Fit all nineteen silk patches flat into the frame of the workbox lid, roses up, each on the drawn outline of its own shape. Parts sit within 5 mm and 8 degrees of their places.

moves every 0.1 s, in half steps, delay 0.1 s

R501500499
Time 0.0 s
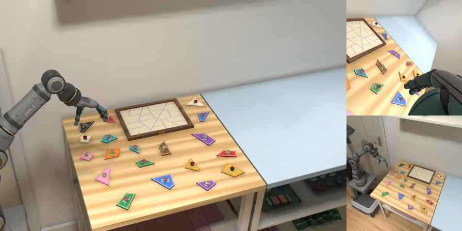C536 R427741567500600500594500535081t513490603i518589604m503590605e354744522

R501498499
R501490499e500492500
R501482499e500482500
R501470499e500470500
R501462499e500460500
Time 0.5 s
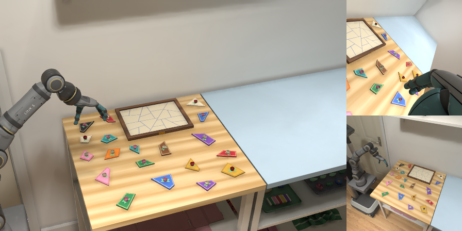C536 R427739567500600500594500535081t513490603i518589604m503590605e354743523

R503452500e503454503
R503442500e507452504
R503436500e512452508
R501440499e507450504
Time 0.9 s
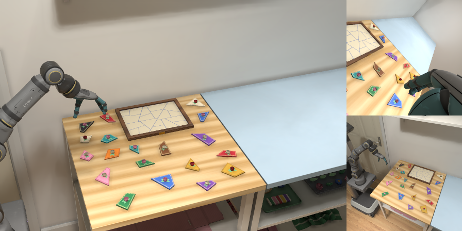C536 R428732567500600500594500535081t513490603i518589604m503590605e355736523

R501448499e500450500
R500450500e499450499
R501448499e500450500
R501446499e501450501
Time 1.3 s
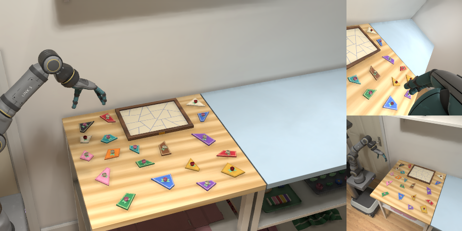C536 R428723567500600500594500535081t513490603i518589604m503590605e356727523

R501450499e500448500
R501450499e500450500
R501450499e500450500
R501450499e500450500
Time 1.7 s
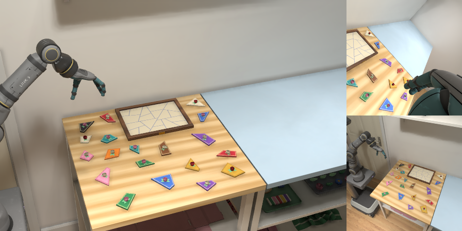C536 R427713567500600500594500535081t513490603i518589604m503590605e356718524

R503452500e499450499
R503452500e497448497
R501448499e499448499
R501446499e501448501
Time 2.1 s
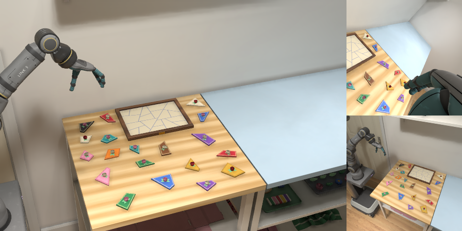C536 R428704567500600500594500535081t513490603i518589604m503590605e356710523

R500448500e500448500
R503448500e500448500
R501448499e499448499
R501448499e500448500
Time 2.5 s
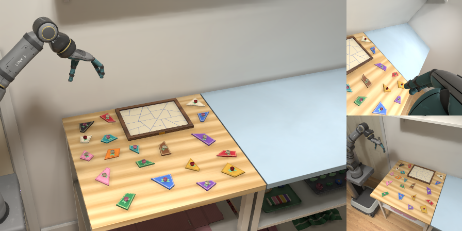C536 R428695567500600500594500535081t513490603i518589604m503590605e356701523

R501450499e500450500
R501450499e500450500
R501450499e500450500
R501450499e500450500
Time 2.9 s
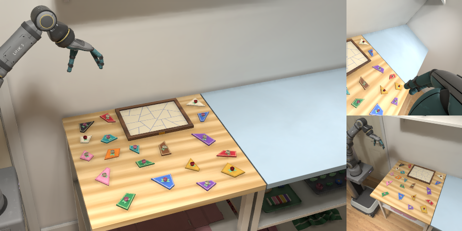C536 R428686567500600500594500535081t513490603i518589604m503590605e356692523

R501450499e500450500
R503450500e500450500
R503452500e499448499
R501456499e493446496
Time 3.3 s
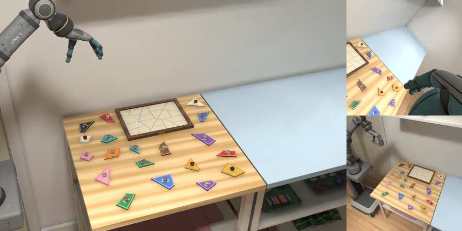C536 R427678567500600500594500535081t513490603i518589604m503590605e356683523

R501464499e487448494
R500474500e490462494
R501484499e496480496
hold
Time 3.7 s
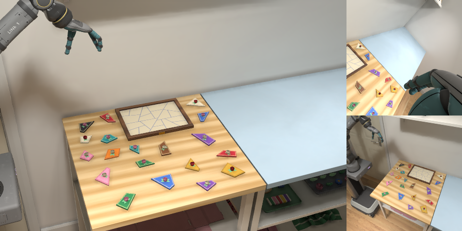C536 R427670567500600500594500535081t513490603i518589604m503590605e354674523

hold
hold
hold
Ri499500500m500492500
Ri497500500m500471494
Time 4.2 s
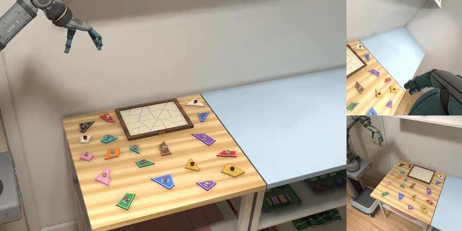C536 R427670567500600500594500535081t513490603i518589604m503589605e354673522

Ri496500500m501453476
Ri496500500m502457464
Rm502476467
hold
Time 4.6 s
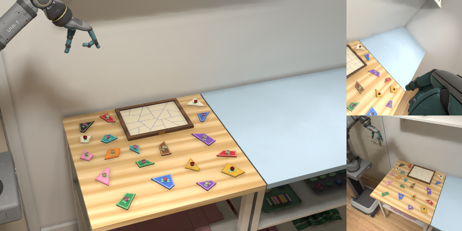C536 R427670567500600500594500535062t513490603i514589604m505540578e354673522

Rm500498492
Rm500499495
R504506501t500503501i500496501
R507522507500498500500t500509501i500490501
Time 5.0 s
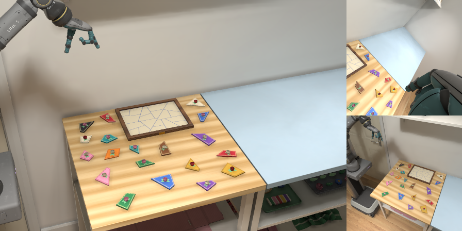C536 R427670567500600500594500535060t513489603i513587604m505536564e354673522

R514546515500496500500t500511501i500488501
R523572523500494500500t500512500i500491499
R530596532500492500500t500511500i500492499
R538618539500490500500t500512500i500490500
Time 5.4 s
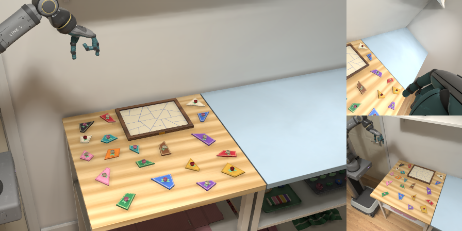C536 R430679570500600500593500537040t513502604i513574605m505536563e352673521

R539630543501490501500t500505500i500496500
R540636546501490501500t500511499i500490499m500500498
R540638546501490499500t500501500i500498500m500501500
R540638546501488499500t500503500i500496500
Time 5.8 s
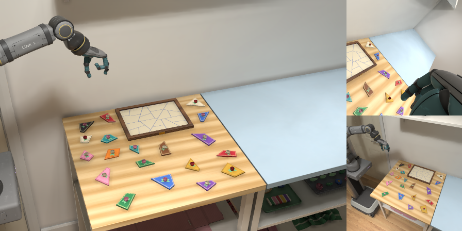C536 R437701578499600500590501543025t513513604i513564605m505536562e351673521

R542640546501488499500t500502500i500497500m500500501
R542640546500488500500t501515498i501484497m500500498
R541640547500490500500t500502500i500499500m500499500
R541638547501490499500t500499500
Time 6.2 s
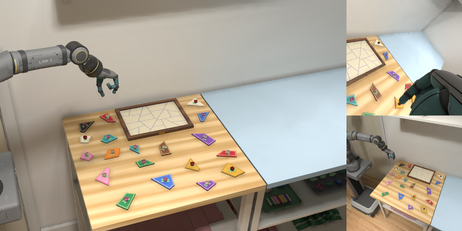C536 R444726586499600500587501549014t513520604i513556604m505537561e358675525

R541638547501488499500m500500501
R541640547501488499500
R541640547501488499500i500502500
R541638547501488499500
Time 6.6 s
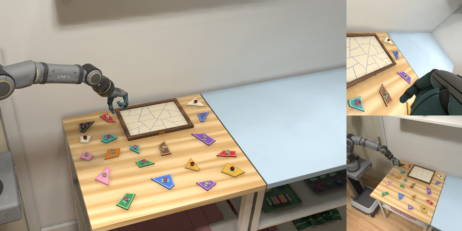C536 R450747593500600500584501554020t513516604i513562605m505536562e369680531

R541638547501488499500
R541638547501490499500
R540636546503490500500
R538628542501490499500
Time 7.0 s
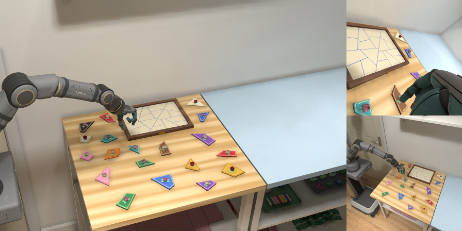C536 R458774602500600500580501560022t513516604i513563605m505536562e382692539

R535614536501490499500
R527592529501492499500
R518566522
R511536512
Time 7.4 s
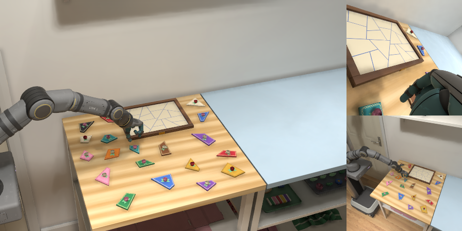C536 R463792608499600500577501564022t513516604i513563605m505536562e391708545

hold
hold
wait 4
R501496499
hold
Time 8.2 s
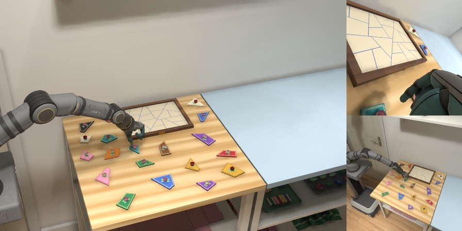C536 R465796610500600500576500565022t513516604i513563605m505536562e393713546

hold
hold
R496516499t500501500
R489530501i500499500
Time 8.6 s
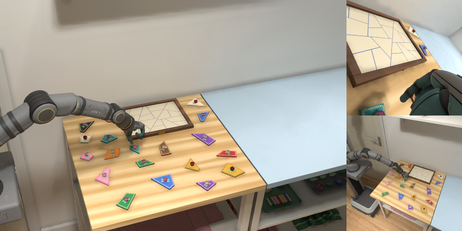C536 R465796610500600500576500565022t513516604i513563605m505536562e393713546

R489538501m500500499
R493534499t500504500i500496500m500500501
R499528499m500500501
R500520497t500504500i500496500
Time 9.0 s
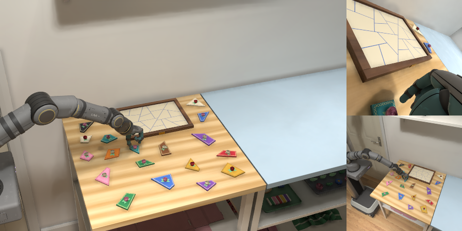C536 R463802610500600500576500565018t513518604i513561605m505536562e393715547

Rt500503500i500496500
R501504499t500503500i500496500
Rt499503500i499496500
R500500500t500503500i500496500
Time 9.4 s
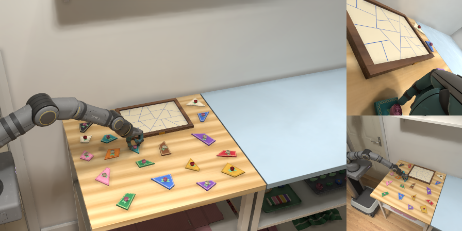C536 R463804610500600500576500565012t513522604i513556605m505536563e394717548

Rt500503500i500496500
R499496499t500503500i500495500
R501482499t500504500i500495500m500500499
R501466499t500501500i500497500
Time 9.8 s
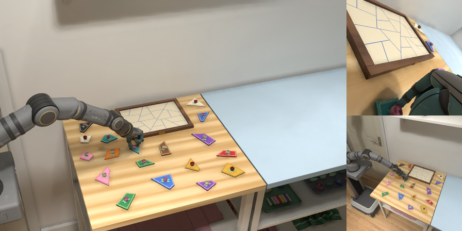C536 R463804610500600500576500565007t513525604i513552606m505536563e394717548

R501448499i500499500
R500442497m500500499
R499454499
Rm500500499
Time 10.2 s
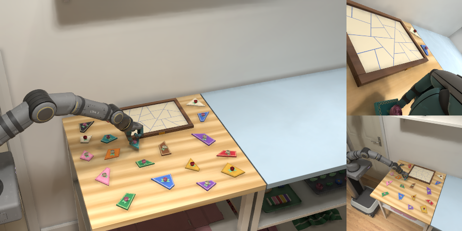C536 R463797610500600500576500565007t513524605i513552606m505536562e392712547

Ri500499499
hold
hold
hold
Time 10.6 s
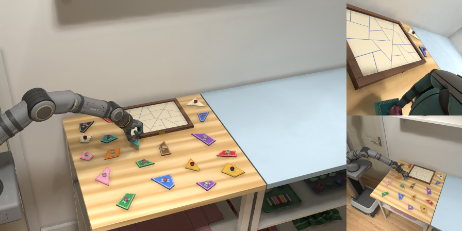C536 R463794610500600500576500565007t513524605i513551605m505537561e392711546

B504506500
B510516499
B517528498
B523537497
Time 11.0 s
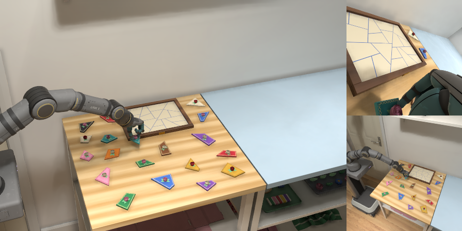C536 R464794612500600501576499565007t513524605i513551605m505537561e392711549

B529545496
B532550496
B533553496
B533553496
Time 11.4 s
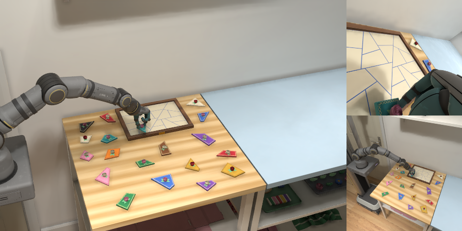C536 R470794636500600500577500564007t513524605i513551605m505537561e397711570

B532550496
B528544497
R501498496 B522536497
B516526498
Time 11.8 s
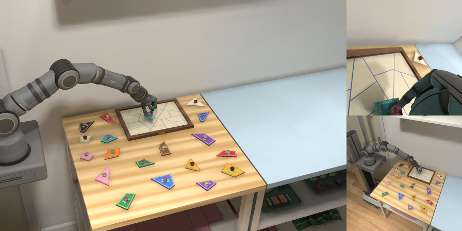C536 R476795656500600500578500563007t513524605i513551605m505537561e403711594

B510515499
B507505500
B515500500
B529499500
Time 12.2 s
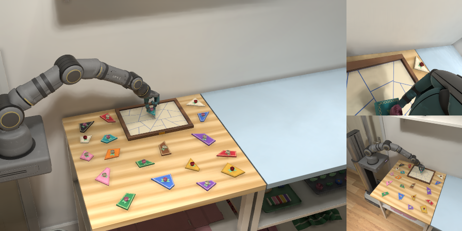C536 R479794664500600500578500563007t513524605i513551605m505537561e406711602

B539500500
B537500500
B525500501
hold
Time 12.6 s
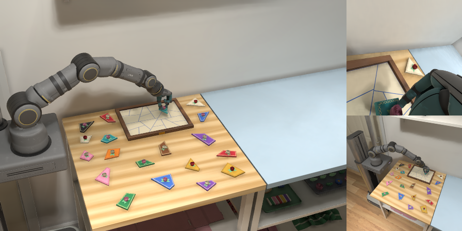C536 R494795669500600500578500563007t513524605i513551605m505537561e419711607

hold
hold
hold
hold
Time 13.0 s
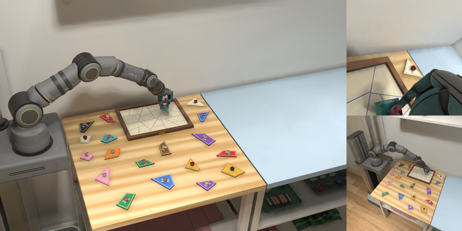C536 R494794669500600500578500563007t513524605i513551605m505537561e421711607

hold
hold
R498492493500512500500
R495486488500526500500
R490486478500544500500
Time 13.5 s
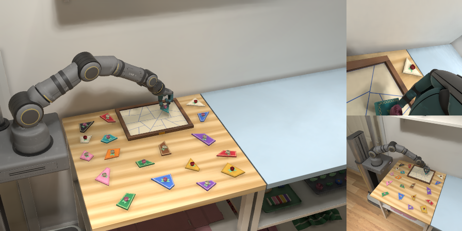C536 R494794669500600500580500560007t513524605i513551605m505537561e421710608

R487488472499560501500
R486492464499576501500
R485494460499588499500
R485496457500596497500
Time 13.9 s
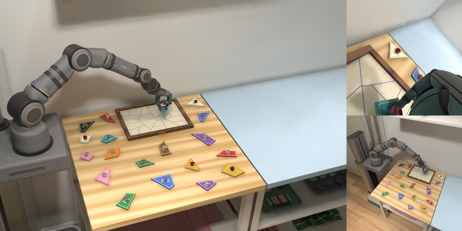C536 R491793664499600500596501527007t513524605i513551605m505537561e411706617

R482500457500596497500
R483504459499592499500
R483512461499584499500
R485522468497568500500
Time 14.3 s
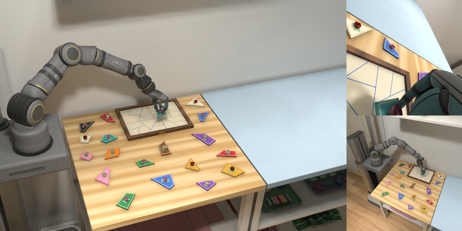C536 R488793657500600501596501471007t513524605i513551605m505537561e400710629

R490530475497550500500
R495532485497530500500
R498530490
hold
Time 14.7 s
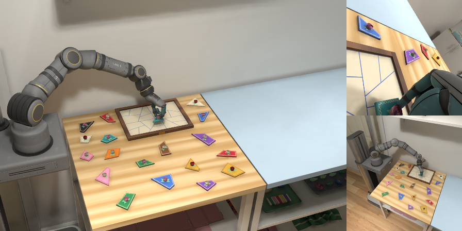C536 R487798653500600500584500445007t513524605i513551605m505537561e399718632

R500508497
hold
hold
hold
R501502499500496500500
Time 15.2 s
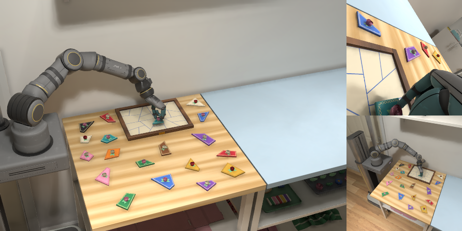C536 R487800653500600500583500445007t513524605i513551605m505537561e400720633

R500506500500494500500
R500510500
R500512500
R501512499
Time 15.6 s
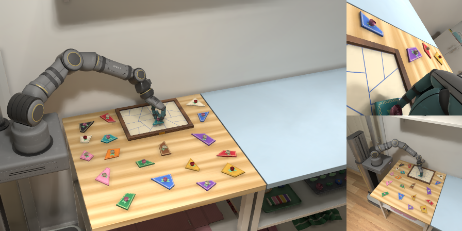C536 R487801653500600499585500447007t513524605i513551605m505537561e400720633

R501510499i500499500
Rt500501500i500499500
Rt500499500i500501500
Rt500498500
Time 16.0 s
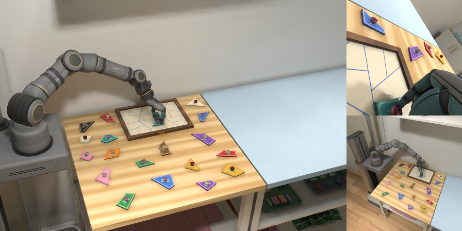C536 R487803653500600499585500447007t513524605i513552605m505537561e400721633

Rt500497500i500503500
Rt500497500
Rt500499500i500504500
Rm500500501
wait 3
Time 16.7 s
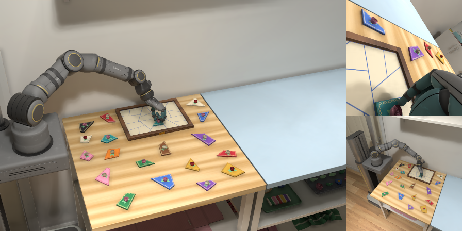C536 R487803653500600499585500447012t513521605i513556605m505537562e400721633

R500486497t500498500i500503500
R500472494
R490460478500504500500
R478460459500510500500
R462464432500518500500t500499500
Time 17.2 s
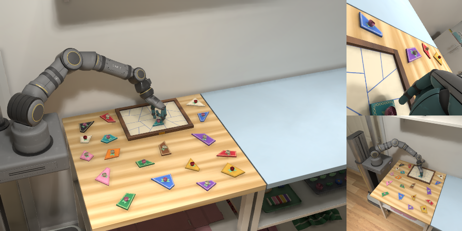C536 R486799652500600500584500446015t513520605i513559605m505537562e399718633

R449474410500526500500
R436484388500530500500
R430492374500534500500
R425498364499536501500
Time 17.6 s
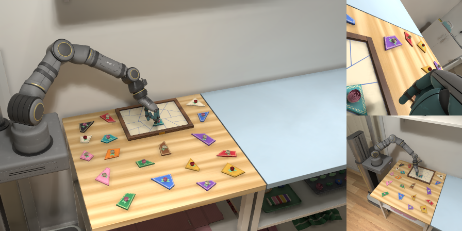C536 R478794639501600500577500436016t513519604i513559605m505537562e391708632

R424500363499538501500
R424500363499538501500
R424500363499538501500
R424500363499538501500
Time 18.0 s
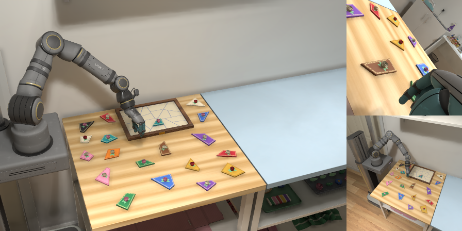C536 R466794618501600500563500423016t512519604i513559605m505537562e384699629

R424500363499538501500
R424502363499538501500
R425506364499538501500
R430512374500536500500
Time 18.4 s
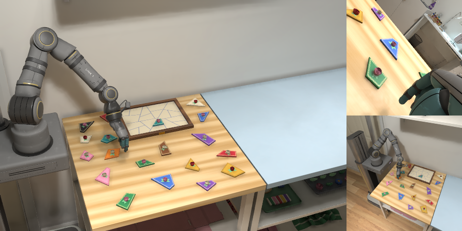C536 R451794592500600500542500409016t512519604i513559605m505537562e381694625

R436520385500532500500
R448528408499526501500
R460532430499520501500
R478524459
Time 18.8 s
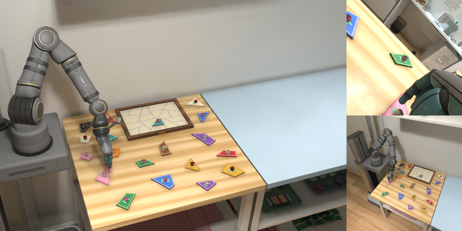C536 R439797572500600501523501403016t512519604i513559605m505537562e384692623

hold
hold
hold
hold
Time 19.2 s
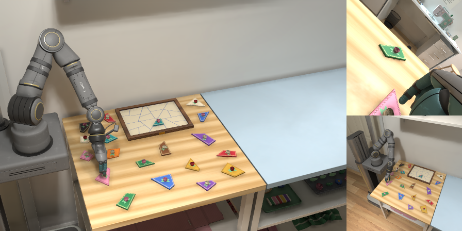C536 R436800567500600500518500402016t512519604i513559605m505537562e388694623

hold
hold
R503502500
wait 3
R501510499
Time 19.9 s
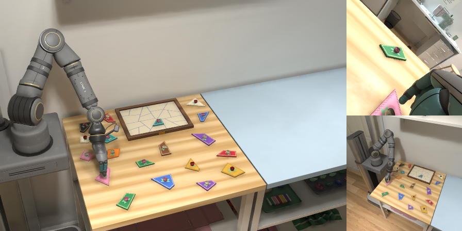C536 R436800567500600500518500402016t512519604i513559605m505537562e388694623

R500520500t500503500i499498500
R500524500t500505500i499496500
R500520500t500505500i500495500
Rt500505500i500495500
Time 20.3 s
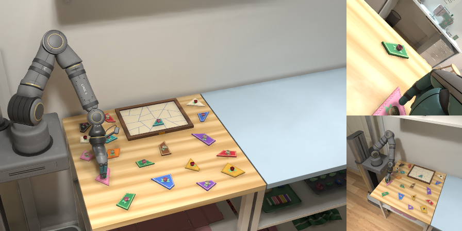C536 R436803567500600500518500402012t513522605i512557605m505537562e390696624

Rt500504500i500495500
Rt500504500i500495500
R501498499t500502500
R501486499t500501499i500499499
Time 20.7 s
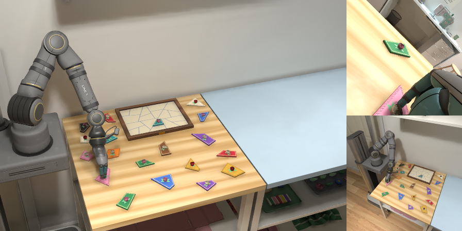C536 R436804567500600500518500402006t513526605i513553606m505537562e391697625

R503470503m500500499
R514456518500496500500
R528452538500488500500t500501500
R549458565500480500500
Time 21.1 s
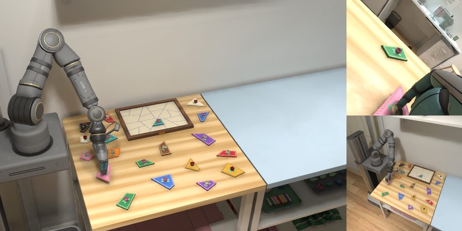C536 R436800568500600500519500402007t513526604i513553605m505537562e387694623

R566468588500474500500
R582482607500468500500
R591492620500466500500i500499500
R594498629500462500500
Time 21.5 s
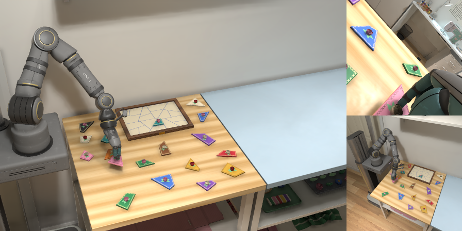C536 R449794584500600500535500406007t513525605i513553605m505537561e382693624

R597500631500462500500
R596500630501462499500
R596500630501462499500
R596500630501462499500
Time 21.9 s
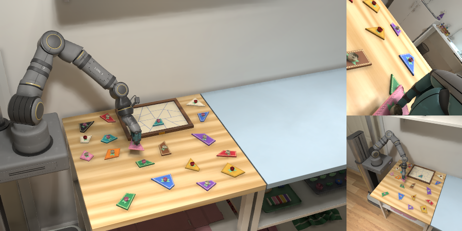C536 R464794604499600499553500415007t513525605i513553605m505537561e386699628

R597500631501460499500
R597502631503460500500
R596504630503460500500
R590506622503464500500
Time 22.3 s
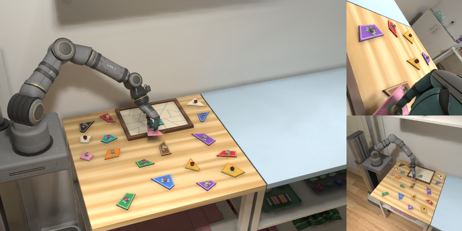C536 R483794630500600499573500432007t513525605i513553605m505537561e394707630

R582510610501468499500
R566516588501474499500
R552520565501480499500
R531524538503488500500
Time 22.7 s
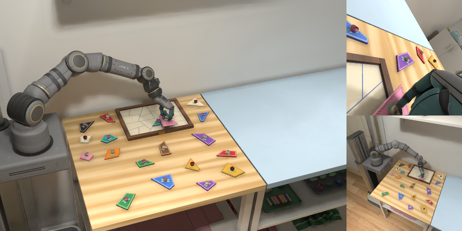C536 R495796647500600499584500445007t513525605i513553605m505537561e406720629

R515524516
R504518501
R501508499501498499500
hold
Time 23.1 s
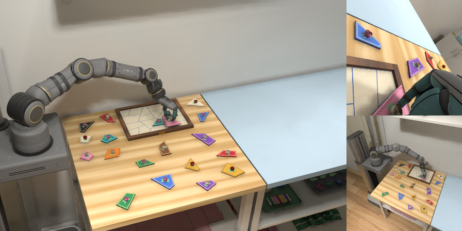C536 R499800652500600500586500449007t513525605i513553605m505537561e410727628

hold
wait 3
R500498497
hold
hold
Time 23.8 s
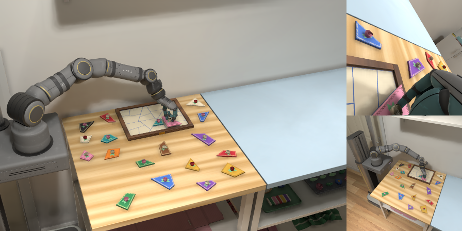C536 R499800652500600500587500450007t513525605i513553605m505537561e410726628

hold
R499502499
R497506497
R497508497
R499510499
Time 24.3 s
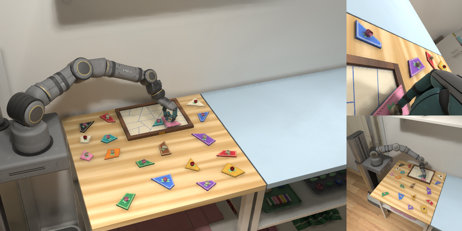C536 R499800652500600500587500450007t513525605i513553605m505537561e410726628

R500510497
R500510497
Rt500501500i500499500
R500502497t500499500i500501500
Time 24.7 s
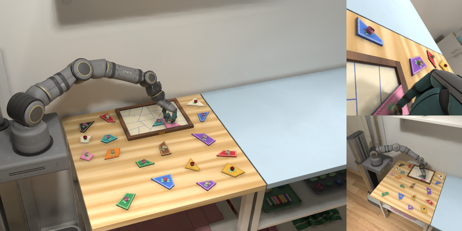C536 R499802652500600500587500450007t513525605i513553605m505537561e410727628

Rt500498500i500502500
Rt500497500i500503500
Rt500497500i500503500
Rm500500501
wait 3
R500484497t500497500i500503500
R500472494500504500500
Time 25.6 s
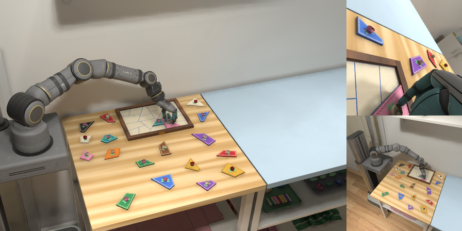C536 R499803652500600500587500450012t512522605i513556605m505537562e410727628

R493460481500516500500
R485460460500530500500
R474464429500552500500
R464474404500570500500
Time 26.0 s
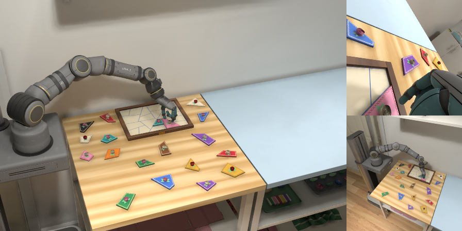C536 R498797649500600500582500443016t512519605i513559605m505537562e408723628

R456486384500588500500
R451494371499598501500
R448498363499604501500
R447498360499606501500
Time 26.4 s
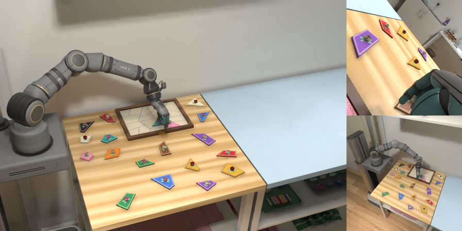C536 R491794634501600501554500416016t512519605i513559605m505537562e406719628

R446502359499608501500
R447506360499606501500
R449514370499600501500
R454520382499590501500
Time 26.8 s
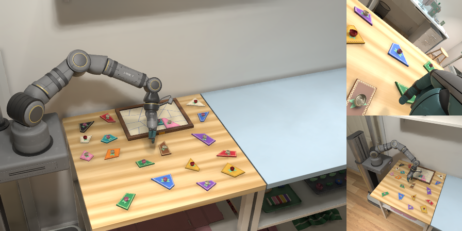C536 R481794607501600500485500401016t512519605i513559605m505537562e410717625

R463528403499574501500
R473532428500556500500
R483524456501534501500
hold
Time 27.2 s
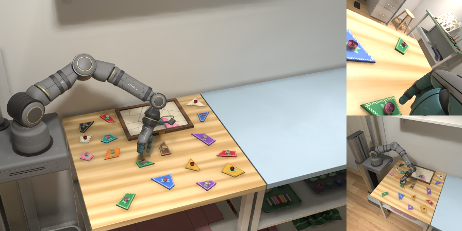C536 R474799589500600500442500419016t512519605i513559605m505537562e416718619

hold
R500500500
R500500500
R500502500
R500510500
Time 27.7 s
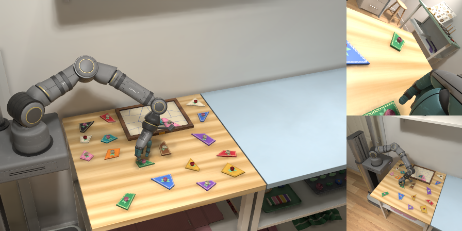C536 R473800587500600500436500423016t512519605i513559605m505537562e418719618

R501520501t501504500i500498500
R501524501t501506500i500495500
R503520500t500506500
R501512499t500505500i500495500
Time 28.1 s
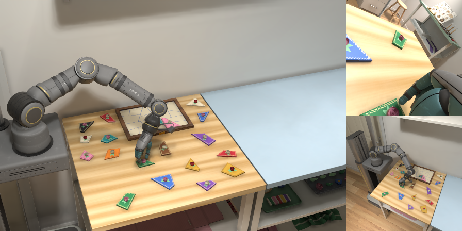C536 R473803587500600500436500423013t513522605i513557605m505537562e418720618

Rt500505500i500495500
Rt500504500i500495500
R500498500t500501499i500498499
R500484500t500501499i500499499m500500499
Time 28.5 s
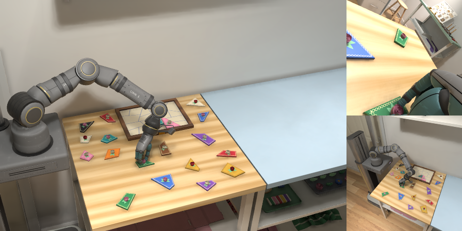C536 R473805587500600500436500423006t513526605i513553606m505537562e419721617

R501468501500498500500
R508454509500486500500
R514450523500468500500
R524456540500446500500
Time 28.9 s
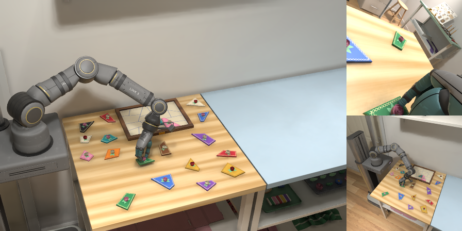C536 R473800588500600500438500422006t513526604i513553605m505537561e418719618

R532468555500428500500
R541480568500412500500m500500499
R544492577500402500500
R548496582499396499500
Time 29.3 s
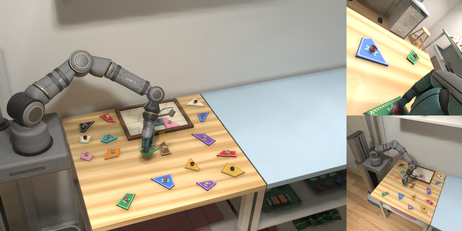C536 R477794595500600501466500406006t513526604i513553605m505537561e412714622

R548500582499394499500
R549500583500394500500
R549500583501394499500
R549500583501394499500
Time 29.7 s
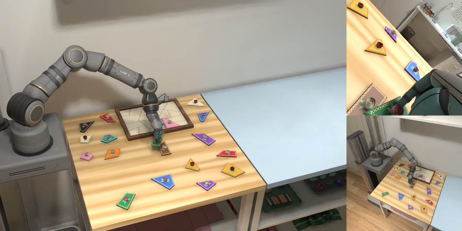C536 R487794611499600500535500406006t513526604i513553605m505537561e406712625

R549498583501394499500
R548500582501394499500
R548500582501392499500
R548500582503392500500
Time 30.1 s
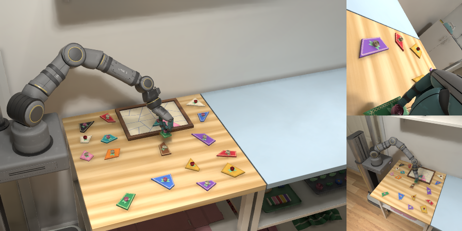C536 R495794626499600499584500446006t513526604i513553605m505537561e406708623

R548500582503394500500
R549500581503396500500
R547500579503398500500
R544502571504406498500
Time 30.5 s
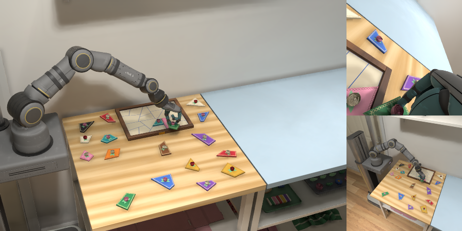C536 R502795639499600499600501500006t513526604i513553605m505537561e416706612

R542502561504418498500
R534508546504436498500
R526514531506452500500
R516520515504472501500
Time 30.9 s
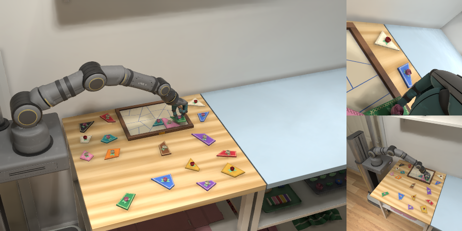C536 R510796651500600498585501552006t513526604i513553605m505537561e428718599

R507524504
R503518500
Rt499501500
R500500500501500499500
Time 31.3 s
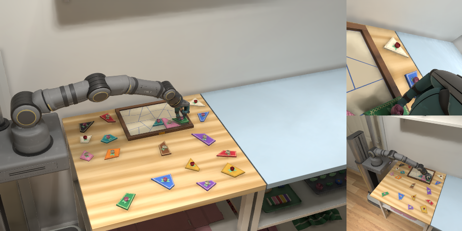C536 R512799654500600499575501566006t513526604i513553605m505537561e431726598

hold
hold
R500500497t501502500
R500500497500502500500
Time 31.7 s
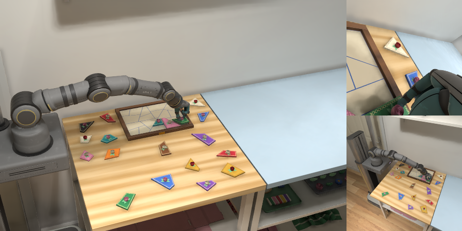C536 R512800655500600500575500566007t512526605i513553605m505537561e431726598

R499504499500506500500
R499506499500512500500
R499508499
R500510497
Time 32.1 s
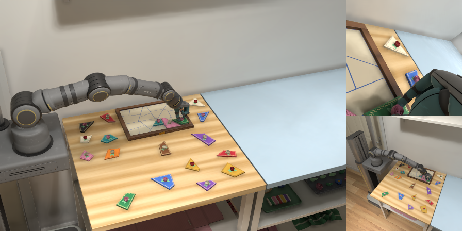C536 R512800655500600500577500564006t513526605i513553605m505537561e431726598

R500510497500502500500
R503510497t500501500
Ri500499500
Rt500499500i500501500
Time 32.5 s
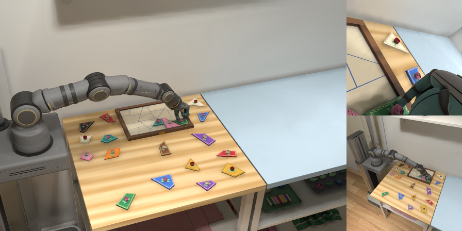C536 R512802654500600500579500561006t513526605i513553605m505537561e430726599

Ri500502500
Rt500497500i500503500
Rt500497500i500503500
Rt500497500i500501500
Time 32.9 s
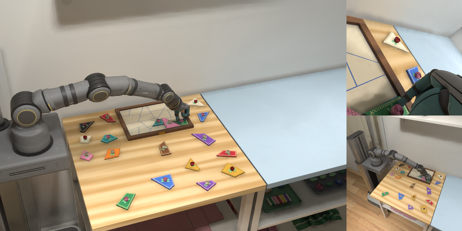C536 R512803654500600500579500561009t512524605i513555605m505537561e430727599

Ri500501500m500500501
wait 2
R499486499t501497500i500503500m500500501
R498472496500502500500
R495460488500510500500
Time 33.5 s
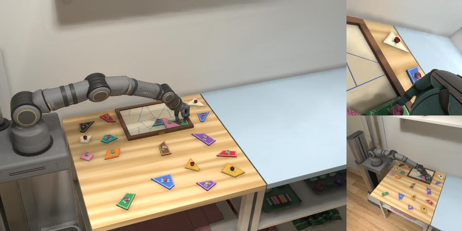C536 R512803654500600500579500561012t512522605i513556605m505537561e430726599

R488460474500522500500
R479466452500542500500
R470476428499562501500
R462486405499582501500
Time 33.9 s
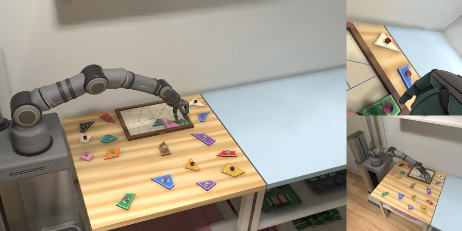C536 R511796652500600500584500555016t513519605i513559605m505537562e428716599

R458492388500596500500
R456496378500604500500
R454500377500606500500
R456506384499600499500
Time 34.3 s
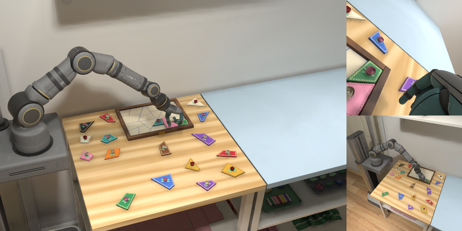C536 R503795633499600500600501501016t513519605i513559605m505537562e415704611

R460514395499590499500
R466524414496574499500
R473532436497556500500
R485526463497534500500
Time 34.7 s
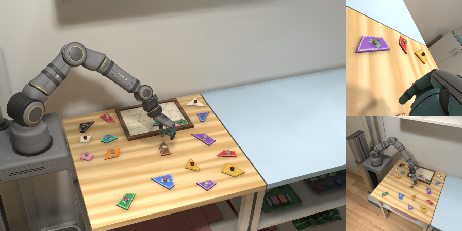C536 R496796616500600501588501453016t513519605i513559605m505537562e407705620

R493514483
R498504493
hold
hold
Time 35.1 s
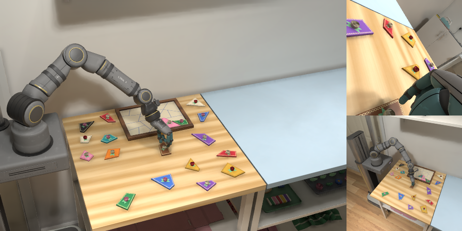C536 R494800610500600500577500436016t513519605i513559605m505537562e407708623

hold
hold
R501512501
R501522501t500505500i500498500
R501526501t500507500i500496500
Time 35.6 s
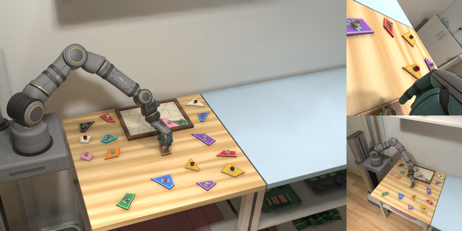C536 R493801610500600500577500436016t513519605i513559605m505537562e407709623

R500520500
R501512499t500506499i500496500
Rt500506499i500496500
R501500499i500496500
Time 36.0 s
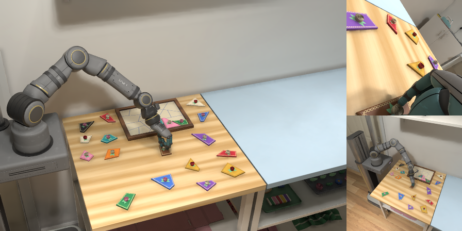C536 R494805610500600500577500436007t513526605i513555605m505537562e408712624

R500496500t499500500i500499500
R500484500
R501468501500498500500m500500499
R504454514500486500500t500502499i500498499
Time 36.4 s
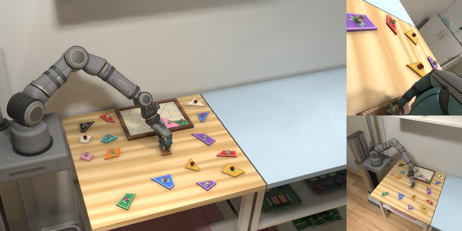C536 R494803610500600500577500437007t513526605i513554606m505537562e408711624

R508450531500472500500
R513456557500452500500
R520466577500434500500t501502500
R523482595501418501500
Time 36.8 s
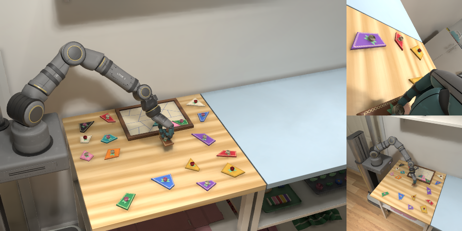C536 R495795617500600500588500453006t513527604i513554605m505537561e406705621

R525492608501408501500
R527498615501402501500
R527498617500398500500
R527498617501398499500
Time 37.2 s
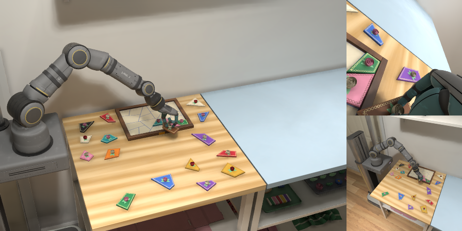C536 R499795635499600499600501506006t513527605i513554605m505537561e412702613

R527498615504402498500
R526500603506412500500
R525504586506422500500
R521510564503440500500
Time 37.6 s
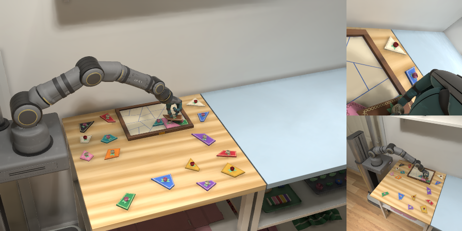C536 R504795655500600498580501559006t513527605i513554605m505537561e425711600

R516516546503456500500
R507524525503474500500
R504526511
R501518501
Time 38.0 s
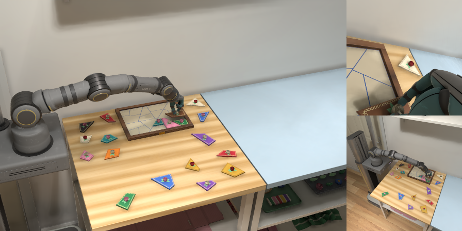C536 R506798663500600499563501578006t513527605i513554605m505537561e430726599

hold
R499502499
hold
hold
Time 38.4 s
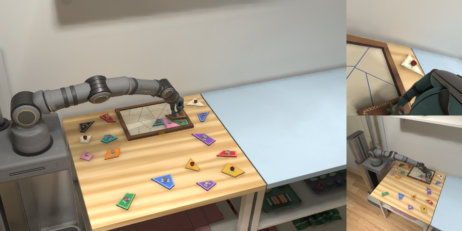C536 R507800663500600500562500578006t513527605i513554605m505537561e431729599

R498502496500498500500
R497506495500496500500
R497508497
R499510499
R500510497
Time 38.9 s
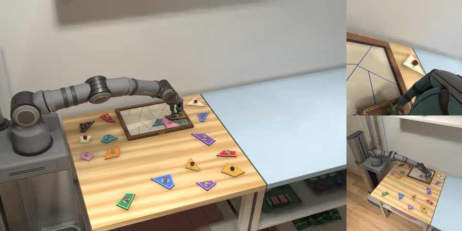C536 R506801663500600500561500579006t513527605i513554605m505537561e431729598

R502510494t499501500i500499500
Rt500501500
R503502497t500499500i500501500
Ri500501500
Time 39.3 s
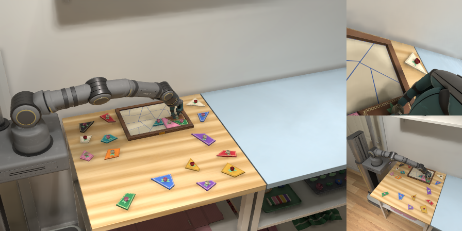C536 R506803662500600500561500579006t513527605i513554605m505537561e431730598

Rt500498500i500502500
Rt500498500i500503500
Rt500497500i500501500
Rt500497500m500500501
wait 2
R500484500t500496500i500503500
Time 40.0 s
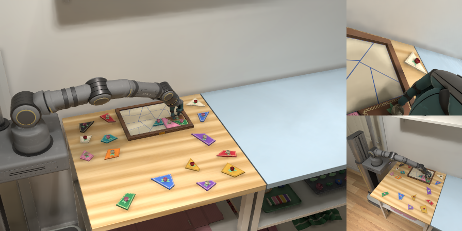C536 R506803662500600500561500579011t513523605i513556605m505537562e431730598

R497472497
R485460487500494500500
R469460475500484500500
R444464458500472500500
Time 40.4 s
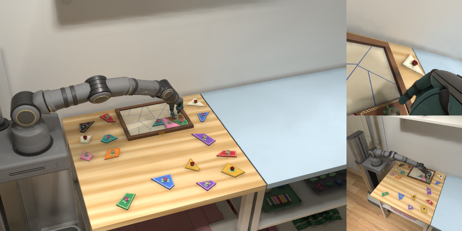C536 R506800662500600500561500579016t513519605i513559605m505537562e431727597

R420474443501462501500
R399484427500452503500
R384492416500444503500
R376496411499440501500
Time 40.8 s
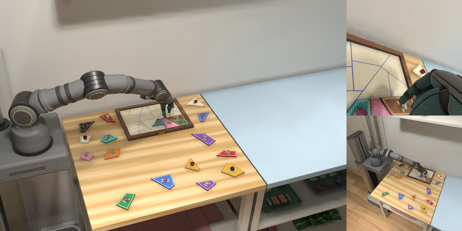C536 R496795655501600500547500588017t513519605i513559605m505537562e431714582

R373498409501438501500
R371498407500438503500
R371498407500436503500
R371498407500436503500
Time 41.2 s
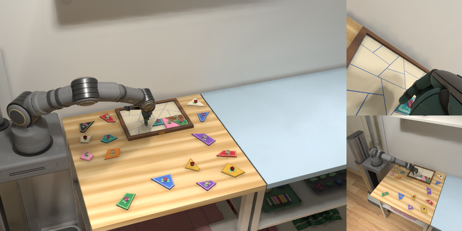C536 R472794638501600500509500600017t513519605i513559605m505537562e426708561

R373498409500438503500e453498408
R373500409500438503500
R373500409500438503500
R373502409500438503500
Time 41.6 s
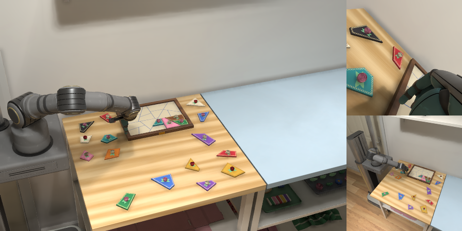C536 R449794622501600500472500596017t513519605i513559605m505537562e417706545

R375506408499438501500
R381512414499442501500
R393520422499446501500
R414528437500456503500
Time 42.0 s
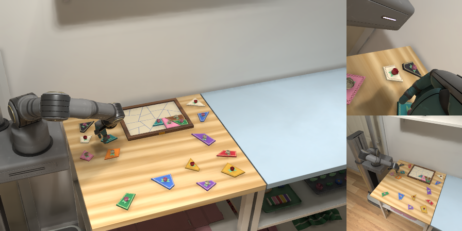C536 R427795606501600500440501580017t513519605i513559605m505537562e407704535

R435532453500466503500
R461524471
hold
R496504496499498501500
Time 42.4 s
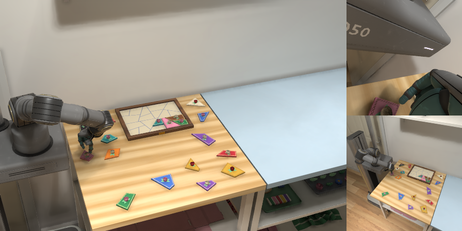C536 R414800597500600501424500565017t513519605i513559605m505537562e403705531

hold
hold
hold
hold
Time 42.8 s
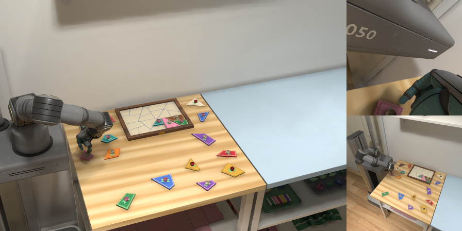C536 R413800597500600500423500564017t513519605i513559605m505537562e403705531

R501498501
R503500503
hold
R501500501
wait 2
R500510500
R501520501t500505500i500498500
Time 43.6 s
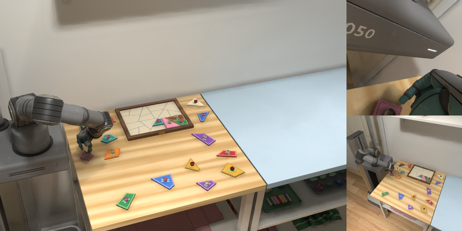C536 R414800597500600500423500564017t513519605i513559605m505537562e403705531

R501524501t500507500i500495500
R503520500t500507500
Rt500506500i500495500
Rt500505500i500495500
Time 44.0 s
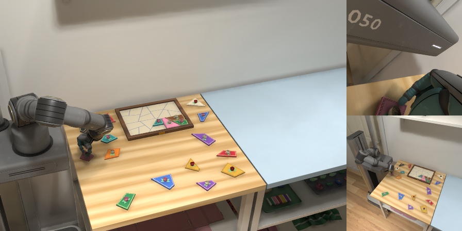C536 R414804597500600500423500564009t513524605i513556605m505537562e405707532

R500500500t500505500i500495500
R500498500t500502499i500499499
R500484500m500500499
R503470503
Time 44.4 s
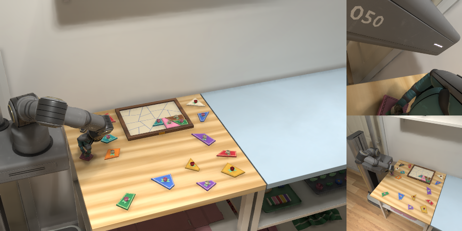C536 R414804597500600500423500564005t513527605i513553606m505537562e405707532

R516456515500508500500i500499500
R534452530500516500500t500501500
R561458551500530500500
R582468570500540500500
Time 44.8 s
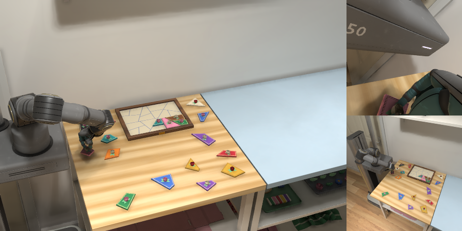C536 R416798599500600500426500567006t513527604i513554605m505537561e403704532

R600482589500550500500
R611492598500556500500
R618500605500560500500
R618504605501560499500
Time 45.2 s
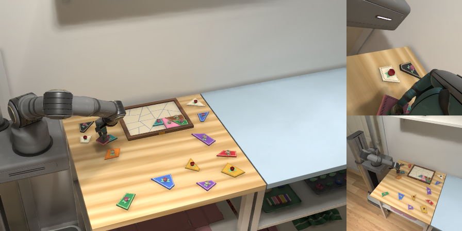C536 R430794611500600499443500582006t513527605i513554605m505537561e411704539

R612506599501558499500
R602510590501552499500
R584516571501542499500
R563520553501532499500
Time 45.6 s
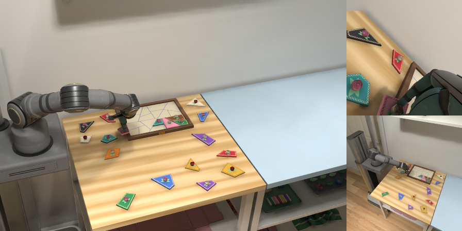C536 R452795630499600499478501598006t513527605i513554605m505537561e422707552

R537524530501520499500
R516524515
R504518504
hold
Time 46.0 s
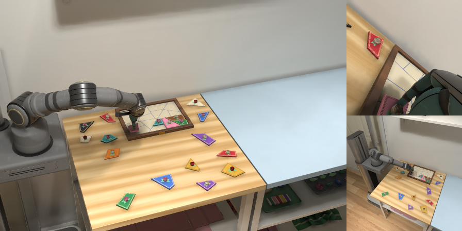C536 R460799637499600500493500600006t513527605i513554605m505537561e426710559

R500502497500500497500
hold
hold
R501502496
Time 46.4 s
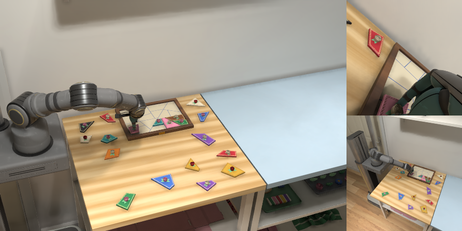C536 R460800637500600500493500600006t513527605i513554605m505537561e426710559

R501506496
R501510496
R500510497
R500510497
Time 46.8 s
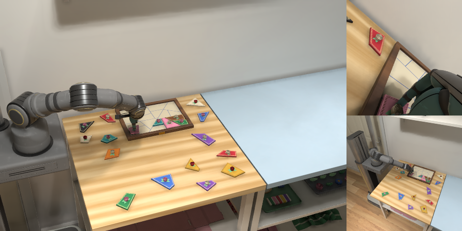C536 R460800637500600500493500600006t513527605i513554605m505537561e426711558

R498508496
R500506497t500501500i500499500
Rt500499500i500501500
Rt500498500i500502500
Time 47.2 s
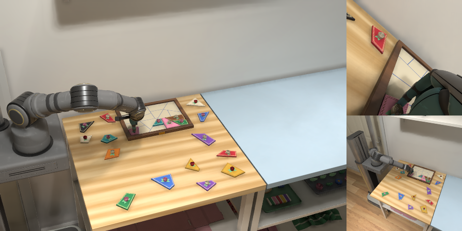C536 R460802636500600500493500600006t513527605i513554605m505537561e427712558

Rt500497500i500503500
Rt500497500i500503500
Rt500496500i500501500m500500501
hold
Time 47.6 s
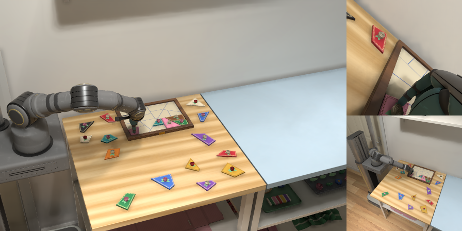C536 R460803636500600500493500600010t513524605i513557606m505537561e427712558

Rt500499500
hold
hold
R500486500t500497500i500503500
R497472497500498500500
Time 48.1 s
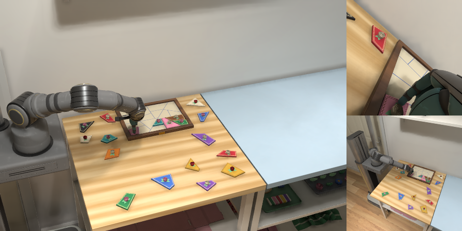C536 R460802636500600500493500600012t513522605i513557605m505537562e427712558

R481462494500494500500
R461460490500486500500
R434466484500476500500
R411476477499468501500
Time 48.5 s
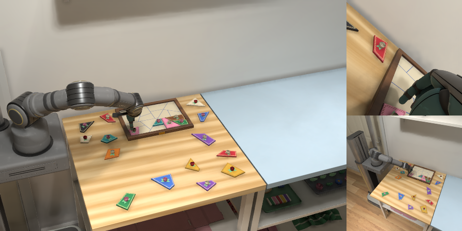C536 R456796635501600500488500599017t512519605i513560606m505537562e424708557

R391486473500462503500
R376494471500456503500
R368500468501454501500
R368506468500452500500
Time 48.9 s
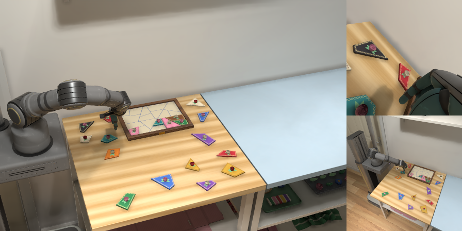C536 R437794631500600500465500594017t512519605i513560606m505537562e419704551

R375514469500456500500e486498477
R388520473499460501500
R408528477500468503500
R431532482500474503500
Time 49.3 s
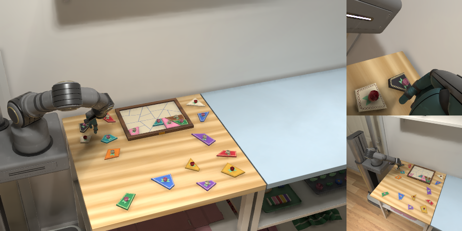C536 R415796626501600500442500582017t512519605i513560606m505537562e416702547

R458524490
hold
hold
hold
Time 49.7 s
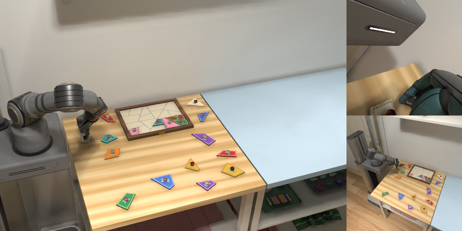C536 R408800624500600500435500576017t512519605i513560606m505537562e417704547

hold
R503510500
R504520501t500505500i499497500
R504524501t500507500i499495500
R503520500t500507500i500494500
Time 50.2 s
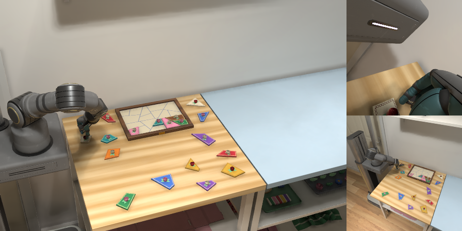C536 R408802624500600500435500576016t512520605i513559606m505537562e418704547

R501512499t500506500i500494500
Rt500506500i501494500
R500502500t500502500i500497500
R500498500t500501499i500498499
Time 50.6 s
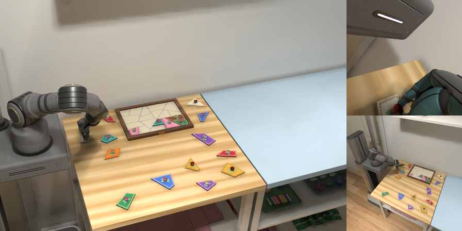C536 R409805624500600500435500576006t512527605i513553606m506537562e419706548

R500486500m500500499
R503470503
R514456518500498500500
R529450536500496500500
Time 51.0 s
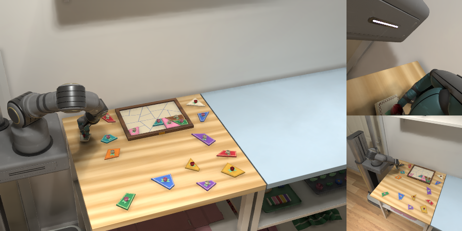C536 R409802625500600500435500576006t512526605i513553605m506537562e418705548

R549456562500494500500
R568468584500492500500
R583482605500492500500
R592492616500490500500
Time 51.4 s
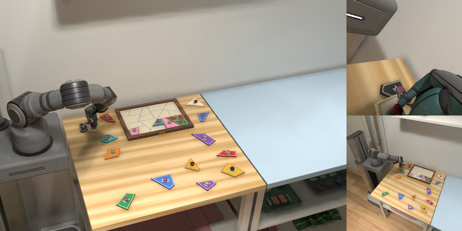C536 R416795634500600500433500574006t512526605i513553605m506537561e421705553

R597498623501490499500
R597502623501490499500
R592506616501492499500
R585512607501492499500
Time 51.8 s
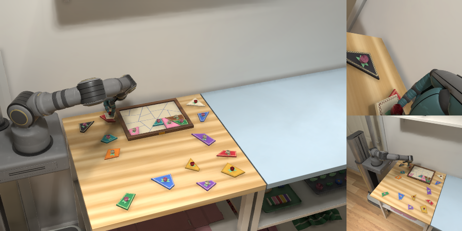C536 R435794657499600500428500569006t512526605i513553605m506537561e431714571

R568516587501494499500
R551520563501496499500
R530524535
R515524516
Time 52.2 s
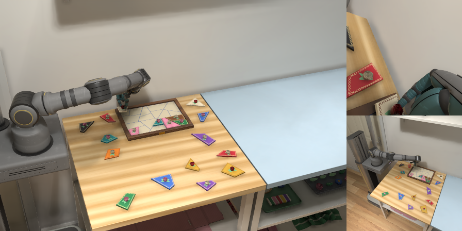C536 R446797672499600500425499567006t512526605i513553605m506537561e433725590

R506518502500500497500
hold
hold
hold
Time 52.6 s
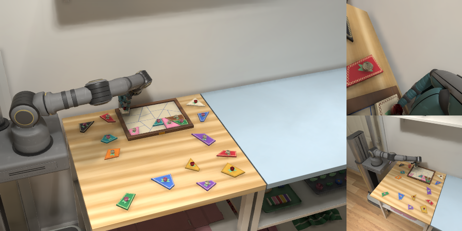C536 R447800673500600500425500566006t512526605i513553605m506537561e432728593

hold
hold
hold
R499498499
hold
R500498497
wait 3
R501502499500504500500
R503506500500506500500
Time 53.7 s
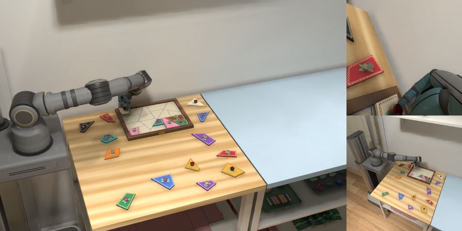C536 R447800672500600500425500566006t512526605i513553605m506537561e433728593

R504510498
R501510499
R499510499
R497508500t501502500i500499500
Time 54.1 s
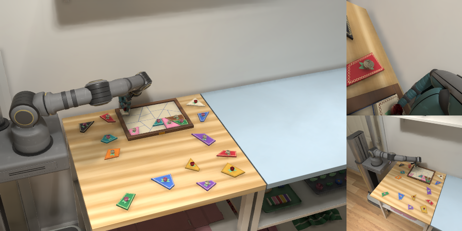C536 R448801672500600500427500568006t512526605i513553605m506537561e433728592

Rt500501500
Rt500499500i500501500
Rt500498500i500501500
Rt500498500i500502500
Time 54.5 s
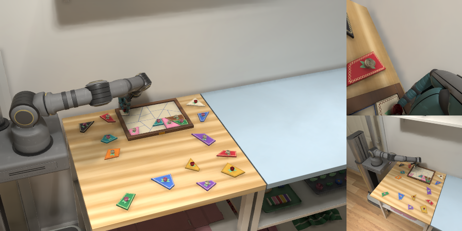C536 R448803673500600500427500568007t513526605i513553606m506537561e433729593

Rt500497500i500503500
Rt500497500
Rm500500501
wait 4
R499486499t501497500i500503500
R498472496500502500500
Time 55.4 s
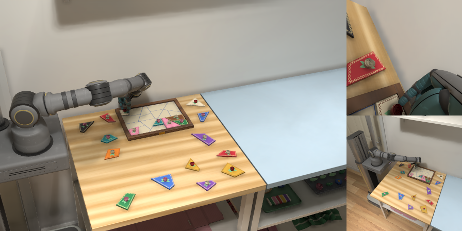C536 R448803673500600500427500568013t512522605i513557606m506537562e433729593

R495460482500512500500t500498500
R491460462501524501500
R481464427501544501500
R471474397501560501500
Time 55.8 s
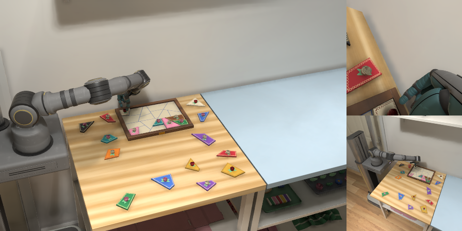C536 R447797670501600500431500573016t513519605i513560606m506537562e433723588

R461488366500578500500
R453500351499588501500
R451514350499588501500
R455522361500582503500
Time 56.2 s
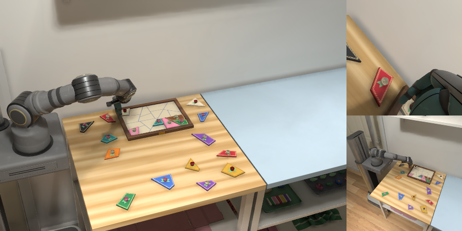C536 R441794650501600500468500595017t513519605i513560606m506537562e425705565

R463530387500566503500
R474534415500550503500
R484526451499528501500
hold
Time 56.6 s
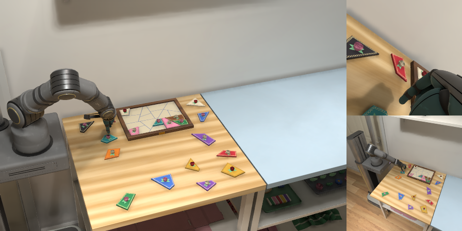C536 R434798629500600501511499599017t513519605i513560606m506537562e413695553

hold
hold
R500500500500500500500
hold
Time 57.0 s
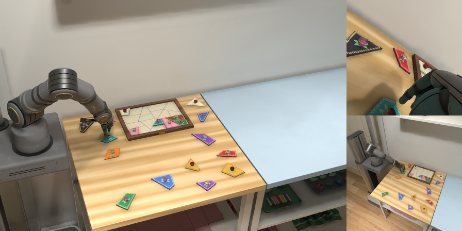C536 R433800626500600500517500599017t513519605i513560606m506537562e412694552

hold
R503510500
R504520501t500504500i500496500
R503524503t500507500i500494500
R501520501i500494500
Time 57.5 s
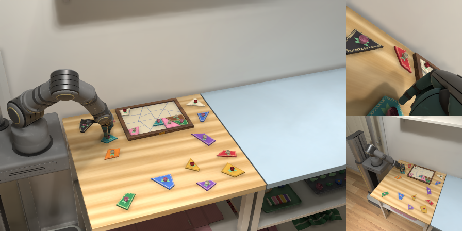C536 R433802626500600500517500599014t513521605i513558606m506537562e413695553

R500512500t500506500i500494500
Rt500505500i500494500
Rt500501499i500498499
R500498500t500501499i500498499m500500499
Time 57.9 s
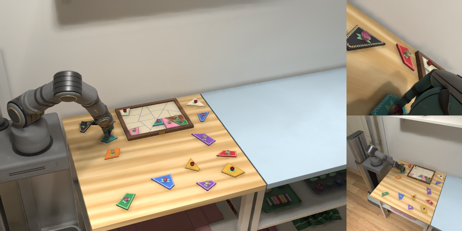C536 R433805626500600500517500599006t513526605i513553606m506537562e415697553

R500484500
R503468500500502500500
R510456504500516500500
R522452509500534500500
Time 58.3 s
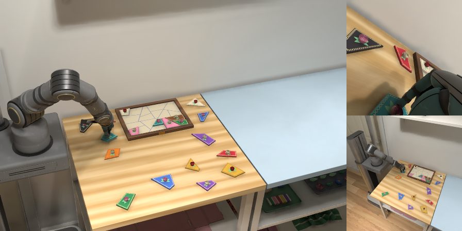C536 R433802626500600500517500599007t513525604i513553605m506537562e414695553

R538458515500560500500
R548468518499580501500
R557482523500594500500
R564490524501600499500
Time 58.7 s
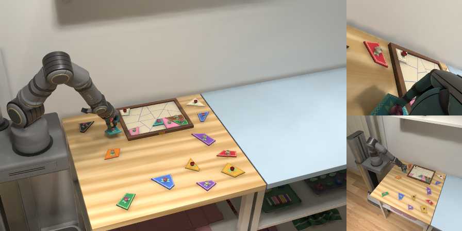C536 R439795629499600499552501586007t513526604i513553605m506537561e407686562

R567494524500602497500
R565494523500600497500e472494617
R562494523500600497500e486508594
R562498520499600499500e508524576
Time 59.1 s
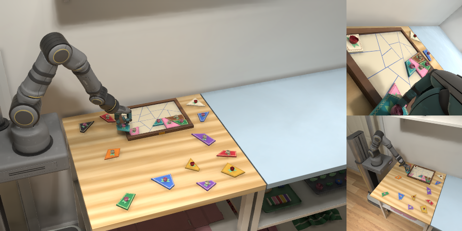C536 R449794633499600501588500547007t513526604i513553605m506537561e402681585

R564502522499606499500e530538566
R565506523497612500500
R561510525499610501500
R555514522497602503500
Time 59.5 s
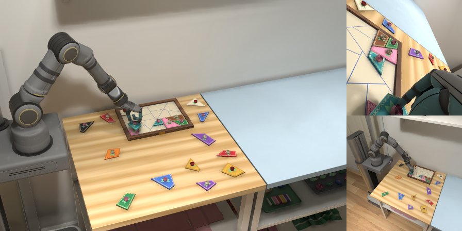C536 R463794637501600501597499477007t513526604i513553605m506537561e405686597

R545518518499584501500
R535520512499564501500
R520524507500538500500
R511524502499518499500
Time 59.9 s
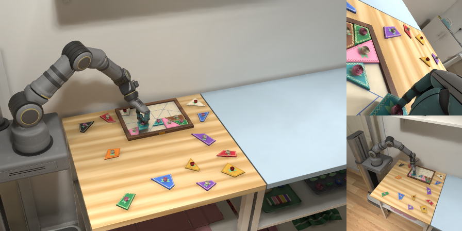C536 R470797640500600500575500434007t513526604i513553605m506537561e414698605

R503518500
R501510499
hold
hold
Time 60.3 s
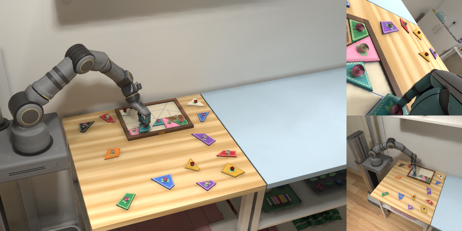C536 R471800641500600499572499431007t513526604i513553605m506537561e416702608

hold
R500502500501502501500
R501504501501506501500
R501508501
R500510500
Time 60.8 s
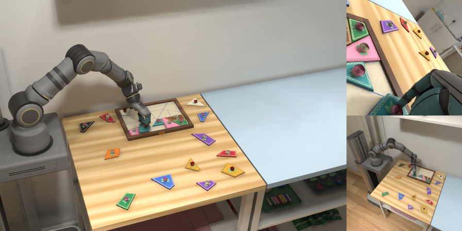C536 R471800641500600500571500429007t513526604i513553605m506537561e416703608

R500510497
R498508496t500501500
R498506496i500499500
Rt500499500i500501500
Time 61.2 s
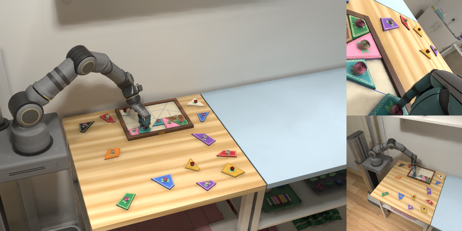C536 R471802641500600500570500429007t513525604i513553605m506537561e417704608

Rt500499500i500502500
Rt500498500i500503500
Rt500497500i500503500
Rt500498500i500503500
Rm500500501
Ri500501500
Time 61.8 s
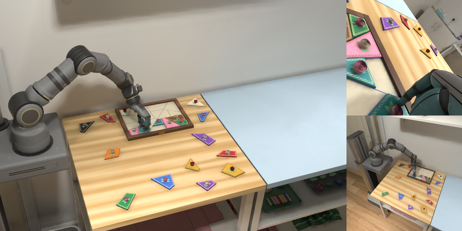C536 R471802641500600500570500429012t512522605i513557606m506537562e417704608

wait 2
R501486499t501497500i500503500
R498472496
R486462480500506500500t500497500
R472460459500512500500
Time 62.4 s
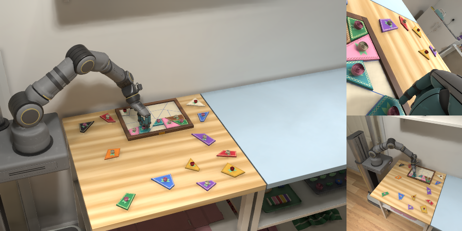C536 R471800640500600500570500429016t513520605i513559606m506537562e416703608

R450466432500520500500
R433474409500526500500
R415488388500534500500
R407500375499538501500
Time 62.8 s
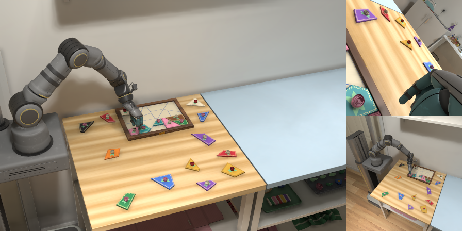C536 R461794629500600501561500421017t513519605i513560606m506537562e412694602

R407510375499538501500
R415520385499536501500
R429528405499530501500
R446534428499522501500
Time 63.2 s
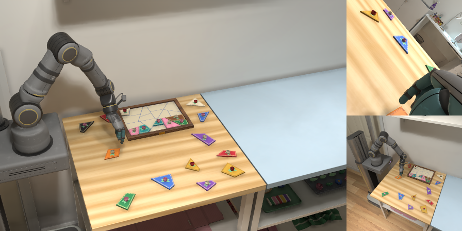C536 R446796608501600501542500409017t513519605i513560606m506537562e405685596

R468526458499514501500
hold
hold
hold
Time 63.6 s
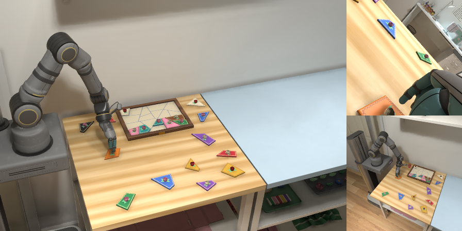C536 R440800601500600500535500406017t513519605i513560606m506537562e405685595

hold
R503510500
R503520500t500504500i500496500
R504524501t500506500i500494500
R503520500t500506500
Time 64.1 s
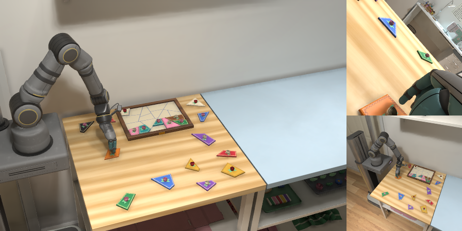C536 R440802601500600500535500406014t513521605i513558606m506537562e406686595

Rt500505500i500494500
Rt500505500i500494500
Rt500505500i500494500
R501498499t500501499i500498499
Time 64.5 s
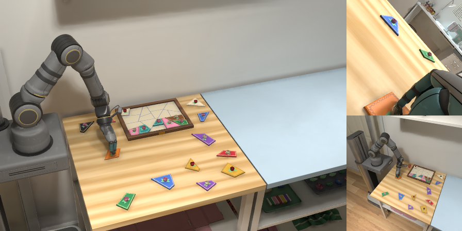C536 R440804601500600500535500406007t513526605i513553606m506537562e408688596

R501486499m500500499
R501470501500498500500
R504456511500486500500
R507450525500468500500
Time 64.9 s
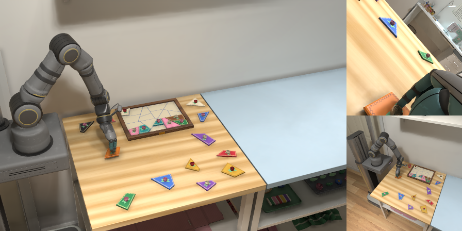C536 R441801601500600500536500407007t513525604i513552605m506537562e407686596

R511456545500446500500
R516468560500426500500
R522482575500410500500
R523492582500400500500
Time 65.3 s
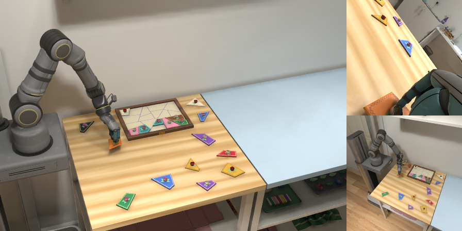C536 R443794610500600500565500424007t513525604i513552605m506537562e400681594

R523498589500394500500
R521498591500390500500
R521498591500390500500
R523498589501390501500
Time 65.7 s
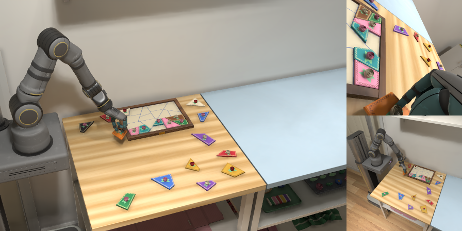C536 R447794625500600499597500478007t513525604i513552605m506537562e398680594

R523500589501390501500
R523500589501390501500
R523500589501390501500
R523500589501390501500
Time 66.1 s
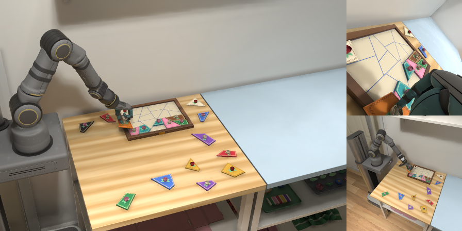C536 R451794641500600499590500543007t513525604i513552605m506537562e400681593

R524500588501390501500
R524498588503390500500
R527498588503390500500
R527500588504392501500
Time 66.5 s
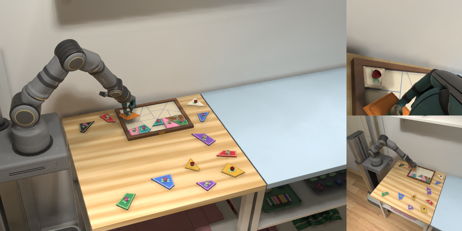C536 R454794657500600499544501590007t513525604i513552605m506537562e412689589

R525506581501398501500
R521510572501408501500e555602541
R518516558501426501500e537592549
R513520543501444501500
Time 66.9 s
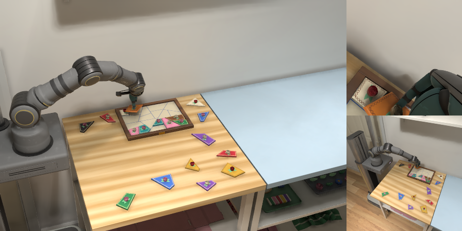C536 R458795671500600499485501599007t513525604i513552605m506537562e425705591

R507524525503468500500
R502524510
R500516503
R501508499
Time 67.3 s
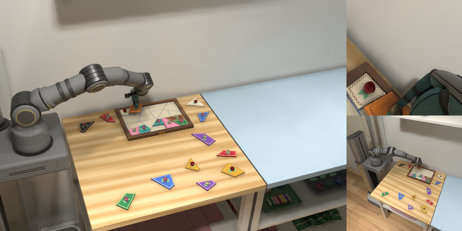C536 R460799676500600500466500594007t513525604i513552605m506537562e428716597

hold
hold
hold
R501500499
R501504499
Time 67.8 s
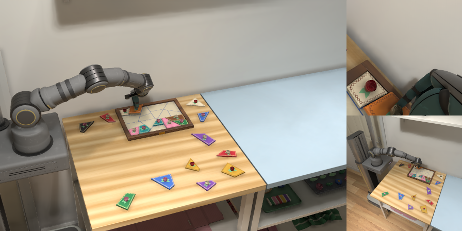C536 R460800676500600500467500594007t513525604i513552605m506537562e429717597

R501508499
R501510499
R500508500
R497508500t500501500
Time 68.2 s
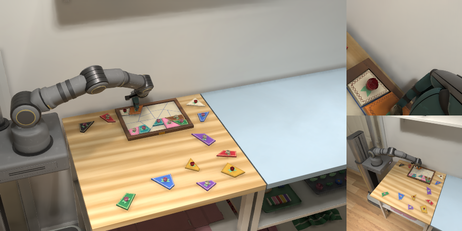C536 R460801676500600500467500594007t513525604i513552605m506537562e429718597

Ri500499500
Rt500499500i500501500
Rt500499500i500502500
Rt500498500i500502500
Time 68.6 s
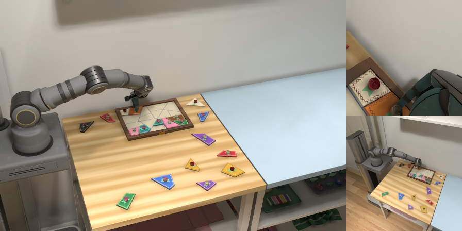C536 R459802676500600500467500594008t512524604i513553605m506537562e429718597

Rt500498500i500503500
Ri500503500
Rm500500501
hold
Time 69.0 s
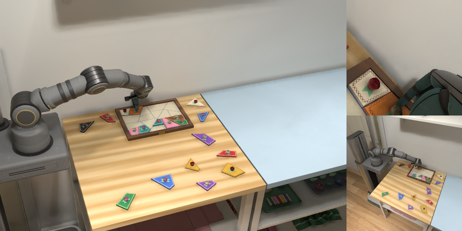C536 R459802676500600500467500594012t512522604i513556605m506537562e429718597

hold
R501486499t501497500i500503500
R497472497500496500500
R481462488500484500500t500497500
R459460477500466500500
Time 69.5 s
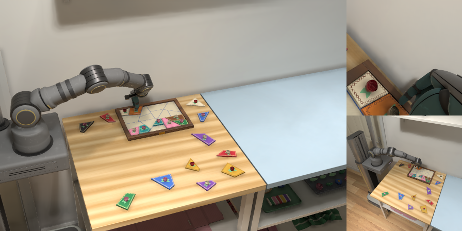C536 R459800676500600500465500594015t513520604i513559605m506537562e429717597

R428466461499442501500
R405474448499420501500
R381484435499402501500
R368494426500390500500
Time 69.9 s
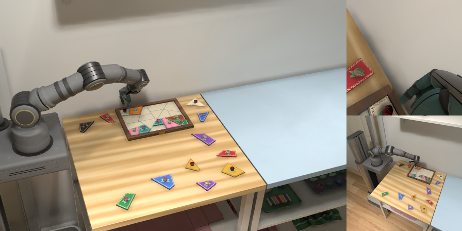C536 R446794669500600500435500576017t513519604i513559605m506537562e428712594

R361500422499384501500
R359506421499382501500
R367512427499388501500
R378518432499398501500
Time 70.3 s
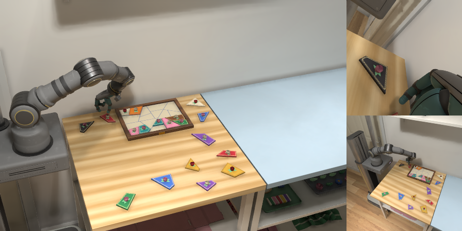C536 R422795656501600501401501517017t513519604i513559605m506537562e426707592

R403528444499416501500
R425532458499436501500
R456524474499462501500
hold
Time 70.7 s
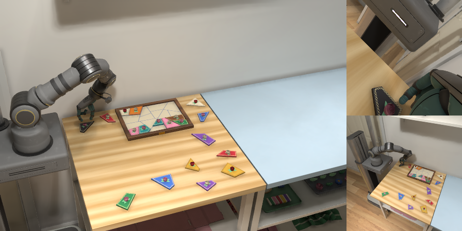C536 R406799647500600501405501469017t513519604i513559605m506537562e424705596

hold
hold
hold
R501510499
R503520500t500503500i500497500
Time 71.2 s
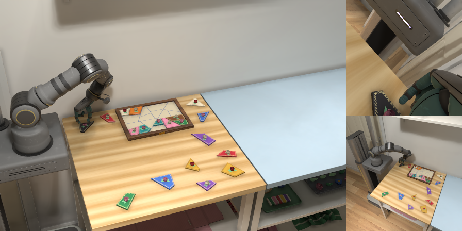C536 R404800647500600500406500465017t513519604i513559605m506537562e423705597

R503524500t500505500i500495500
R503520500t500505500i500495500
R501512499t500505500i500495500
Rt500504500i500495500
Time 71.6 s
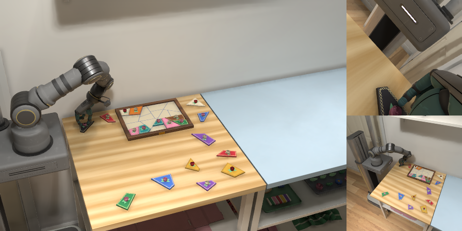C536 R405804647500600500406500465011t513523604i513555605m506537562e424708598

Rt500504500i500495500
R500496500t500499500i500498500
R500484500t500500499m500499499
R503468500500502500500i500499499
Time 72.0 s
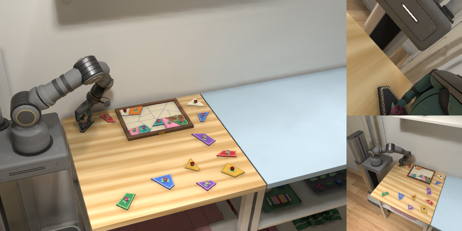C536 R405804647500600500406500465008t513525605i513552606m506537562e424708598

R516456503500514500500t500503499i500497499
R532450507500530500500t500503500
R555456514500554500500m500500499
R575466518500574500500
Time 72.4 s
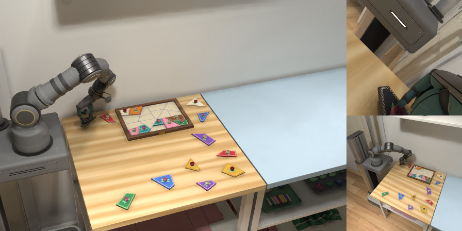C536 R408797648500600500403500476007t513525604i513551605m506536562e423705595

R591482524500590500500
R602492526500602500500
R608498529501608501500
R611498529501610501500
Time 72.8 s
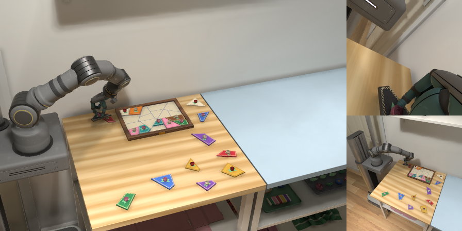C536 R423794652500600499405500530007t513525605i513551606m506536561e424703588

R611498529500610500500
R611498529501610499500
R610500530501610499500
R611500529501610499500
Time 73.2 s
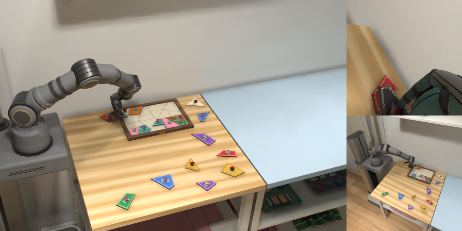C536 R443794657500600499444500583007t513525605i513551606m506536561e425703583

R611500529501610499500
R611498529501610499500
R608500529501610499500
R608500529500610497500
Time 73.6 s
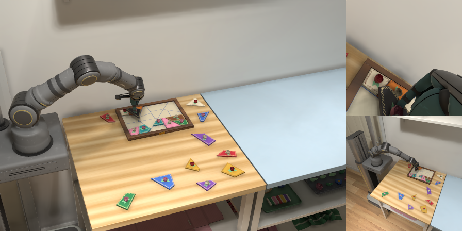C536 R462794662499600500507500600007t513525605i513551606m506536561e424701586

R607502527499610499500
R605502529500606497500
R597502527500598497500
R585504525500586494500
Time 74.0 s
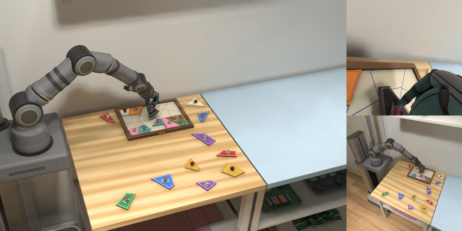C536 R481795666498600499567502575007t513525605i513551606m506536561e418701603

R566506521500566494500
R548510518500548494500
R526518513498528496500
R510524506
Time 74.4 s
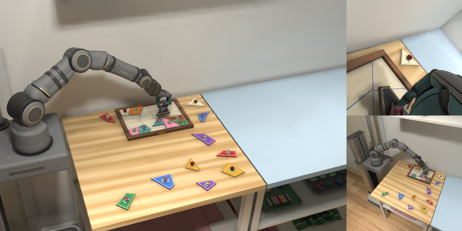C536 R492797669499600500590501544007t513525605i513551606m506536561e410711621

R501518501500504497500
hold
hold
hold
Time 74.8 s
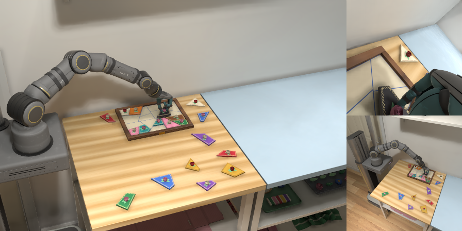C536 R493800670500600500591500540007t513525605i513551606m506536561e410715624

R500502500500498500500
R500506500500496500500
R501510499
R500512497
R501510496
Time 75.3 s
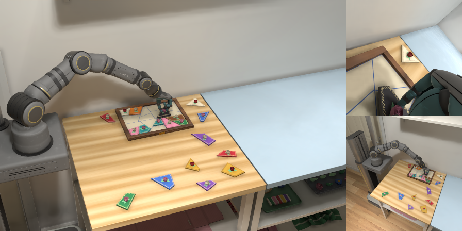C536 R493801670500600500591500542007t513525605i513551606m506536561e410715624

R501508496500498500500t500502500i500499500
R501506496t500501500
Rt500499500i500501500
Rt500498500
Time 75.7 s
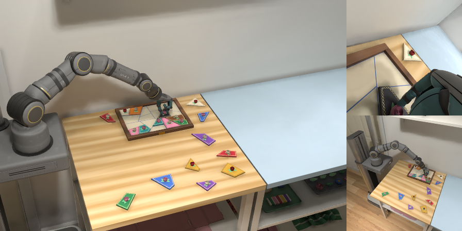C536 R493802670500600500590500543007t513525605i513552606m506536561e411716624

Rt500497500i500502500
Rt500497500i500503500
Ri500504500
Rt500499500
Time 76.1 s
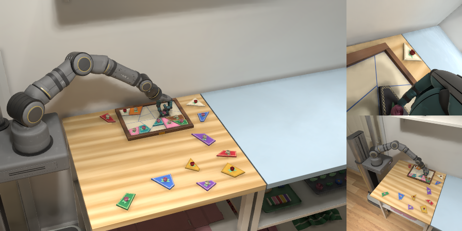C536 R493803670500600500590500543011t513522605i513554606m506536561e411716623

hold
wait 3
R501484499t500497500i499504500m500500501
R501470499t500498500i500504500
R501452499i500503500
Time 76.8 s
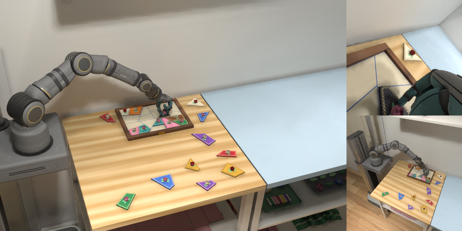C536 R493802670500600500590500543013t512521605i513557606m506536561e411716623

R499446499
R499458499
R501476499
hold
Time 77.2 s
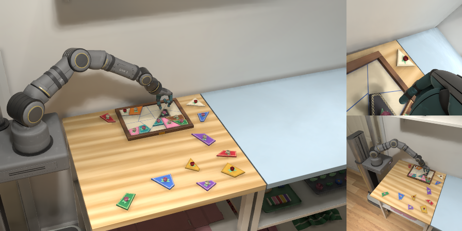C536 R493794670501600500590500543016t512519605i513560606m506536562e409711623

Rm499500501
hold
B501500500
B508500500
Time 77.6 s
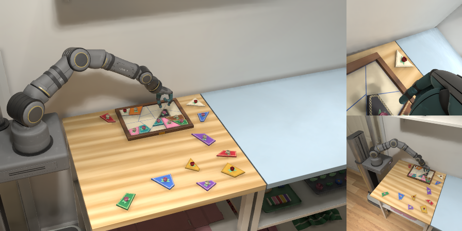C536 R493793670500600500590500543016t512519605i513560606m505536562e409711622

B522501500
B537502501
B549503501
B555503501
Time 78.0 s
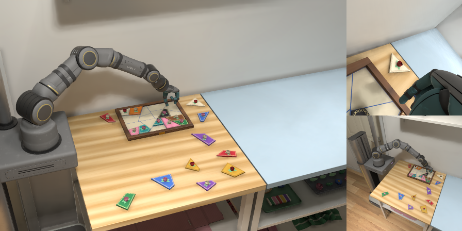C536 R503793674500600500590500543016t512519605i513560606m505536563e417711626

B557503502
B553502502
B544502501
B532502500
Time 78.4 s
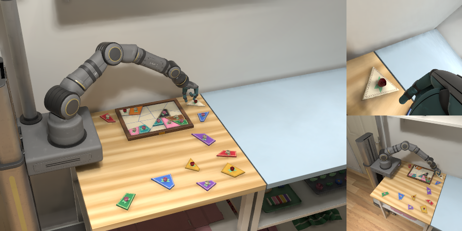C536 R523794683500600500590500543016t512519605i513560606m505536563e438711635

B517501500
hold
hold
hold
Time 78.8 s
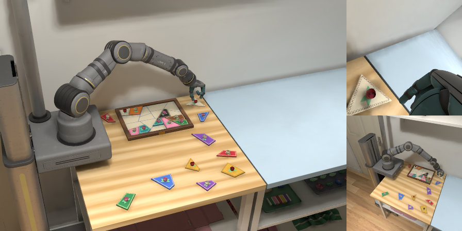C536 R530793686500600500590500543016t512519605i513560606m505536563e447711638

hold
R501500499
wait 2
R501504508500492500500
R501508523500484500500
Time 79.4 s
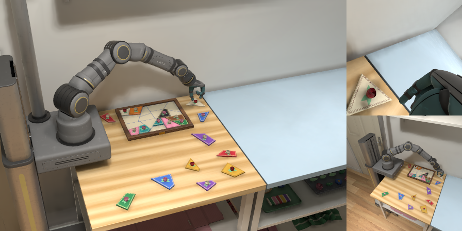C536 R530793686500600500590500543016t512519605i513560606m505536563e446711638

R501516541500472500500
R502522552500464500500
R503528548501466501500
R502530534501474501500
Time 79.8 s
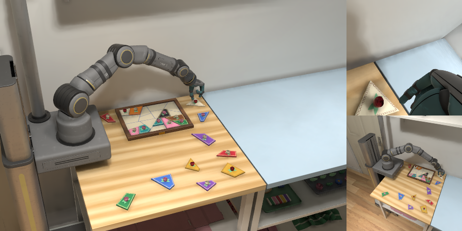C536 R530796692500600499583500556016t512519605i513560606m505536563e450715637

R501522520
hold
R500502503501498499500
hold
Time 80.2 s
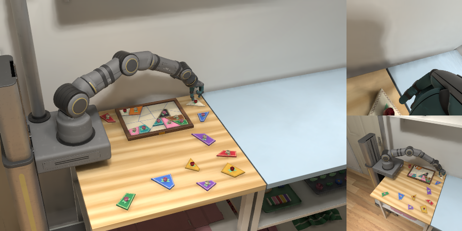C536 R531800697500600500576500565016t512519605i513560606m505536563e454722636

hold
R500510497
R499520499t501504500i500496500
R499524499t501506500i500494500
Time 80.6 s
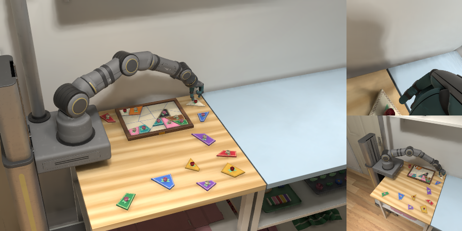C536 R531801697500600500576500565016t512519605i513560606m505536563e454722636

R500520500t500506500i500494500
Rt500505500i500493500
Rt499505500i500493500
R500500497t500505500i501493500
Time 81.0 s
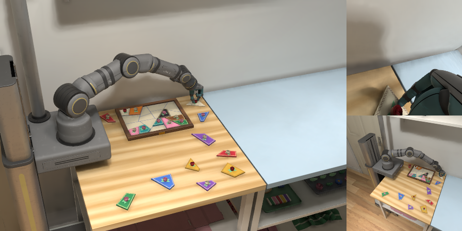C536 R530804697500600500576500565007t513525605i513554606m505536563e454725636

R500496497t500501499i500497499m500500499
R500484497
R498470496500498500500
R488454487500490500500m500500499
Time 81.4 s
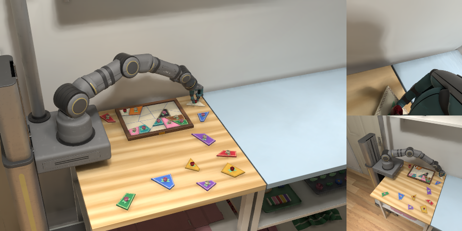C536 R530804697500600500576500565006t512525605i513551606m505536562e454724636

R474448475500480500500
R451456456499464501500
R428468442500448503500
R406480425500434503500
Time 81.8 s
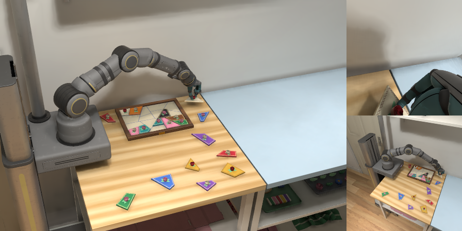C536 R528797694501600500571500570007t512525604i513551606m505537561e454713631

R393488416501422501500
R384492411500416500500
R382494409500414500500
R381498408501414501500
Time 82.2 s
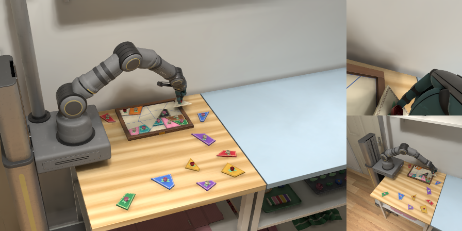C536 R509794680500600500533500595007t513525604i513551606m505537561e459700609

R384502408500416503500
R391506412500420503500e494488431
R403510420500428503500
R421514435500440503500
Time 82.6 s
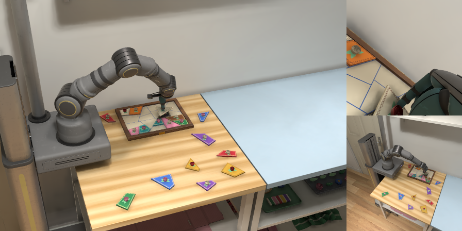C536 R488794664501600500483500599007t513525604i513551606m505537561e459697592

R440518450500454503500
R463522470
R484526485499488501500
R496520496499496501500
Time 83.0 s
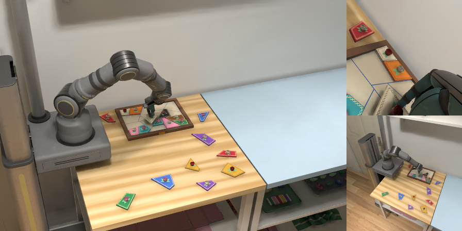C536 R477797655501600501455500589007t513525604i513551606m505537561e458696587

hold
hold
hold
R499502499
R499504499500498500500
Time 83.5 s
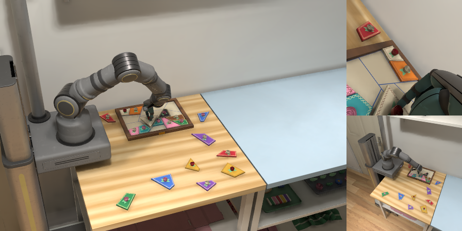C536 R476800655500600500453500588007t513525604i513551606m505537561e460698587

R499508499
R501510499
R503512497
R502510494i500499500
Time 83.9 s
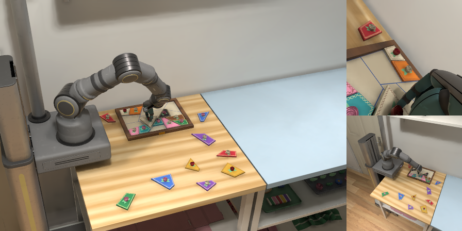C536 R476801655500600500452500588007t513525604i513551606m505537561e460699587

Rt500501500
Rt500499500i500501500
Rt500498500i500501500
Rt500498500i500502500
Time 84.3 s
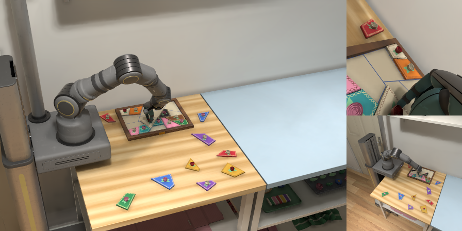C536 R476802654500600500452500588007t512524605i513552606m505537561e461700587

Rt500497500i499503500
Ri499505500
Rt500499500i500504500m500500501
hold
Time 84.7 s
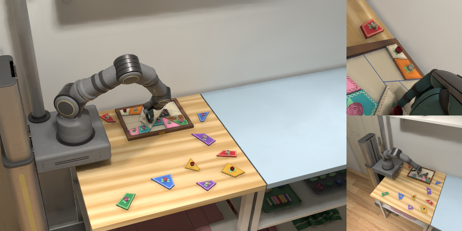C536 R476802654500600500452500588011t512521605i513554606m505537561e461700587

hold
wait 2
R500486500t501498500i500503499
R503472497500502500500
R516462485500512500500t500498500
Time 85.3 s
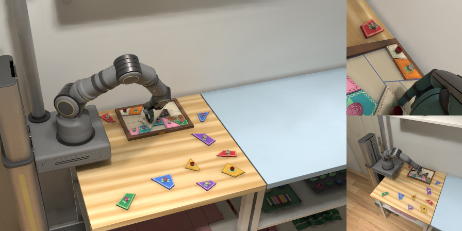C536 R476802654500600500452500588013t512521605i513557606m505537562e460699587

R535460470500528500500
R561466450500548500500
R582474431500564500500
R600486415500578500500
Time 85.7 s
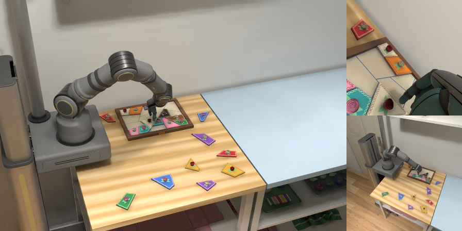C536 R481795650500600500466500594016t513519604i513559605m505537562e456695583

R612494404500588500500
R617498398500594500500
R620500395500596500500
R620500395500596500500
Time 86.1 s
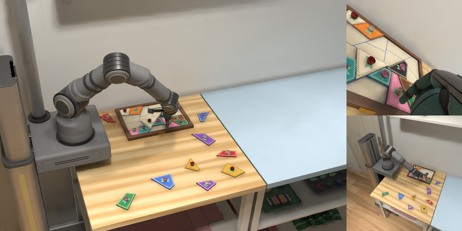C536 R499794634500600500516500599016t513519604i513560605m505537562e452693575

R620500395500596500500
R620500395499596499500
R620498398499596499500
R620500398499594499500
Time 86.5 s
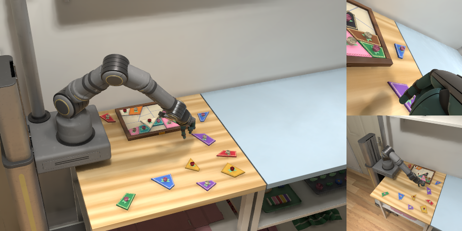C536 R520794615499600500568501574016t513519604i513560605m505537562e452693574

R620500398499596499500
R620504398499596499500
R617506401497594497500
R609508410497586497500
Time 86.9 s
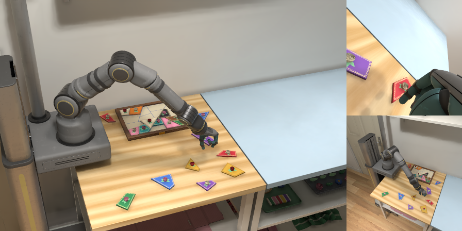C536 R540795596498600501597502524016t513519604i513560605m505537562e458696585

R599512422496576496500
R579520441496558496500
R557528460496542496500
R533524478497524497500
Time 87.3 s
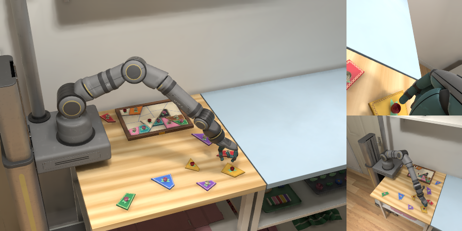C536 R557797581499600501597501477016t513519604i513560605m505537562e466711602

hold
hold
hold
R499500501500500500500
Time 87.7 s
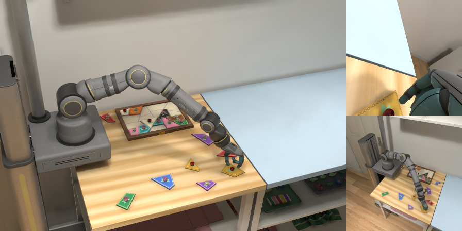C536 R561800578500600500594500467016t513519604i513560605m505537562e469718605

R499502501
R499510501
R499520501t500503500i500499500
R499524501t500506500i500497500
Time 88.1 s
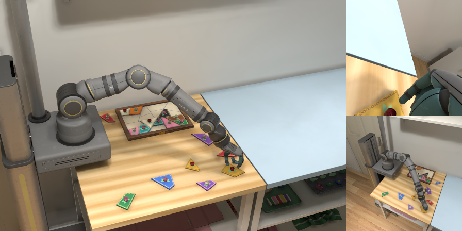C536 R561801578500600500594500467016t513519604i513560605m505537562e469718605

R500520503
R501512501t500505500i500497500
Rt500504500i500497500
Rt500504500i500497500
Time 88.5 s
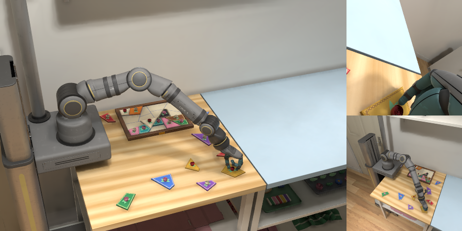C536 R561805579500600500594500467009t513525605i513557605m505537562e469721605

R499496499t500504500i500497500
R499484499t500504500i500497500
R496468502t500501500i499500500
R484454512500496500500m500500499
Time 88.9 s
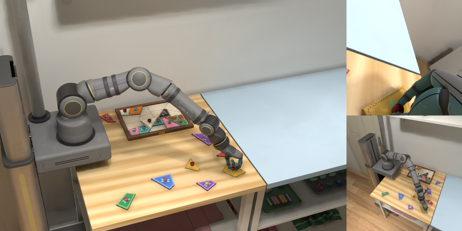C536 R561803579500600500594500467005t513528605i513555605m505537562e469720605

R464448529500492500500t500500499
R436454548500486500500t500502499i500497499
R413466565500480500500
R393482582500474500500
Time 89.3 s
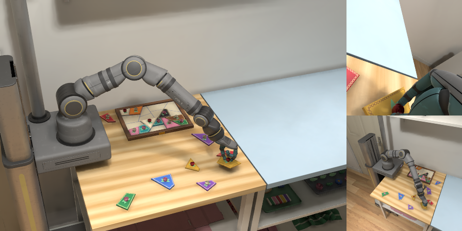C536 R554795584501600500596499472005t513528604i513555605m505537561e465710607

R378492593500470503500m500500499
R371498597500470503500
R369500597500470503500
R369500597500470503500i500498500
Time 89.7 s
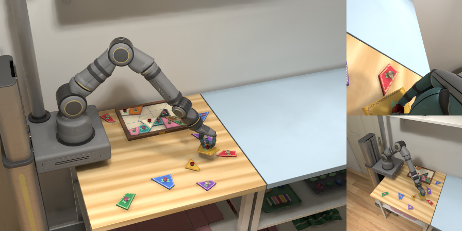C536 R534794600501600500599499489005t513528604i513555605m505537561e454693605

R370500599500468503500
R370500599501468501500e446458482
R370500599501468501500e450466490
R371500597500468500500e451470502
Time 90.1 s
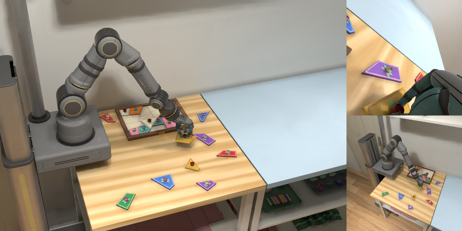C536 R511794618501600500600499507005t513528604i513555605m505537560e443683602

R371500597499468501500e450476514
R371500597500470503500
R370500599500470503500
R371502597501470501500
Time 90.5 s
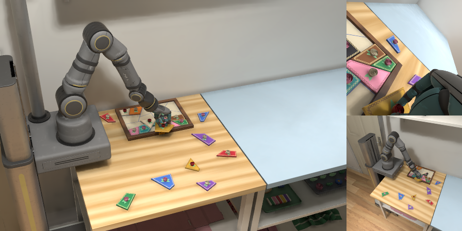C536 R489794635501600500597500526005t513528604i513555605m505537560e434678604

R373504596501470501500
R379508588501472501500
R392510580501474501500
R412514566500478500500
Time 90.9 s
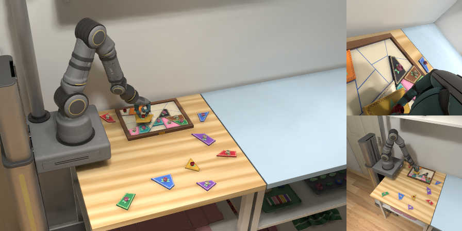C536 R467795652501600500591499542005t513528604i513555605m505537560e428677609

R435518549499484501500
R462522528500490503500
R484524512
R497518503
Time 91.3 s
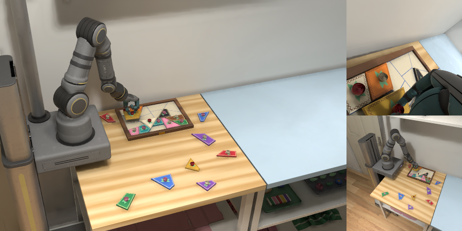C536 R456798661500600500586500551005t513528604i513555605m505537560e427679614

hold
hold
hold
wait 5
R500500497500494500500
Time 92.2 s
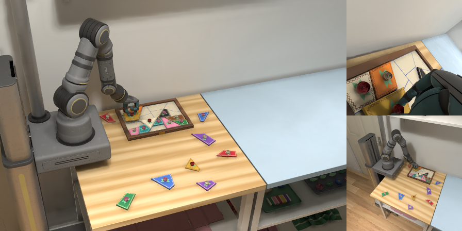C536 R456800661500600500586500551005t513528604i513555605m505537560e429680616

R497502497500490500500
R497504497500490500500
R499504499
R501506499
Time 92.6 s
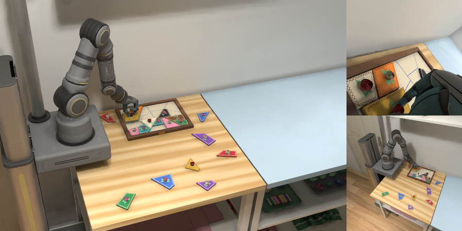C536 R455800661500600500584500555005t513528604i513555605m505537560e430680616

R501510499
R500510500
R497510500i500499500
Rt500501500
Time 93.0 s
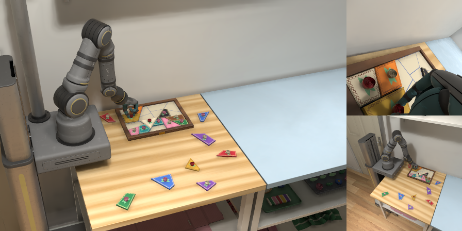C536 R455802661500600500583500555005t513528604i513555605m505537560e432681617

Rt500499500i500501500
Rt500498500i500501500
Rt500498500i500502500
Rt500497500i500503500
Rt500497500i500502500
Rt500496500i500500499m500500501
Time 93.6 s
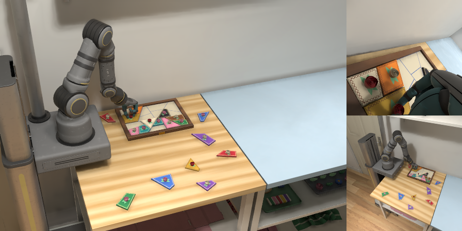C536 R455803661500600500583500555008t513526605i513557605m505537560e432682618

Ri500499500
Rm500500502
hold
hold
R501486499t500497500i500502500
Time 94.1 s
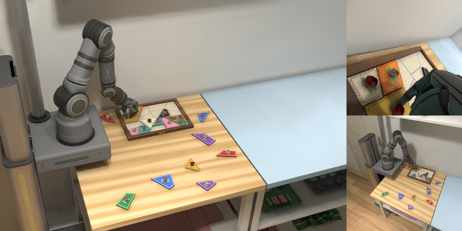C536 R455803661500600500583500555012t512522605i513557606m505537562e432682618

R504472498500502500500
R517462493500512500500i500502500
R533460487500524500500
R561466476500544500500
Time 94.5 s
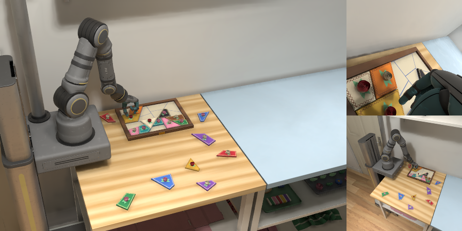C536 R456798660500600500585500552016t512520605i513559606m505537563e429679615

R587474468500562500500
R613484456500582500500
R632492451499596499500
R643498444499606499500
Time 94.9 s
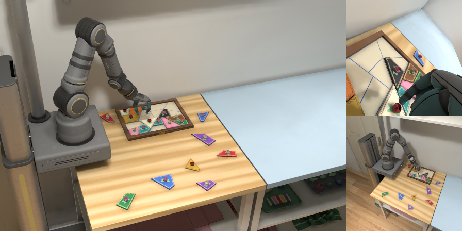C536 R472794654500600501599500515016t512519605i513559606m505537563e427678613

R645500441499608499500e573542520
R645502441500610500500
R646500440500610500500
R645500441500608500500
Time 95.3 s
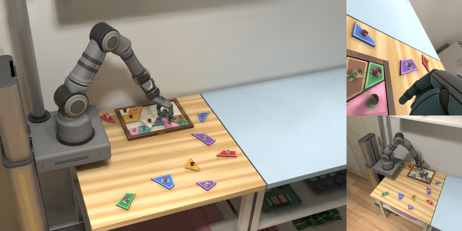C536 R497794644500600500588500452016t512519605i513559606m505537563e439684616

R644502443499606499500
R636504446499602499500
R625508453500594500500
R602512460501578499500
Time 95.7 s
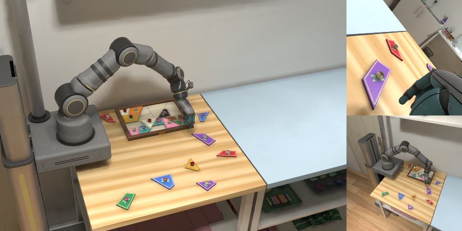C536 R521794635500600499541500409016t512519605i513559606m505537563e455700618

R583518467501562499500
R561526476500544497500
R541530483500530497500
R524524491500516497500
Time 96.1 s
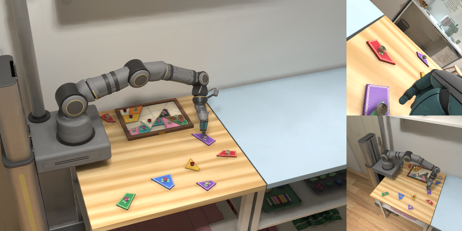C536 R535798629499600500506500400016t512519605i513559606m505537563e465723619

hold
hold
hold
hold
R501498499
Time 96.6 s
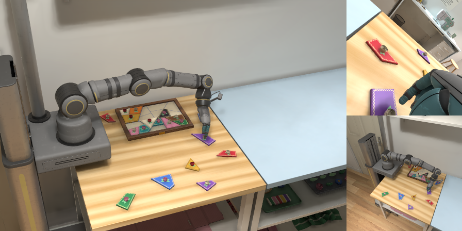C536 R537800628500600500501500400016t512519605i513559606m505537563e467733620

R501500499
R501508499
R500516500t501504500i500497500
R500520500t500506500i500494500
R500520500
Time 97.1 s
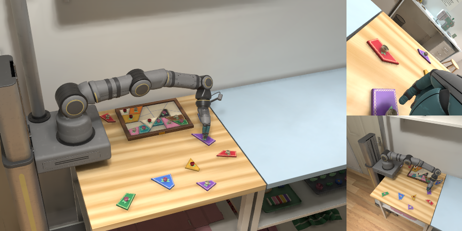C536 R537802628500600500501500400015t512520605i513559606m505537563e467735620

Rt500505500i500494500
Rt500504500i500494500
Rt500504500i500494500
R499498499t500501499i500498499m500500499
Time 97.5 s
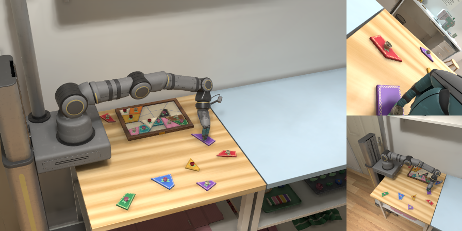C536 R537804628500600500501500400006t513526605i513553606m505537563e467737620

R499484499
R500470500500498500500
R496456504500488500500t500501500m500500499
R491450510500474500500
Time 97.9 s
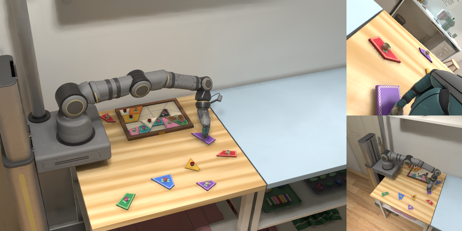C536 R537802628500600500501500400007t513525604i513552605m505537562e467734620

R480456520500452500500
R471466527500434500500e463378497
R461482538501416501500e453382496
R457490542501402501500
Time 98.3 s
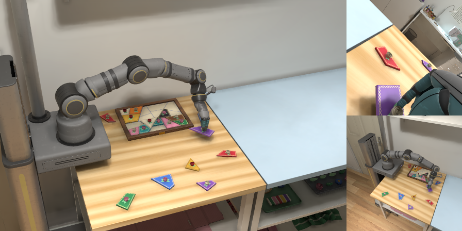C536 R535795632501600500526500403007t512525605i513552605m505537561e463716619

R452498548501392501500
R449500548499388501500
R446500551499386501500
R448500553500384500500
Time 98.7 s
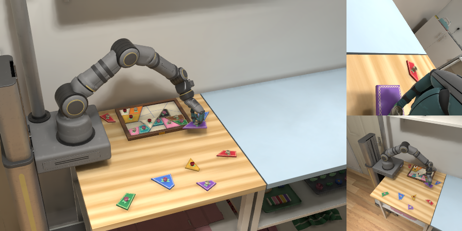C536 R527794640500600500578500437007t512525605i513552605m505537561e455699617

R448500553501384501500
R448500553501384501500
R449500551501384501500
R449500551500384503500
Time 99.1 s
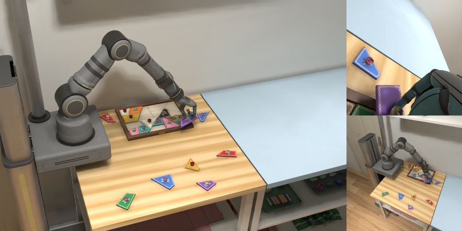C536 R518794650501600500600499502007t512525605i513552605m505537561e448690613

R448502550500384503500
R449502551500384503500
R453500550501384501500
R454496552503384500500
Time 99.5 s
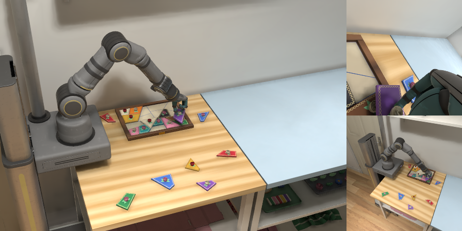C536 R509794659500600499574501567007t512525605i513552605m505537561e450689606

R454498552503384500500
R452498551501384501500
R452500551501384501500
R453500550501384501500
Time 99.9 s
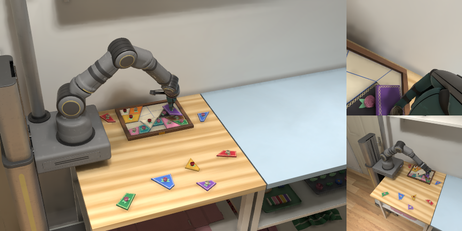C536 R500794668501600500513500599007t512525605i513552605m505537561e456694604

R454502552501384501500
R453504550501384501500
R453508547499392501500
R459510541499402501500
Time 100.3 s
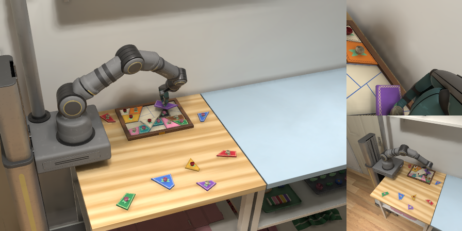C536 R492794677501600500452500588007t512525605i513552605m505537561e461705612

R465514533499420501500
R475518526500440500500
R484522515500466500500
R492524506
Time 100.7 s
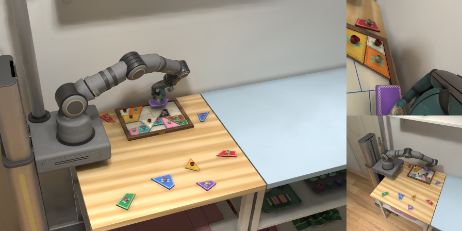C536 R485797684500600500410500544007t512525605i513552605m505537561e462718623

R497516500500496500500
hold
hold
R501500499
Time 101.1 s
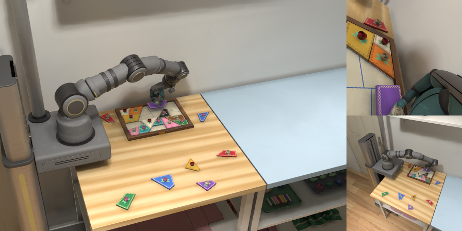C536 R484800685500600500408500538007t512525605i513552605m505537561e462721625

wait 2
R500500497500502500500
R500502497500504500500
R500506497
R500510497
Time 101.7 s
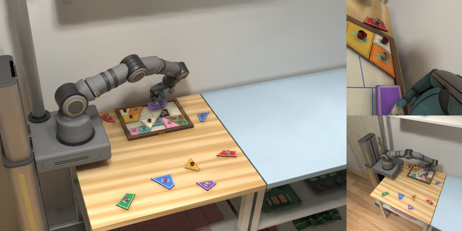C536 R484800685500600500408500540007t512525605i513552605m505537561e462721625

R499510499
R500510500
Rt500501500i500499500
R500502500t500499500i500501500
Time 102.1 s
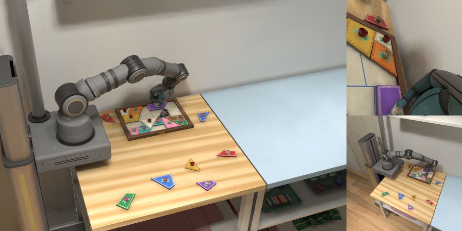C536 R484802685500600500408500540007t512525605i513552605m505537561e462722625

Rt500498500i500502500
Rt500497500i500503500
Rt500497500i500503500
Rt500498500i500503500
Rm500500501
hold
Rt501501500
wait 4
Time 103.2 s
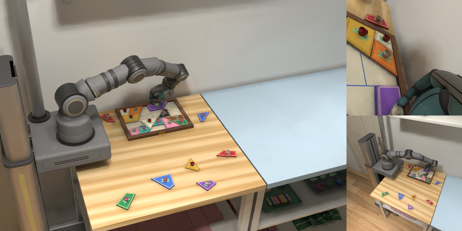C536 R484802685500600500408500540012t513522605i513556605m505537562e462722625

R499498499
hold
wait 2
R501486499t500497500i500504500
R503472497500502500500
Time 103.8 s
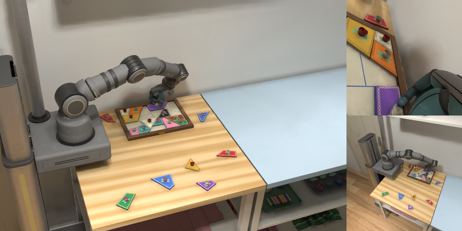C536 R484802685500600500408500540012t513522605i513556605m505537562e462722625

R515462484500510500500
R529460467500520500500
R552466444500536500500
R571474426500548500500
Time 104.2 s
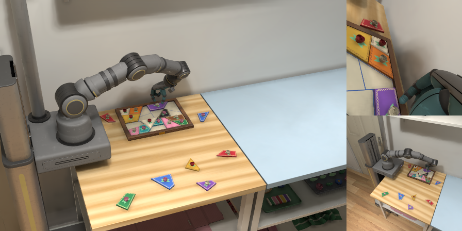C536 R487796682500600500412500547016t513519605i513560605m505537562e462717622

R586486408501560501500
R599492398501566501500e513472428
R604498392500570500500
R605498390500572500500
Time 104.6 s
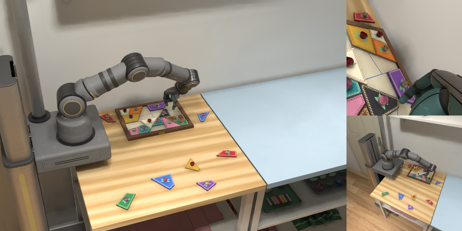C536 R502794666500600500434500575017t513519605i513560605m505537562e465711610

R604500389500572500500
R605500387500572500500
R605500390500572500500
R605500390499572499500
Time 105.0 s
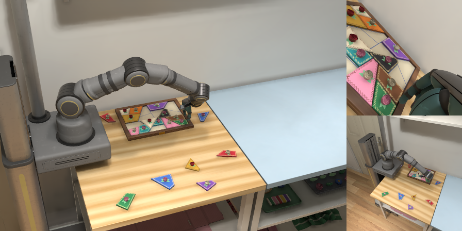C536 R520794647499600500472500596017t513519605i513560605m505537562e466709599

R604500392499572499500
R604500389499572499500
R604502389501572499500
R604506392501572499500
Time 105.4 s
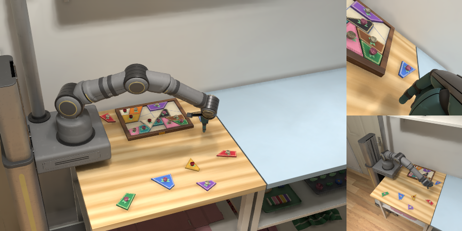C536 R538794627499600500516500599017t513519605i513560605m505537562e468712591

R599512398501568499500
R588520410499560499500
R571528426499548499500
R553532446499536499500
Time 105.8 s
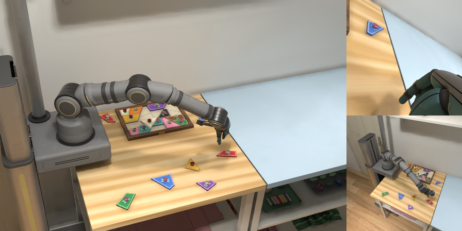C536 R554796610499600500553500585017t513519605i513560605m505537562e470720586

R531524468499522499500
R515514486
hold
hold
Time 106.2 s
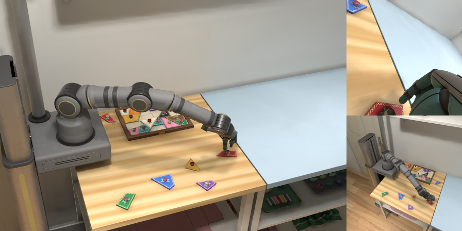C536 R560800604500600500563500577017t513519605i513560605m505537562e472728585

hold
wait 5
R500510503
R500518503t500505500i500497500
R500524503t500507500i500495500
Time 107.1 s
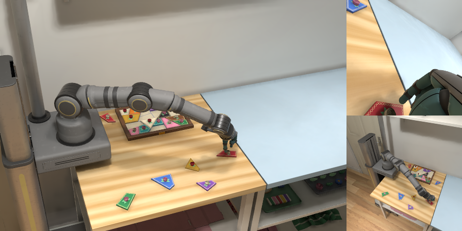C536 R560801604500600500563500577017t513519605i513560605m505537562e472728586

R500518500
R500512500t500506500i500495500
Rt500505500i500495500
Rt500505500i500495500
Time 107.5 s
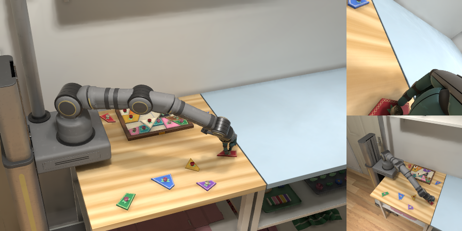C536 R560804604500600500563500577008t513526605i513555605m505537562e472731586

R501496499t500502499i500499499
R501484499i500499499m500500499
R497470500
R483456507500498500500
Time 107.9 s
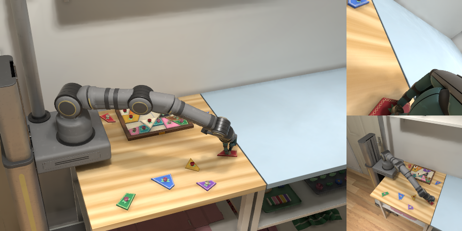C536 R560804604500600500563500577006t513527605i513554606m505537562e472731586

R467450516500496500500
R441456531500492500500
R418466545500486500500
R393480555501482501500e455396500
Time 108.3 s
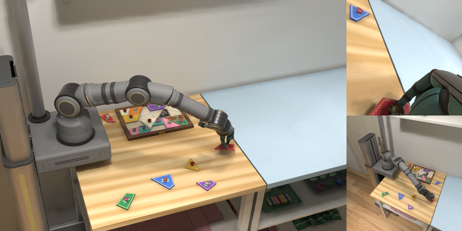C536 R555796607500600500562500579006t513527604i513554605m505537561e469718585

R378490563501480501500
R367498569501480501500
R364500569499478501500
R363500571499478501500
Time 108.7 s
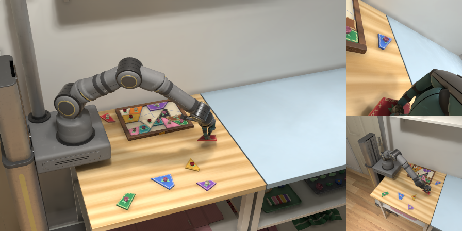C536 R535794618501600500553499585006t513527604i513554605m505537561e461701585

R363500571500478503500
R363502571500478503500
R367502569501478501500
R374506564501480501500
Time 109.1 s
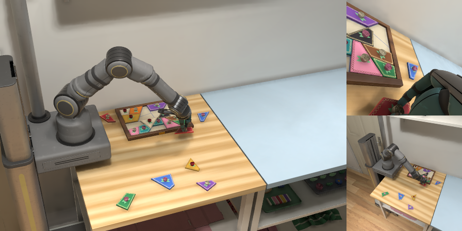C536 R515794629501600500543500590006t513527604i513554605m505537561e453691584

R385510558501482501500
R407516548500484503500
R430518537500488503500
R460522521
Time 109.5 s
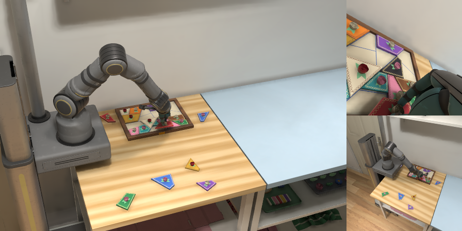C536 R491795641501600500531500595006t513527604i513554605m505537561e449688582

R482524508
R496518502
hold
hold
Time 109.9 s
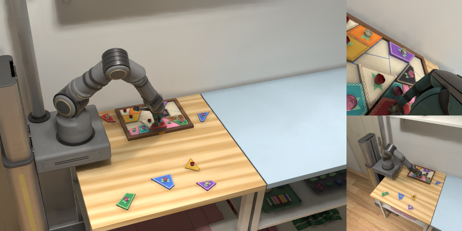C536 R486799644500600500529500596006t513527604i513554605m505537561e452691579

R500500500
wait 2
R500500497500498500500
R498502496
R498504496
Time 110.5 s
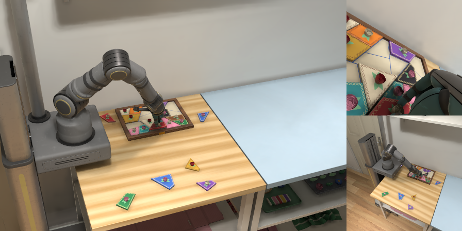C536 R486800644500600500528500596006t513527604i513554605m505537561e452691579

R500506497
R500508500
R501510499
R500510500
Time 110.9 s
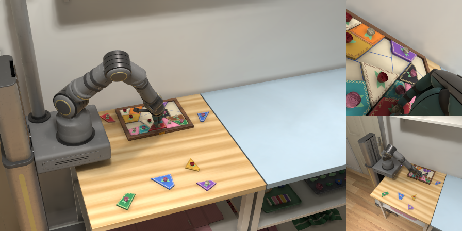C536 R486801643500600500528500596006t513527604i513554605m505537561e453692578

R500508500t499501500
R500506500t500501500i500499500
Rt500499500i500501500
Ri500502500
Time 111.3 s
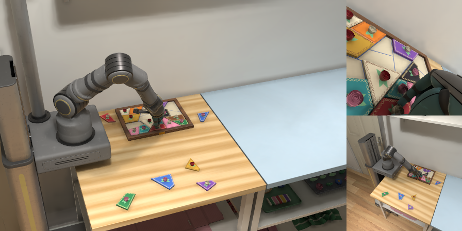C536 R486802643500600500528500596006t513527605i513554605m505537561e454694577

Rt500498500i500503500
Rt500497500
Rt500496500i500501500
Rm500500501
hold
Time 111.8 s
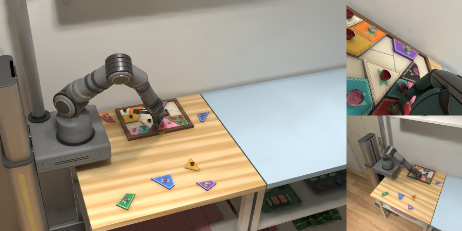C536 R486803643500600500528500596011t513523605i513557605m505537561e454694577

hold
R500486500t500497500i499502500
R500472497t500497500i499503500
R496460480500496500500
R492460458500490503500e451454516
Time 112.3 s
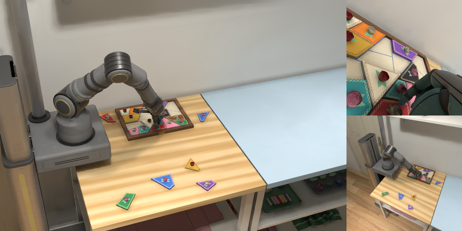C536 R486801643500600500528500596014t512521605i513558605m505537562e453692578

R486466426502484507500e449458503
R478474401502478510500e453466493
R474486378502474510500
R470494364501470511500
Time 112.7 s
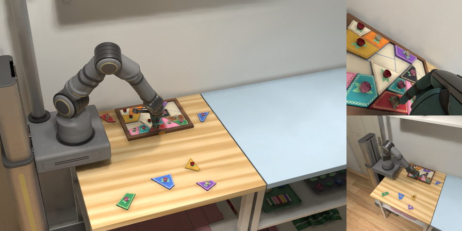C536 R483794633497600501520500598016t512519605i512560605m505537562e444685579

R467500356501468514500
R468500352500468516500
R468500352498468514500
R468500352498468514500
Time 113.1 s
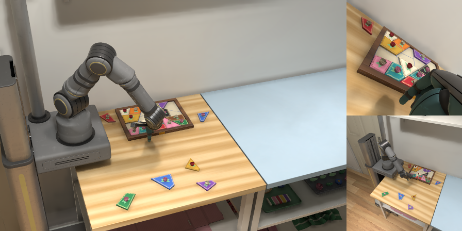C536 R478794612492600501504499600016t512519605i512560605m505537562e440684573

R467502353497468513500
R467502353497468513500
R467502353495466514500
R467502353495466514500
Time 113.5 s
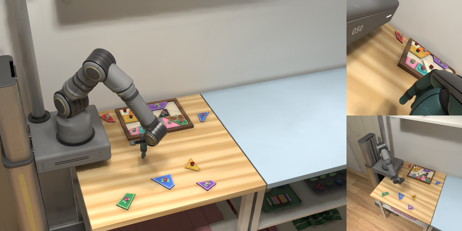C536 R471794583484599498483499599016t512519605i512560605m505537562e439686567

R467504353494466513500
R467508356494468513500
R469514363494470513500
R473522377494472510500
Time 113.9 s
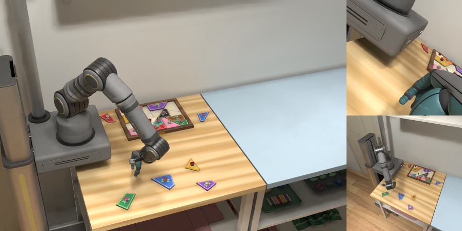C536 R465794558478597492464500593016t512519605i512560605m505537562e441691560

R477530399495476509500
R484534424495482506500
R492526455
hold
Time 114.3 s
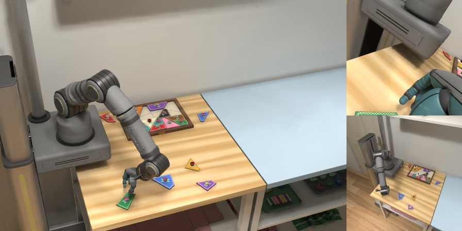C536 R460798539474595486451499587016t512519605i512560605m505537562e444698554

R500506494
R500502500
hold
hold
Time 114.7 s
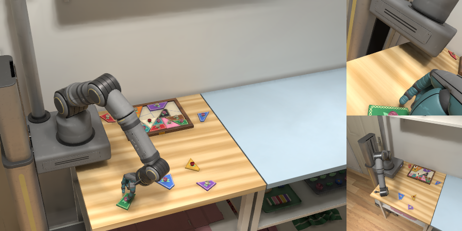C536 R459800536473595485450500586016t512519605i512560605m505537562e444700553

R501510501
R501520501t500504500i500497500
R501524501t500506500i500495500
R500520500i500495500
R500512500t500505500i500494500
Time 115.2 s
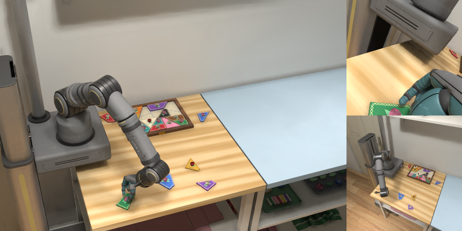C536 R459802536473595484450500586014t512521605i512558605m505537562e445701553

Rt500505500i500494500
Ri501494500
R501498501t500501499i500498499
R501486501m500500499
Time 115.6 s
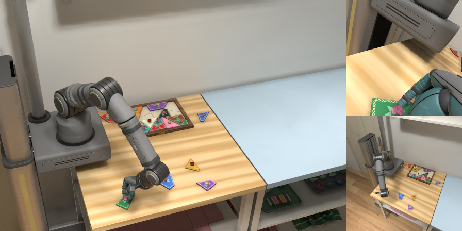C536 R459805536473595484450500586006t513526605i513553606m505537562e446702552

R502470504
R501454520500504500500
R500450545500508500500
R499456577500514500500
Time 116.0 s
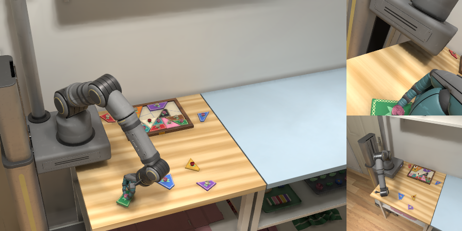C536 R460800537474595484450500587007t513525604i513553605m505537562e444699554

R499468603501518501500
R501480626501524501500
R500490642501528501500
R501498650501530501500
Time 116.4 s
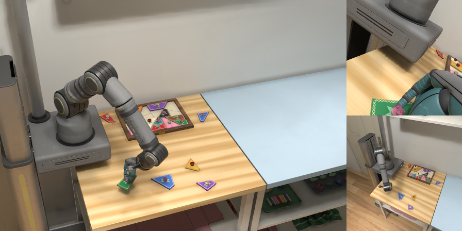C536 R460794553472595487459500591007t513525604i513553605m505537561e441691560

R499500652501530501500
R498500653501530501500
R498500653500530500500
R498500653501530499500
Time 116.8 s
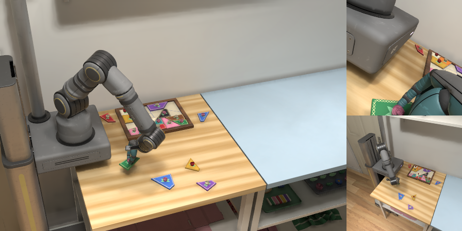C536 R460794580470595492475500597007t512525604i513553605m505537561e440686568

R499500652501530499500
R499498652503530500500
R499500652503530500500
R498502653503530500500
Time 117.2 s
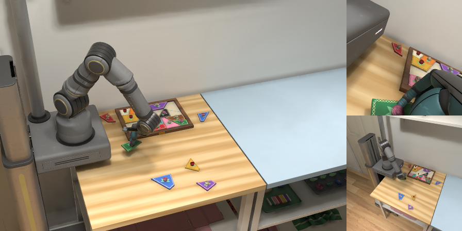C536 R460794606469595497492501600007t512525604i513553605m505537561e440683575

R499504652501530499500
R499506643501528499500
R498510629503526500500
R499514603503522500500
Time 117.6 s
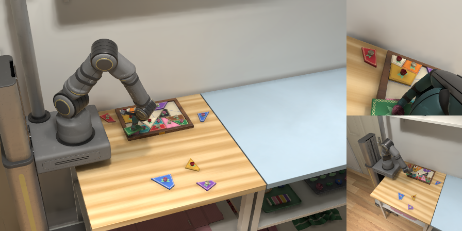C536 R460795633469595502509501600007t512525604i513553605m505537561e443683581

R501518578503516500500
R501522547501510499500
R501524523
R502516507
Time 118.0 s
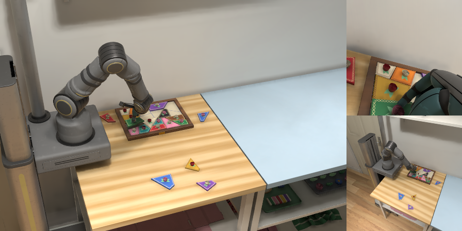C536 R460798648469595506520500598007t512525604i513553605m505537561e449688583

R501508501
hold
hold
hold
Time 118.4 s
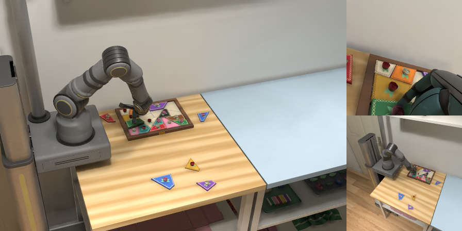C536 R460800649470595506520500598007t512525604i513553605m505537561e452690582

R500500500500502500500
R500502497500504500500
R500504497
R501506499
R501508499
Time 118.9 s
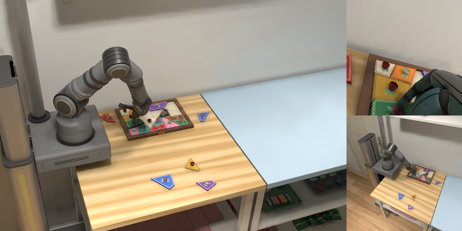C536 R460800649470595507522500598007t512525604i513553605m505537561e452691581

R500510500
R500510500
R500508500t501501500i500499500
R503506500t500501500
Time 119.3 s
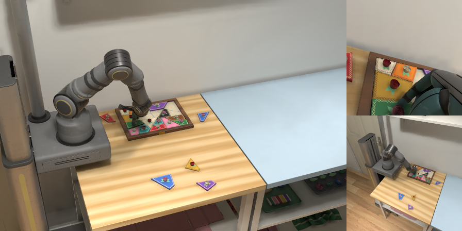C536 R459802649470595507522500598007t513525604i513553605m505537561e454692581

Rt500499500i500501500
Rt500499500
Rt500498500i500503500
Rt500498500
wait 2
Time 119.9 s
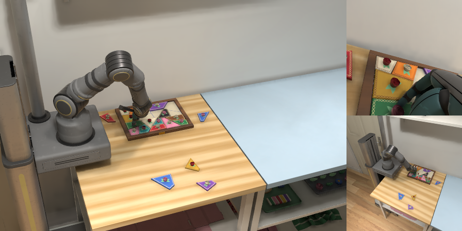C536 R460803649470595507522500598010t513523604i513555605m505537561e454693580

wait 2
R500486500t500497500i500503500
R503472497
R515460484499494499500i500503500
R532458467500488497500m500500501
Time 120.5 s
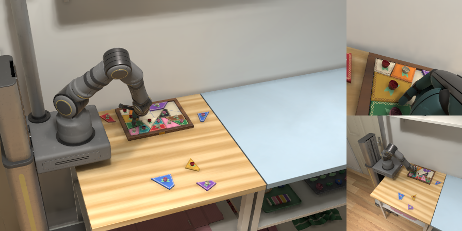C536 R460800649470595507522500598014t512520604i513558605m505537561e453691581

R556464446498480493500t500499500i500501500
R575474427498474490500
R591486409498468487500
R603494396499464486500
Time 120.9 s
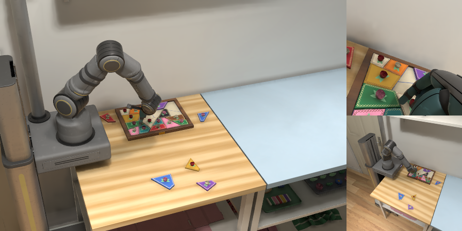C536 R470794639474597503510500600016t512520604i513559605m505537562e447686583

R608498390500462484500
R611500387500462484500
R611500387500462484500
R609500388502462483500
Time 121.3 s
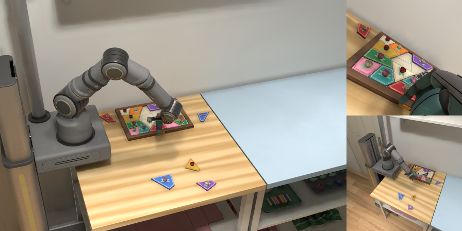C536 R489794619483599499487499599016t512519604i513559605m505537562e451690579

R609504388503462484500
R608508387503462484500
R601514395505464486500
R592520405503468487500
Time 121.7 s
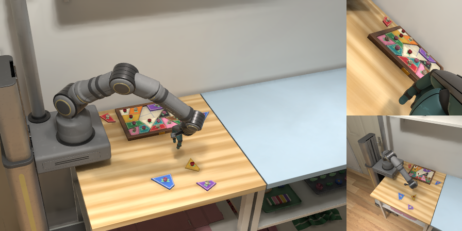C536 R508794599493600498464499593016t512519604i513559605m505537562e459701573

R575528425504474490500
R557534444502480491500
R533526468502488494500
hold
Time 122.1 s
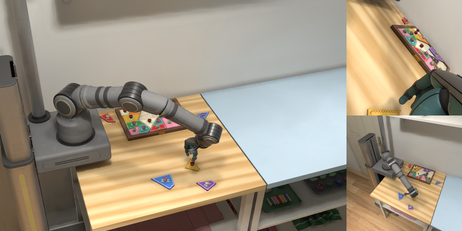C536 R520799586499600500450499587016t512519604i513559605m505537562e466718571

hold
hold
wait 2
R501510501
R501520501t500502500i499497500
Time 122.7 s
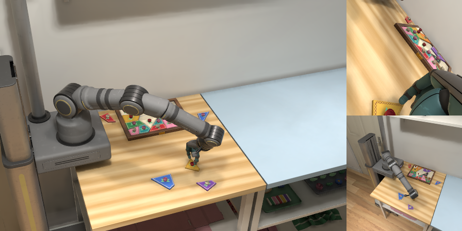C536 R521800585500600500449500586016t512519604i513559605m505537562e467721571

R501524501t501505500i500495500
R500520500t500505500i500495500
R500512500t500504500i500494500
Rt500503500i500495500
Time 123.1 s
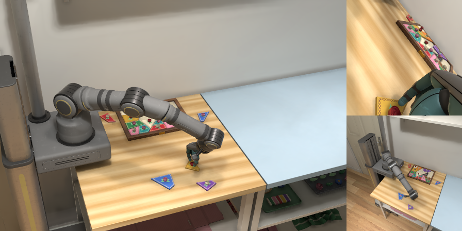C536 R522804585500600500449500586011t513523604i513555605m505537562e468724571

Rt500503500i500494500
R500496500t500499500i500498499
R500484500t500500499m500499499
R500468503
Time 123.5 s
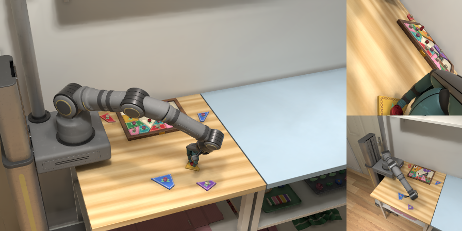C536 R522804585500600500449500586007t513524605i513551606m505537562e468724571

R493456517500504500500t500501500
R484450539500510500500i500499500m500500499
R470456567500518500500
R460466590500524500500e469414520
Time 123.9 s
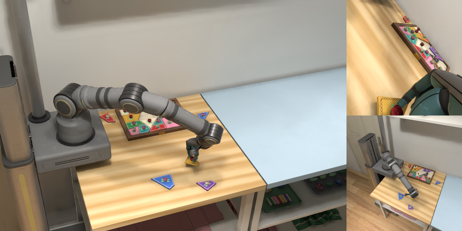C536 R521798588500600500451500587008t513523604i513551605m505536561e466718571

R449480612500530500500
R444492624500534500500t500502500
R440496631501536501500
R439498633501536501500
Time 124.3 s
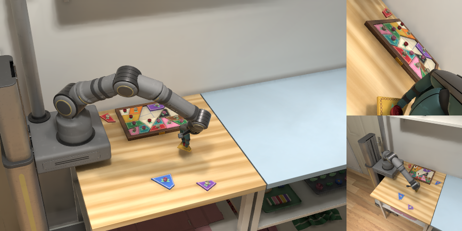C536 R513794606500600500467500594008t513524605i513551605m505537561e460703575

R439498633501536501500t501502499
R439500633500536500500
R440500631500538500500
R442500633500536500500t500501500
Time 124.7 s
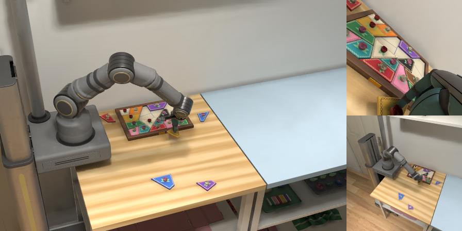C536 R504794627500600500485500599007t513524604i513551605m505537561e456694582

R442500633501536499500
R440502631501536499500
R444504624501534499500
R449508612501530501500
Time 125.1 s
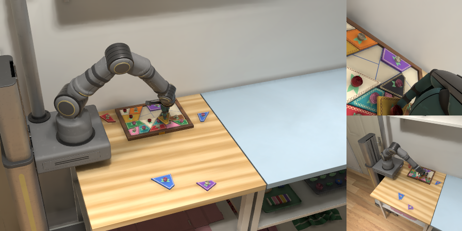C536 R493794653500600500511500599007t513524604i513551605m505537561e453691590

R460514590501524501500
R470518567500518500500
R484522539501512499500
R493522517
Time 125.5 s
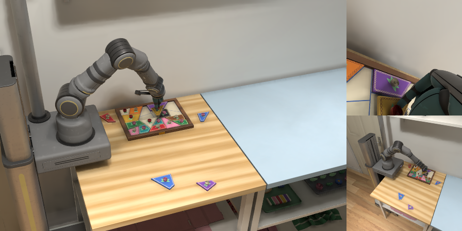C536 R485797670499600500526500596007t513524604i513551605m505537561e454692599

R499516504
R500508500
hold
hold
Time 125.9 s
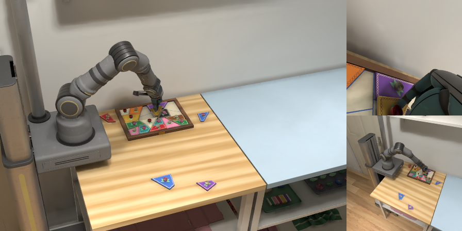C536 R484800673500600500529500596007t513524604i513551605m505537561e456694600

hold
hold
hold
R503500497
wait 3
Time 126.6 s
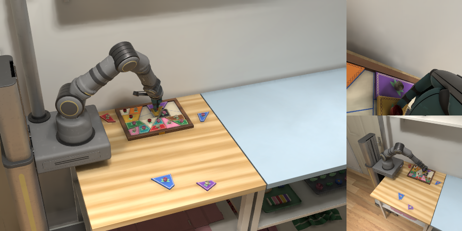C536 R484800673500600500529500596007t513524604i513551605m505537561e457695599

hold
R499502499500504500500
R500504497500508500500
R501508499
R501510499
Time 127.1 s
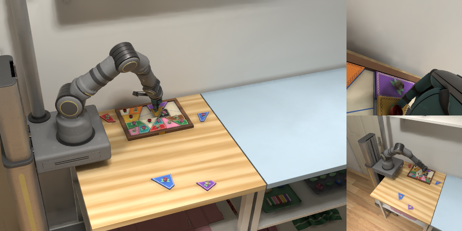C536 R484800673500600500531500595007t513524604i513551605m505537561e457695599

R503510500
R503508500
Rt500501500i500499500
R500502500t500499500i500501500
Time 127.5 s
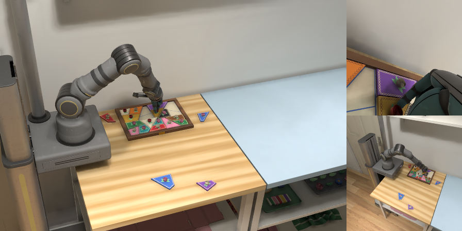C536 R484802673500600500532500595007t513524605i513551605m505537561e458697599

Rt500498500i500502500
Rt500497500i500502500
Rt500497500i500503500
Rt500499500i500504500m500500501
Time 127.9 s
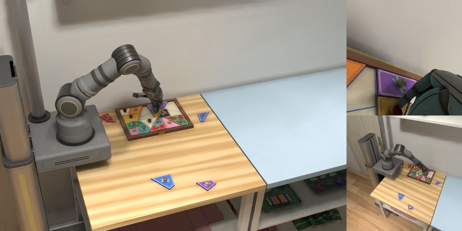C536 R484802673500600500532500595010t513522605i513553605m505537561e459697599

hold
Rt500501500
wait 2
R501486499t500498500i500503500
R501472496
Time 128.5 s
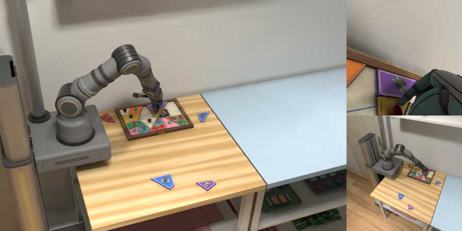C536 R484802673500600500532500595012t513522605i513556605m505537562e459697599

R509462481
R519462458
R534468428500498500500t500499500
R545476404500496500500e479476452
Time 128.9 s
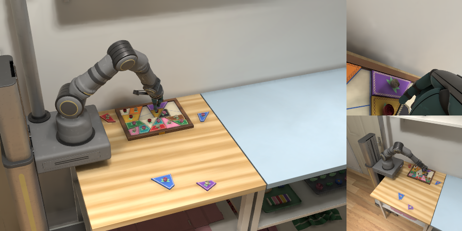C536 R485798671500600500532500595015t513520605i513559605m505537562e455692598

R554486382499494501500e484484443
R560492369499494501500e488492441
R565498360500494500500e492500440
R565500357500494500500e497506444
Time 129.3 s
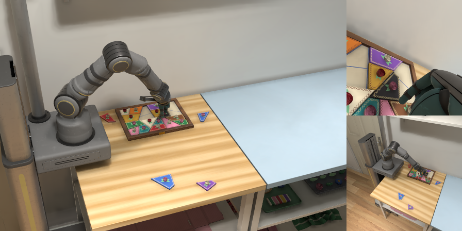C536 R494794651500600500529500596016t513519605i513559605m505537562e452689588

R565500357500494500500
R565500357499494501500
R565500357499494501500
R564500359499494501500
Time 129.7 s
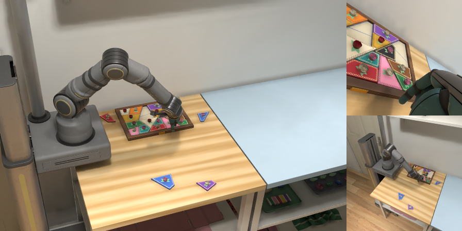C536 R504794629500600501526499597016t513519605i513559605m505537562e451691578

R565500360500494500500
R565500360
R564500359500496500500
R564502359499494499500
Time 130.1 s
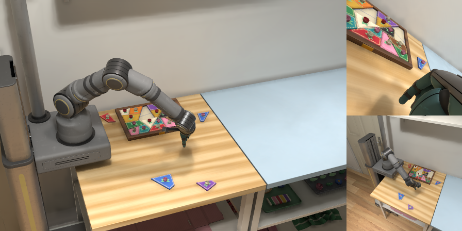C536 R516794601500600501522499597016t513519605i513559605m505537562e454697570

R564504359499494499500
R562508363499494499500
R556514376
R552520393499496499500
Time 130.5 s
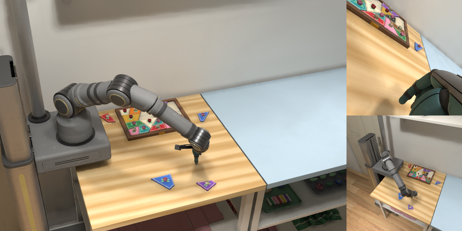C536 R526794579500600501519499598016t513519605i513559605m505537562e458709563

R540528418
R529532440499498499500
R516524466
hold
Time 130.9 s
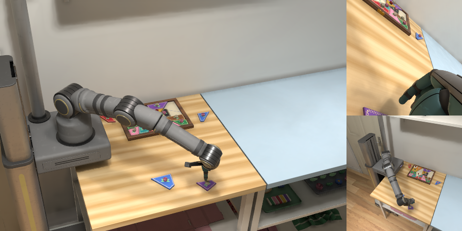C536 R534799560500600501517499599016t513519605i513559605m505537562e464728560

hold
hold
hold
hold
hold
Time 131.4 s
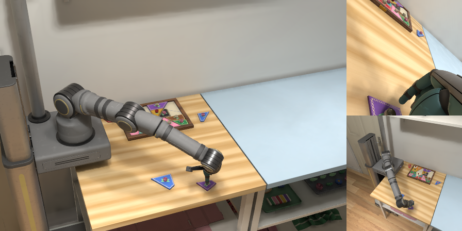C536 R535800558500600500517500599016t513519605i513559605m505537562e464732561

R500500503
hold
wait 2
R500508500
R499518499t500503500i499497500
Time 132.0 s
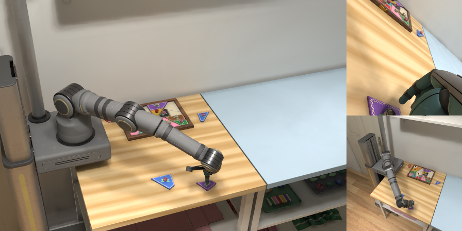C536 R535800559500600500517500599016t513519605i513559605m505537562e464731561

R499524499t500506500i499495500
R500520500i500495500
Rt500505500i500494500
Rt500504500i501494500
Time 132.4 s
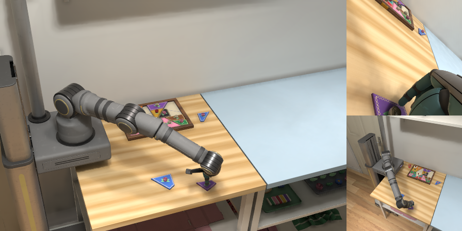C536 R535804558500600500517500599010t513524605i512555605m505537562e464734561

Rt500504500i501494500
R500498500t500501499i500498499
R500486500t500501499
R500470503m500500499
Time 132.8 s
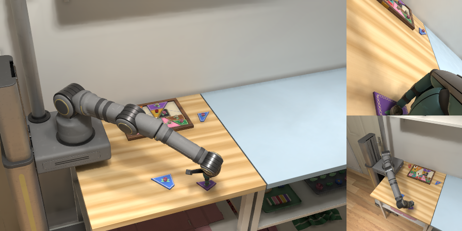C536 R535804559500600500517500599006t513525605i513552606m505537562e464734561

R497454519500502500500
R490450539500504500500
R480456571501508501500
R471468597501510501500
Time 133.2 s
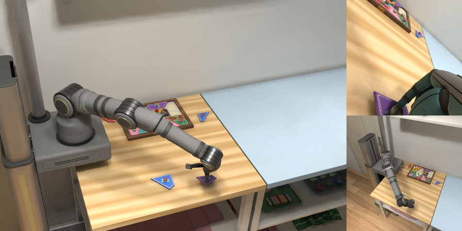C536 R534798561501600500518500598007t513525604i513552605m505537561e463726561

R465480624501514501500
R459490643499516501500
R457496654499518501500
R454500657500518500500e481432555
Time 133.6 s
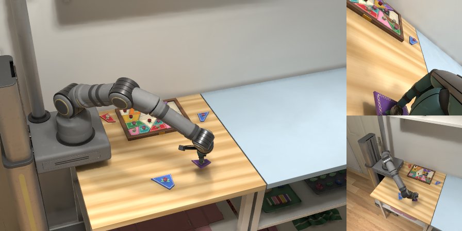C536 R529794581500600500525500597007t513525604i513552605m505537561e459708565

R454500657501518501500
R454500657501518501500
R454500657501518501500
R456498659500518500500
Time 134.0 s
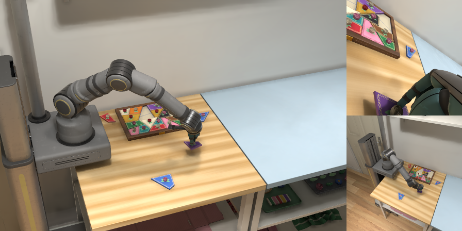C536 R523794605500600500535500594007t513525604i513552605m505537561e456697574

R457498657500518500500
R457498657500518500500
R456502659500518500500
R456504656501518499500
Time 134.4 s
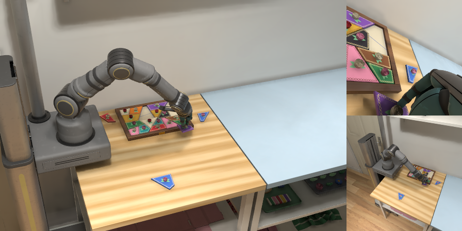C536 R515794636500600500546500589007t513525604i513552605m505537561e455693586

R458506647501516499500
R463508633501514499500
R470514607500512500500
R478518579500510500500
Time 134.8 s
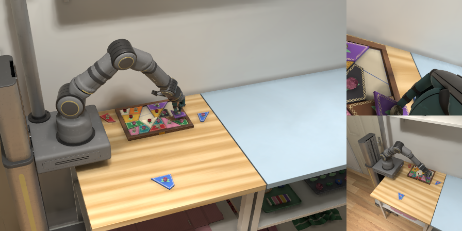C536 R508795663500600500555500584007t513525604i513552605m505537561e455693602

R489522546
R496522520
R499516504
R500506500501500499500
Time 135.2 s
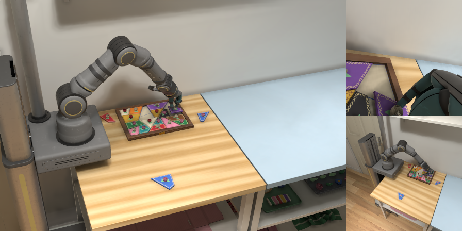C536 R505799673500600500559501581007t513525604i513552605m505537561e454695611

hold
hold
hold
hold
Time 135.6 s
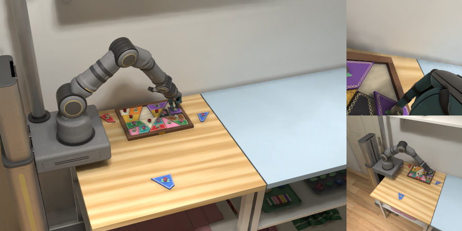C536 R505800674500600500559500581007t513525604i513552605m505537561e455696610

hold
R503500497
R501500496
hold
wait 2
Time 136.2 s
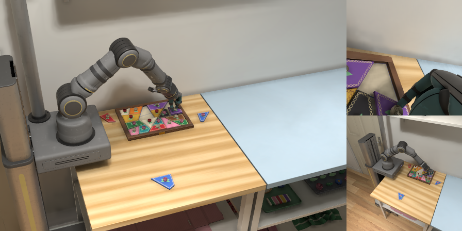C536 R505800673500600500559500581007t513525604i513552605m505537561e455696610

R501502499500498500500
R500504497500494500500
R500508497
R500508497
R501510499
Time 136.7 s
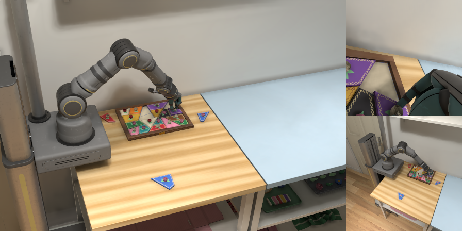C536 R505801673500600500557500582007t513525604i513552605m505537561e456697609

R501510499i500499500
Rt500501500i500499500
Rt500499500i500501500
Rt500498500i500501500
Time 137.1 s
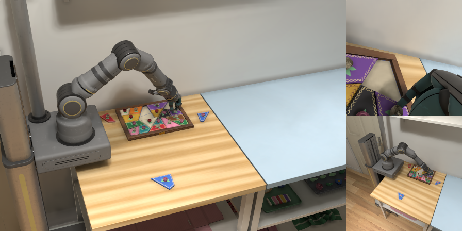C536 R505802673500600500556500583007t513525604i513552605m505537561e458698608

Rt500497500i500502500
Ri500502500
Rt500499500i500503500
Rm500500501
hold
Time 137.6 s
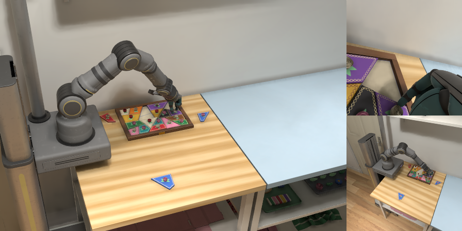C536 R505802673500600500556500583011t512522604i513555605m505537561e458698608

hold
R500486500t500497500i500503500
R500472497i500504500
R500462479500510500500
R503460454500520500500
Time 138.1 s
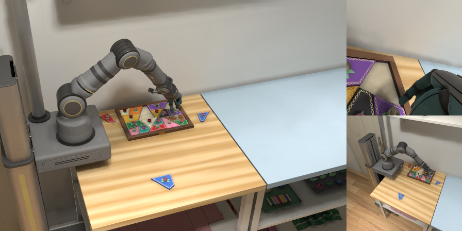C536 R505800673500600500556500583014t512521604i513558605m505537562e456697609

R504466423500536500500
R504476396500548500500
R503486372499560501500e473462436
R501494357499566501500e473468434
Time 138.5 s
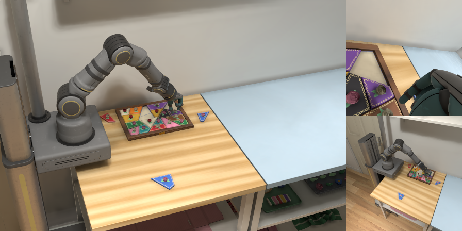C536 R505794659501600500574499568016t512520604i513560605m505537562e451690603

R498500349499570501500e471470439
R496502347500570500500
R493500347500570500500
R492500349500570500500
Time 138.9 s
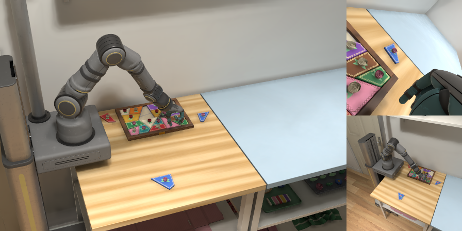C536 R505794633500600500595500532016t512520604i513560605m505537562e446684592

R491500348499572501500
R488502348499572501500
R485500348499572501500
R482502348500572500500
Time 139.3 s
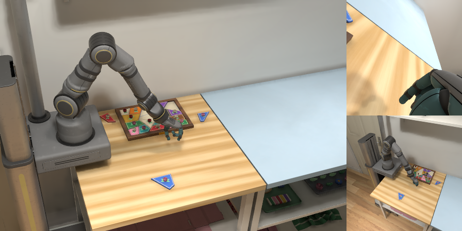C536 R502794607500600501599500489016t512520604i513560605m505537562e440681588

R481502350499572499500
R478508350497572500500e494500473
R479514358499568501500
R479522372499562501500
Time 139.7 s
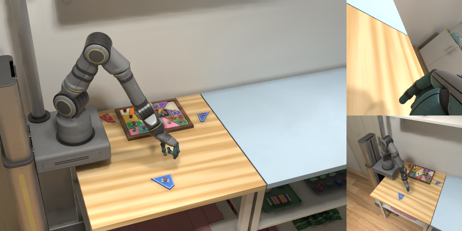C536 R498794581500600500586500448016t512520604i513560605m505537562e437679584

R484528398499550501500
R487532424499538501500
R492524455500522500500
R497512479499512499500
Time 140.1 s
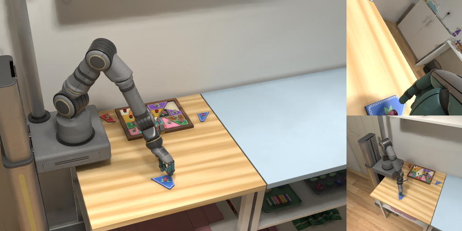C536 R495799563500600500567501426016t512520604i513560605m505537562e440682579

hold
R500500500
hold
R500502500
R501512501
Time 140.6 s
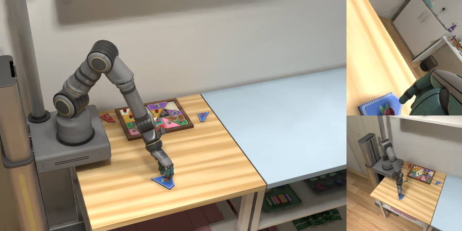C536 R495800562500600500565500424016t512520604i513560605m505537562e441683578

R501520501t500503500i499497500
R501524501t500505500i499495500
R501520501i500495500
Rt500504500i500494500
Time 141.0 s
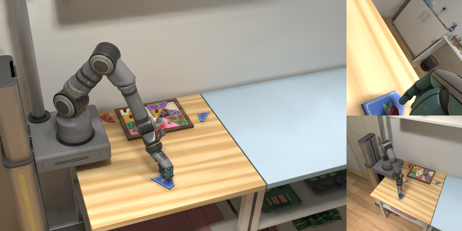C536 R495803562500600500565500424013t512522604i512558605m505537562e444685577

Rt500504500i501494500
Ri500495500
R500498500t500501500i500496500
R500486500i500498499
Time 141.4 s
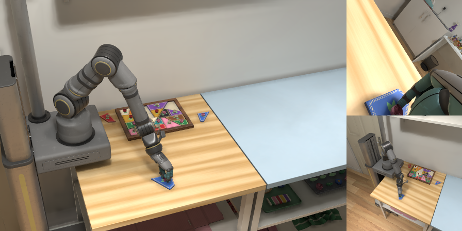C536 R495805562500600500565500424007t513525604i513552606m505537562e445686576

R500470503500498500500m500500499
R504454520500486500500i500499499
R510450543500472500500
R516456573500454500500
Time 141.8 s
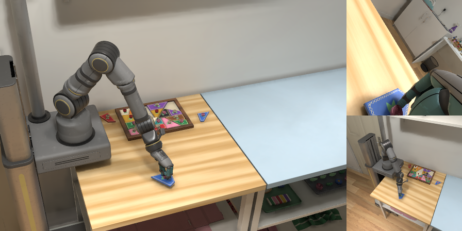C536 R495800563500600500566500425007t512525605i513552605m505537561e441683578

R522468599500440500500
R522482623501426501500
R523492640501418501500e499498510
R522498647501414501500e509504502
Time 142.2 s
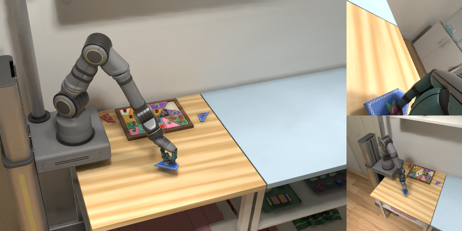C536 R498794579500600500587499451007t512525605i513552605m505537561e436679583

R519500650500412500500e518510500
R515500652500412500500e524514500
R514498654501410499500e533518499
R511498654503412500500e538524499
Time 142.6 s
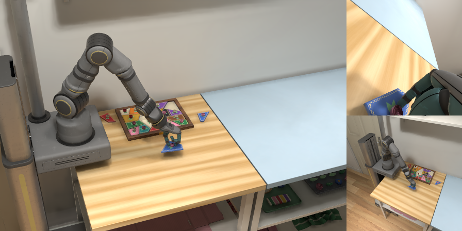C536 R502794601500600499600500495007t512525605i513552605m505537561e439680584

R509498652503412500500
R504500653501412501500
R502500651501410501500
R498500653501410501500
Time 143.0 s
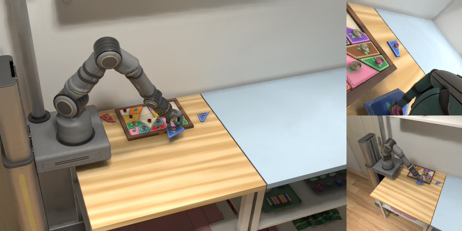C536 R503794628500600499589500546007t512525605i513552605m505537561e445684586

R498500653503410500500
R495502653503410500500
R494504649503410500500
R492508639503414500500
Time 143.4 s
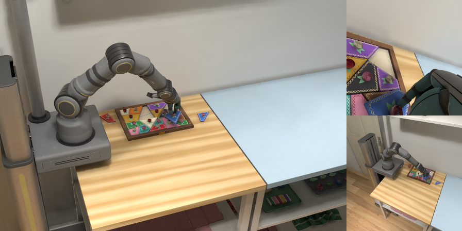C536 R503794658500600499546501589007t512525605i513552605m505537561e455693592

R492510627501422501500
R492514603500436500500
R492518576501452499500
R494524543501472499500
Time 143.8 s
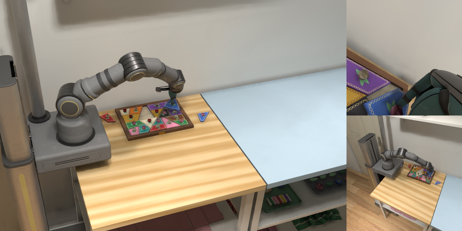C536 R502795681499600499499501600007t512525605i513552605m505537561e465707603

R497524519
R502518504
hold
hold
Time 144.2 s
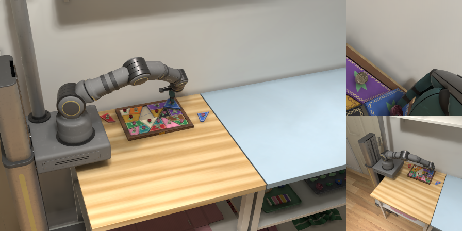C536 R501800687500600500486500599007t512525605i513552605m505537561e467714607

hold
R500498497500504500500
R500500497500508500500
hold
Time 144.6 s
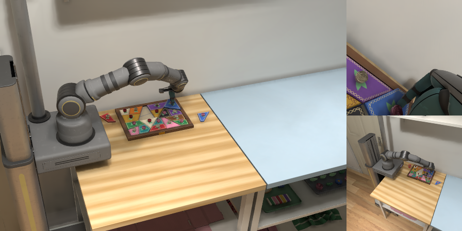C536 R502800687500600500487500599007t512525605i513552605m505537561e467714607

R500504497
R499506499
R499510499
R500510500
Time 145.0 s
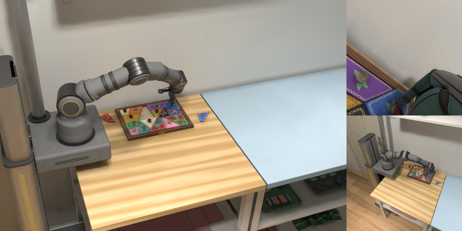C536 R501801686500600500490500599007t512525605i513552605m505537561e467714607

R500508500
Rt500501500i500499500
R500502500t500499500i500501500
Rt500498500i500502500
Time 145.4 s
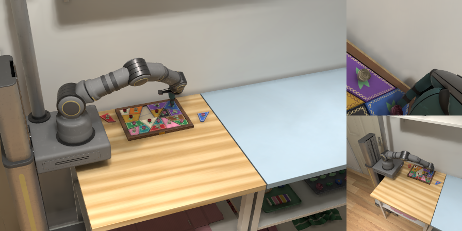C536 R501802686500600500490500599007t512525605i513552605m505537561e467715607

R501500499t500497500i500502500
Rt500497500i500503500
Rt500498500i500503500m500500501
Ri500503500
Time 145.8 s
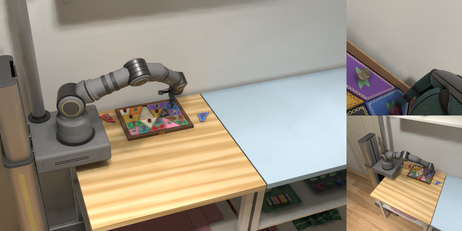C536 R501802686500600500490500599011t512522605i513554605m505537561e467715607

Rt501500500
hold
Rt500501500
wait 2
R500486500t500497500i500503500
R501472499500504500500
R511460494500516500500
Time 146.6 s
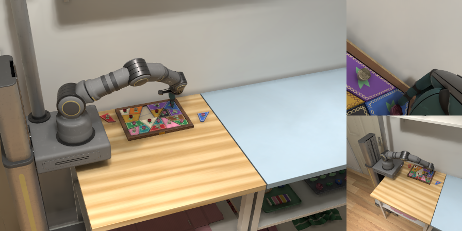C536 R501802686500600500490500599013t513522605i513557605m505537562e467714607

R523460489500532500500
R540466482500554500500
R551476478500574500500
R563486471500592500500
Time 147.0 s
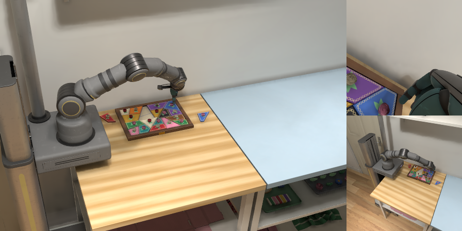C536 R505796685500600500507500600017t512519605i513559605m505537562e464708606

R572494467500604500500
R577498464500610500500
R578500463499612499500
R580500464500612497500
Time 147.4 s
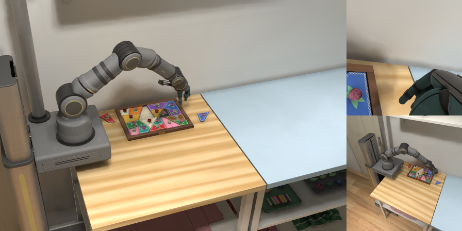C536 R515795680499600499554501584017t513519605i513559605m505537562e456701615

R580498467500612494500
R576502471500606494500
R568506475500594494500
R554518481498576496500
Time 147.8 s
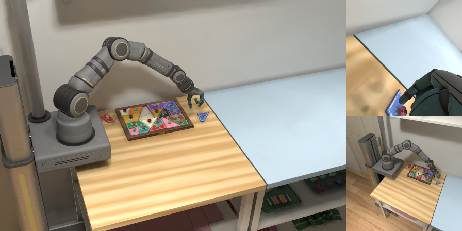C536 R530796673498600501597502524017t513519605i513559605m505537562e444708638

R537530485497558497500
R521526492497534497500
hold
R503504497
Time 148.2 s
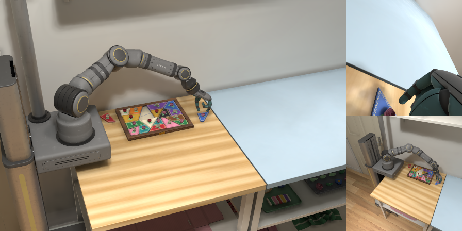C536 R537799670499600500599501487017t513519605i513559605m505537562e443723646

hold
hold
R500510497
R501520496t500504500i499497500
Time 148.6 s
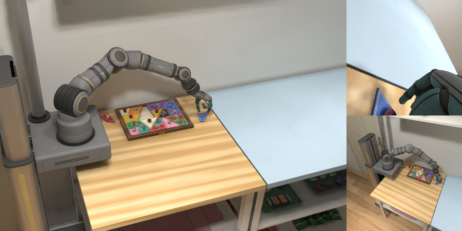C536 R538800670500600500599500484017t513519605i513559605m505537562e443724646

R501524496t500507500i500495500
R500520497i500495500
R500512497t500506500i500494500
Rt500505500i500495500
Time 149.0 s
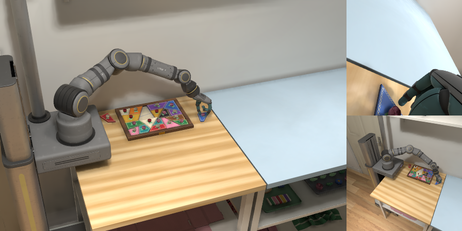C536 R538803670500600500599500484011t513523605i513556605m505537562e444726646

Rt500505500i500495500
R501498499t500501499i500498499
R501484499t500501499m500500499
R499470499500498500500
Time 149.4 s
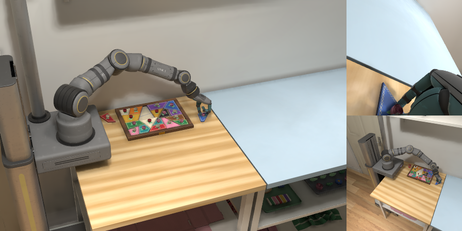C536 R538804670500600500599500484006t513526605i513553606m505537562e444727646

R490454499500488500500i500499500e486460501
R480450498500472500500e483436493
R467456501500450500500
R453468501501432501500
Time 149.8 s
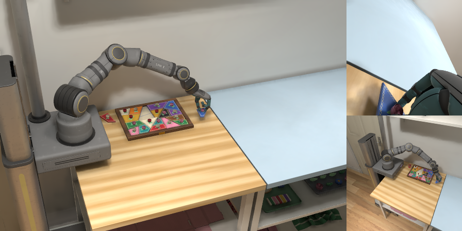C536 R536797670500600500600500494006t513526605i513553606m506537561e442720646

R442484502500416503500
R432492504499406501500
R428494509500398500500
R427492510503394500500
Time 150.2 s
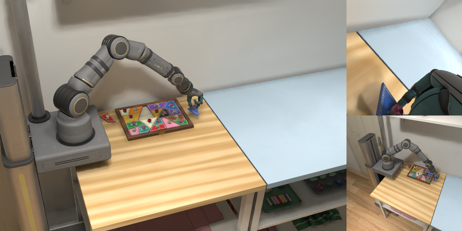C536 R527795670499600499593501536006t513526605i513553606m506537561e446702633

R428488509503392500500
R430488507503392500500
R430490507504390501500
R428494506503390503500
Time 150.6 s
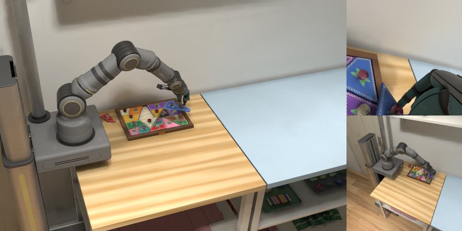C536 R514795672501600498553501585006t513526605i513553606m506537561e458698607

R427496505503390503500
R425498503503390503500
R425500503502390504500
R426500502500390503500
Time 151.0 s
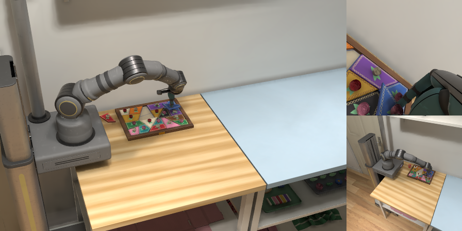C536 R499794674501600500482500598006t513526605i513553606m506537561e464705596

R426500502500390503500
R425500500499390501500
R424502502497392503500
R424506502497392503500
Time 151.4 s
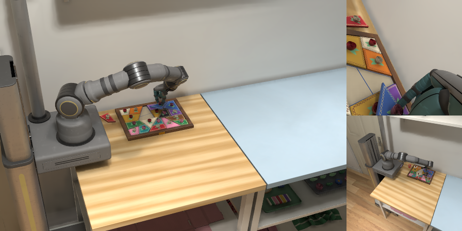C536 R488794675501600501430500572006t513526605i513553606m506537561e468713599

R429510502497398503500
R438512501499408501500
R449516500499426501500
R460518500497444500500
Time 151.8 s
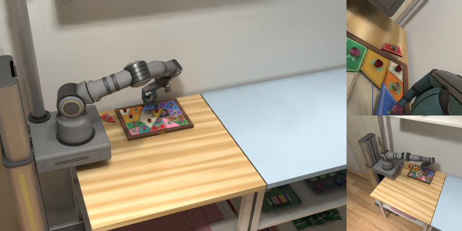C536 R474795675500600501401500512006t513526605i513553606m506537561e467718610

R477522499497466500500
R490524499
R499518499500496500500
hold
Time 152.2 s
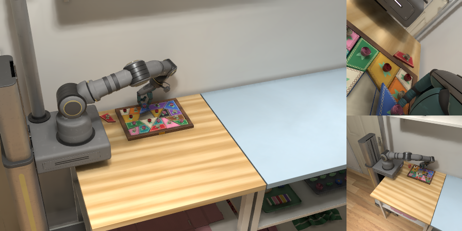C536 R470799676500600500400500492006t513526605i513553606m506537561e466721615

hold
hold
R501502499
R503504497
R503508497
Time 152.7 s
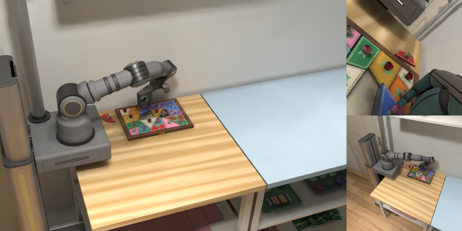C536 R470800676500600500400500492006t513526605i513553606m506537561e466722616

R501510499
R500510500500502500500
R499508501t500501500
Ri500499500
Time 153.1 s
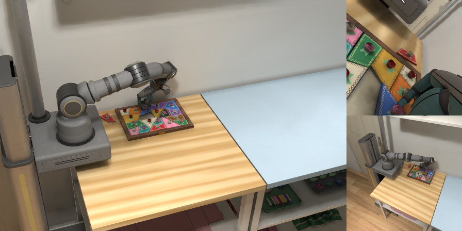C536 R470802676500600500400500492006t513526605i513553606m506537561e467723616

R500502500t500499500i500501500
Rt500499500i500502500
Rt500498500i500503500
Rt500497500i500503500
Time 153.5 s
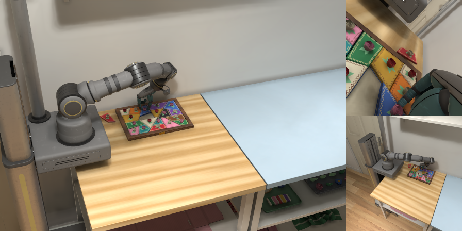C536 R470802676500600500400500493008t512525605i513554606m506537561e467723616

Rt500497500i500503500
Rm500500501
Ri500501500
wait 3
R501486499t501497500i500502500
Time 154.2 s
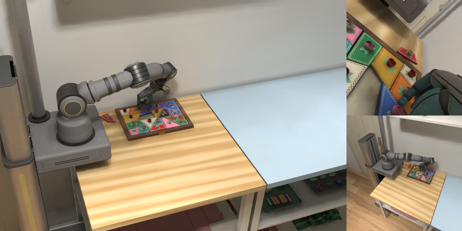C536 R470803676500600500400500493012t512522605i513557606m506537562e467723616

R497472497500502500500
R484460494500506500500t500497500
R462458488500510500500
R434466479500518500500
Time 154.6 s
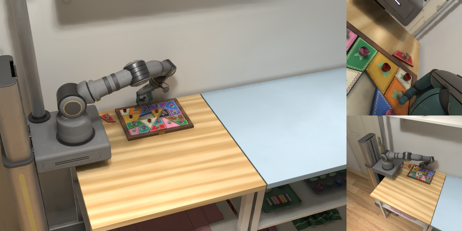C536 R469798675500600500400500495016t513519605i513559606m506537562e466720615

R406476470500526500500
R381488462501534501500
R370500457501538501500
R370510457500536503500
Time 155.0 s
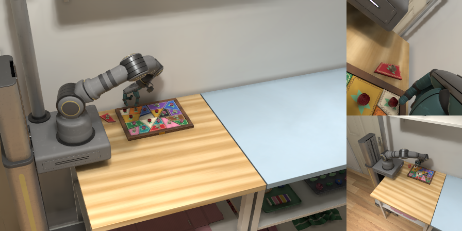C536 R452794671501600500401501511017t513519605i513559606m506537562e465709606

R378518459499534501500
R400526468500528503500
R425532476501522501500
R457524486
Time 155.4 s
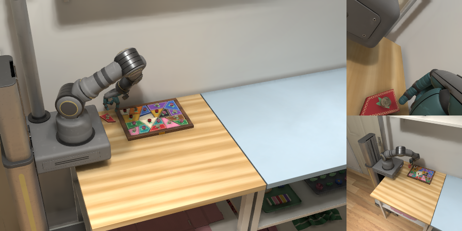C536 R433797665501600500404501528017t513519605i513559606m506537562e461701600

hold
hold
hold
hold
R503510500
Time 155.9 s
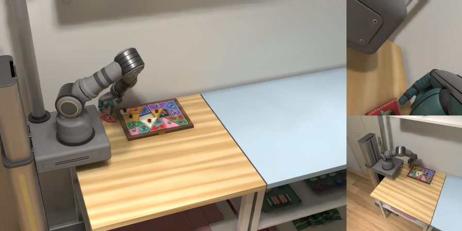C536 R428800663500600500406500533017t513519605i513559606m506537562e461701600

R504520498t500504500i500496500
R504524498t500506500i500493500
R501520499t500506500
Rt500505500i500493500
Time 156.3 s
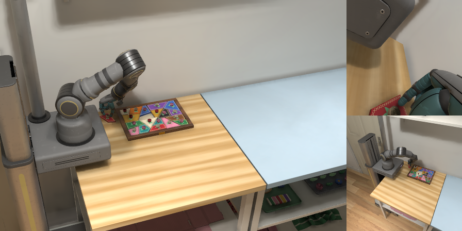C536 R428804663500600500406500533011t513523605i513555606m506537562e462702601

Rt500505500i501493500
Rt500501500i500496500
R501498499t500501499i500497499
R501486499m500500499
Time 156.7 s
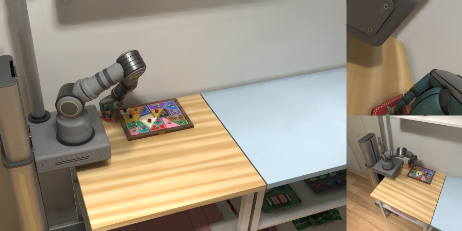C536 R428804663500600500406500533007t513525605i513551607m506537562e463703602

R503470500500502500500
R514454499500516500500
R527450500499532501500
R548456500499554501500
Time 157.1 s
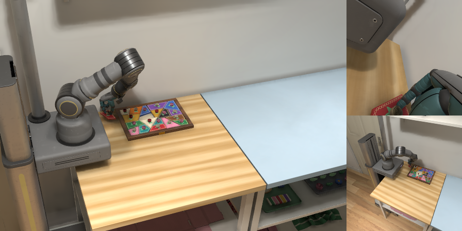C536 R429799663500600500407500538007t513524604i513550606m506537561e461701599

R562468502500572500500
R578482502500590500500
R587492502500600500500
R594498503500608500500
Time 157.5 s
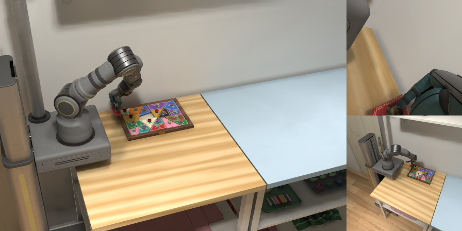C536 R438794664500600500428500569007t513524604i513550606m506537561e457694590

R595500501500610500500
R595500501500610500500
R595502501501608499500
R589506502501602499500
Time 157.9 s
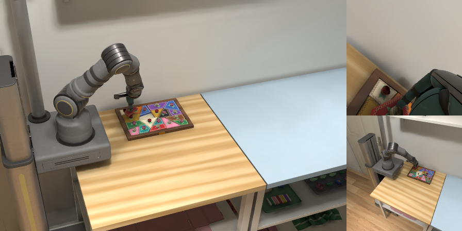C536 R457794664499600499493500600007t513524604i513550606m506537561e452690586

R581510502501592499500
R564514500500574497500e497494540
R548518500500556497500e505504534
R530522500499534499500e516514522
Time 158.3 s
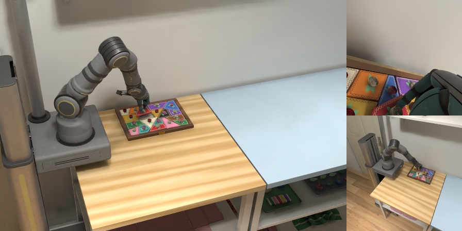C536 R469796664499600500541500591007t513524604i513550606m506537561e449687592

R513524501e521518513
R503518500e517514505
Re509508502
hold
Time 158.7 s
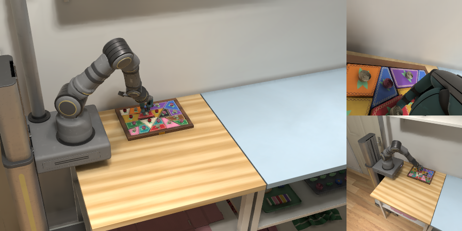C536 R473800664500600500554500584007t513524604i513550606m506537561e452689595

R500500500
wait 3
R503500500
hold
R503502500
R503504500
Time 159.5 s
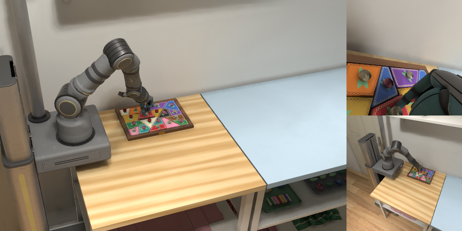C536 R473800664500600500554500584007t513524604i513550606m506537561e452690595

R501508501
R500510500
R500510500
R501508499500498500500i500499499
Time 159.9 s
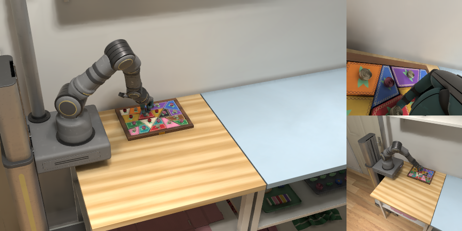C536 R473801665500600500554500584007t513524604i513550606m506537561e454691595

Rt500501500i500499500
Rt500499500i500501500
R500500500t500498500i500501500
Rt500497500i500502500
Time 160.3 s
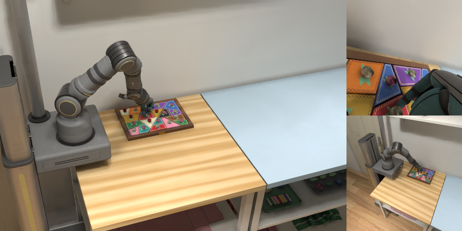C536 R473802664500600500553500585008t513524604i513551606m506537561e455692595

Rt500497500i500503500
Rt500497500i499506500
Rt500499500m500500501
Rt500501500i500503500
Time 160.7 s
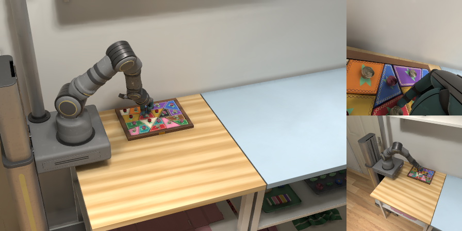C536 R473802665500600500553500585013t512520604i513554606m506537561e455692595

hold
Rt500502500
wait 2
R501486499t500497500i500503499
R504470501
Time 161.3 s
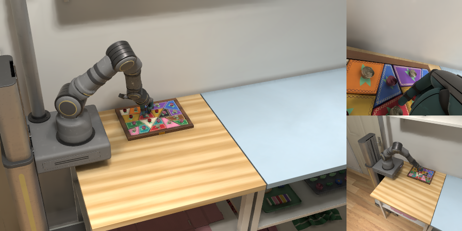C536 R473802665500600500553500585013t512522604i513557606m506537562e455692595

R524446518
R545428537i500501500
R560416553
R565412560
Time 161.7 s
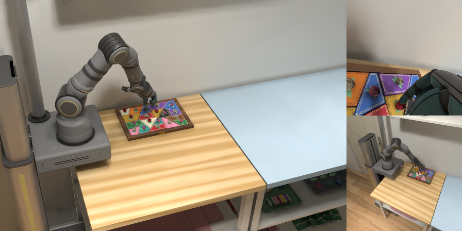C536 R478793668500600499553501585017t512519604i513560605m506537562e448686598

R560416556
R550426547
R536446532
R524466518
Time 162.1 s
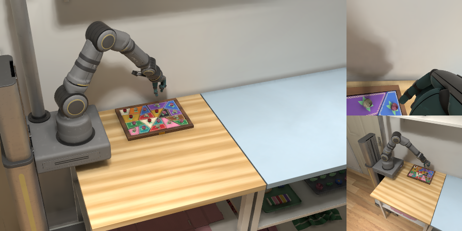C536 R487780677500600500553500585017t512519604i513560605m506537562e436681611

R513482509
hold
hold
hold
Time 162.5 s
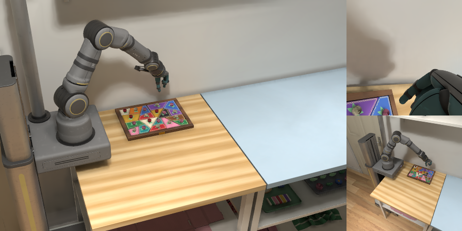C536 R490776679500600500553500585017t512519604i513560605m506537562e434681613

hold
hold
hold
hold
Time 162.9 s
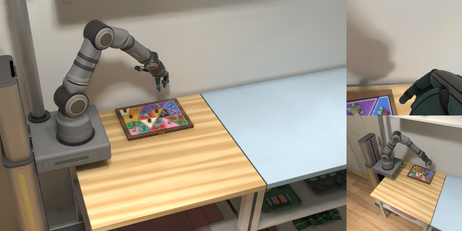C536 R490776679500600500553500585017t512519604i513560605m506537562e434681613

hold
hold
hold
hold
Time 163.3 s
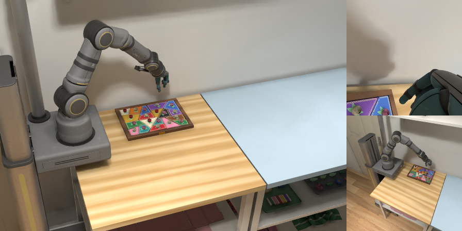C536 R490776679500600500553500585017t512519604i513560605m506537562e434681613

done
